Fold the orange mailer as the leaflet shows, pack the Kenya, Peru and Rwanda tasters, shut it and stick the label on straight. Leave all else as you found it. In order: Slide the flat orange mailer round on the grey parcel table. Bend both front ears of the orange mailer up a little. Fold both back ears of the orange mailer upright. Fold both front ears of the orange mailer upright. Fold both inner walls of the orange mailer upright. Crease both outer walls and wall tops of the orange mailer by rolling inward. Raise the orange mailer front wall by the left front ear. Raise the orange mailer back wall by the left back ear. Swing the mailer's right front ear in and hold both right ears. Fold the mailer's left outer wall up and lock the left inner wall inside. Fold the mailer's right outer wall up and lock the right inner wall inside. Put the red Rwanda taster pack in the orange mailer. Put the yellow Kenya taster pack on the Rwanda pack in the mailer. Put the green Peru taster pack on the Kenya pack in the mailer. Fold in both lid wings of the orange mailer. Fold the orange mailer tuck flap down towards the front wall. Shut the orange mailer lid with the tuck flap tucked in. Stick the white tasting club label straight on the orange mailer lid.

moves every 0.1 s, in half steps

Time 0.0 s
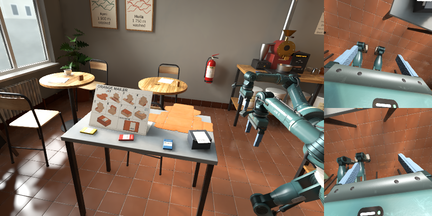C526 R649629534500600500509500600110e723580542 L621627435500600499509501600110e635583363

hold
R500496500 L500496500
R500488500e500488500 L500488500e500488500
R500476500e500474500 L500476500e500474500
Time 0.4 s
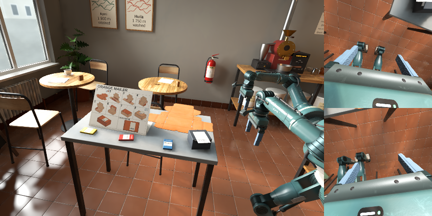C526 R649627534500600500509500600110e723579542 L620625435500600499509501600110e635582363

R500464500e500464500 L500466500e500464500
R500456500e500460500 L500456500e500460500
R500448500e500454498 L500446500e502454502
R500452500e500454498 L500452500e502456500
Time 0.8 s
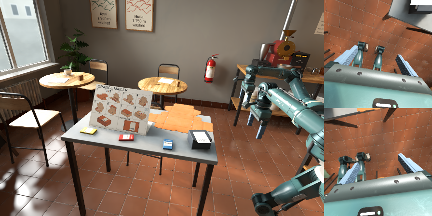C526 R649616534500600500509500600110e723570542 L620615435500600499509501600110e635573363

R500458500e500458500 L500458500e500458500
R500460500e500460500 L500460500e500458500
R500460500e500460500 L500458500e500460500
R500462500e500460500 L500462500e500462500
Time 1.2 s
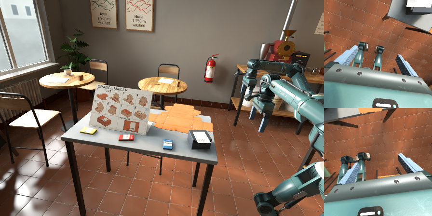C526 R649608534500600500509500600110e723561542 L621606435500600499509501600110e635564363

R500460500e500460500 L500462500e500460500
R500462500e500462502 L500462500e500460500
R500462500e500460502 L500460500e500460500
R500458500e500458500 L500458500e500458500
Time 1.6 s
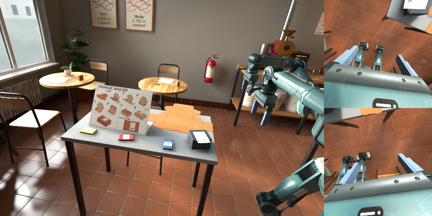C526 R649599534500600500509500600110e723553542 L620598435500600499509501600110e635555363

R500458500e500458500 L500458500e500458500
R500460500e500460500 L500460500e500460500
R500460500e500460500 L500460500e500460500
R500460500e500460500 L500462500e500460500
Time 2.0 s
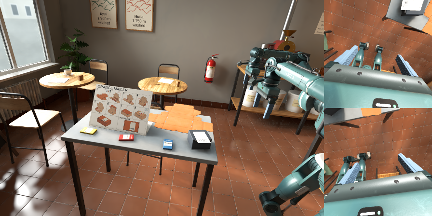C526 R649590534500600500509500600110e723544542 L620589435500600499509501600110e635546363

R500462500e500460500 L500462500e500462500
R500470500e500464502 L500468500e498464500
R500480500e500474504 L500480500e498472498
Re500486502
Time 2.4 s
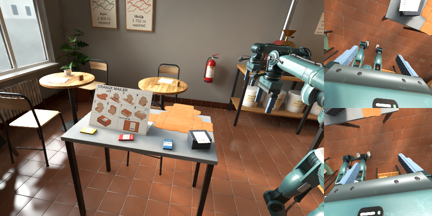C526 R649584534500600500509500600110e723536542 L621583435500600499509501600110e635539363

hold
hold
hold
hold
L496510483500506500500
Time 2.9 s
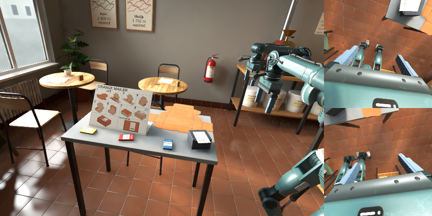C526 R649584534500600500509500600110e723536542 L621583435500600499509501600110e635538363

L488522462500512500500
L481538439500518500500
L476546425500524500500
L473552418500526500500
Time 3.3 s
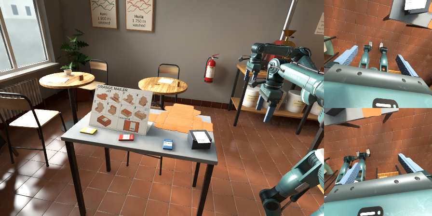C526 R649584534500600500509500600110e723536542 L617591423500600499522501598110e633544351

L473552418500528500500
L475552419500528500500e508532426
L475552419500526500500e514528427
L475552419500526500500
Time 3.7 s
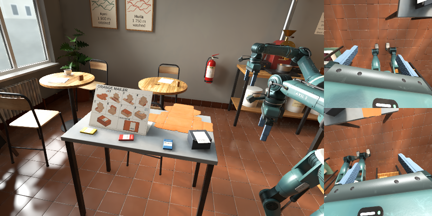C526 R649584534500600500509500600110e723536542 L611602406500600500541500591110e635551335

L475552417500526500500
L475552419498526502500
L473550418498526502500
L473552418500526500500
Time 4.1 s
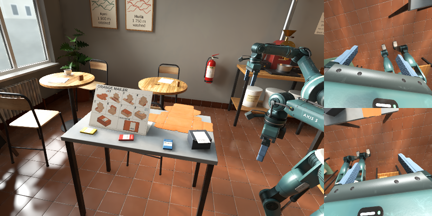C526 R649584534500600500509500600110e723536542 L606614388500600499558501581110e639559321

L475552419500526500500
L475552417500526500500e529522455
L473552416500528502500
L473552418500528502500
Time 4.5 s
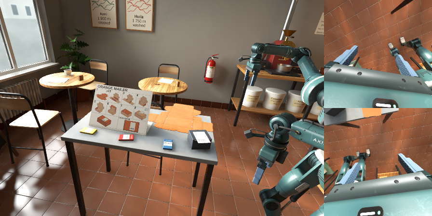C526 R649584534500600500509500600110e723536542 L600625370500600500573500568110e646565310

L475552419498526500500
L476548425498524500500
L479542433500522502500
L485530452500516502500
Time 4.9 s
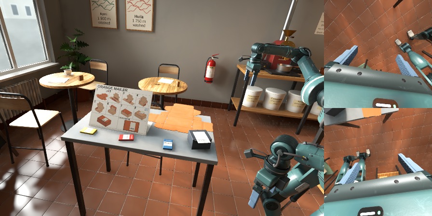C526 R649584534500600500509500600110e723536542 L595636354500600500585500553110e651571304

L489518469500510500500
L496508485500504500500
hold
hold
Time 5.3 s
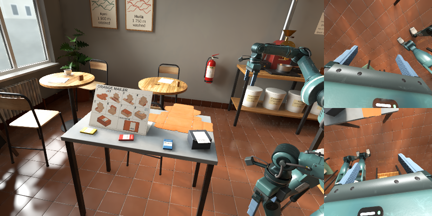C526 R649584534500600500509500600110e723536542 L594638350500600500587500549110e652572303

hold
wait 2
R500502500
R498506502498502502500
R498510502494504503500
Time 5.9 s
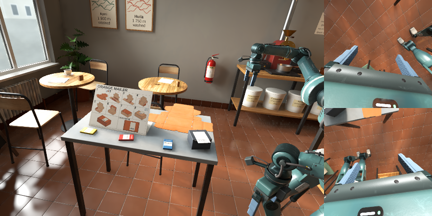C526 R648585535499600499510502599110e723536542 L594638350500600500587500550110e652572303

R496516504491506505500
R494524503489508505500e504534517
R490530501487510507500e504542519
R486536498483510508500e502552520
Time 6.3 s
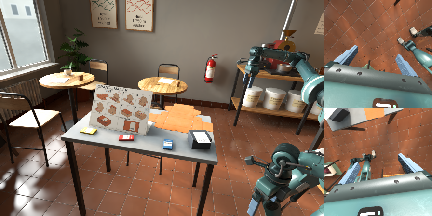C526 R647591535494599490516511598110e724543545 L594638350500600500587500550110e652572303

R483540494481510508500e500558520
R477546487479512508500e496564520
R470550479477512507500e490572519
R463552468477510509500e478582518 L498500500
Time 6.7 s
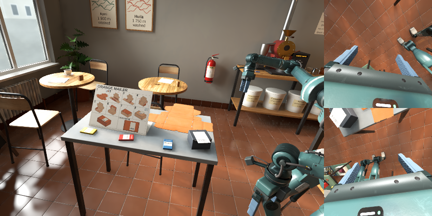C526 R641601531487596474523528593110e723557550 L594638350500600500587500550110e652572303

R457554455475508509500e472586515
R448552442473504507500
R442550427473502505500
R435544412473502505500e440580495
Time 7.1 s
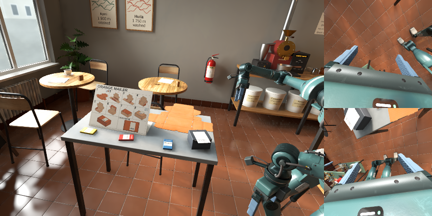C526 R629612517481588456524547585110e714577552 L594638350500600500587500550110e652572303

R433536398473498505500e433566488
R433528382475496503500e420568479 Le500492500
R436524374480494500500e413564470
R442522371484496496500e408554462
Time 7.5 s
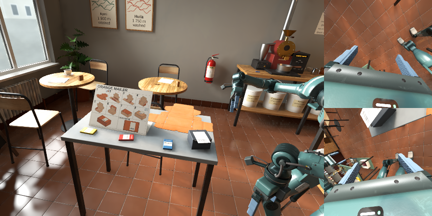C526 R615618492483579442521561577110e697591547 L594638350500600500587500550110e652571303

R448524369489498491500e405544453
R454530374496500483500e402538443
R461534383502504478500e405530435
R468540388509508475500
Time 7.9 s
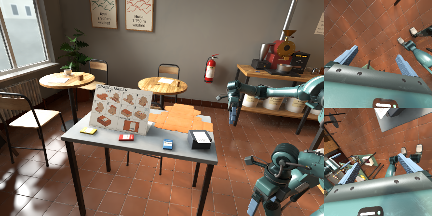C526 R606624465493580441530558575110e676600535 L594638350500600500587500550110e652571303

R476544395517512476500
R481544399521514476500
R486540406525516479500
R489534414526516485500
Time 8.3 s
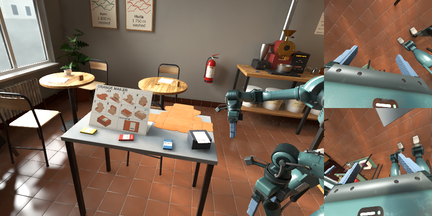C526 R602633443502589455547539580110e659602518 L594638350500600500587500550110e652571303

R491528417527516489500
R494522425529516493500
R498516429528516497500
R499512437524516501500
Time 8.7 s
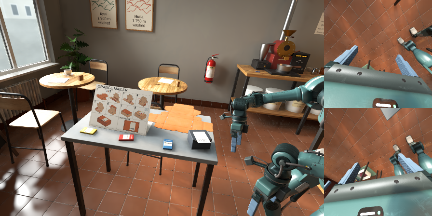C526 R601638427502597475557520579110e648600500 L594638350500600500587500550110e652571303

R498508445522514502500
R499504452522512504500
R501502458519510506500
R500500466515510508500
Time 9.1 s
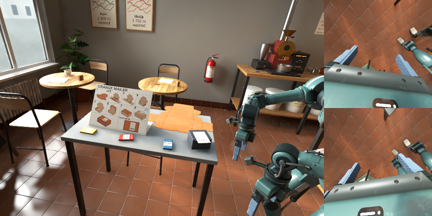C526 R601639417497599490564510576110e643597487 L594638350500600500587500550110e652571303

R501498474511508507500
R500498480508506505500
R500500486506504505500
hold
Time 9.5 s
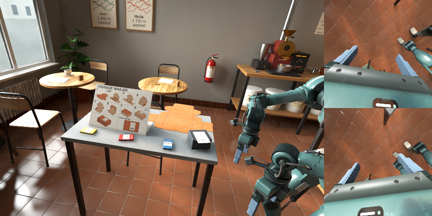C526 R601639413492600496567508574110e642596481 L594638350500600500587500550110e652571303

R500500498
R500500500500500500500
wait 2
B501499499
B506497492
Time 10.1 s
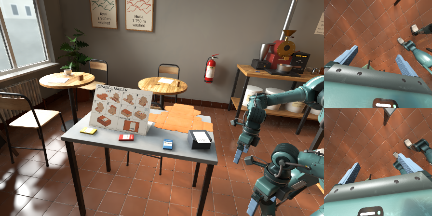C526 R601639413492600496567508574110e642596481 L594638350500600500587500549110e652571304

R500500500 B514493481
B524487469
B533482458
B540478448
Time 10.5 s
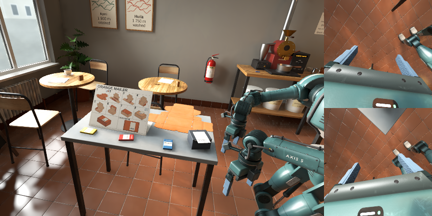C526 R591638433492600497574508566110e639596494 L577638371500600500592500540110e633571316

B546474440
B551471433
B555468427
B557466423
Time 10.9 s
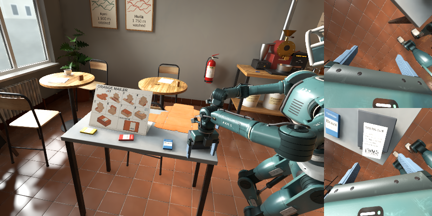C526 R577639476491600498586508550110e636596523 L550638418500600500598500520110e596571350

B558465421
B558466423
B556467425
B552469430
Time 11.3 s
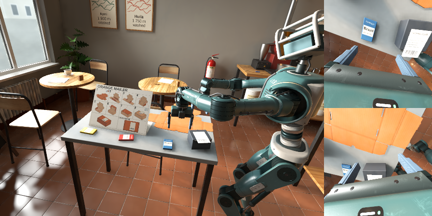C526 R572639526491600500596508528110e640596559 L533638476500600500600500497110e561571400

B548472435
B543475443
B536479452
B529484462
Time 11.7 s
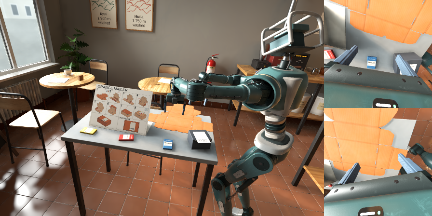C526 R576639561491600501599508512110e649596584 L529638518500600500598500481110e544571442

B520490473
B511495485
hold
hold
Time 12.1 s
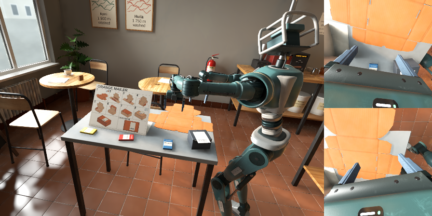C526 R577639569491600502599508509110e653596592 L529638528500600500597500477110e540571455

hold
hold
hold
R494510501500500500493 L498512500500500498493
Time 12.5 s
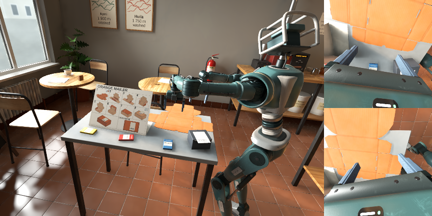C526 R577639569491600502599508509110e653596591 L529638528500600500597500477110e540571454

R488524501500502500479 L494526501500500498479
R480540502498502500500 L492540503498500498500
R473548503498502502479 L490550503498500496465
R472552503498502502500 L490556503499500494500
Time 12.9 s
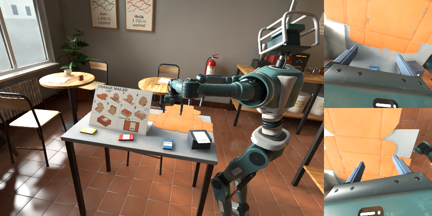C526 R572647569491600501599509507076e651598588 L527648528503600499597497478106e540574457

R471552505500504502481 L489556505499500494460
R472554503500504502500 L489558505498500496460
R472558503498502502482 L489560505500500496460
R473564503498502502500 L490568503500498496467e504528523
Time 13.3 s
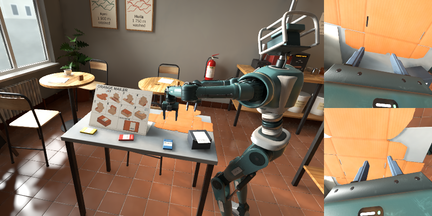C526 R566660570490600500599510505050e647602581 L525661529507600499597493478070e540580461

R477568504 L490570503498498496500e505526529
R486560502 L494562501
R494546499 L498548502
R498532500 L500532500
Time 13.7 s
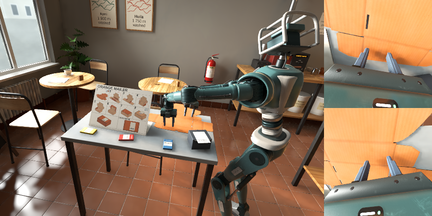C526 R563671570490599500599510504050e643605575 L524673529509600498597491478051e541586466

R500522500 L500520500
R502514500 L500512500
R500510500 L500510502
L500512502
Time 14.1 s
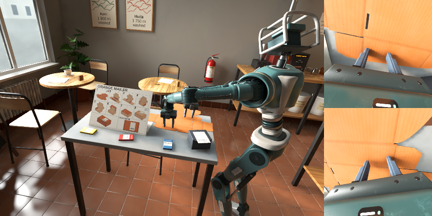C526 R563673570490599500599510504049e643606573 L524674529508600498597492479050e541587467

hold
hold
R506508501 L508508501
R516508502 L516506502
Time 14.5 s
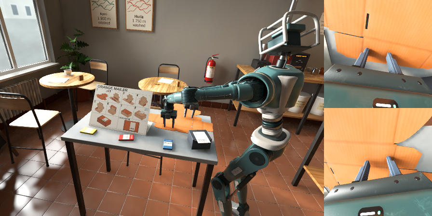C526 R564673570489599500599511505049e643606574 L524674529507600498597493479051e541587467

R530508505 L532506504
R544508507e541514543 L548508503500500496500
R553510508498498500500 L560508501500498496500
R560510507498494500500 L571508498498496496500
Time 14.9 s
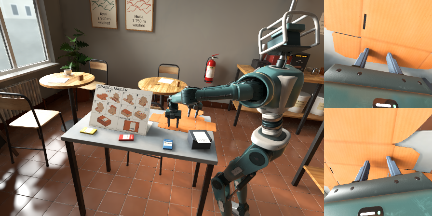C526 R572673571489599499599511506048e651608582 L533674530507600499598493480051e541586465

R559510509500488498500 L582508489498488496500
R557510508500480498500 L589508478498478496500e498498478
R540508506500472500500 L584508467498472496500e499498470
R524508505500468500500 L577508462499468494500e500498466
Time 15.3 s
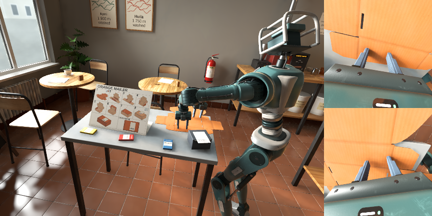C526 R582673573489599498597511522049e661610589 L550674526506600500600494496051e541585460

R506508501500466498500 L567508461501466494500e500498464
R496508498498466498500 L557510460499466494500
R491508495498472500500 L546510465497472494500
R489508495500478502500 L535510472497476494500
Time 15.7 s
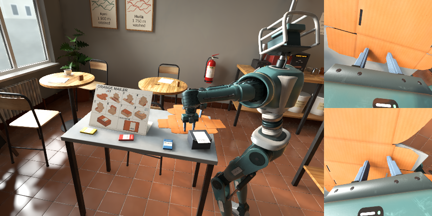C526 R581673572492600496590510542050e659609589 L560674520507600502598493517051e541585454

R488508497500484502500 L527510477498482496500
R490508497500488502500 L518510482498490496500
hold
L505510492498496496500
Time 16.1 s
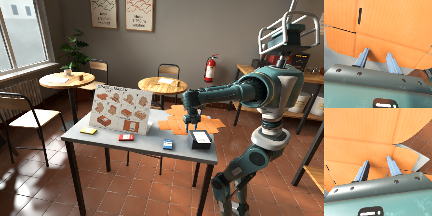C526 R580673571492600496587509548050e658609588 L562674517507600503597493523051e541585451

hold
hold
R498486500 L505496494
R502466496 L503482494
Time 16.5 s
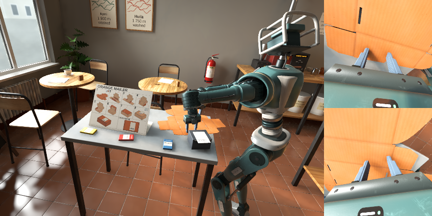C526 R580671571491600495587510549050e658609588 L563673517508600502597492524051e541585451

R519460470500508502500e516490520 L488466497498500498500
R541468438500514500500e522500517 L472460497500502498500
R553484423500516498500e525514509 L454472497500504498500
R555496420500518498500e522522500 L442490498500504500500
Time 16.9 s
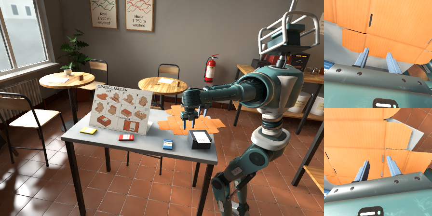C526 R589666558491600496591510540050e662609591 L556667516509600502597491522051e541582447

R555500420500518498500e519524496 L438498499500504500500
R555500418500518500500e513526489 L438500497500504500500
R557502418500518498500e510528485 L436502495500504500500
R557504420500518498500e504528480 L438504495500504502500
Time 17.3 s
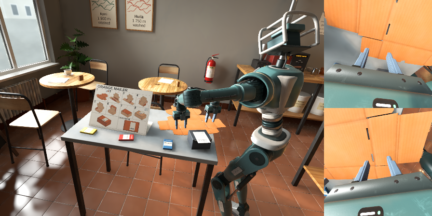C526 R601666541491600498596509527050e665614589 L542667515509600502598491519051e541581447

R553506421500518498500 L444510498500504502500
R546510429500516498500 L456516499500504500500
R529522453500510498500 L474522499
R512532481500504500500 L492526499
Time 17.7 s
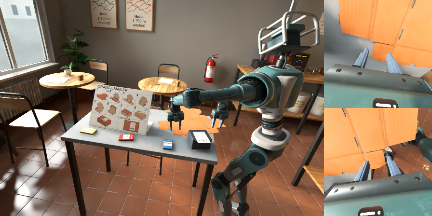C526 R609669528491600499598509517050e665621584 L534671515509600502598491517051e541582448

R502532496 L502526500500500502500
R500526500 L502522500
R498520500 L500518500
R498514500 L500514500
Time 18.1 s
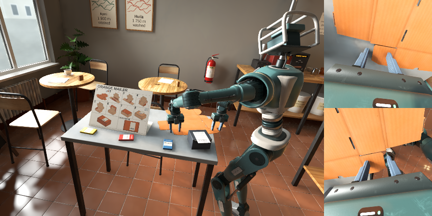C526 R609674528491600499598509517050e667623583 L534675515508600502598492517050e541584449

R500508500
R500504500
hold
hold
R494502499 L512506499
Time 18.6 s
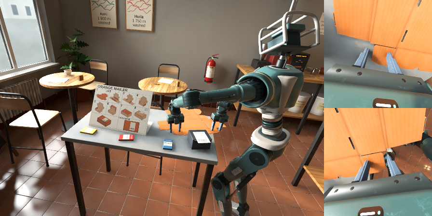C526 R609674528491600499598509517050e667623583 L534675515508600501598492518050e541584450

R488502497 L520504500
R484502496 L524504501
R488502499 L520502500
R492496501 L518498502
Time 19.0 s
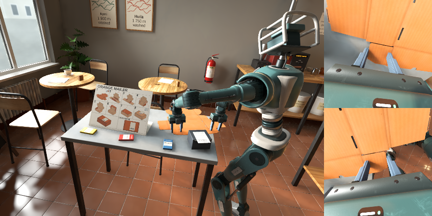C526 R607674527491600499598509517050e665623582 L537675515507600501598493517053e541584449

R498488502 L518490504
R498478502 L519480506
R498472504e495486511 L525474507500500496500
R490464503 L529468507e498484498
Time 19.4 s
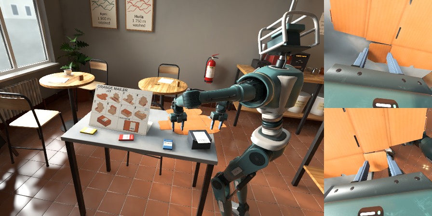C526 R608671528493600499598507517052e665622583 L539671516507600501598493518053e541583448

R480460500 L533464510501500494500
R468456496497500512500 L541460509501502488500
R458458493496500520488 L549462510504502480487
R455464493496500522500 L549468510505500476500
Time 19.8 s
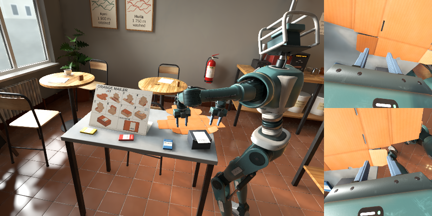C526 R603662527486599497598514517049e662618583 L546663518513599502598487517048e541580447

R455472493495500524479 L543472509505500476481
R453486493495500526500 L547486507505500474500
R453502493497500528488 L547502507505500472488
R455518493497500528500 L545518507505500470500
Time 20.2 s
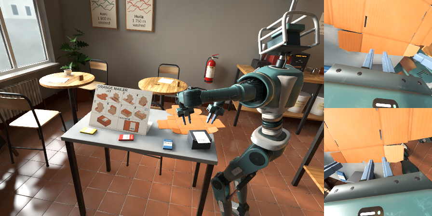C526 R593659526468595494593532516020e661619583 L556660519531595506593468517020e541581446

R458530493495500528500 L543530509505500472500
R466538494495500524500e520518498 L535538508503500476500
R474540495498500520500 L526538505502500480500
R484532498498500514500 L516534502503500488500
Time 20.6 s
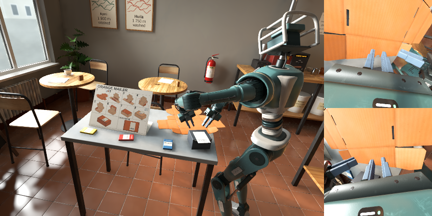C526 R585666524452587492586548515020e665623582 L564667521548587508586451516020e542587449

R494522499 L506522501503500494500
R502494500500500496500 L496494500500500504500e498490500
R512468501502500486500 L488468499496500514500e495470493
R528454505502500478500 L472454495496500522500
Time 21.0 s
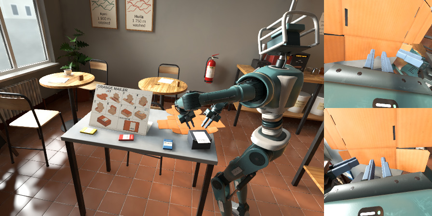C526 R585666525454588492587547515020e665623582 L564666521546588508587453516020e541585449

R542456507505500474504 L459456491495500526504
R547464507505500472500 L453464491495500528500
R549472512505500472529 L450472494495500528527
R532466534503500476500e492470519 L457468521495500524500
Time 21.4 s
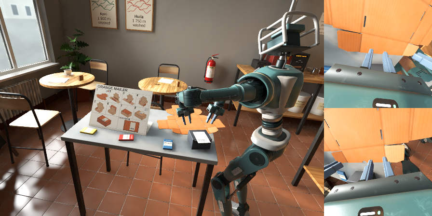C526 R595658526472596495594529517032e661618583 L554658519528596505594472517032e541580446

R515462560502500480500 L466462551496500518500
R509476582502500486500 L466476573496500514500
R512496590503500488500 L459496580497500512500
R514508592503500490500 L454508583499500510500
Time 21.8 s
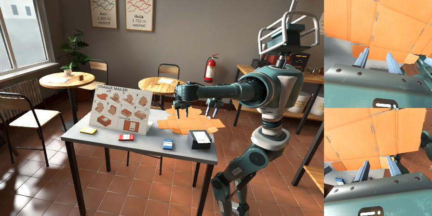C526 R598653542483599497597517517050e665612591 L546654533517599502597483518050e540578460

R514514592501500492500 L455514581499500508500e506508587
R514522592501500492500 L457522580499500508500e513510586
R514530588501500494500 L457528580501500508500e518516587
R513542582501500494500 L458540574501500506500e526528587
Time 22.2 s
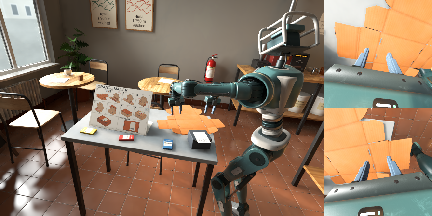C526 R601657562489599498598511518050e674611598 L536658550511599502598489518050e542581479

R514550574 L460550566500500504500e537536587
R513550564502500498500 L468554555500500504500e539538579
R511548549502500498500 L475550542
R503542527 L487544523
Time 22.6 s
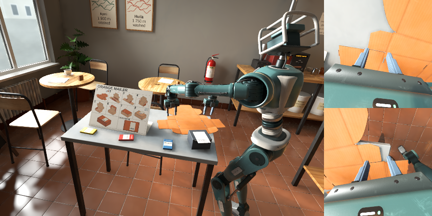C526 R603668576491600498598509518050e680611599 L529668562509600501598491518050e551589496

R497538508 L497540508
R496528498 L500530502
R500518498 L500520500
R500508500
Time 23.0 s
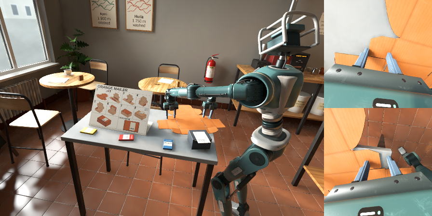C526 R603674576491600499598509518050e680614598 L529675564509600501598491518050e554593499

L500506500
L500506500500500500500
hold
L500504500
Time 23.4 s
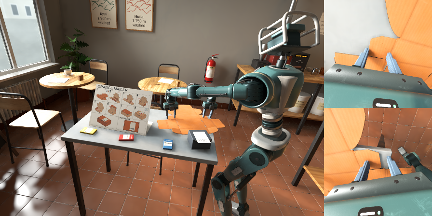C526 R603674576491600499598509518050e680614598 L529675564508600501598492518050e554593499

R500494500 L500496500
R498486500 L498486500
R488488497500504500500e490490501 L489488505500504500500
R483498492500508500500 L483500510500508500500
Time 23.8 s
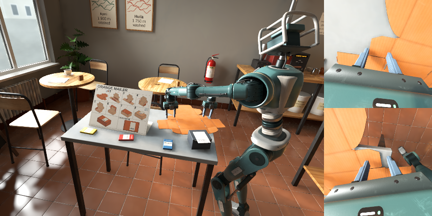C526 R602672576492600499598509517050e679613598 L528673564508600501598491517050e554592500

R487510492 L489512509500506500500
R496516498 L496516502
R500510500 L500510500
R500504500 L500504500
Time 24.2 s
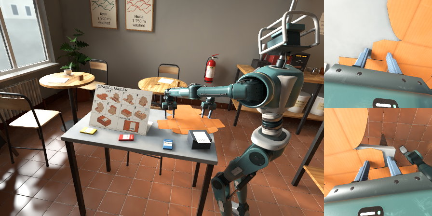C526 R600674575492600499599508514050e677613597 L526675565509600501599491514051e557594504

hold
hold
R492504499 L508502501
R486504498 L514504502
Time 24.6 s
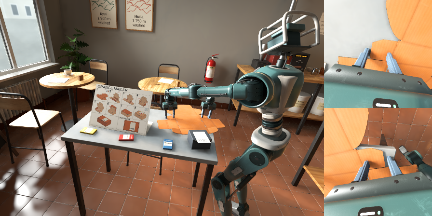C526 R600674575492600499599508514051e677613597 L527675565508600501599492514051e557594503

R482504498 L516504502
R482502498 L516502502
R488496499 L514496504
R494490501 L515490506
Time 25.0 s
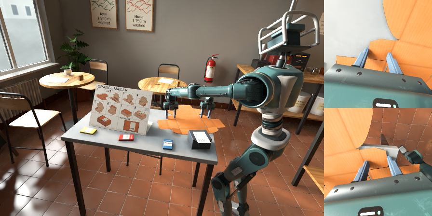C526 R599674575493600499599507514052e675613596 L529675565507600501599493514053e555593501

R500478504 L523482509
R504470504 L531476510
R496464502 L535468512
R484458500499500506500 L537464510501502494500
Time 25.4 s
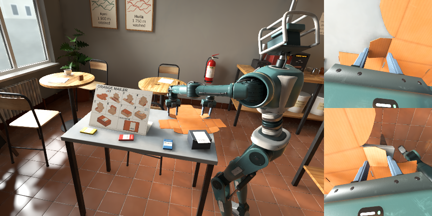C526 R600668576493600499599507514052e676611598 L533668566506600501599493515053e553590499

R468454496499500512500 L543460509501502488500e487476490
R458458493496500518488e491488505 L549462510502502480487e491480491
R451464492495500524500e496490504 L555470510503502474500
R447476492497500528479 L557482510503502470478
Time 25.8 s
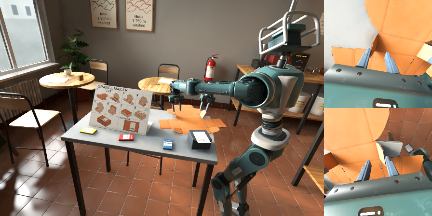C526 R592658575481598498597519514037e675608599 L542659568518598502597482514037e550585497

R447498492497500528500 L555502510505500470500
R449512492495500528488 L551514510505500470488
R452528495495500530500 L547528507505500470500
R456538495495500530500 L544536507503500470500
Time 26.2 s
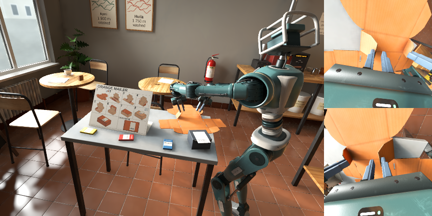C526 R581661574461592494591539513020e675612597 L552662569538592505591461513020e551590497

R464540496497500526500 L538538506503500474500
R472538495498500520500 L528538505504500480500
R484534498498500514500 L518534502504500486500
R494522499 L506524499
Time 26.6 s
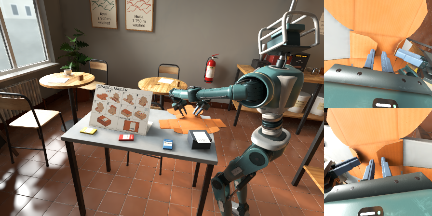C526 R576668573450586493585551512020e678618594 L557669570551586507585449512020e556597500

R504494500500500496500 L498494500499500506500
R512468501502500486500 L488468499498500516500
R526454503504500478500 L472454497498500522500
R540456504503500474504e488462521 L458456493495500526504e479452490
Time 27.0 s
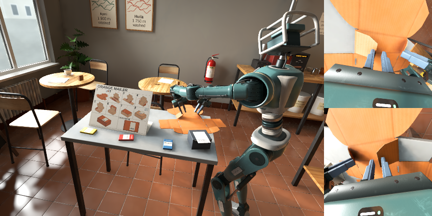C526 R580662573460591495590541513020e676615595 L553663570539592506591460513020e553593498

R549464508503500472500 L451464492495500528500
R550472502503500472536 L451472488495500526540
R545468473503500474500 L464468462498500522500
R537462440502500480500 L478462431498500518500
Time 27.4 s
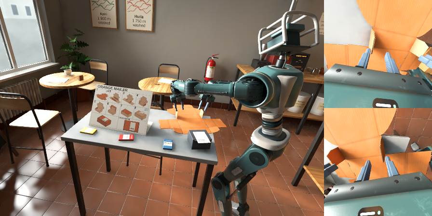C526 R591655571478597497596523513046e674609598 L544656564522597503597478514046e548585493

R540476416504500484500 L482478407498500514500
R545498404501500488500 L482500395497500510500e468478404
R547516403501500492500 L482514393497500508500
R549522401501500492500e483526476 L482522393499500506500
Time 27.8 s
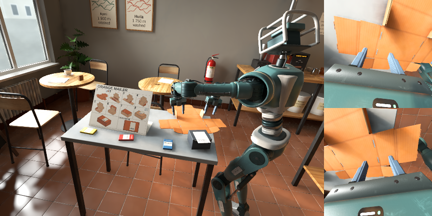C526 R600655550485599498598515514060e670611595 L540656541514599502598486514060e541579472

R547532405501500494500e483532472 L482534395500500504500
R542540410500500496500e488536466 L481540401498500504500
R537542424e494534467 L485542416
R529542439 L491544433
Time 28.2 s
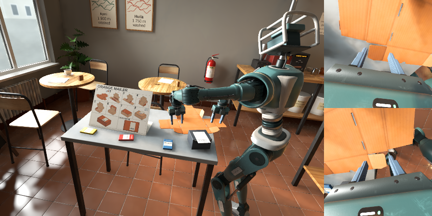C526 R609663532488599499598512514060e667618588 L537664522512599502598488514060e540581453

R514546465 L496546463500500498500
R503550488500498502500 L499548488500500496500
R498540500500500504500 L502538500
R498526502 L504526502
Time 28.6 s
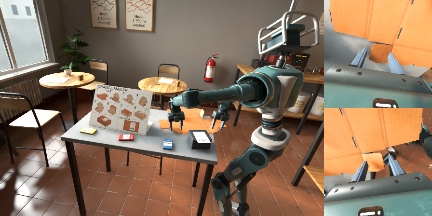C526 R610672529486599498598514513060e669623585 L537673519514599502598486514060e541584451

R498512500 L502512500
L500504500
Le497492506
hold
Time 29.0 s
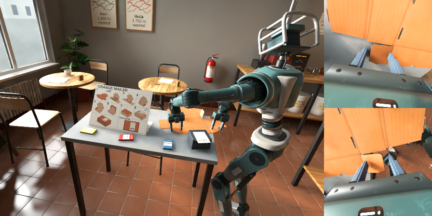C526 R610673529486599498598514513060e670624584 L537674519514599502598486514060e541584452

hold
hold
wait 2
L500500498
hold
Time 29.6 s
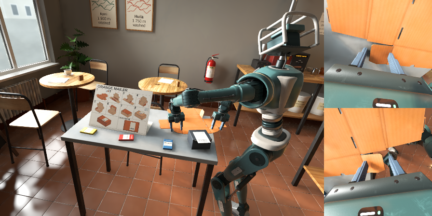C526 R610673529486599498598514513060e670624585 L537674518514599502598486514060e541584452

hold
hold
R486502498500500496500 L510502501500500504500
R472502495501500492495 L520502502499500506495
R474492495500500496500 L518494502
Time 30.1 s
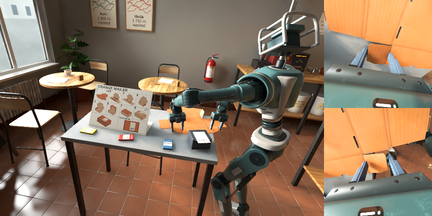C526 R607673529489599499598511513059e666623583 L539674519511599502598489514058e541584452

R484480496500500502492e488486501 L512482501500500498492
R480470498499500512500 L520472502501502490500
R472466497496500516500 L530470503502502484500
R466464496496500516500 L536468504502500482500
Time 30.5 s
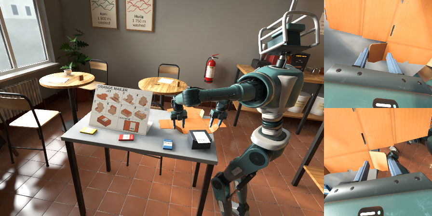C526 R604667528485599498598515514051e665621583 L542668519515599502598485514051e541582450

R464462496498500516489 L538462506502500482489
R462464496498500516500 L538464506502500484500
R462470494498500516486 L538470504502500484486
R460484494498500516500 L540484506502500484500
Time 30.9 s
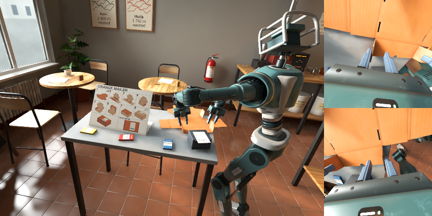C526 R596660527474596496596526513032e662619583 L550661520526596504595473514031e541580448

R456500495498500518488 L544500507502500482489
R454514495497500524500 L547516507505500476500
R456524495497500526500e510512497 L545524507505500474500
R464534494497500524500 L536532506503500476500
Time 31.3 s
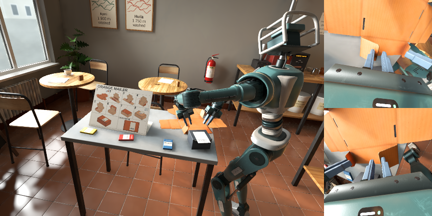C526 R587662526459591494590542513020e662621582 L559663521541591506590458513021e541584449

R474538497498500520500 L526538503502500480500
R486534498496500514500 L514534502501500488500
R494522501 L506524501
R502496500500500496500 L496496500500500504500
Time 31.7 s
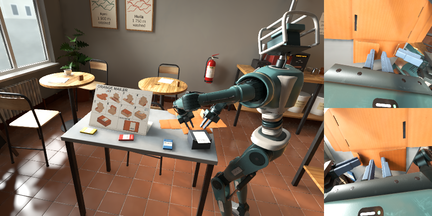C526 R583669525450586493585551512020e666624580 L563670522550586507585449512020e542588452

R512470501504500486500 L488470499498500514500
R526454503504500478500 L472454497498500522500
R542454505503500474504e477470511 L458454493497500526503
R550464506503500472500 L451464492497500528500
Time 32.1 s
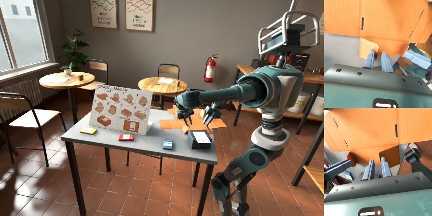C526 R588661526462592495592538513021e662620582 L558662521537593505592462513023e541583449

R551472510503500472540 L448474496495500528540e496470498
R547468527503500474540 L448468514495500524540
R545462549502500478540 L444462536498500520540
R553478564502500484535e536478542 L432478547498500516535
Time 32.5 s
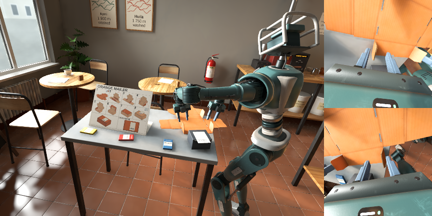C526 R598654532480598497597521513050e662616586 L546655524520598503597480514050e540578451

R564500572502500486500e559486549 L418500551498500514500
R570516572501500488500e571494546 L414516549497500512500
R571524568501500490500e578498543 L414524547499500510500
R568536562501500492500e581500533 L417536541499500508500
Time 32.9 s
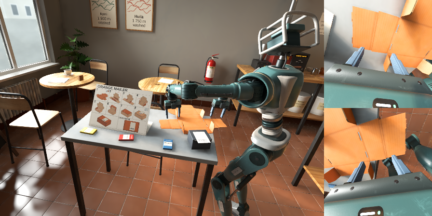C526 R613656547488599498598512514076e677614596 L528657535512599501598488514076e540579465

R563548551501500492500e578504523 L424548534499500508500
R552556538e567508514 L439558521
R538558522e550512504 L458560511
R519552508e528512497 L479554504
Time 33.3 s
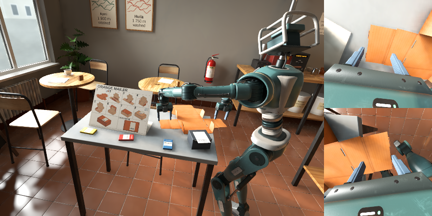C526 R624667556491600498599509514076e691616600 L515668540509600501599491514076e543586478

R506542503 L494544501
R500530502 L500530500
R498520500 L500518502
L500508500
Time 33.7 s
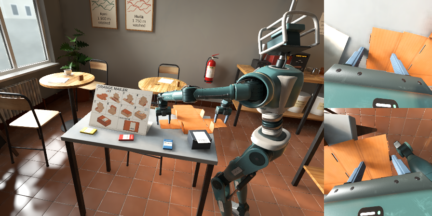C526 R625674556491600499599509514076e693618598 L514675540509600501599491514075e544590481

hold
R500500500
hold
L502504500
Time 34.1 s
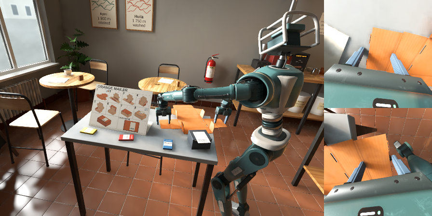C526 R625675556491600499599509514076e693618598 L514675540508600501599492514076e544590480

R492500499 L514504502
R486500500 L526502501
R484500500 L528502501
R486498498 L522502502
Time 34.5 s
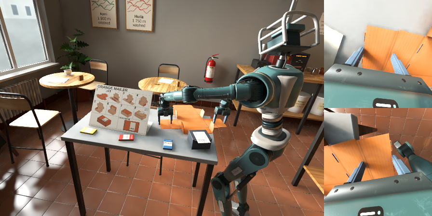C526 R623675556492600499599508514078e691618598 L517675540507600501599493514078e544589478

R488494499500498500500 L516496502500500498500
R488488499500498498500 L516490504500500502500
R486480498501500488500 L518484504499500510500
R482474498504500480500 L520478504498502518500
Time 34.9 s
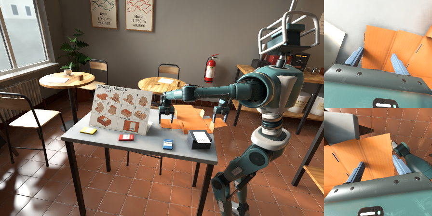C526 R623672556501600500599499514080e687617597 L518672540499600500599501515079e543587477

R476470495505500474506 L526474505495502526507
R474468497505500472500 L528476505495500528500
R482474498502500484500e452480495 L520484504498500516500
R496488500500500502500e495482511 L506496503500502498500
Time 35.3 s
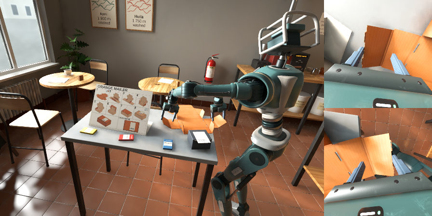C526 R620667555518598503597482514078e674614595 L520667541481598498597519515078e542582475

R518508504498500522500e550496524 L486512498503502476500
R532522506496500536500e591508528 L472526497504500462500
R526530503494500536510 L476534497506500464500
R514532502495500528500 L488534499505500474500
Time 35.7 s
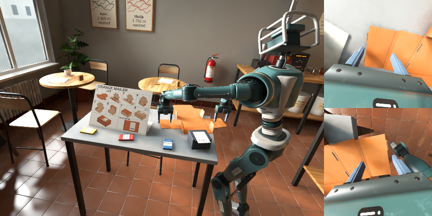C526 R625671556495600499599505514083e688615599 L516673540505600501599495514076e543587477

R504522500498500514497 L496522500504500486500
R502508500500500504500
hold
hold
hold
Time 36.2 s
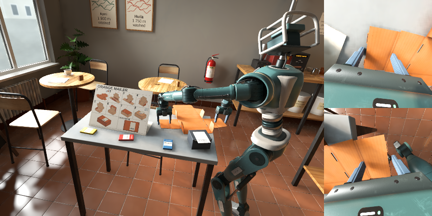C526 R625673556491600499599509514076e693616600 L516674540509600502599491514076e544590479

hold
R484502498 L512502501
R472502497 L522502502
R474488497501500494500 L520490502499500506500
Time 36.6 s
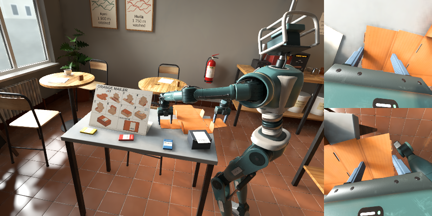C526 R623674556493600499599507514078e690616599 L517674540507600501599492515078e544590478

R480470498501500490500 L518472504499500510500e489470489
R470450497501500492500 L529454507499500510500
R460442496 L541448509498502502500
R454454495498500522500 L547462507502502478500
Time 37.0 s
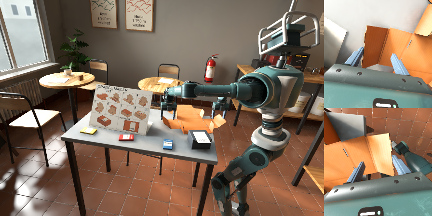C526 R618663555499600499599501515078e681614598 L522664541501600500599499515078e541582474

R452474495495500544500e531496512 L549478508505502456500
R450482494496500540500 L549482508504500460500
R444480494498500522500 L555480510504500478500
R441486491500502502500 L559488509500500498500
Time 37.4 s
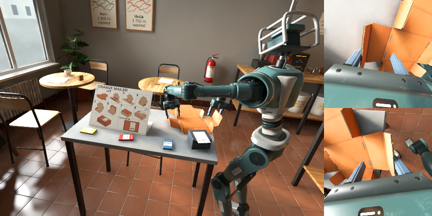C526 R607659554478597497596523514077e682613599 L533660543522597504596477514077e541583473

R439496491501500490500 L559498509499500510500
R439512491501500490500 L563514509499500510500
R444530494 L557532508
R462544496500500498500 L540546506500500502500e504512517
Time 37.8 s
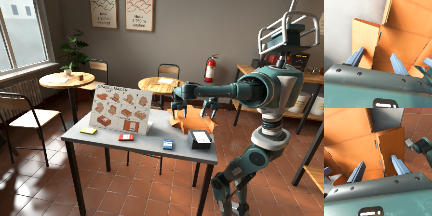C526 R595663552484599497598516514076e669613593 L545664544516599503598484515077e541583473

R482552498500500496500 L520554504497500506500
R498544500500500496500 L504544502
R506530501 L494532499
R508512501 L492510497
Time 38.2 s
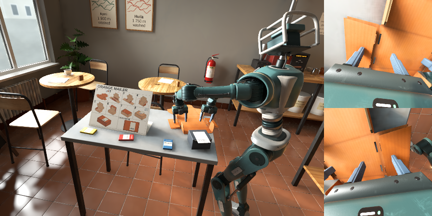C526 R594671552486599498598514514075e668616590 L546672545514599502598486514076e542586476

R506494501 L494492497
R502468500e497482512 L496466500
R502446500 L494448499
R526440503 L474442497
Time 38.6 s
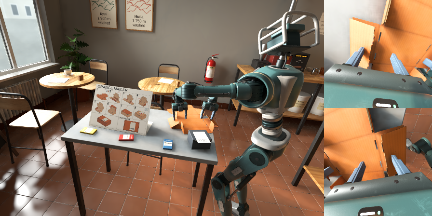C526 R596663552486599498598514514076e667613592 L544664544514599502598486515076e542583474

R549452508500500500514 L451452492500500500514
R557486508 L443486492
R547520507 L453518493
R530524503 L472524495
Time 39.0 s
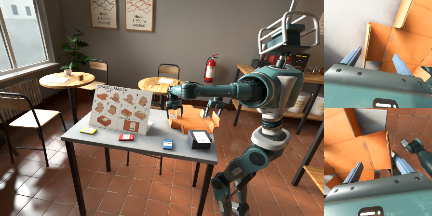C526 R607661554486599498598514514090e676613597 L533662542514599502598486515090e541582473

L490508501
hold
L500500500
hold
hold
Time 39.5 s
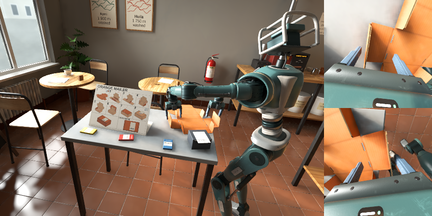C526 R607662554486599498598514514090e677613597 L533663543514599502598486515090e541583473

R492526501500500498514 L508526501500500502514
R486552500500500496520 L514552504500500504520e504516515
R486554500500500496500 L516556504500500504500
R486540500500500496500e485506486 L514540504500500504500
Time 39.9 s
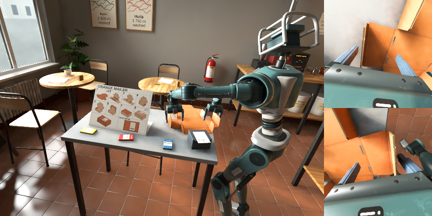C526 R605670554489599498598512514110e675616595 L535671543512599502598488515110e542586475

R488524497500500496500 L512524501500500504500
R490514497500500496500 L508514501499500506500
R492506499 L510506501
R490500499 L514502502
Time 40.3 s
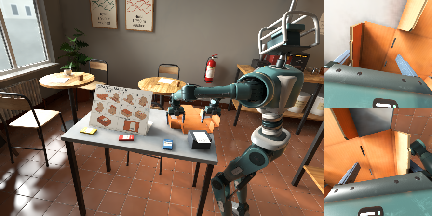C526 R602674553491600498599509514110e672616592 L537674543508600501599492515110e543586476

R490498499 L514500502
R490498499 L512500501
R488494499 L512494503
R488486499 L512488503
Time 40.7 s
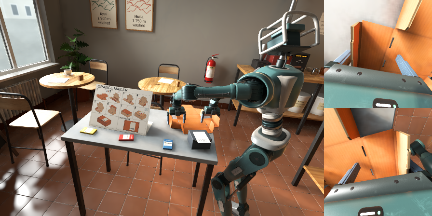C526 R602673553493600499599507514110e671616592 L538674543507600501599493515110e542586476

R488476499 L512480503
R486466498499500506500 L514472502501502494500
R482456498499500512500 L520460502503502488500
R478450498498500518500 L522452504504500482500
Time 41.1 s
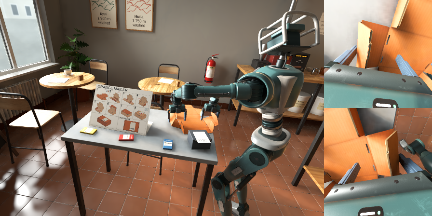C526 R600667553490600498598510515110e670614593 L540668544510600502598490515110e542584474

R474446495497500526500 L528448505505500474500
R470448495496500534500 L530448505504500466500
R468456496496500538500 L532458504504500462500
R466466496494500538500e529502513 L532466506506500464500
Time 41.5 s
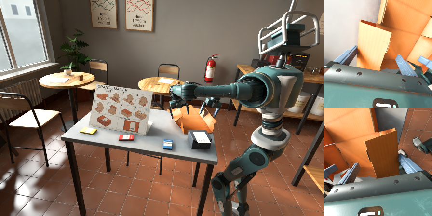C526 R595656552469595496594531514110e674613596 L546658545531595504594469514110e541583472

R472476497494500534500 L526476505506500466500
R482484498497500526500 L518484504505500472500
R500496500499500508500 L502496500501500492500
R516508502501500488500 L484508496498500514500e498486502
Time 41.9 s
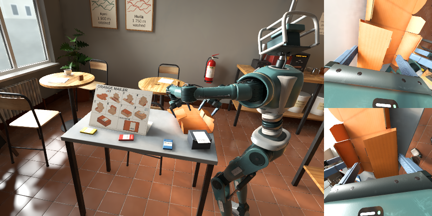C526 R591653552454588493587547513110e679614597 L549654545547588507587453513110e541585472

R532522504503500474500 L468522494495500528500
R540522506506500466490 L457530491494500534492
R542488507506500466500 L452536477498500538500
R534448504505496470484 L455534457502498536491
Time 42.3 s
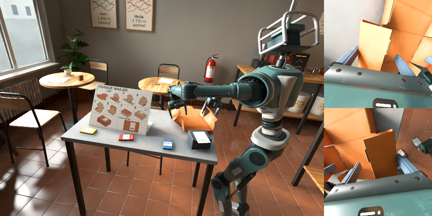C526 R599655553474596496595526514100e675612597 L541660543525597504596475514102e541582471

R508434499506482481500 L473524433507498527500
R478444496507464493500 L495512423512498517496
R462470494510450499500 L505506422513498511500
R458494493510440503500e464470494 L510504433513498510460
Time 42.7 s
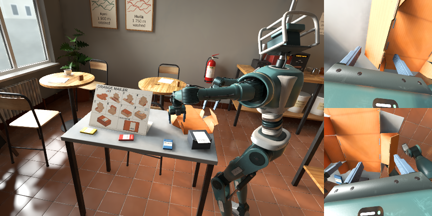C526 R596644552483598498591517538088e666604597 L538664527509599512598490514092e540581452

R458510493510438503500 L513504453513498510460
R460518494512436503500 L517504470515500510460
R461524492512436503500 L521504478515500510460
R462526494512436503500 L520504480515498508460
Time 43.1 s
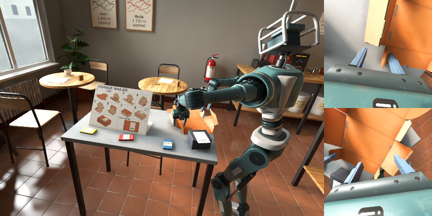C526 R588648551482598497563514576088e660600595 L541664519501597523599496514057e543580439

R466534496510436501500 L518504480515498508460
R468542496510436501500 L516504482513500508460
R468550494512436501500 L513504487509500505461
R472560495512438501500e478504479 L509502493508500503500
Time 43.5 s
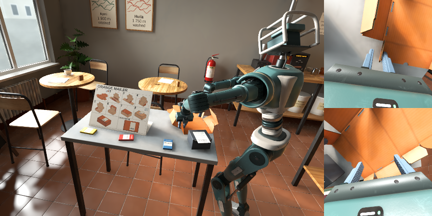C526 R581656550482598497520506598088e655600591 L545665516496594532599499515021e545580431

R476570495510446501500e480510478 L508500497
R480574498508458501500 L510498501
R486564498504472500500 L508498501
R492546499502484500500 L512498503e497496506
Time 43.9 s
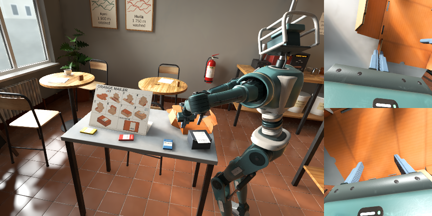C526 R576671549483599497488501599088e651604585 L547665516495594534599500515002e546580430

R498534500 L512498503e497496508
R500528500 L510498503
R500528502 L508498503
hold
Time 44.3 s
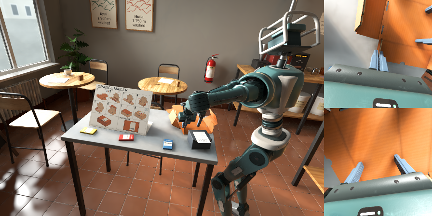C526 R576674549483598497485500599088e651605584 L548665516493594533599501515002e545580431

hold
L501494510498500496500
L496488518492500495500
L492482531489500495500
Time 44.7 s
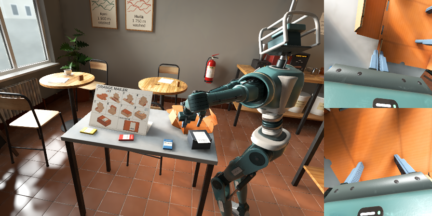C526 R576674549483599497485500599088e651605584 L548664516494595530599501516003e545580433

L491480547486500496500
L491484561482500496500
L490490569481498494500
L490504571479498494500
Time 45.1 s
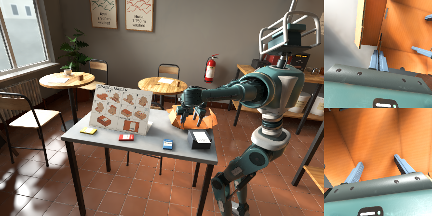C526 R576674549483599498485500599088e651605584 L546661525497599514599500515003e541579449

L490518569478498496500
L491530563480498496500e502510605
L494540554480498496500
L496542540482498498500
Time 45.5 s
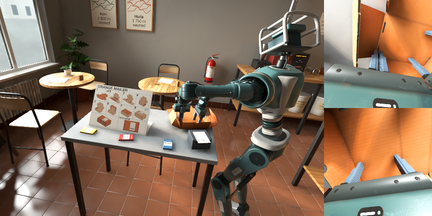C526 R576674549483598498485500599088e651605584 L544665537501600496599500515003e541581471

L497540528486498498500
L500528516
L501514506502498500521
L501490492514498502500
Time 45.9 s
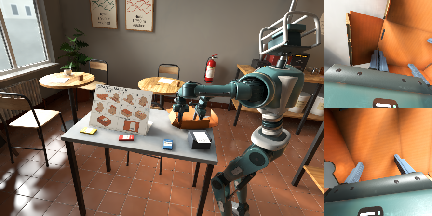C526 R576674549483598498485500599088e651605584 L544669541501599490599500515005e543584478

L496470485522498502500
L485470508516500502500
L477490542506500501500
L473502576
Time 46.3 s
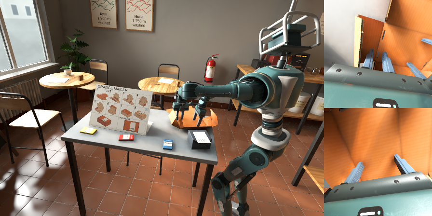C526 R576674549483598497485500599088e651605584 L542664543500600500599500516024e541582473

L474504592
L477506598e535512601
L481508597500500500492
L485508583
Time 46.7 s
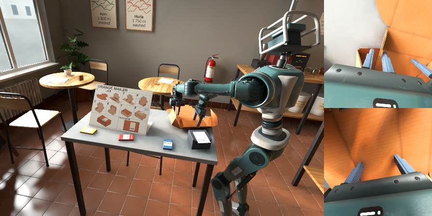C526 R576674549483599498485500599088e651605584 L537665563500600500599500516020e548585494

L489506559500500500492
L495504530500500500493
L503502512500500500495
L506502503502500502497
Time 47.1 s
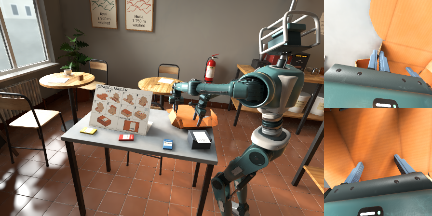C526 R576674549483599498485500599088e651605584 L537665571501600499599499516006e554587502

L506502503502500502500
L502502502500500502497
L502500502500500500500
L500496496502500500500
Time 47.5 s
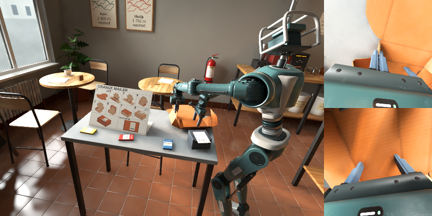C526 R576674549483598497485500599088e651605584 L539665571500600500599500516002e553587501

L501490488504500500500
L503484474506500501500
L504480462508500501500
L508482451510500499500
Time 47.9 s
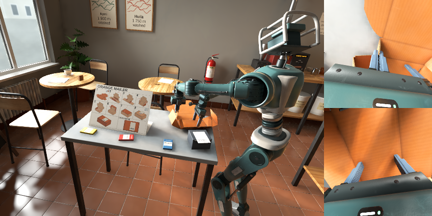C526 R575674548483598497484500599088e651605584 L539663567498600507599501516003e548584492

L510488443512500499500e466482422
L513500437512502499500e471484416
R504528504 L513512435510504499500
L513528439508504499500
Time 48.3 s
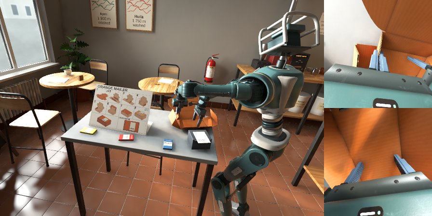C526 R575674548483598497484500599088e651605584 L541661556496598520599501517003e541582474

L512538445508504499500
L511544455506504501500
L510544465504504500500
L508532479
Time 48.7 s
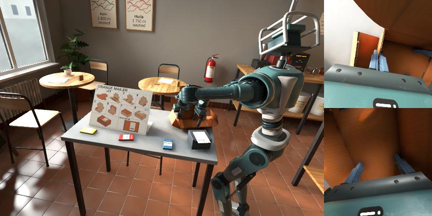C526 R575674548482598497484500599088e651605584 L542666548495596529599500517003e540584463

L505524489
hold
hold
R506510501500504496520
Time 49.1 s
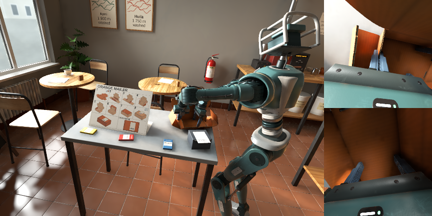C526 R575674548482598497484500599088e651605584 L543667547495596529599500516003e540585463

R509488495501502494500 L502514498496500500500
R512454485501500492500
R513424477501500492500e487462507 L500512498
R528424467501500490500e487460507
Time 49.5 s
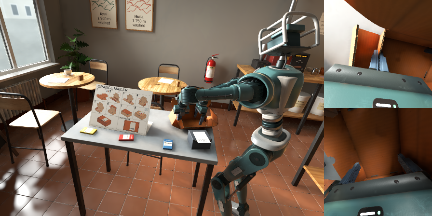C526 R578665545487599498483500599108e649601585 L543668546495596529599500517002e540584462

R545436459504500486500e489468505 L500512498496500500500
R562458465508500487500e497480508
R573474476510500487500
R567490493511500491500
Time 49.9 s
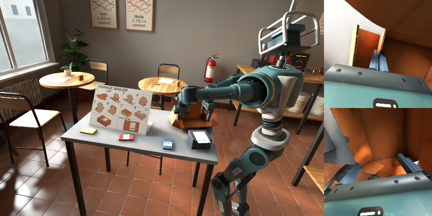C526 R591654538496600503483497599108e649596587 L542668546495596528599500517002e540584463

R550502506511500495500
R525510509508500497500
R507512509508500499500
R499510512
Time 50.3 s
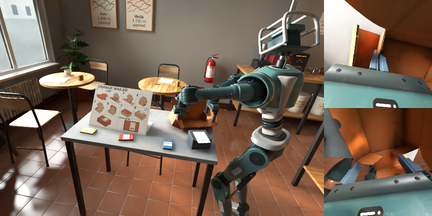C526 R597656539498599510483490598108e650596589 L542668546495596528599500517002e540584463

R496504516
R495502524498500500500
R495502528496500500491
R495504530496500500500
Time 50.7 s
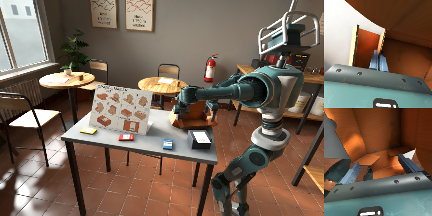C526 R597655543498600509483491598104e652595591 L542668546495596528599500517002e540584463

R495508530498502498492
R495512528496502498500
R497516526494500499487
R499520526492500499500
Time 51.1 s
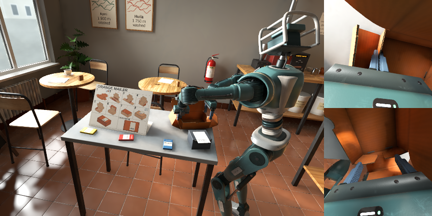C526 R596656548499600504483496598087e655596593 L542668546495596528599500517002e540584463

R499522524492500497500
R500518516
R501512506500500500500
hold
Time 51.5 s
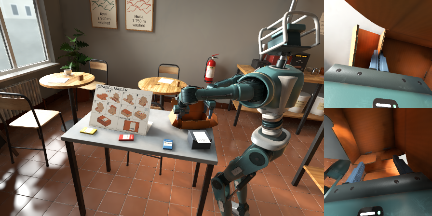C526 R596657551499600500483500598082e658597595 L542668546495596528599500517002e540584463

hold
L500502502496500500510
L499490506494500497518
L496472514494500499500
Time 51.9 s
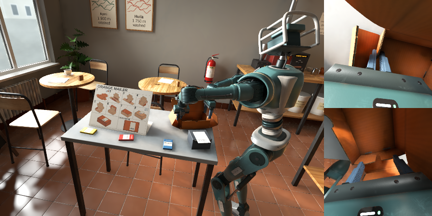C526 R596657551499600500483500599083e658597595 L543667547496596527599500517015e540584464

L494460515494500499518
L495456511492500497500
L497456506492500497518
L499456494494500495500
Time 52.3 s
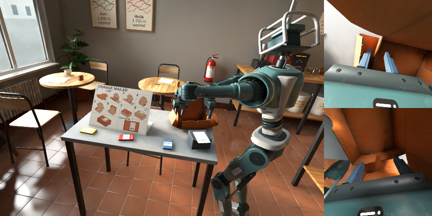C526 R596657551499600500483499599083e658597595 L542657549497597522599499517042e540580466

L500458484495500493518
L496464481495500493500e498480486
L494468485497500494518e498478484
L491476489499500494500
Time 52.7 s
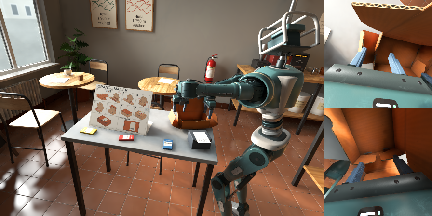C526 R596657551499600500483499599083e658597595 L541649546501598519598495517068e540576463

L489484493500500496519
L484490500502500496500
L481494504502500496519
L479496504502500496500
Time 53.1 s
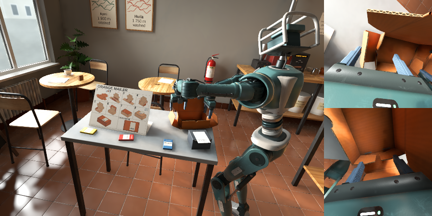C526 R596657551499600501483499599083e658597595 L538646545504598520598492517096e539575461

L481502504502500496514
L483524508502500496500
L487548513502500496500
L496572514496500498500
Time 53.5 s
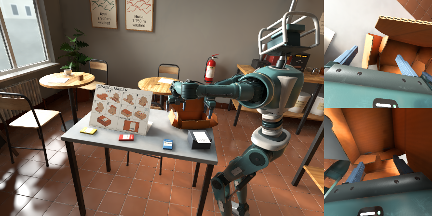C526 R596657551499600501483499599083e658597595 L535651546507597522598489517110e540578462

L503584510492500499500
L507572507492502499500
L506550503492502501500e507518529
L504526502e504506519
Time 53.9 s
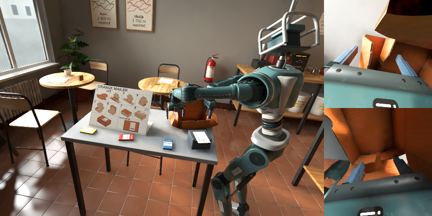C526 R596657551499600501483499599083e658597595 L536665548508598516598489516110e541585470

Le501500506
hold
L498500500
hold
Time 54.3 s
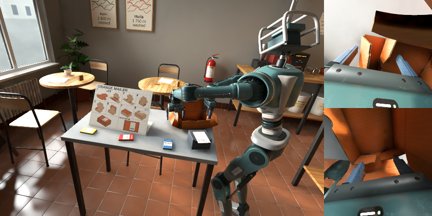C526 R596657551499600501483499599083e658596595 L536667548508598516598490516110e541585470

hold
hold
L500502502
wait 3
L506502503
L511504505
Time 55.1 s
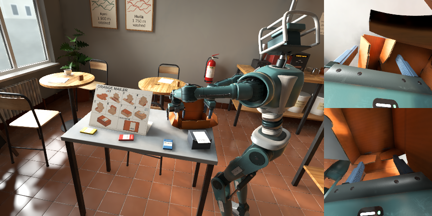C526 R596657551499600501483499599083e658596595 L537667548508598516598490517110e541585471

L513500506
L514492504500500498500
L516480504501500492500
L518472504504500486500
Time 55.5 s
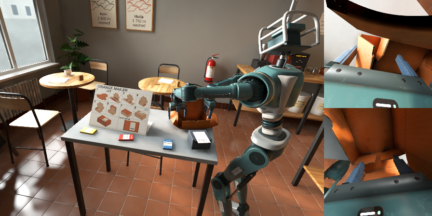C526 R596657551499600501483499599083e658596595 L540664549511598516598486517110e541584470

L518466504510498479500
R502514502498500498497 L516464504517498470500
L520466504516498462500
R502518500498500498495 L524470505511498457494
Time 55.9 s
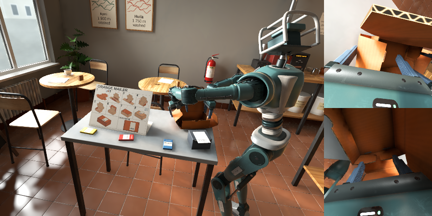C526 R596658551500600500483499599078e658596595 L544656550533591527591462516110e541585465

R502518500 L526476505509500455500
R502520500 L522482504509500459482e501518508
R502522502 L514492504506500464500
L508498505503500470482
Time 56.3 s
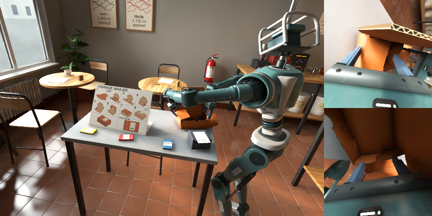C526 R596658551500600500483500599077e657597595 L548653550557576531577437513088e541589466

L504506502502500482500
R502522502 L500512502501500494485
L500516502501498506500
L502522502502496516494
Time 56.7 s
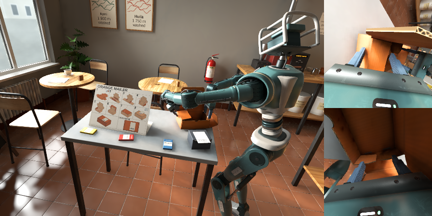C526 R596658551500600500483500599077e657597595 L547655550557575533576437513066e542591466

L504528502502494532500
L506530503503494545494
L504530504505492549500
L504532504507494545490
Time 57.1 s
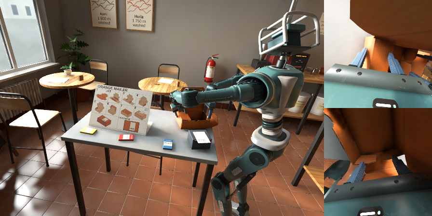C526 R596658551500600500483500599077e657597595 L547660550527588538592465516057e541587460

L500532504511494542500
L500532504512496538483
L494532503512498534500
L494532503513500528490
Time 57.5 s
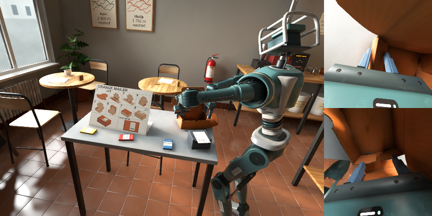C526 R596658551500600500483500599077e657597595 L545665551500589546598491517034e541586457

L492530503516500522490e503512492
L488524503514500516490
L490520501509500509482
L488516499
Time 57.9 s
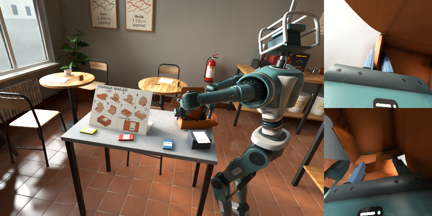C526 R596658551499600500483500599077e658597594 L543669551490584554598500517017e541589456

L490512499
hold
hold
hold
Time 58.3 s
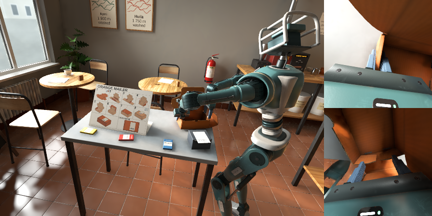C526 R596658551499600500483500599077e657597594 L542670551491584554599500517013e541589455

hold
hold
hold
hold
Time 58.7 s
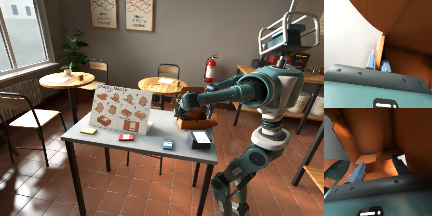C526 R596658551499600500483500599077e657597594 L542670551491584554599500517012e541589455

hold
L498508500
L498510498
L498516498
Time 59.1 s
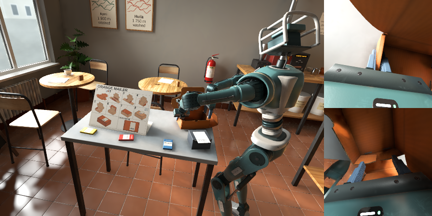C526 R596658551499600500483500599077e657597594 L542670551491584554599500517012e541589455

L498522498
L498530498
L498536498
L498544498498500500497
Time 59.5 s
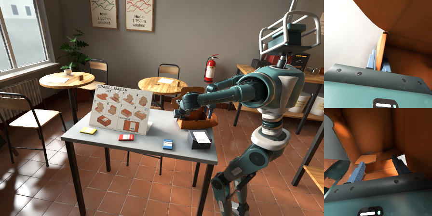C526 R596658551499600500483500599077e657597594 L542672551490584553598501518012e542590456

L498548498
L498548500502500498507
L498550500
L498548500504502500500
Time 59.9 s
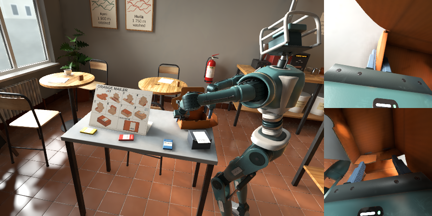C526 R596658551499600500483500599077e658597594 L542673550490585552598500518011e542590457

hold
hold
L498546502506502501507
hold
hold
L498550502
L498552502
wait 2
L498552502506500501509
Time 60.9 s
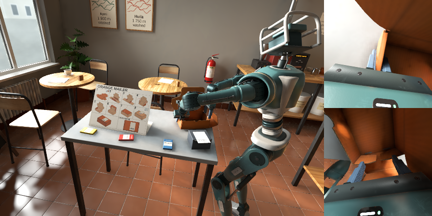C526 R596658551499600500483500599077e658597595 L542673550490585551598500518011e542590457

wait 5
L498552504
L498554504
hold
hold
L498534502508500501510
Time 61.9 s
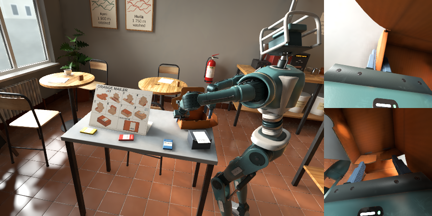C526 R596658551499600500483500599077e658597595 L542673550491586550598500518012e542590458

L498516502508500501505
L498502504
R502522502500500498500 L498494504510500501497
L498494504
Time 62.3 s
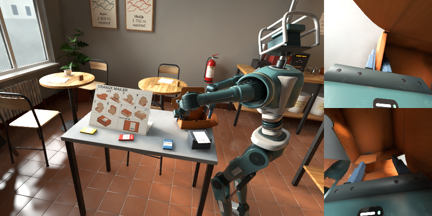C526 R596658551499600500483500599077e658597595 L542671550491585551598500518014e542590456

L498496502508500501497
L498500502
L498502502502500502497
hold
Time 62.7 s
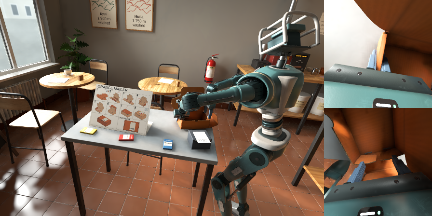C526 R596658551499600500483500599077e658597595 L542671550490584553598500518009e542590455

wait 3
L500508502
L500514502
L500524502
L500534500e503512510
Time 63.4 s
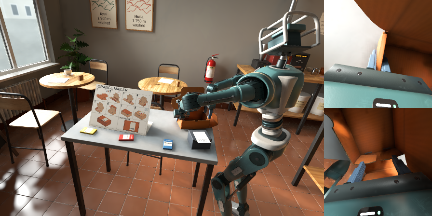C526 R596658551499600500483500599077e658597595 L542671550490584554598500517009e542591455

L500542500e503512512
L500546500
L500548500
L500548500
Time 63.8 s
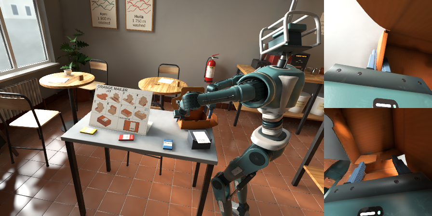C526 R596658551499600500483500599077e658597594 L542672550490584553598501518010e542590457

L500548502
hold
hold
hold
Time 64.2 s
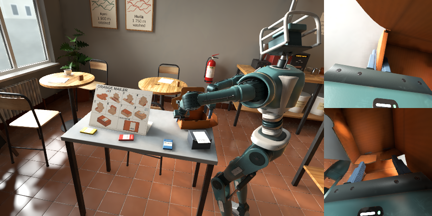C526 R596658551499600500483500599077e658597595 L542673550490585552598501517010e542590457

hold
R498502500504504498500 L500536504
R496482500508512499507 L500528504
R496468502511530505500 L500526504
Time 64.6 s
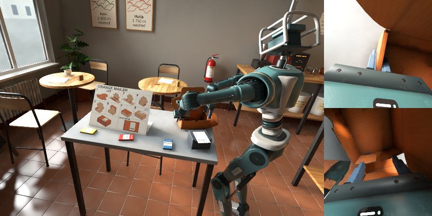C526 R596656551499600503487497599078e657596594 L542673550490585551598501517010e542590457

R504464502515550510515e496480504
R508472505513560511500
R508482505511562513507
R509488507509562513500
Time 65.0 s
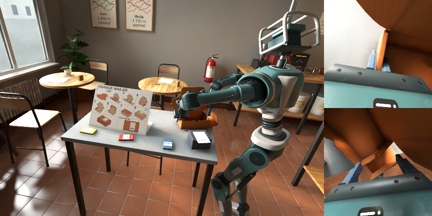C526 R597649552494599514528488595099e657594595 L542673550490585551598501517010e542590457

R511490509505562513504
R511492511500562514500
R509494513498562514500
R509496513496562516500
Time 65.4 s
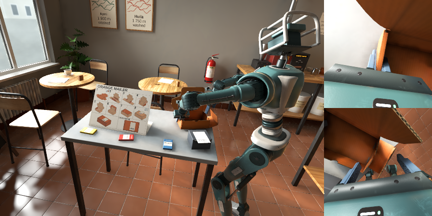C526 R600647554491598519569492572103e659597596 L542673550490585551598501517010e542590457

R509498513494562515505e521512510
R508500515492560515500e521514508
R506506517492558515500
R504532519494550515500
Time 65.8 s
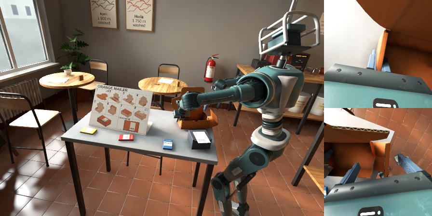C526 R602646557488597518594505535108e664601597 L542673550490585551598501518010e542590457

R500558518495538511500
R494578515491520505500
R489586509490504499500
R490572503492498497500
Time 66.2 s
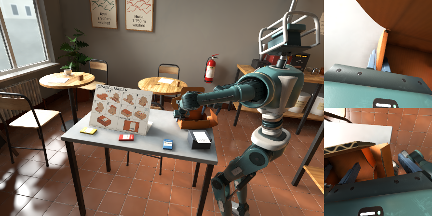C526 R601661559486598515598511517108e670609596 L542673550490585551598501517010e542590457

R492550499494498497500e503514492
R496526502496500498500e500502498
hold
hold
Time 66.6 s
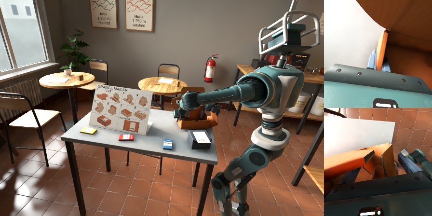C526 R601668559488598512598510517108e670611595 L542673550490585551598501517010e542590457

hold
hold
R496502502
hold
R496502502
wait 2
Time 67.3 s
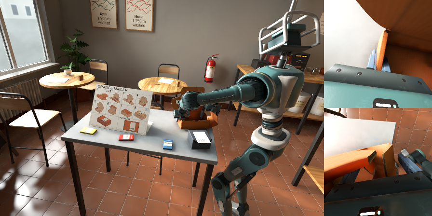C526 R600668559487598512598510517108e670611595 L542673550490585551598501517010e542590457

R490504501
R482504500
R482498498
R484490498498500502500
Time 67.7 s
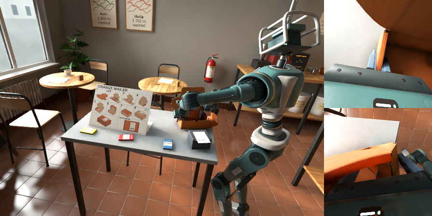C526 R598668559488598512598510517109e668611594 L542673550490585551598501517010e542590457

R484480498497500506500
R480470498498500514500
R474460497503502525500
R470454497508502535500
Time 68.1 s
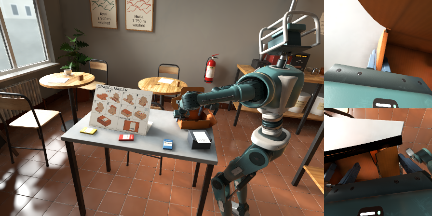C526 R595661558478597513597520517109e668610595 L542673550490585551598501517010e542590457

R468458496503502543500
R470468499495502544495
R474478499493500544500e545512513
R476484499493500542488
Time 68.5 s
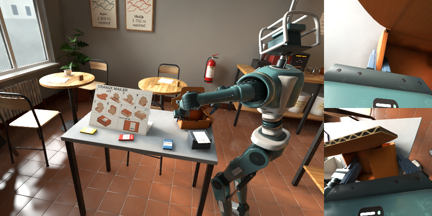C526 R589653557449585512586550515104e676611598 L542673550490585551598501517010e542590457

R484494498494500536500
R490502501495500528482
R494508501496500516500
R496512502499500506484
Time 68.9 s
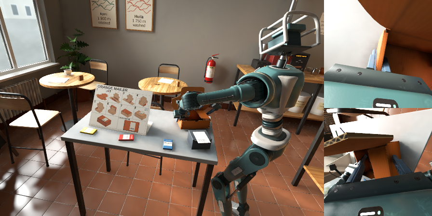C526 R587652557432573509574566513078e684615598 L542673550490585551598501517010e542590457

R500518502505502494500
R496522502508504485494
R494528501513506469500
R490528503519508458495e416482479
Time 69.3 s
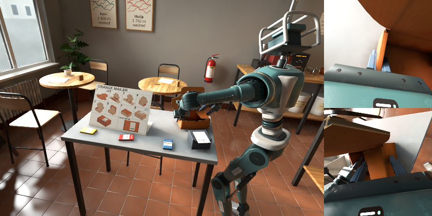C526 R588656557442580516581557515065e678615596 L542673550490585551598501518010e542590457

R494528503521508454500e411478472
R494530503523508458489e420484463
R500532504524506462500e432490460
R500532504524504466482
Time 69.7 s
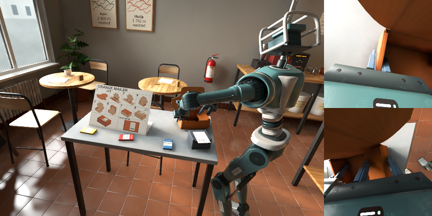C526 R588661558470589533595526517051e661612589 L542673550490585551598501518010e542590457

R505536507523504470500
R507536507521502476478
R507534507520500480500
R507528507520500486480
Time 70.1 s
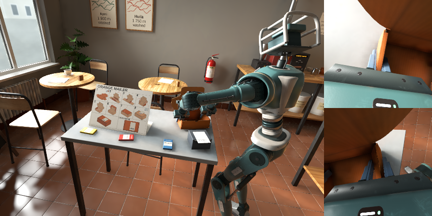C526 R591667559488586549598504517024e653612582 L542673550490585551598501518010e542590457

R509524507
R508520505504500498491
R506516505500500498493
hold
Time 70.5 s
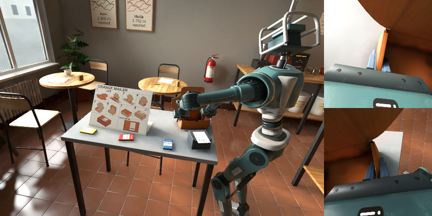C526 R592668559489583554598501518011e653613580 L542673550490585551598501518010e542590457

R502510504
hold
R502510504498502498497
hold
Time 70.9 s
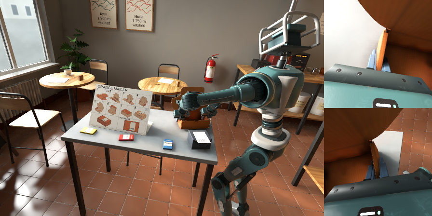C526 R592669559489584554598501518010e653613581 L542673550490585551598501518010e542590457

hold
R502508504500500496500
hold
hold
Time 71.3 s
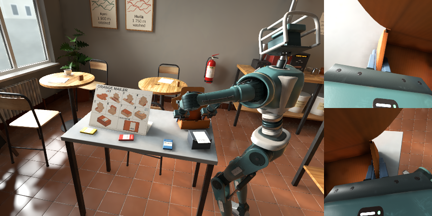C526 R592669559490584554598501518009e653613580 L542673550490585551598501518010e542590457

hold
R502516504
R502522504
R502532504
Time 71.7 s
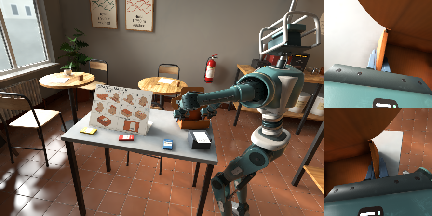C526 R593670559490583554598501518009e653613580 L542673550490585551598501518010e542590457

R502538504e502506496
R502542504
R502546504
R501546506
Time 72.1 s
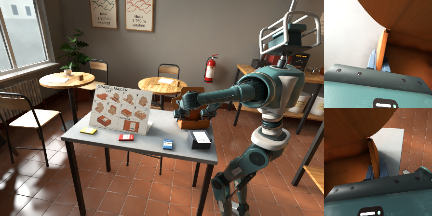C526 R593672559490585552598501517010e653613580 L542673550490585551598501518010e542590457

R501546506
hold
hold
hold
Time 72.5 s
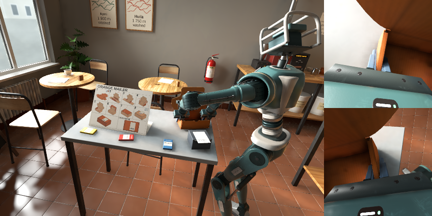C526 R593672559490586550598501517010e654614580 L542673550490585551598501517010e542590457

hold
R501542510
R501534510510500499497 L500522504506500499497
R501514510 L500510504
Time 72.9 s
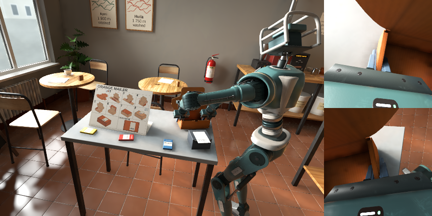C526 R593672559491586550599501517010e654614580 L542673550491585551598500518010e542590457

R501500510510498499500 L500502502
R499498512510496501500 L498500498506496501500
R494500515510490501500 L497500492506490501500
R488504515506484499500 L496504481504484500500
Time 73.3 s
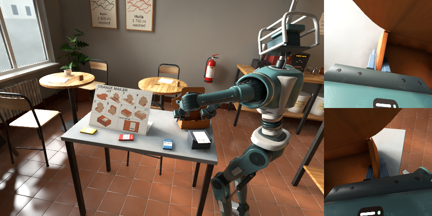C526 R592671560488585552598501521009e654613581 L541672549489585552598500521009e542590455

R484504518504476498500 L495506471502476500500
R478506520504470500500e504480519 L496508463502470500500
R473504521504466500500e504478521 L497506457502466500500
R470506521504464500500e504480519 L499508456502464498500
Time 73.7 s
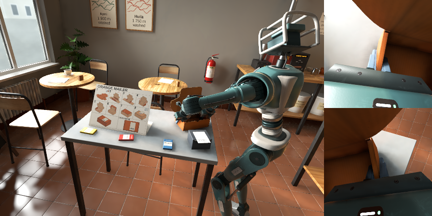C526 R587671563477585548591501541009e655609585 L540672542477584549591501541009e543592449

R466506518504464500500 L501508454502464498500
R464506516504464500500 L503508456502464500500
R466504514504466500500 L504508460502466500500
R471506511504470500500 L506508466502472500500
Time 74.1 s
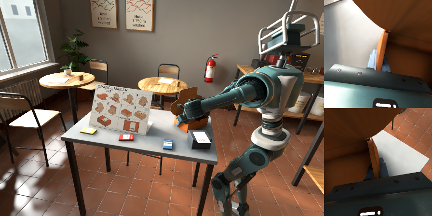C526 R580671566466585541577501564009e656606589 L540672533465584541577500564009e545595444

R475504507504478500500 L505508472502478500500
R481506506504484500500 L504508480502484500500
R487504505504490502500 L503508488502490500500
hold
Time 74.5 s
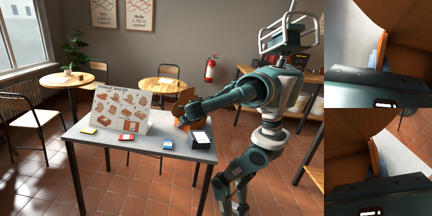C526 R577671566461585536568500573009e656604590 L541672529461584537568500573009e545595442

R498504504504498502511 L502508498502498502511
hold
hold
hold
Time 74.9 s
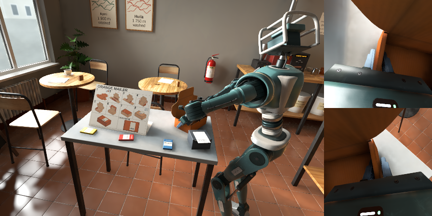C526 R576671566460584536568501574020e657604590 L541672529460584537568500573020e545596442

hold
hold
R506482499498502496530e495484506 L505488494498500498530
R513456491493502491540e496470514 L509466491494500495540
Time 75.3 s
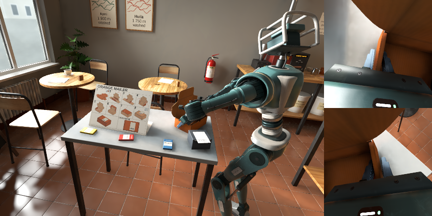C526 R577668566462585536568500573027e656603590 L542670528462585535568500573026e545595442

R520422482486500484540e498458520 L516434486489500489540
R533404472479494475540e500452522 L523414478484502482539
R550418467483472476536e519456532 L521406478484506482500
R564446467488448481500e536466538 L514404481486514484540
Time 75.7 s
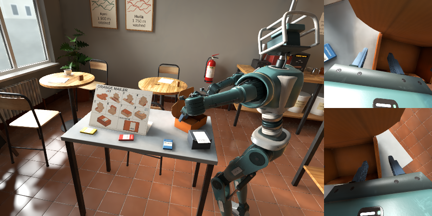C526 R586651560471594521557499582063e658594596 L546652523473592527570500571062e544586438

R568470471494436485500e546472539 L506402487491522491540
R567482473497432492500e548476536 L497400492496528496540
R567490473499430494500e549480532 L491400493500532498532
R565494475501430494500e545482527 L491400495504534500500
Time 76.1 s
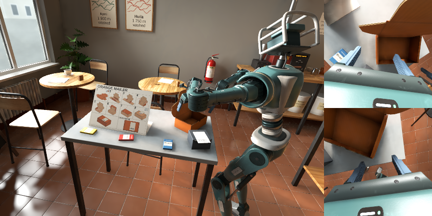C526 R600647554471596504510498600077e668589604 L546630522482594530584499554098e545578432

R563496475500432496500e544484523 L491402495506534503500
R563496477500432496500e544484521 L489402495506534503500
R563494477500432496500e540480519 L486400496504534502500
R563496477500430496500 L486400496506534503500
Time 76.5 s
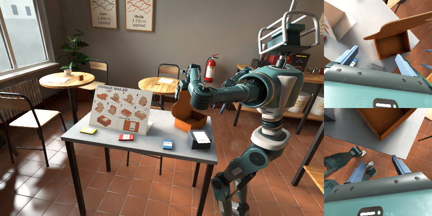C526 R614646549475596491459498591077e678585609 L543608521490592537595498531108e547572427

R563496477500430496500 L488402497506536503500
R563496475500430496500 L489402495506536503500
R559496476500434496500 L490406497504534502500
R555496480498438496500 L488412497504530502500
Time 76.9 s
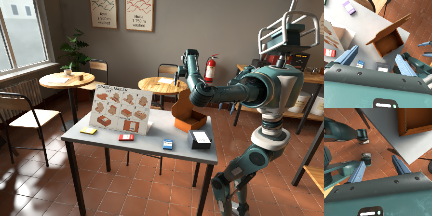C526 R627645544484597481420499560077e684582611 L541587520499591542600499505108e546569428

R544496485498452498500 L492434497504524502500e494484515
R530498487500468498500 L494456497504516502500e499482508
R515500494500484498500 L496478500502508500500e500488504
L498494500500502500500e500496504
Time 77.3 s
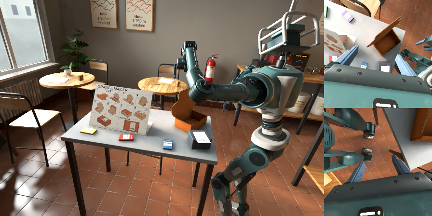C526 R633645542490597478409500542077e686581612 L540579519503590544600500494108e546566430

Le500500500
hold
L500500500
R500500500
hold
R502498498
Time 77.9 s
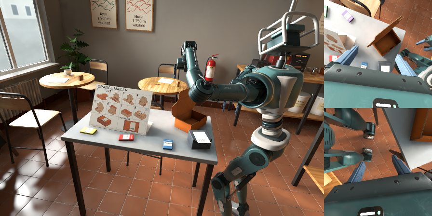C526 R633645542490597478409500542077e686581612 L540579519502590544600500495108e546566430

hold
hold
hold
R500506500 L500504500
R500518500e498512500 L500518500e500520502
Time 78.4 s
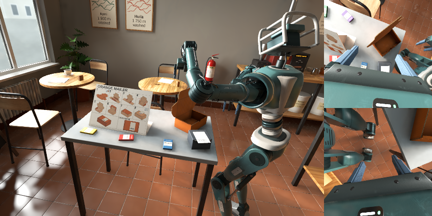C526 R633645542490597478409500542077e686581612 L540579519502590544600500495108e546566430

R500534500e498530500 L500534500e498538502
R500542500e500542500 L500544500e500544500
R500540500e500540500 L500540502e500540500
R502532500e500532500 L500530500e500534502
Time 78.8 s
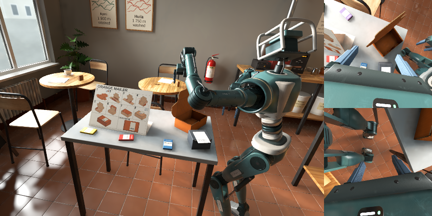C526 R633653542490597478409500542077e686588612 L540588519502590544600500495108e546574430

R500514500 L500514500
hold
hold
hold
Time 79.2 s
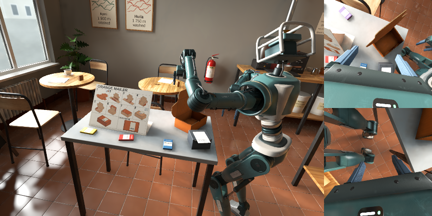C526 R633655542490597478409500542077e686590612 L540589519502590544600500495108e546576430

hold
B499500500
B495502495
B487505486
B477508475
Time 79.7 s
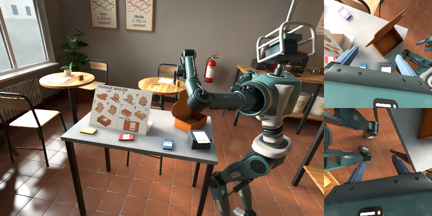C526 R635655540490597478410501544077e689590609 L541590520503590544600500493108e545576430

B467512466
B459515457
B452518449
R500500498 B447521443
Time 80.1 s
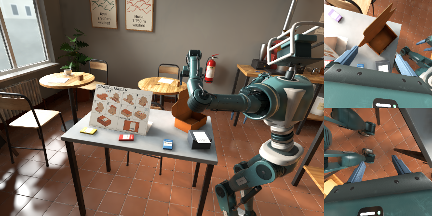C526 R648655527487597479416500555077e710590589 L552589518509590543598500481108e545576429

B442523438
B439525434
B437526432
B437526431
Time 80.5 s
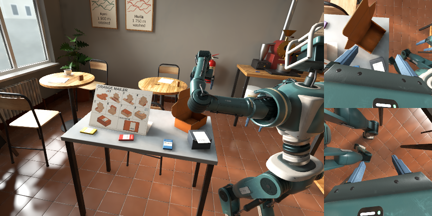C526 R664655503483597482429500570077e738590552 L569589513517590540592500462108e545576427

B438525432
B441524435
B444522439
B449520445
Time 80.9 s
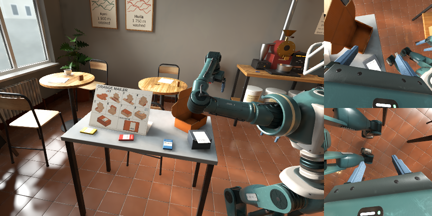C526 R676655477480597486444500583077e757590510 L584589505524590536583500444108e544576426

B455517452
B463514460
B471511469
B480507479
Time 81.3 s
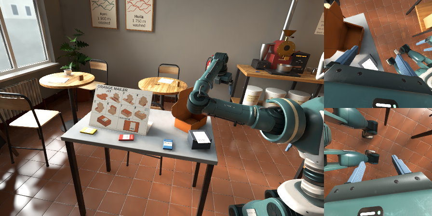C526 R681655459478597489455500589077e765590482 L593589499529590533576500435108e543576425

B489504488
hold
B499502498
B497505496
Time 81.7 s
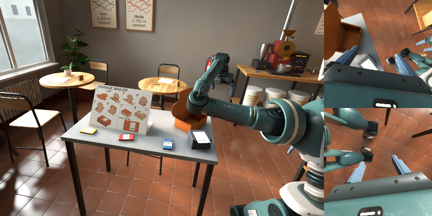C526 R681655456478597489457500590077e766590477 L594589498530590532574500433108e542576425

B494509493
B492513490
B490516487
B488518485
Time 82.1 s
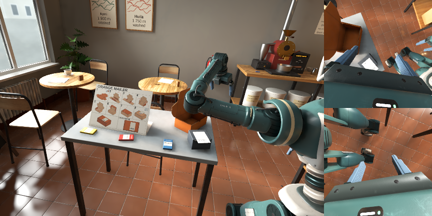C526 R678655453478597490459500591077e763590471 L592589497530590531572500431108e538576426

B486520484
B485523482
B484526479
B483529477
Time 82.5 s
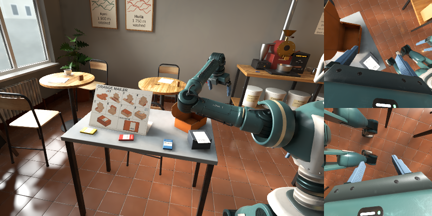C526 R671655446477597491464500593077e758590459 L589589495532590530568500427108e531576426

B481531475
B480533474
B479534473
B478536471
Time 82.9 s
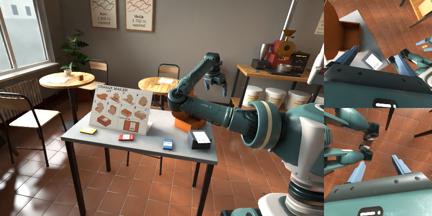C526 R662655437477597493472500596077e749590444 L583589492534590527562500422108e520576428

B477537470
B477538470
B476539469
B476540468
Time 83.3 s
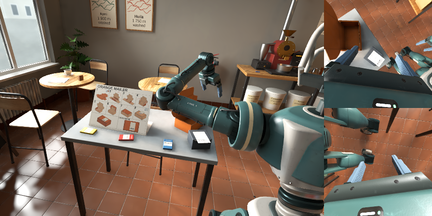C526 R650655427476597495481500598077e737590426 L576589489537590524555500416108e508576432

B476540468
B476540468
B475540468
B475540468
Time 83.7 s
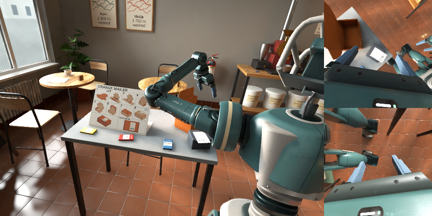C526 R636655418476597497490500600077e723590408 L569589487539590520546500411108e495576437

B476539469
B477538469
B478537470
B478537471
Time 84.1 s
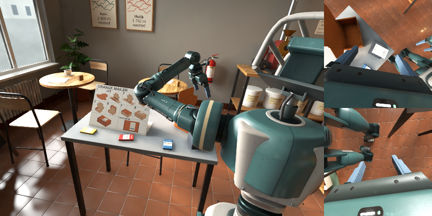C526 R622655411476597500500500600077e708590393 L562589486541590516538500407108e484576443

B479535473
B480533474
B481530475
B482528477
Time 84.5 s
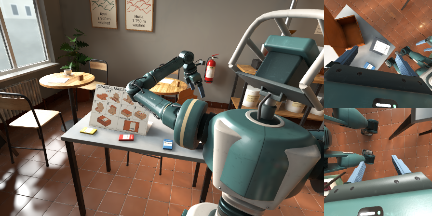C526 R609655406476597502508500600077e694590381 L555589486542590513530500405108e474576449

B484526479
B485524481
B486521483
B488518486
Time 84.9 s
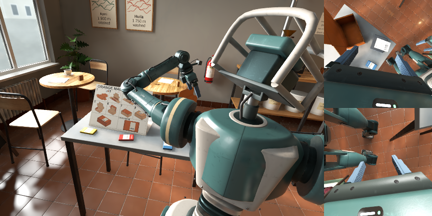C526 R600655403476597503514500599077e683590373 L551589485543590511525500403108e467576453

B491515488
B493513490
B494510492
B496506495
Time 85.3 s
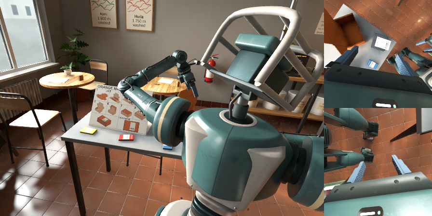C526 R595655402476597504517500599077e676590369 L548589486543590509522500402108e464576456

B498503498
hold
hold
hold
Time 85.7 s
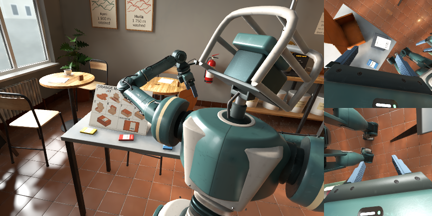C526 R594655401476597504517500599077e676590369 L548589486543590509521500402108e463576456

hold
hold
B500502501
B500505501
B501508502
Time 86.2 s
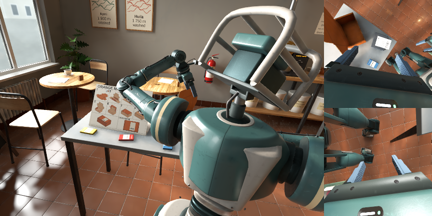C526 R593655402476597504517500599077e675590369 L546589486543590509522500402108e462576457

B501510502
B501512503
B501514504
B502516505
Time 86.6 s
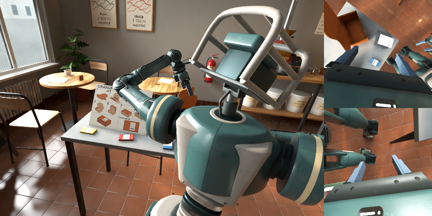C526 R588655406476597504516500599077e671590374 L541589490543590510523500403108e458576459

B502519505
B502521505
B502523505
B503524506
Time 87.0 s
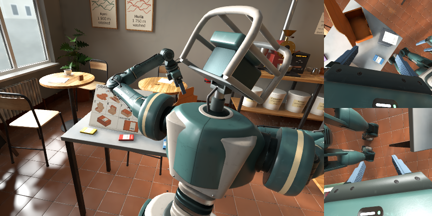C526 R580655412476597503514500599077e663590381 L531589495543590511524500403108e449576463

B503526507
B503528508
B502530508
B503532508
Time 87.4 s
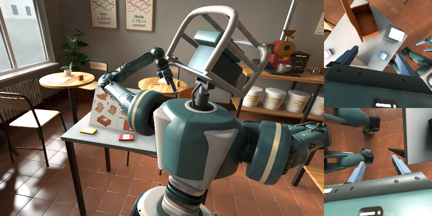C526 R569655421476597503512500599077e653590391 L518589502542590511526500404108e437576468

B503533508
B503534509
B503535509
B504537510
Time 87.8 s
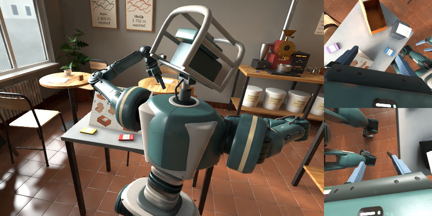C526 R555655430476597502509500600077e640590403 L502589511542590513529500404108e422576474

B504538510
B503539510
B503539510
B504540510
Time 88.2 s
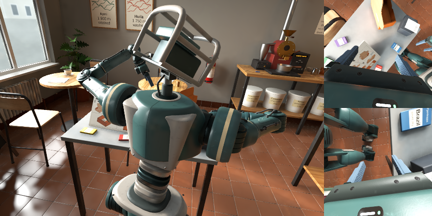C526 R539655441476597501506500600077e626590416 L484589519542590514532500405108e405576481

B504540510
B504540511
B504540511
B504541511
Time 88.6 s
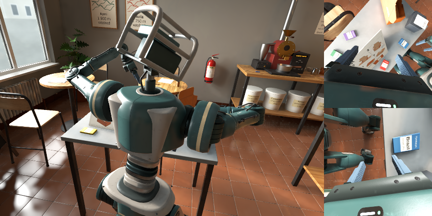C526 R523655451476597500503500600077e610590429 L465589528541590515535500406108e388576487

B503541510
B503540510
B504539510
B504539510
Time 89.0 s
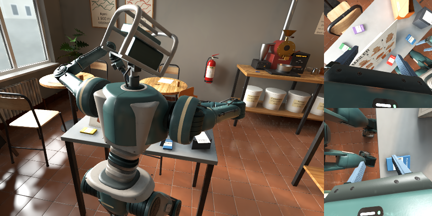C526 R506655461476597500500500600077e593590441 L446589536541590517538500407108e370576492

B503538510
B503538510
B503537510
B504536509
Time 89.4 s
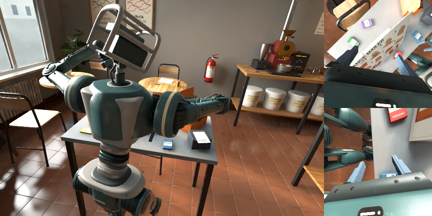C526 R489655469476597499497500600077e578590453 L427589543540590518541500409108e352576497

B504534509
B503533509
B502531508
B503529507
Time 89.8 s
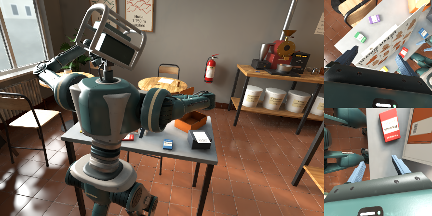C526 R475655476476597498494500600077e564590462 L411589548540590519543500410108e337576500

B503528507
B503527507
B502525507
B502522506
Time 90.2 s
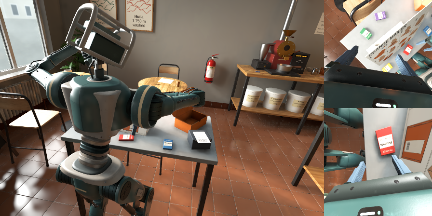C526 R464655482476597498492500600077e552590470 L398589552539590519545500411108e325576503

B502520505
B502518505
B501516505
B501514504
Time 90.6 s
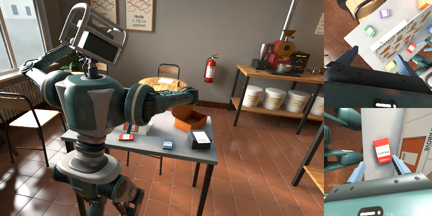C526 R456655485476597497491500600077e544590475 L389589555539590520546500411108e316576504

B501512503
B501510502
B501507502
B501505501
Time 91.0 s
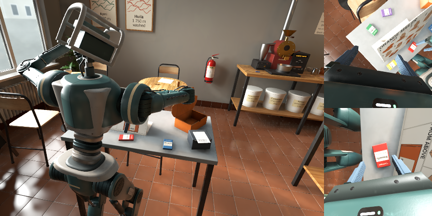C526 R452655487476597497490500600077e540590477 L385589556539590520547500412108e312576505

hold
hold
hold
R502520504 L502504518500504498500
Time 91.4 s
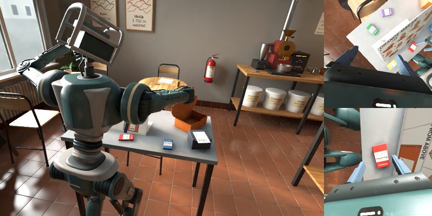C526 R452655487476597497490500600077e539590478 L385589557539590520546500411108e311576506

R501542508 L502508540500508496500
R503562512500498500500 L501514564500514496500
R503570512 L503518579503518494500
R501558508 L505522585503520494500
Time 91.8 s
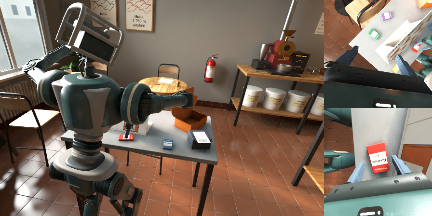C526 R452669490476597497489501599077e538597477 L385593571545588516536499407108e316577511

R500540504 L507526585503520494500
R500526502 L513536578503520492500
R502516500500500500474 L520546571503518492500
R500508500 L526560555503518494500e539514532
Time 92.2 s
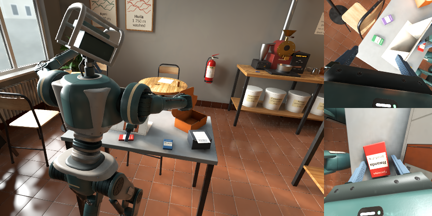C526 R452674490476597497489500599068e537601477 L389601587551585509521498402108e325580520

R500502500 L532570540505516494500e530520523
L537578526505514494500e522526517
R500496500 L539582514502512496500
R500472500 L542580507500510496500
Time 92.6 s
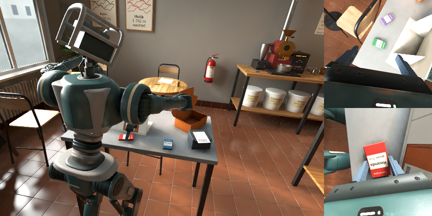C526 R452673490476597497489500599057e537601477 L397618592555583505510499401108e331585524

R500440500500500500493 L540580500500508496500
R500402500500500500504e505438507 L541580496502508496500
R506380501500502500500 L541580495502508498500
R544398499500508500500 L543580495500508498500
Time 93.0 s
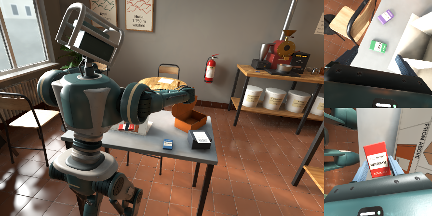C526 R454652490476597498491500600057e540589477 L405636591557582502504499400108e335593526

R589430498500514500500 L543580495500506498500
R621460499500518500500 L545578495502504498500
R633482499498522500500 L545578493502504498500e527530507
R635494499498522500500 L541572493
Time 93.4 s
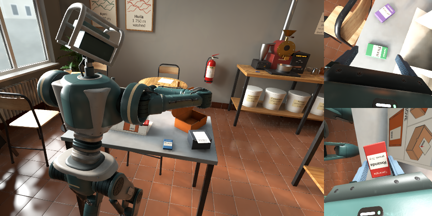C526 R480644490475597501505500600057e555583453 L415653590559581500500500400108e341601528

R637500499500522500500 L535562492
R638502505500524498500 L527546493
R635502513498526498500 L519528496
R634500527498526498500 L508514499
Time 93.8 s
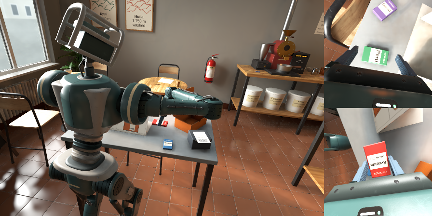C526 R509644492476597505523500597057e560584426 L420661588559581500500500400108e345605528

R630500541500526500500 L502504500
R623500554500526500500e500492496 Le500500500
R619502568500528498500
R609500585500528498500
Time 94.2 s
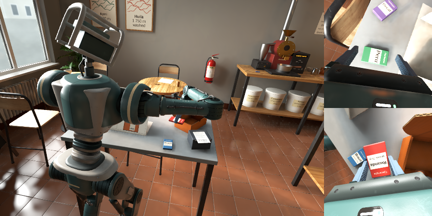C526 R535644505477597510542501591057e560583424 L421661588559581500500500400108e345606528

R600502594500526498500
R591502603500526498500
R585502606502526498500e485500597
R579506605502526498500e477500602
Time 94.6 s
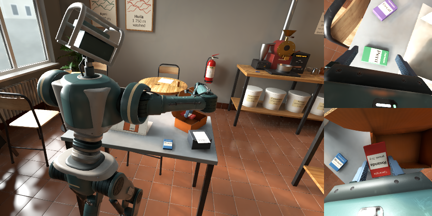C526 R555644527479597514559501581057e558583442 L420661589559581500500500400108e345605528

R571510599500524498500e466504605
R552524574500518498500
R531540546500510498500
R514534522500506498500
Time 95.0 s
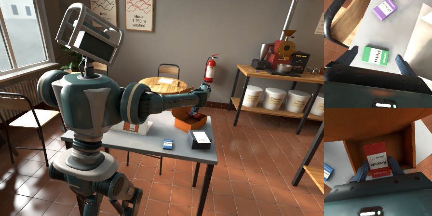C526 R566650540481597516567501574057e552586460 L420662589559581500500500400108e345606528

R503516508
hold
R498500502
hold
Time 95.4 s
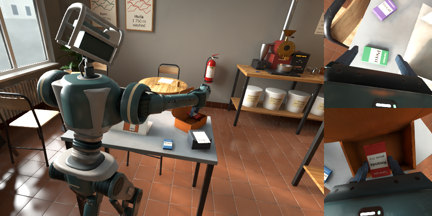C526 R566651541482597516568501573057e551587461 L420661589559581500500500400108e345606528

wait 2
R500500502
hold
R500500502
hold
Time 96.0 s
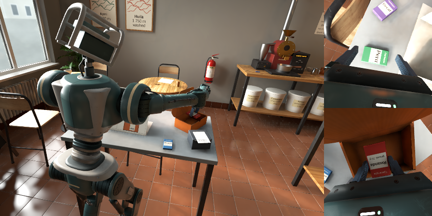C526 R566651541482597516568501573057e551587462 L420661589559581500500500400108e345606528

hold
R500514502 L496512500
R500532502 L494526499500502500500
R500552504 L494540499
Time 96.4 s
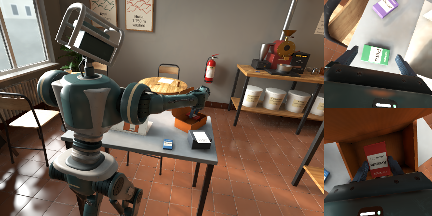C526 R566656542482597516568501573057e550589463 L420665588559581500499500400108e346607528

R499562506 L496546500500502500500
R499564508 L496538500
R499560506 L498526500
R500544504502500498500 L500520500
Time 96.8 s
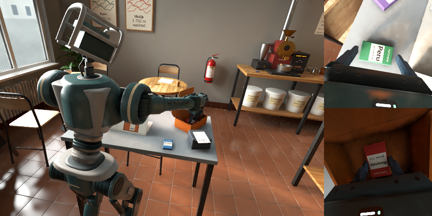C526 R565669543482597516568501573057e547596467 L419672588559581499499500400108e347610527

R500530504 L500518500500500500480
R502520502 L500510500
R500514500500500500514
R500508500
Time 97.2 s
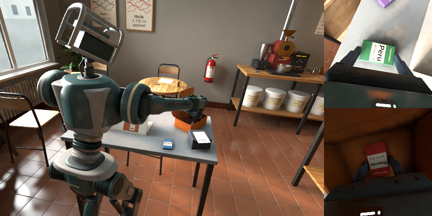C526 R565673543482597517568500573067e545599468 L419674588559581499499500400094e348612527

R500506500
hold
R500496500 L500498500500500500494
R500470500 L500480500e493484505
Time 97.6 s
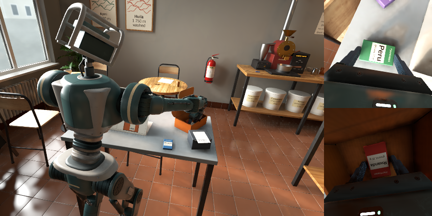C526 R565673543482597517568500573071e545599468 L419674588559581499499499400093e348612527

R500440500e517462488 L500456502
R498406496e525446479 L492428503
R495386487500500502506e528438465 L481414504
R483398458500498502500e540446432 L473410507
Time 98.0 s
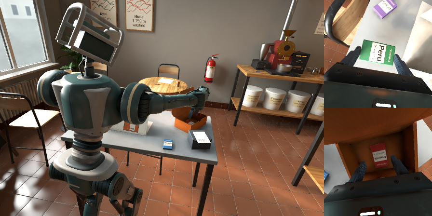C526 R565652541482597517568500573075e550588463 L416658589559581499499500400093e344605528

R470426426500496502500 L467416508
R463456401500496502500 L461418508500498502500
R454480386500496502500 L457414507500496502500
R439498382500492502500 L455410507500494502500
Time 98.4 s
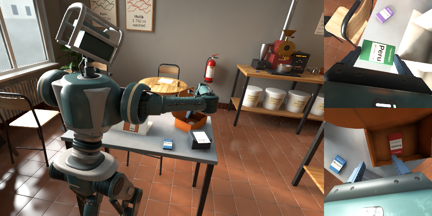C526 R556644519481597517566500575077e559583439 L408640591558582500501500400093e338597527

R424504389502488504500 L455410505498492502500
R406506403501486506500 L455412505498492504500
R392508418501484506500 L455412503500490504500e479456494
R381512430501480506500 L456412501500490504500
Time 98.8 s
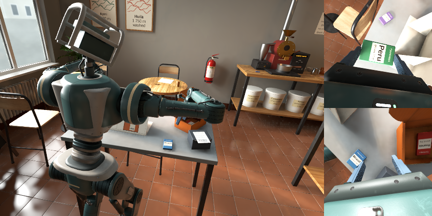C526 R535645500477596516557500582077e560584418 L398621592555583504508499400093e333588525

R375514444501478506500 L456412495500488504500
R370514455501480506500 L457412487498486504500
R371514465501482506500 L461416473497484506500
R368514475501482506500e505500547 L469424456497480506500
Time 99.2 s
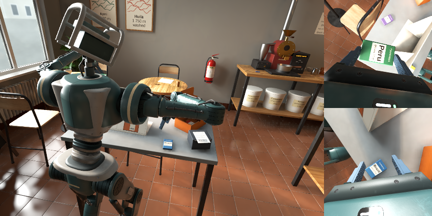C526 R507648490471595514545501589077e560585416 L389602588552585509520499402093e327581522

R365514485501484506500e506500575 L475436439499478508500
R366516495501486506500e499504602 L482452424497478508500
R367516503502488504500e490516622 L492468413497478508500
R366516509502490504500e474520640 L500476411497480508500
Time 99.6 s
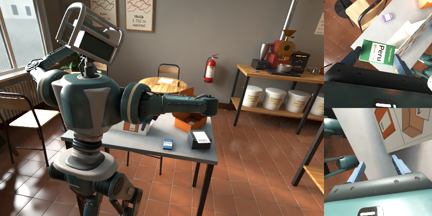C526 R478651489466593512535501594077e559586437 L386592571544588517536500407093e318578513

R366516511502492504500 L501482416497482506500
R367516517502492502500 L501488436496486504500
R367516521502492502500 L501492458498490504500
R370516526502494502500 L500496480
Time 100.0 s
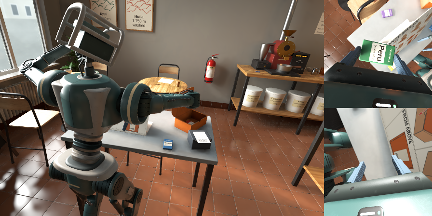C526 R450655493464593510529501596077e546593469 L386590559539590520545501411093e313577508

R368516528502496502500 L501498492
R368518528502496502500e385530596 L500500498498500500500
R368518528502494502500e380528579
R370516528502494502500e376526563
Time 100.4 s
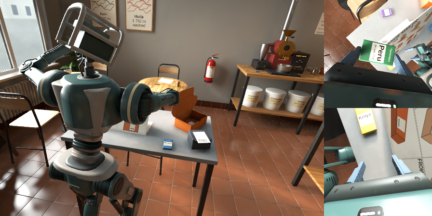C526 R421658498462592509525501597077e520600491 L386590558539590520545500411093e313577508

R370516530502496502500e376522549
R374516528502496502500e379518535
R380516527502496502500e385518521
R403514523502496502500e408516510
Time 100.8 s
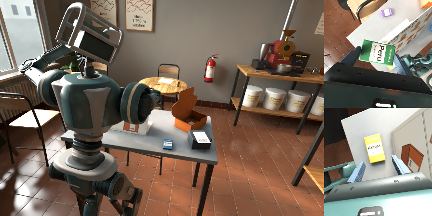C526 R394662503461592509522500598077e494604499 L386590558539590520545500411093e313577508

R432510519e433508505
R462504512500498502500
hold
hold
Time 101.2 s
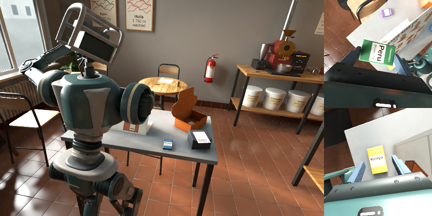C526 R387662504460591508520501598077e484605500 L386590558539590520545500411093e313577508

hold
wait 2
R502502502
hold
R502502500
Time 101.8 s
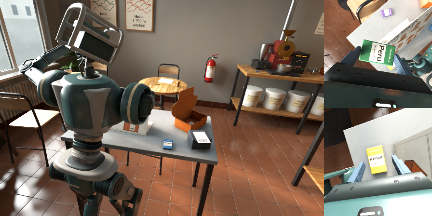C526 R387663505460591508521500598077e485605499 L386590558539590520545500411093e313577508

hold
hold
R499520494
R497538488500498500500
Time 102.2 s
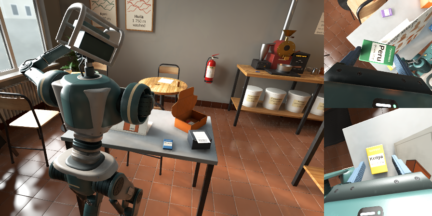C526 R387666504460591508520500598077e485606499 L386590558539590520545500411093e313577508

R497542492
R498538496
R502530500
R502522500500500500474
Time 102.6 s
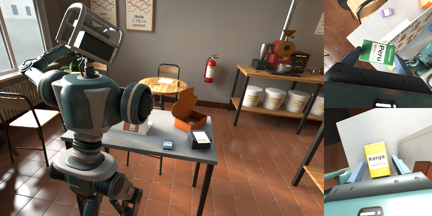C526 R387673503460591508520500598076e484611498 L386590558539590520545500411093e313577508

R500512500
hold
hold
hold
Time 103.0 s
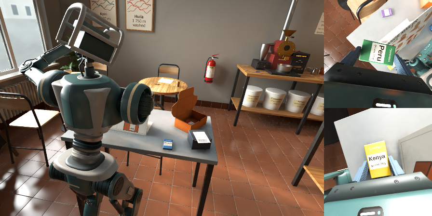C526 R387674503460591508520500598057e484611497 L386590558539590520545500411093e313577508

hold
R500502498500500500493
R500502498500500500504
R500498500
R500478500
R502450500
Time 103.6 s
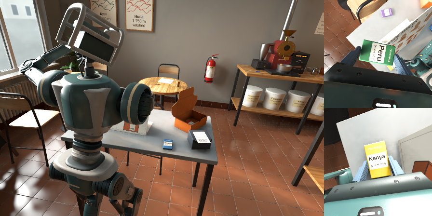C526 R387671503460591508520500598057e484611498 L386590558539590520545500411093e313577508

R520424500500504500500
R544412501498510500500e543448513
R574424500500516500500e572456504
R599446499500522500500e591466492
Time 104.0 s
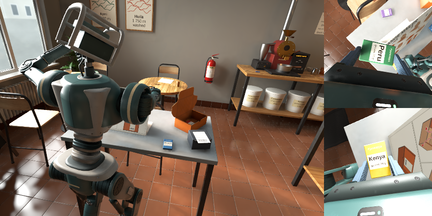C526 R399654503461591512529500596057e494602500 L386590558539590520545500411093e313577508

R613462501500526500500e605478480
R617468501498526500500e606478470
R619474501498526498500
R619476501500526498500
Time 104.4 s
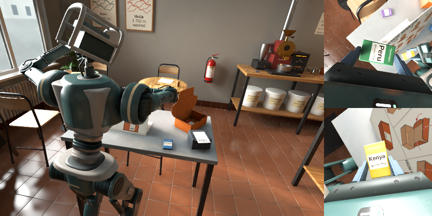C526 R424647503464591519547500589057e517597493 L386590558539590520545500411093e313577508

R611478500500526500500
R597482499500522500500
R570486500500516500500
R544492499498510500500
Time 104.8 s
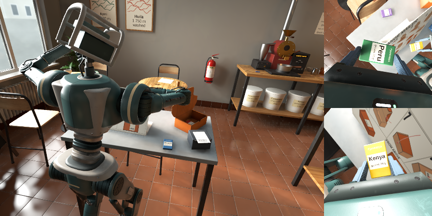C526 R442643503466591524559500581057e535594481 L386590558539590520545500411093e313577508

R520496500
R506498501500502498500
hold
R500502500
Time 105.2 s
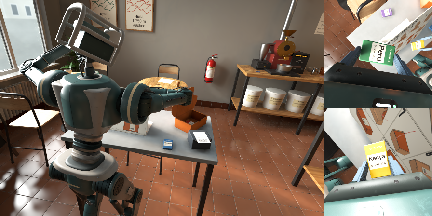C526 R444643503468591524560500580057e537593480 L386590558539590520545500411093e313577508

hold
hold
B499498501
B499496501
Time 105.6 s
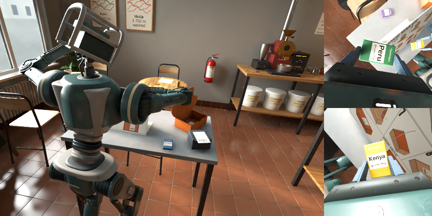C526 R444643503468592524560500580057e537593480 L386590558539590520546500411093e313577508

B498494501
B498493501
B497492502
B497490503
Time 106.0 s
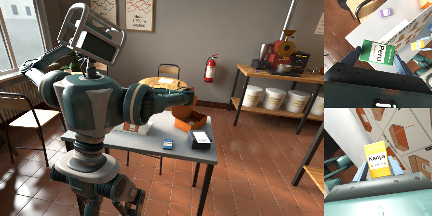C526 R447643501468591524559500580057e539593478 L388590556539590520546500411093e315577505

B496489503
B496487503
B496486504
B495484504
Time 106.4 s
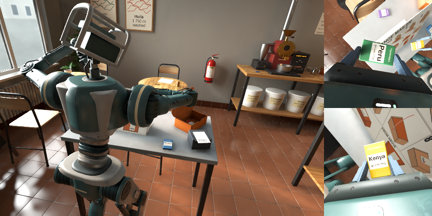C526 R451643498467591524559500581057e543593476 L392590552538590520547500412093e319577501

B494483504
B494481505
B494480505
B493479505
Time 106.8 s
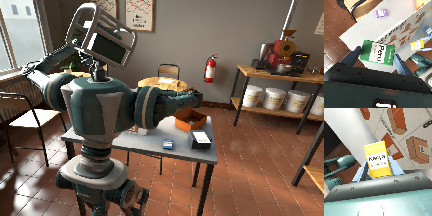C526 R457643494467591523557500582057e550593473 L398590546538590521548500412093e325577495

B493477506
B492476507
B492475506
B492474506
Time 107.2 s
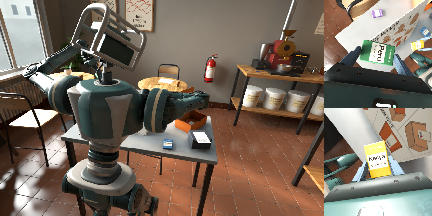C526 R465643488467591523556500583057e558593469 L404590540538590521550500413093e333577487

B491472507
B491471508
B490470508
B490469508
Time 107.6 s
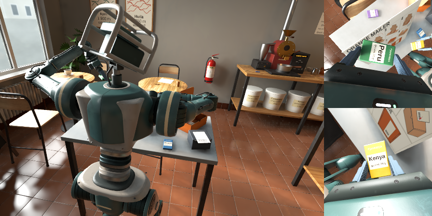C526 R475643481466591522554500584057e567593465 L413590531537590522552500414093e342577477

B490468508
B490467508
B489466508
B489465509
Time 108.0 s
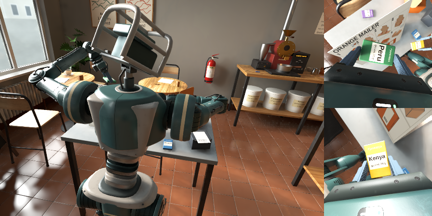C526 R486643474465591521552500586057e579593460 L423590522537590523554500416093e354577466

B489464509
B489464509
B488463509
B488462509
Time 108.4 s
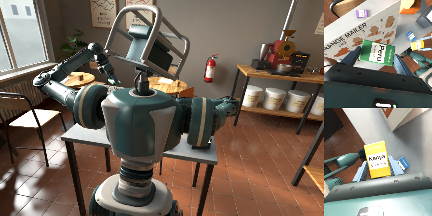C526 R498643466465591520549500587057e592593455 L434590513536590524556500417093e366577455

B488461510
B488461510
B487461510
B487460510
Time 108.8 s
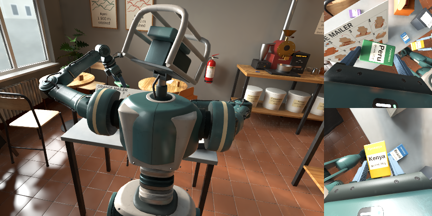C526 R512643458464591519547500588057e605593450 L446590503535590525559500419093e380577443

B487459510
B487459510
B487459510
B487459511
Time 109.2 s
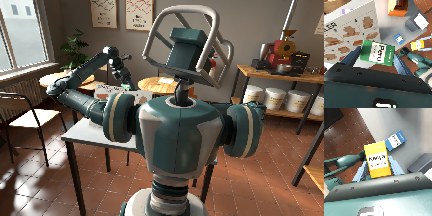C526 R527643450464591518544500590057e620593445 L460590493534590526561500421093e395577431

B488459511
B487458511
B487458510
B487459510
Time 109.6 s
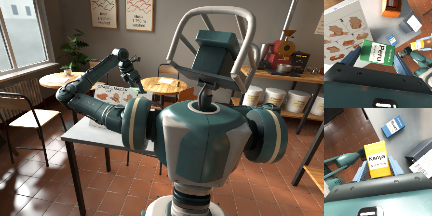C526 R542643443463591517541500591057e635593440 L473590484534590528564500423093e411577420

B487459510
B487458511
B487459511
B487459510
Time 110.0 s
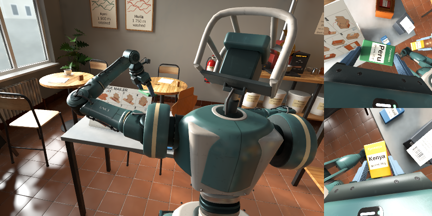C526 R556643436463591515538500592057e650593436 L487590474533590529566500425093e426577409

B487459510
B487460510
B488461510
B488461510
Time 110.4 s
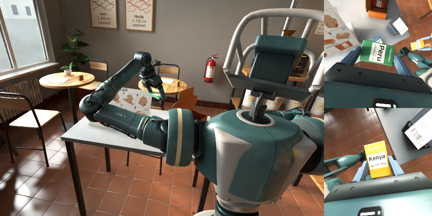C526 R571643429462591514535500594057e665593433 L500590466532590530568500427093e442577399

B488461510
B488462509
B488463509
B488463509
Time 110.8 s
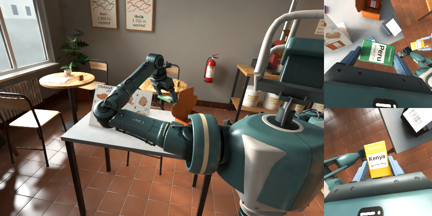C526 R585643424462591513533500594057e679593430 L514590458531590530570500429093e458577389

B489463509
B489464509
B489465509
B489467509
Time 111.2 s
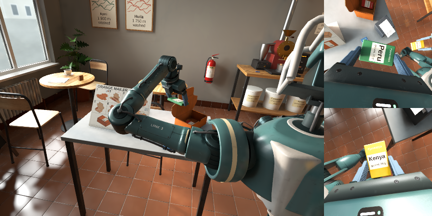C526 R599643419461591512530500595057e693593428 L526590452530590531572500431093e472577381

B490468508
B490468508
B490469508
B490471508
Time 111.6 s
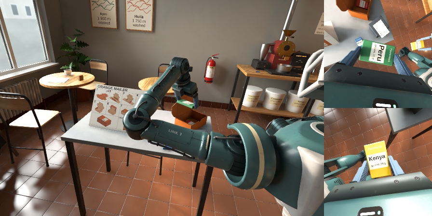C526 R611643415461591511528500596057e704593426 L537590446529590532574500433093e485577374

B491472507
B492473506
B492474506
B492475506
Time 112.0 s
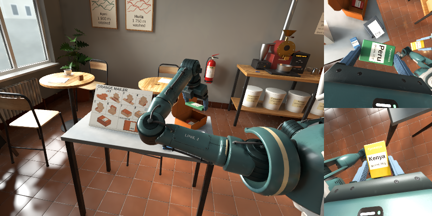C526 R621643412461591510526500597057e715593425 L547590442529590533575500434093e497577368

B492476506
B493478506
B494479506
B494481505
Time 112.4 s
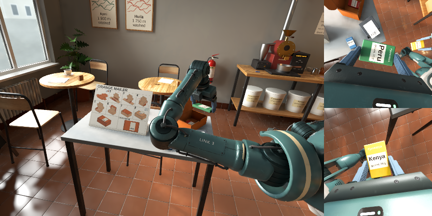C526 R630643410461591510524500597057e723593424 L555590438528590533576500435093e506577363

B494482504
B494483504
B495484504
B496486504
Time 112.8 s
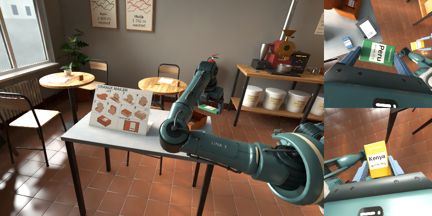C526 R636643408461591509523500597057e730593423 L561590435528590533577500436093e513577360

B496488503
B496490503
B497491502
B498492502
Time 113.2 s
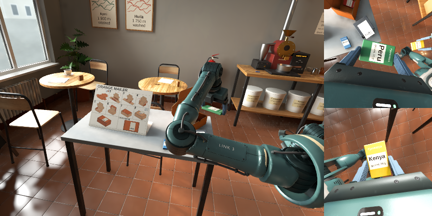C526 R640643407461591509522500597057e734593423 L565590433527590534578500437093e518577358

B498494502
B498495501
hold
B500498500
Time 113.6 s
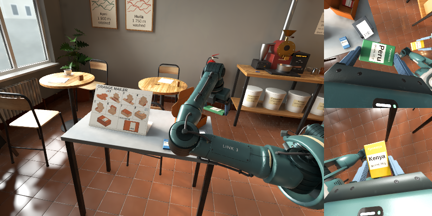C526 R642643406460591509522500598057e736593423 L567590433527590534578500437093e520577357

hold
hold
hold
hold
B502498503
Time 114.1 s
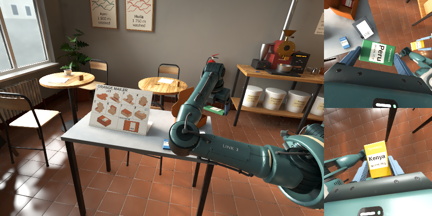C526 R642643407461591509522500598057e736593423 L567590433527590534578500437093e520577357

B506495508
B510491513
B514487518
B518484523
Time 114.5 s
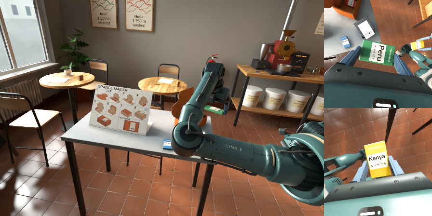C526 R642643411460591507518500598057e736593430 L566590434526590535581500441093e523577356

B522481527
B526478531
B529476536
B532473540
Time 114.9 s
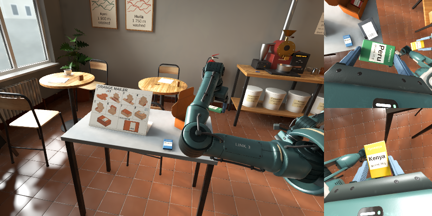C526 R642643423460591503508500600057e734593449 L564590438522590537586500449093e528577356

B535471543
B538469546
B539467549
B541466551
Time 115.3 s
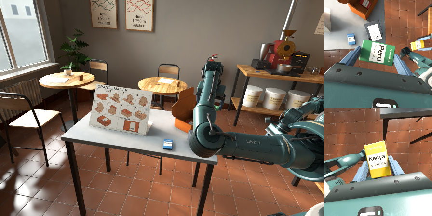C526 R641643438460591497494500600057e728593477 L561590442517590540592500462093e537577356

B543465554
B544464555
B545464555
B545463555
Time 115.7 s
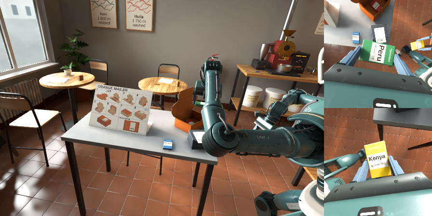C526 R636643456461591491477500597057e715593508 L557590447510590542597500478093e547577358

B545463556
B544464554
B544465553
B543465552
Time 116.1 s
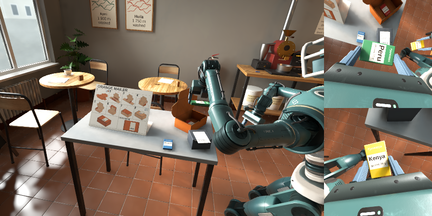C526 R628643473463591484462500592057e698593537 L552590451503590543600500494093e557577362

B541466551
B538468548
B536470545
B533473542
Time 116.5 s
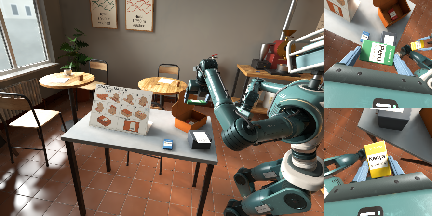C526 R620643486465591479449500586057e679593561 L547590453497590543600500508093e565577366

B530475538
B527477534
B524479530
B520482526
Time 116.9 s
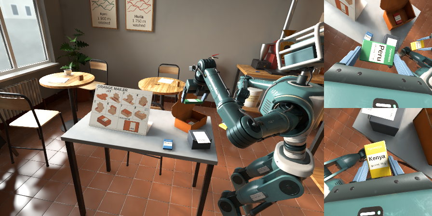C526 R612643495468591476440500580057e663593575 L543590455492590543598500518093e570577370

B517486521
B513489515
B508493510
B504496506
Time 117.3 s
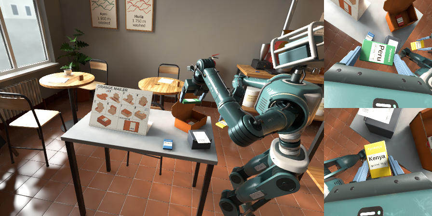C526 R609644498469591474437500578057e655593582 L542590456491590542598500522093e573577372

hold
hold
hold
hold
R486500515500514500500
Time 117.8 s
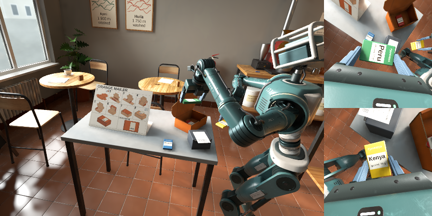C526 R609643498469591475437500578057e654593582 L542590455490590542597500522093e573577372

R471500529500528500500
R454498547500544500500
R441498560500556500500
R436498565500562500500
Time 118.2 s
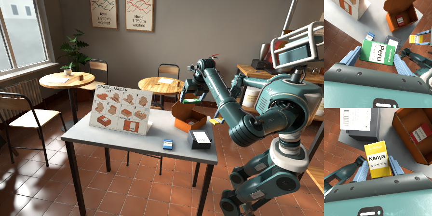C526 R600643507463591485463500593057e655593583 L542590455490590542597500522093e573577372

R436500565500564500500
R434498565502562502500
R436498565502562502500e479494488
R436498565500562500500e474492483
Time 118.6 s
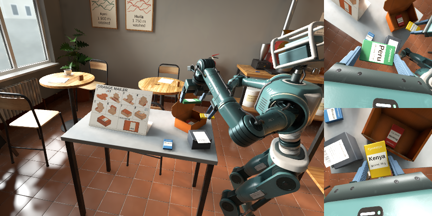C526 R585643522460591504510500599057e652593581 L542590455490590542597500522093e573577372

R436500565500562500500
R436504565502564500500
R439514562502560502500
R448542551500550502500
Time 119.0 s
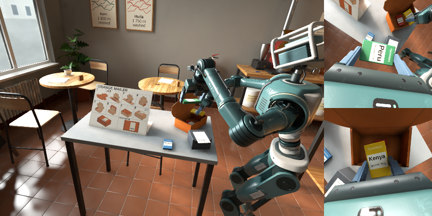C526 R572644535466591522554500584057e645594576 L542590455490590542597500522093e573577372

R461570540500538500500 L500502502
R479588522500520500500e490538481 L501514512502496500500
R493592505e498538486 L503530527502492500500
R500574500e501532490 L505546541504486502500
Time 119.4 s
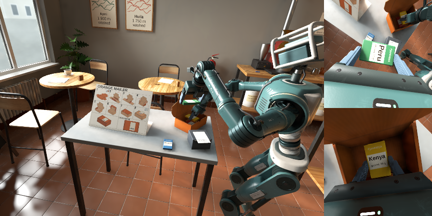C526 R566661541471592528568500573057e642602571 L542593458489590543597500525093e573577372

R502550498 L506560553506482503500
R500530498 L506566557506480503500
R500520498500500500514 L505566559506480503500
R500510500 L507568559506480503500
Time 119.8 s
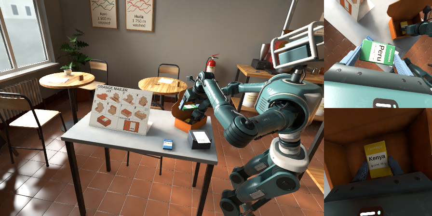C526 R566669541470591527568500573057e643606570 L543606470481588544592501539093e570580376

L507568559506480503500
L507564559506482503500
R500496500 L509562559506482503500
R500474500 L513560562504482502500
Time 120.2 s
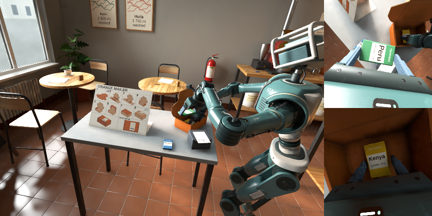C526 R566669541470591527568500573071e643606570 L545621483473586544585501552093e565585385

R500446500 L515556564504484502500
R504414502500498500500 L517554568504484502500e476520568
R513394511500494502470 L519550568504486502500
R538404534500482504500e548448554 L522546571504486502500
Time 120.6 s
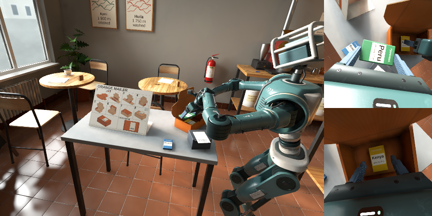C526 R567653542469591527567501575067e644598574 L548633497466584543579501562093e560590400

R566434558499468506500e592460575 L524542573504488502500
R583460572499460508500e624472578 L528536576504490502500
R588476574499458508500 L530532576502492502500
R590484576499458508500 L532530576502492502500
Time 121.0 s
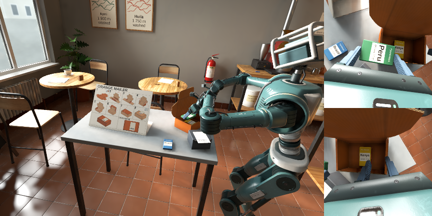C526 R584642556458589517544504590041e669592589 L554641513461582541573501568093e558596418

R590486578499456508500 L534524578502494500500
R586488580499452508500 L536522576502494500500e514512588
R578484579501446510500 L534522576502494502500
R552482572501440510500 L530520570502496502500
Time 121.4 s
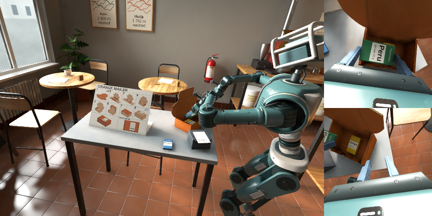C526 R602639573449586500509506599041e703589593 L561646530458581540570500572093e561600437

R523482563501438512500 L528516559502496500500
R479480546498434514500 L519512544
R444480532500430514500 L513510532502498500500
R422480517501432512500 L506506515
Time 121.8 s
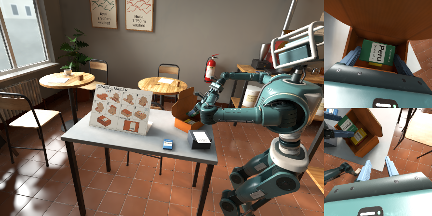C526 R599634584447581474462505592041e703589593 L566649541457581540568500573093e565603448

R418480513501434512500 L502502504
R433484509501448512500e402508495
R451490507501464510500e426502492 L500498500
R473494505501480506500e458502493
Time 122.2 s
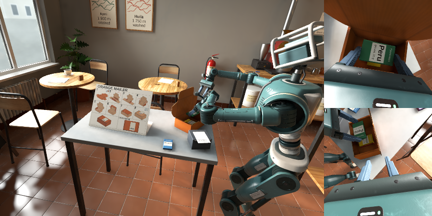C526 R584631586455577454429501570041e682591593 L566649541457581540568500573093e566603448

Re484500498
hold
hold
hold
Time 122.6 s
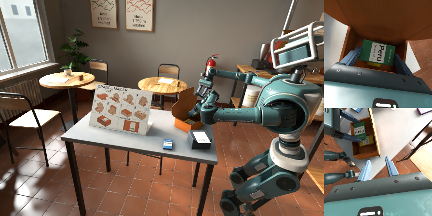C526 R583631586456576453427500568041e681591592 L566649541457581540568500573093e566603448

R500500500500500500500
L500508500
L498524500
L498544500e504514500
L500562500
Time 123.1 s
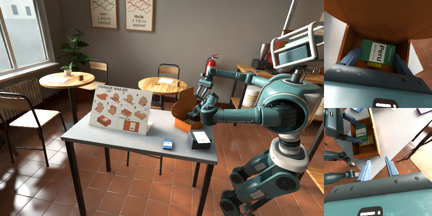C526 R583631586456576453427500568041e681591592 L566654541457581540568500573093e566605448

L500564500
L500550500
L498532500
L500522500
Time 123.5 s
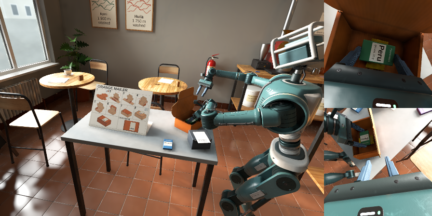C526 R583631586456576453427500568041e681591592 L566665541457581540568500573093e568610448

L500514500500500500515
L500508500
hold
hold
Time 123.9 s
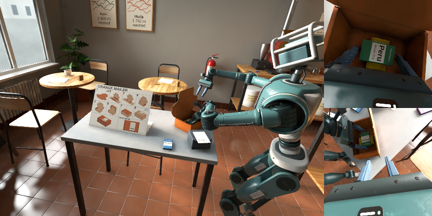C526 R583631586456576453427500568041e681591592 L566667541457581540568500573108e568611448

hold
hold
L500490498
L500464498
L500434500e488464503
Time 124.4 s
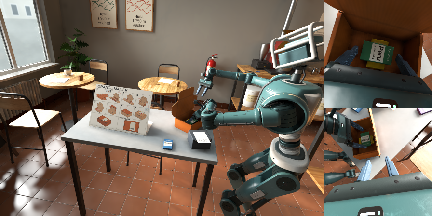C526 R583631586456576453427500568041e681591592 L566662541457581540568500573108e568610448

L500400502e483446504
L500378500500500500460e483438504
L500370498500500500460e487438507
L500370500500500500460e491434509
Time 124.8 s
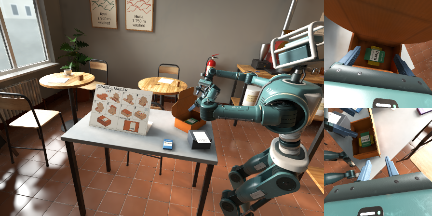C526 R583631586456576453427500568041e681591592 L566636541457581540568500573092e564597448

L502374500498500500460e495436509
L498372500498502500460e497434508
Re502498500 L492376497498508500461e498432502
L481382492494520501500
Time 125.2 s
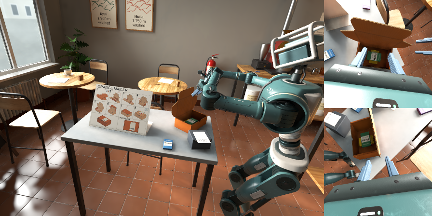C526 R583631586456576453427500568041e681591592 L565609541459581541572501570056e563583450

L460402483486542502500
L442430477481560504500
L436460475479570504500
L436480475479572504500
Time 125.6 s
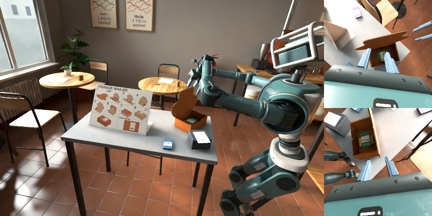C526 R583631586456576453427500568041e681591592 L553596536477587544594509531040e561575443

L436492477479572504500
L434500475479572506500
L436504475479570506500
L438506475477570506500
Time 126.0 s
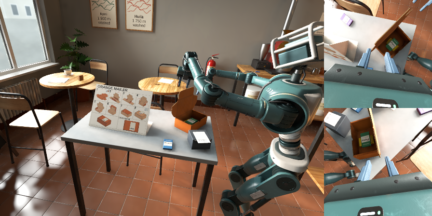C526 R583631586456576453427500568041e681591592 L539596530497593537597512478040e562574443

L442514477479566506500
L444528478481562504500
L450560480483554504500
L460594483485542504500
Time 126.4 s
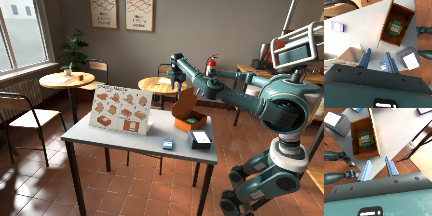C526 R583631586456576453427500568041e681591592 L528605526509597523578508438040e567571455

L475614491492524503500
L490612497
L496590498e486546478
L500562500
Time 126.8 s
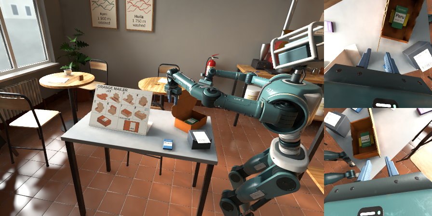C526 R583631586456576453427500568041e681591592 L526626525509598520573507432040e566582455

L500530500
hold
hold
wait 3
L500498502
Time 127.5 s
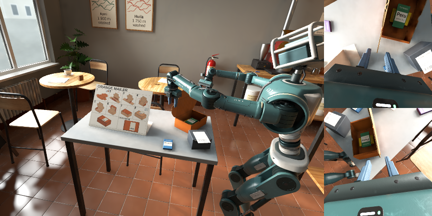C526 R583631586456576453427500568041e681591592 L526629525509598520573507432040e565584454

hold
hold
hold
R496506498500502500490 L502508502500500500490
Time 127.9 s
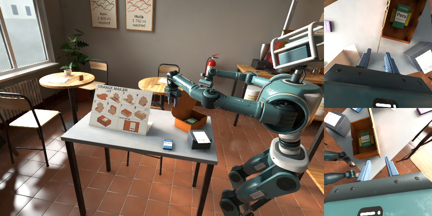C526 R583631586456576453427500568041e681591592 L526628525509598520573507433040e566583454

R491514491500504500486 L504518504500500500486
R482530482 L507536507
R476540477500500500497 L507548507500502500494
R476540477 L505550507
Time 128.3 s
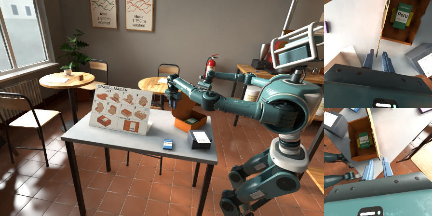C526 R580636583455576454428500569024e678594592 L527635526509598520573507432024e566587455

R480532480500500500476 L505544507500500500476
R487522487 L506528505
R493512493 L502514502
hold
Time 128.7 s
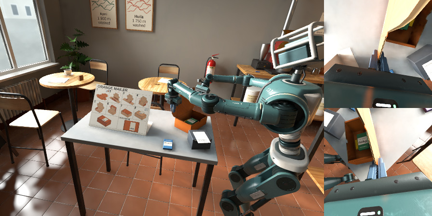C526 R577641580455576454428500569004e676596591 L528642527510598520573507432004e566590455

R500504498500502500500 L500504500500498500500
R502504496498510498500 L502504500500488500500
R505504492498520498500 L506504497500476498500
R510504487498536498500 L513504493500462498500
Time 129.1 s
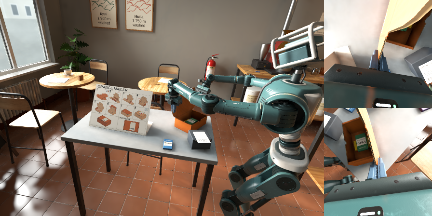C526 R577641579451576458433498574003e679596592 L529642526510598519579504439003e566591454

R512506481500550498500 L517504492500450496500
R512506479500556500500 L521504492502444496500e481514452
R511506477500556500500 L523506494502442498500e485510452
R509508475500556502500 L525506495504442498500e487510458
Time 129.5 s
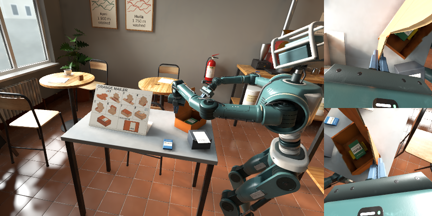C526 R580641575437575481467497594002e689592593 L533642524503597523596504474002e562594444

R507510475502554504500e506524497 L527506497504444498500
R505510472502556504500e495554491 L526506499506442501500
R501512472501562506500e474566485 L530508501508436501500
R497512470501570508500e446560480 L532508504508430499500
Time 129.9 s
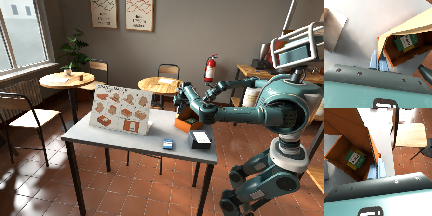C526 R581642569431572511510494599002e689600592 L539642524490596527598506518002e560596436

R493514469501572510500e426556474 L532510506512428499500
R491514471500568514500e417554467 L529510509514430500500
R491514475502562516500e420552461 L527512509516438502500
R492516479504554519500e428548456 L523512509518448502500
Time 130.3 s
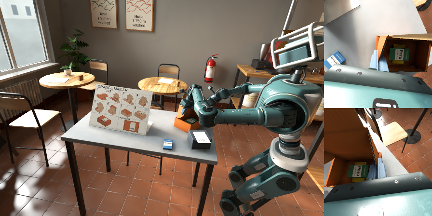C526 R580643563438563546558498581002e673612585 L545644525473592528576503564002e560599435

R496520483510536521500 L518516502521464508500
R503524488517522524500 L514520498524478517500
R507526491523510527500 L513524493526490523500
R509526493523504525500 L509524493523498525500
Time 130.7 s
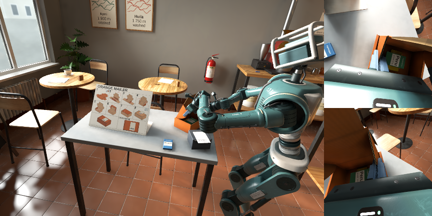C526 R580647559437545563572503569002e668621579 L549648525456581538563498578002e561605431

R509522495522500521500 L507520493520502522500
R506518497519498514500 L505516494516504518500
R504512500511500507500 L502510496509502509500
R502506500506500503500
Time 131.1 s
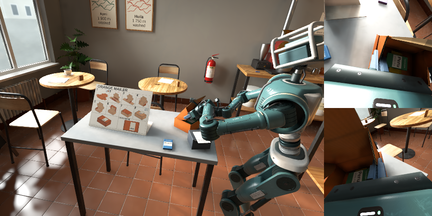C526 R582650558431528567571504571002e669625577 L550651524446569548565497576002e562610425

Re494496501 L500500500500500500500
L500500500
hold
L500500500498500498524
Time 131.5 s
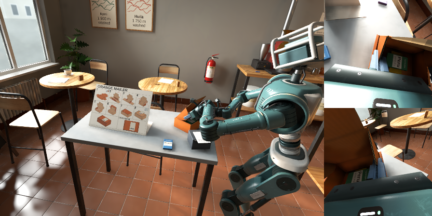C526 R582650558431527567570503571002e669624577 L550651524446569548565497576002e562611425

L500500498498502500500
L500498496498506502524
L509486489498506502500
L523470478498502502516
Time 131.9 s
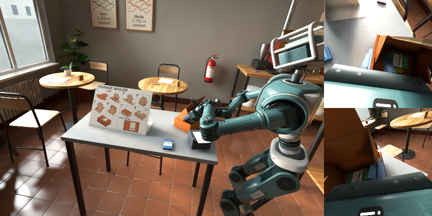C526 R582650558431527567570503571002e669624577 L551650523447569549567498574031e562610423

L536448464496504502500
L542432450492508503516e486460466
L531422443479522506500
L514420443465538510500
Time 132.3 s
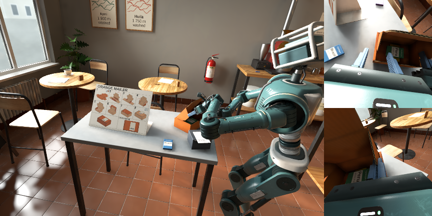C526 R582650558431527567570503571002e669624577 L558636513449572548573506568055e559602417

L501424458456550513500
L496430479454554513509
L493438509454556511500
L492442535455558507500
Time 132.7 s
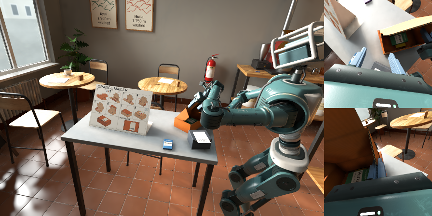C526 R582650558431527567570503571002e669624577 L558621508460582540591530530064e557586416

L493448560457560505500
L496454572461560506500
L499460582461562506500
L504470589463562504500
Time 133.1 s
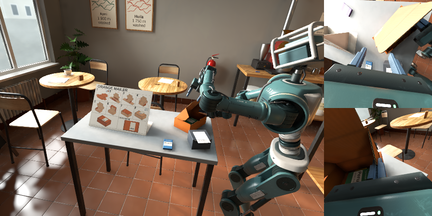C526 R582650558431527567571503571002e669624577 L557611523473592529591534477064e559576435

L516490594467558504500
L524510593475550503500e548484608
L526520577484538502500e545492586
L520522555490526503500
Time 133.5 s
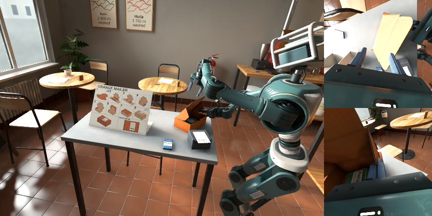C526 R582650558431527567570503571002e669624577 L562611542481596518575526439064e569571458

L517518524496514502500
L517516496
L514516483500500500500
L514520483498500498500
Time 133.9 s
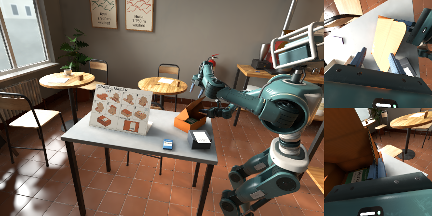C526 R582650558431527567571503571002e669624577 L565615543482597517571525434064e570573460

L516528486496500496500
L516536486495500493500
L518548484491498491500
L520558484491498491500
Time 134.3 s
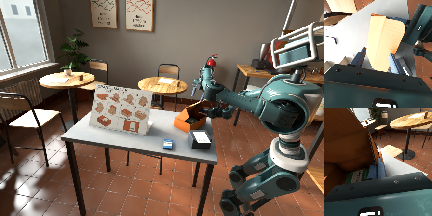C526 R582651558431527567570503571002e669624577 L569621540486598513572519433064e569577459

L511560491491500491500
L500556500491500489500
L491552509491500489497
L484546514491500491500
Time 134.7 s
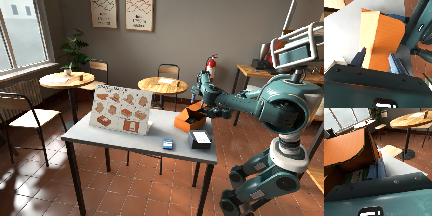C526 R582651558431527567571503571002e669624577 L570632539494600506573508432062e570583461

L482538516493500493493
L482528516494500495485
L487522511494500495500
L493520505494500495500
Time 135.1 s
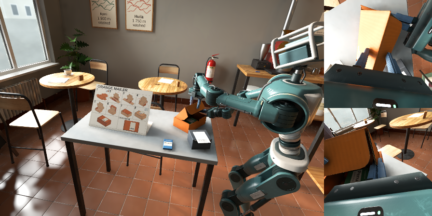C526 R582651559432527568571502570002e669624577 L567637542499600501573501432048e574585467

L496516504
hold
hold
hold
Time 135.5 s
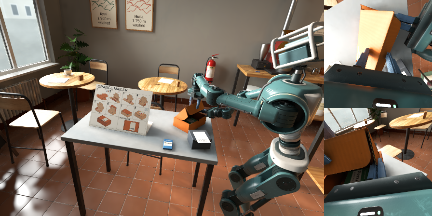C526 R582651559432527568571502570002e669624577 L567638543500600500573500432048e575585469

R496498504500502498524 L496508502
R495496506502504498528 L493508505500504500500
R509492493 L491508507500506500500
R527490473500500498500 L491506507500504500500
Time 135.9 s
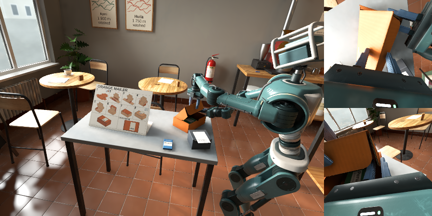C526 R582650558433527569572501569021e668625577 L566638543500600500571499430048e576586470

R542486464500498496500 L493506507500504500500
R548486463501494494500e510500503
R552488470493494489500e515494510 L500510500507500507500
R557488478486498482500e519492512 L505518494516500516500e465504456
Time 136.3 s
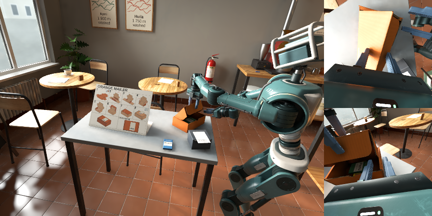C526 R592647551432531567570499571030e670625577 L565639544499600501570502429048e576586469

R560490483478500477500 L510528487524500523500
R560492489475500475500 L512534483529500529500
R553494496473502475500 L514540483534500534500
R542494505473502473500 L512544485534500534500
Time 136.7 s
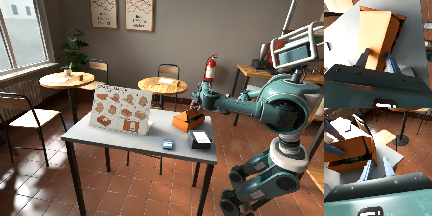C526 R605644548440554559570500572030e676623580 L568645541478595522567531432048e567588456

R530494515473502473500 L511542489533500530500
R519494524473502473500e522470523 L509536491525500525506
R508494533473502473500e522466523 L509526491505502507500
R500496538473502473500e520466520 L509518489485502486517
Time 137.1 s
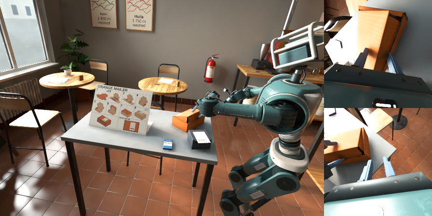C526 R609643553454575547570499571030e681618585 L570652539463585537559552439055e564593450

R493496545473502473500 L511514487473500473500
R488496549473502475500 L514512485466500466510
R484494551471502475500 L516510486466500466500
R484496551471502475500 L513510489469500468500
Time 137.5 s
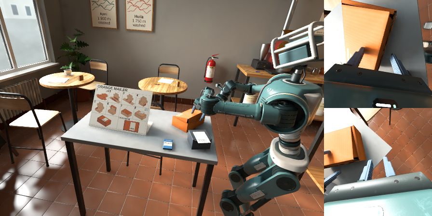C526 R607642563471591530571500570030e684611588 L573654536483597517568524431074e566592454

R485496545474500477500 L509518493478500477500
R488496539478500479500 L504522496487500489500
R491496529484500484500 L502522498494500495500
R494498519489500491500 L502520498
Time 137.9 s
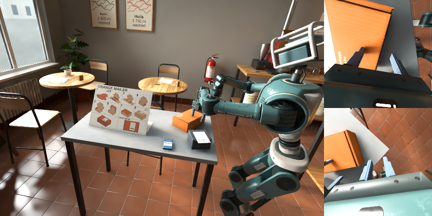C526 R604641572486598514571501570030e681609588 L574658535493600507570509429074e568595458

R497500508496500496500 L502514498
R500500502
L500506500
hold
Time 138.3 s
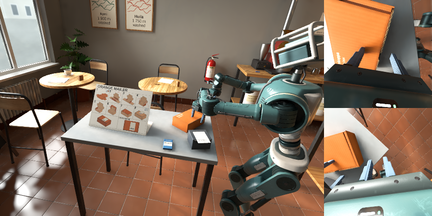C526 R604641573487598512571500570030e680609588 L574659535493599507570510429074e568595457

hold
L500504500498500498500
hold
L500502500
L500484500e498484502
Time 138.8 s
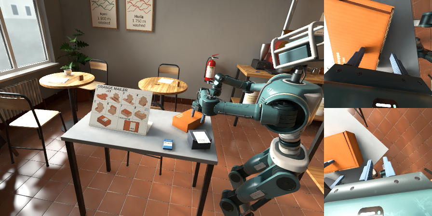C526 R604641573487598512571500570030e680609588 L574659535494600507570509429074e569595458

L498462496500500500460
L482448480511504507460
L464452460522508517460
L452466446530512521467
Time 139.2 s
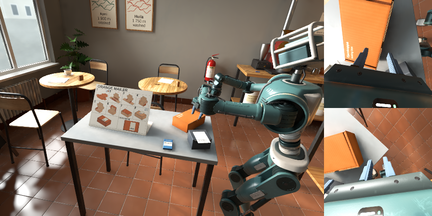C526 R604641573487598512571500570030e680609588 L569649529486597518565523428050e563590449

L448480440534512524500
L447488438536512524500
L449490436538514524500
L453492432536514524500
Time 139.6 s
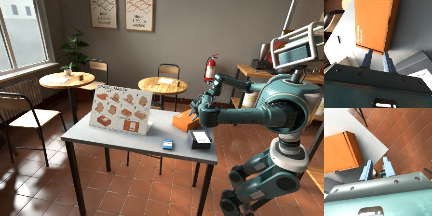C526 R604641573487598512571500570030e680609588 L557646516472585545551553433031e557591422

L459492431536512524500
L468496428534512524500e524516372
L478498423532512524500e536514373
L491498420530510521500e548516377
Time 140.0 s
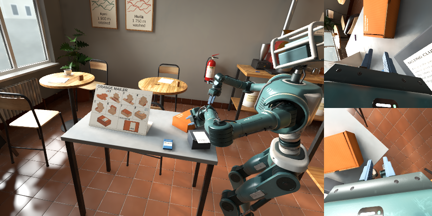C526 R604641573487598512571500570030e680609588 L552645500464565567534576445031e562594393

L503500418528510519500e559514384
L513500421526508519500e564508394
L521502422524508517500
L524504428519506514500
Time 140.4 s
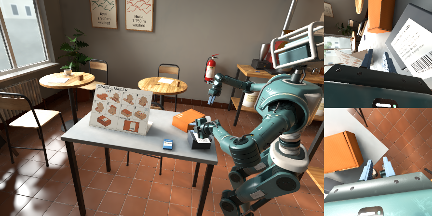C526 R604641573488598512571500570030e680609588 L555645482461546580521589459031e576596370

L525504434515506512500
L525504442515506512500
L522506448513504510500
L521506452511504509500
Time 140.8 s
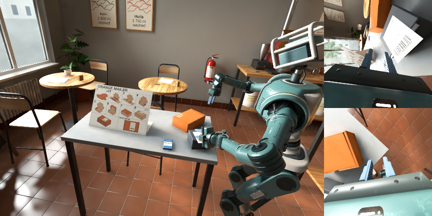C526 R604641573487598512571500570030e680609588 L560646470461535585513594468031e587592358

L523508452511504509500
L526512451513504510500
L530514449515504510500
L532522463513506510500
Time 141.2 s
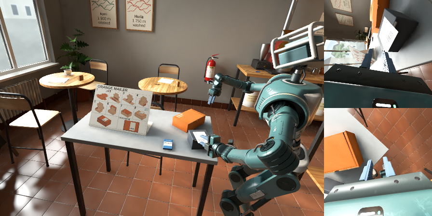C526 R604641573487598512571500570030e680609588 L566649459461524589505597477031e592587354

L536538486
L530542503504502502500
L519532508
L509518507
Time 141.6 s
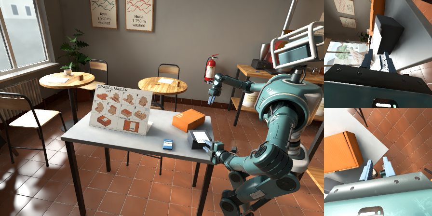C526 R604641573488598512571500570030e680609588 L572656460462520590503598479031e590593356

hold
hold
R498500500500500500497 L500500502500500500497
R492500499 L501502510
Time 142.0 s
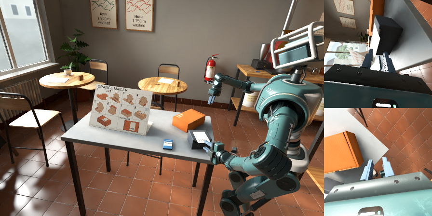C526 R604641573487598512571500570027e680609588 L572656460462520590503598479027e590594356

R482502498498500498500 L502502518500502500496
R470502499496500496500 L500502522
R462500498496500496500 L498500522500500500476
R458500495496500498500 L498500518
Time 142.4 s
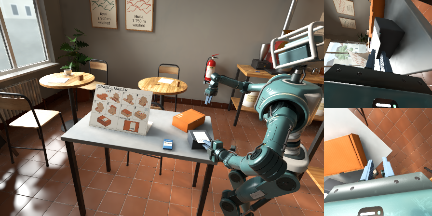C526 R597641572490599510571500570027e673609587 L572657465463520591503598479011e589597357

R458500495496500498500 L499500510
R458500495496500498500
R458502495496500496500
R458502497496500496500 L500506502
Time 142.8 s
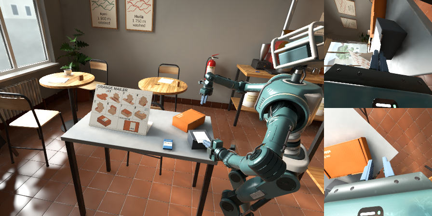C526 R588641571493600507571500570027e664608583 L572656465462519591503598481002e589598358

R458502497496500498500 L500504502
R458502495496500498500 L500496502
R458502495496500498500 L500488504
R456500495496500498500 L500478504
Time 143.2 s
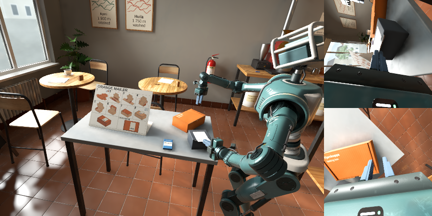C526 R579642570496600504571500570027e655607579 L572654465463520591503598480000e589597357

R458500495496500498500 L499460508
R458502495496500496500 L496438520500498500500
R458500497496500496500 L492428531500494500500
R462500496496500498500 L487446559502490500500
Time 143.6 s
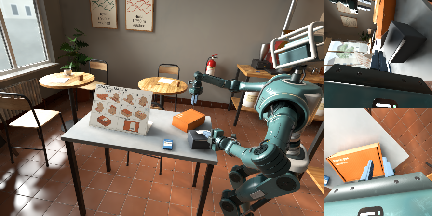C526 R570642570499600501571500570027e645603573 L570641471460520589503598479000e589592356

R468500496 L483472583502486500500e469582547
R476502497498500498500 L481492597500484500500e458604572
R484500498 L481502598498482500500e454602591
R492500499 L481504600498480500500e456594608
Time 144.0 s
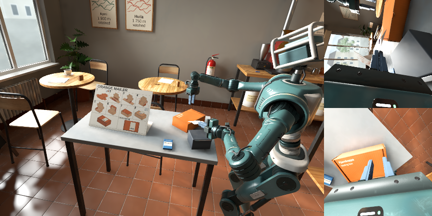C526 R565642569500600500571500570027e640601569 L566639492449520584506598480000e581612371

L481504598500480500500e465580615
L483504599500480500500
L485506599500480500500
L491504600500478500500
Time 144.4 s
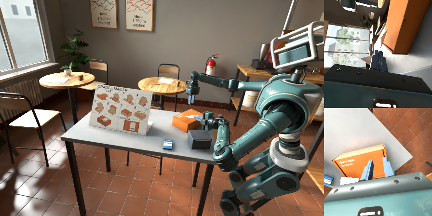C526 R565642569500600500571500570027e639601568 L562641513437520575509598481000e575628397

L499504599500476500500
L512504594500474500500
L522504591500472500500e537536641
L531504582500470500500e545524634
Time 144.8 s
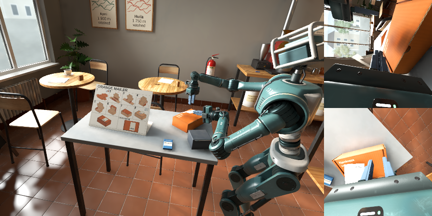C526 R565642569500600500571500570027e639601568 L565642533423520561513598483000e580638427

L534504570500472500500
L528502551500480500500
L521502532500488500500
L508502515500494500500
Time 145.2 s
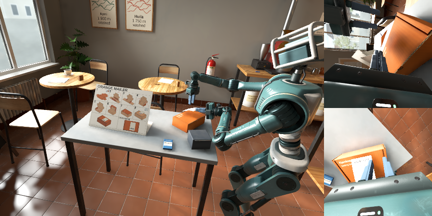C526 R565642569500600500571500570027e639601568 L571642543416520550515598485000e589640446

L503500506
hold
hold
hold
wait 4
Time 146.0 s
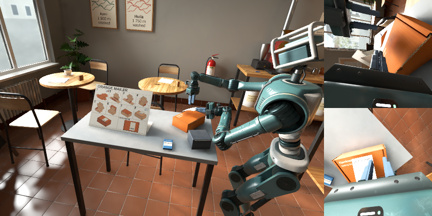C526 R565642569500600500571500570027e639601568 L571642544415520549515598485000e590640447

R495502491 L505506494
R488504483 L511512489
R479508473 L509518491
R471512469 L502522496
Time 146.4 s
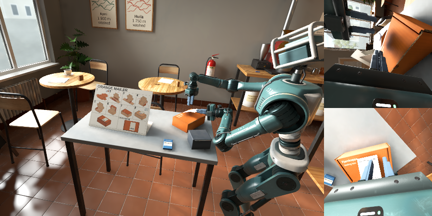C526 R562643565500600500571500570027e637601566 L572645542416520549515598485000e591641446

R472518467 L502524498
R477524467 L504524496
R485534474 L507522495
R492538481 L504522496
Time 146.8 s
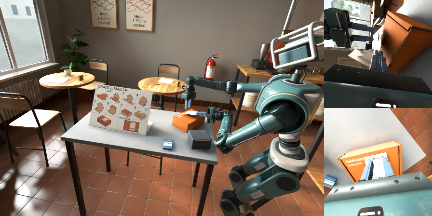C526 R558649558500600500571500570027e633602560 L573650541415520549515598485000e592643445

R495536487 L502522496
R499532492 L502522496
R501528494 L502514498
R502526496 L502504500500500500518
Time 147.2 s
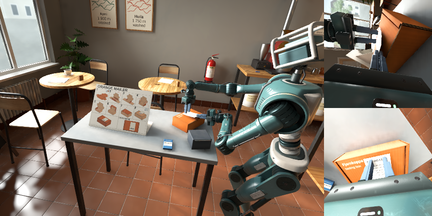C526 R557656557500600500571500570027e633605558 L574654541415520549515598485001e593644444

R500516500
L500498500
L502498498
L507500495
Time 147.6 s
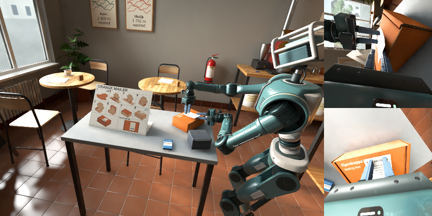C526 R557656557500600500571500570027e633606558 L574653540415520550514598485018e593644444

L513502489
L520500486500500500504
L524498481
L531496477498500500539e503506490
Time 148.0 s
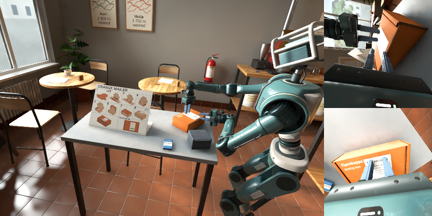C526 R557656557500600500571500570027e633606558 L578652537415519549514598486024e594645442

Re502496504 L535484476e501504494
R500504500 L543474473498500498500e505506494
R502496500 L549470471e512508497
R507486495 L553470472e516508502
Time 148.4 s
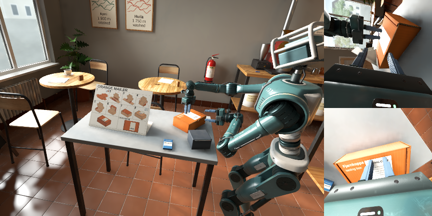C526 R558656556500600500571500570027e633605559 L588646531415520549515598485060e595646441

R525486477 L553476474
R538496462 L547482477
R534512468 L534486484
R518518482 L523490491e518510498
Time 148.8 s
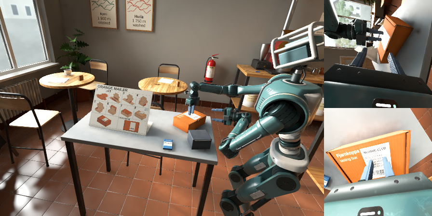C526 R564656550500600500571500570027e638609563 L597642527415520549515598485060e599648441

R507514493 L511496495e515508496
hold
R502494498
R507486493
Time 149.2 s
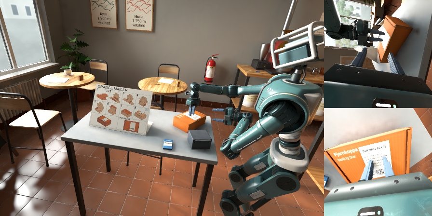C526 R565656549500600500571500570027e639610563 L597642526415520549515598485060e601649441

R523486474
R539496460
R534510466
R518518482
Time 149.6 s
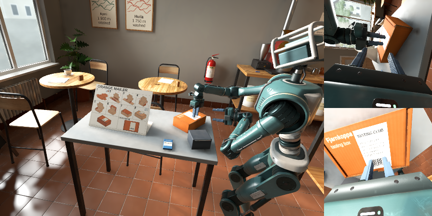C526 R571656542500600500571500570027e642613565 L597642526415520549515598485060e601649441

R507516493
hold
hold
R504496498
R506488497
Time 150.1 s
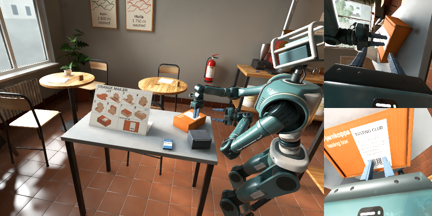C526 R572657542500600500572500570027e643615565 L597642526415520549515598485060e601649441

R509488493
R511496489
R509510489
R507516495
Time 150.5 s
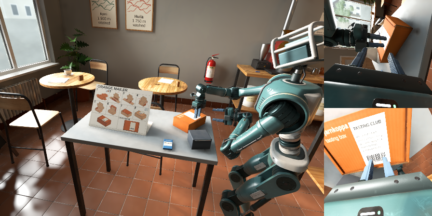C526 R574656540500600500571500570027e644615566 L597642526415520549515598485060e601649441

R502512498
hold
R500504500
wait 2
R500494500
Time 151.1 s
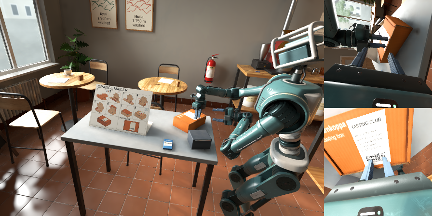C526 R574657540500600500571500570027e644616566 L597642526415520549515598485060e601649441

R500478502500500500523
R499446508e492462517
R504422517500500500540e494430534
R522426539500500500540e519426550
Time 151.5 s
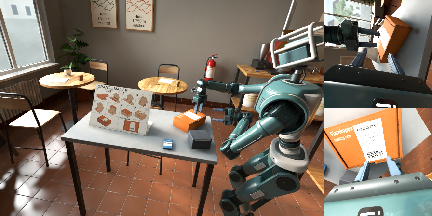C526 R575645542499600500571500570052e643608569 L597642526415520549515598485060e601650441

R540444557500500500532e540438557
R553460566e556456557
R555466569e559470549
R555470567e562476543
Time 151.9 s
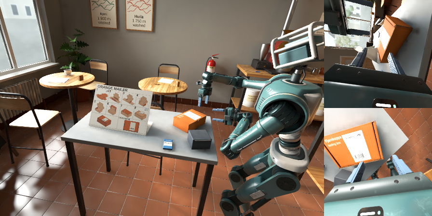C526 R586636557499600500571500570080e654598581 L597642526415520549515598485060e601649441

R551474562e562468539
R541480549e545472527
R526486533
R514494518
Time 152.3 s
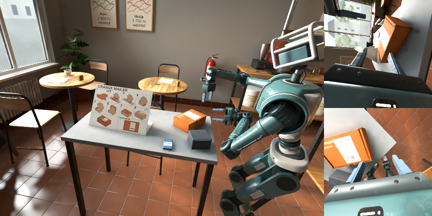C526 R594632566499600500571500570080e665593588 L597642526415520549515598485060e601649441

hold
R500500500
hold
hold
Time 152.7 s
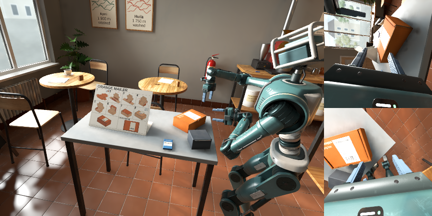C526 R594632567500600500571500570080e665593588 L597642526415520549515598485060e601649441

hold
hold
hold
hold
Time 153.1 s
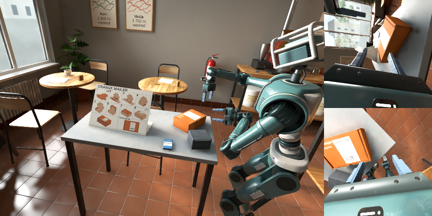C526 R594632567500600500571500570080e665593588 L597642526415520549515598485060e601649441

hold
hold
hold
hold
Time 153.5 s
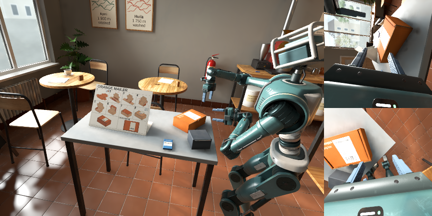C526 R594632567500600500571500570080e665593588 L597642526415520549515598485060e601649441

done
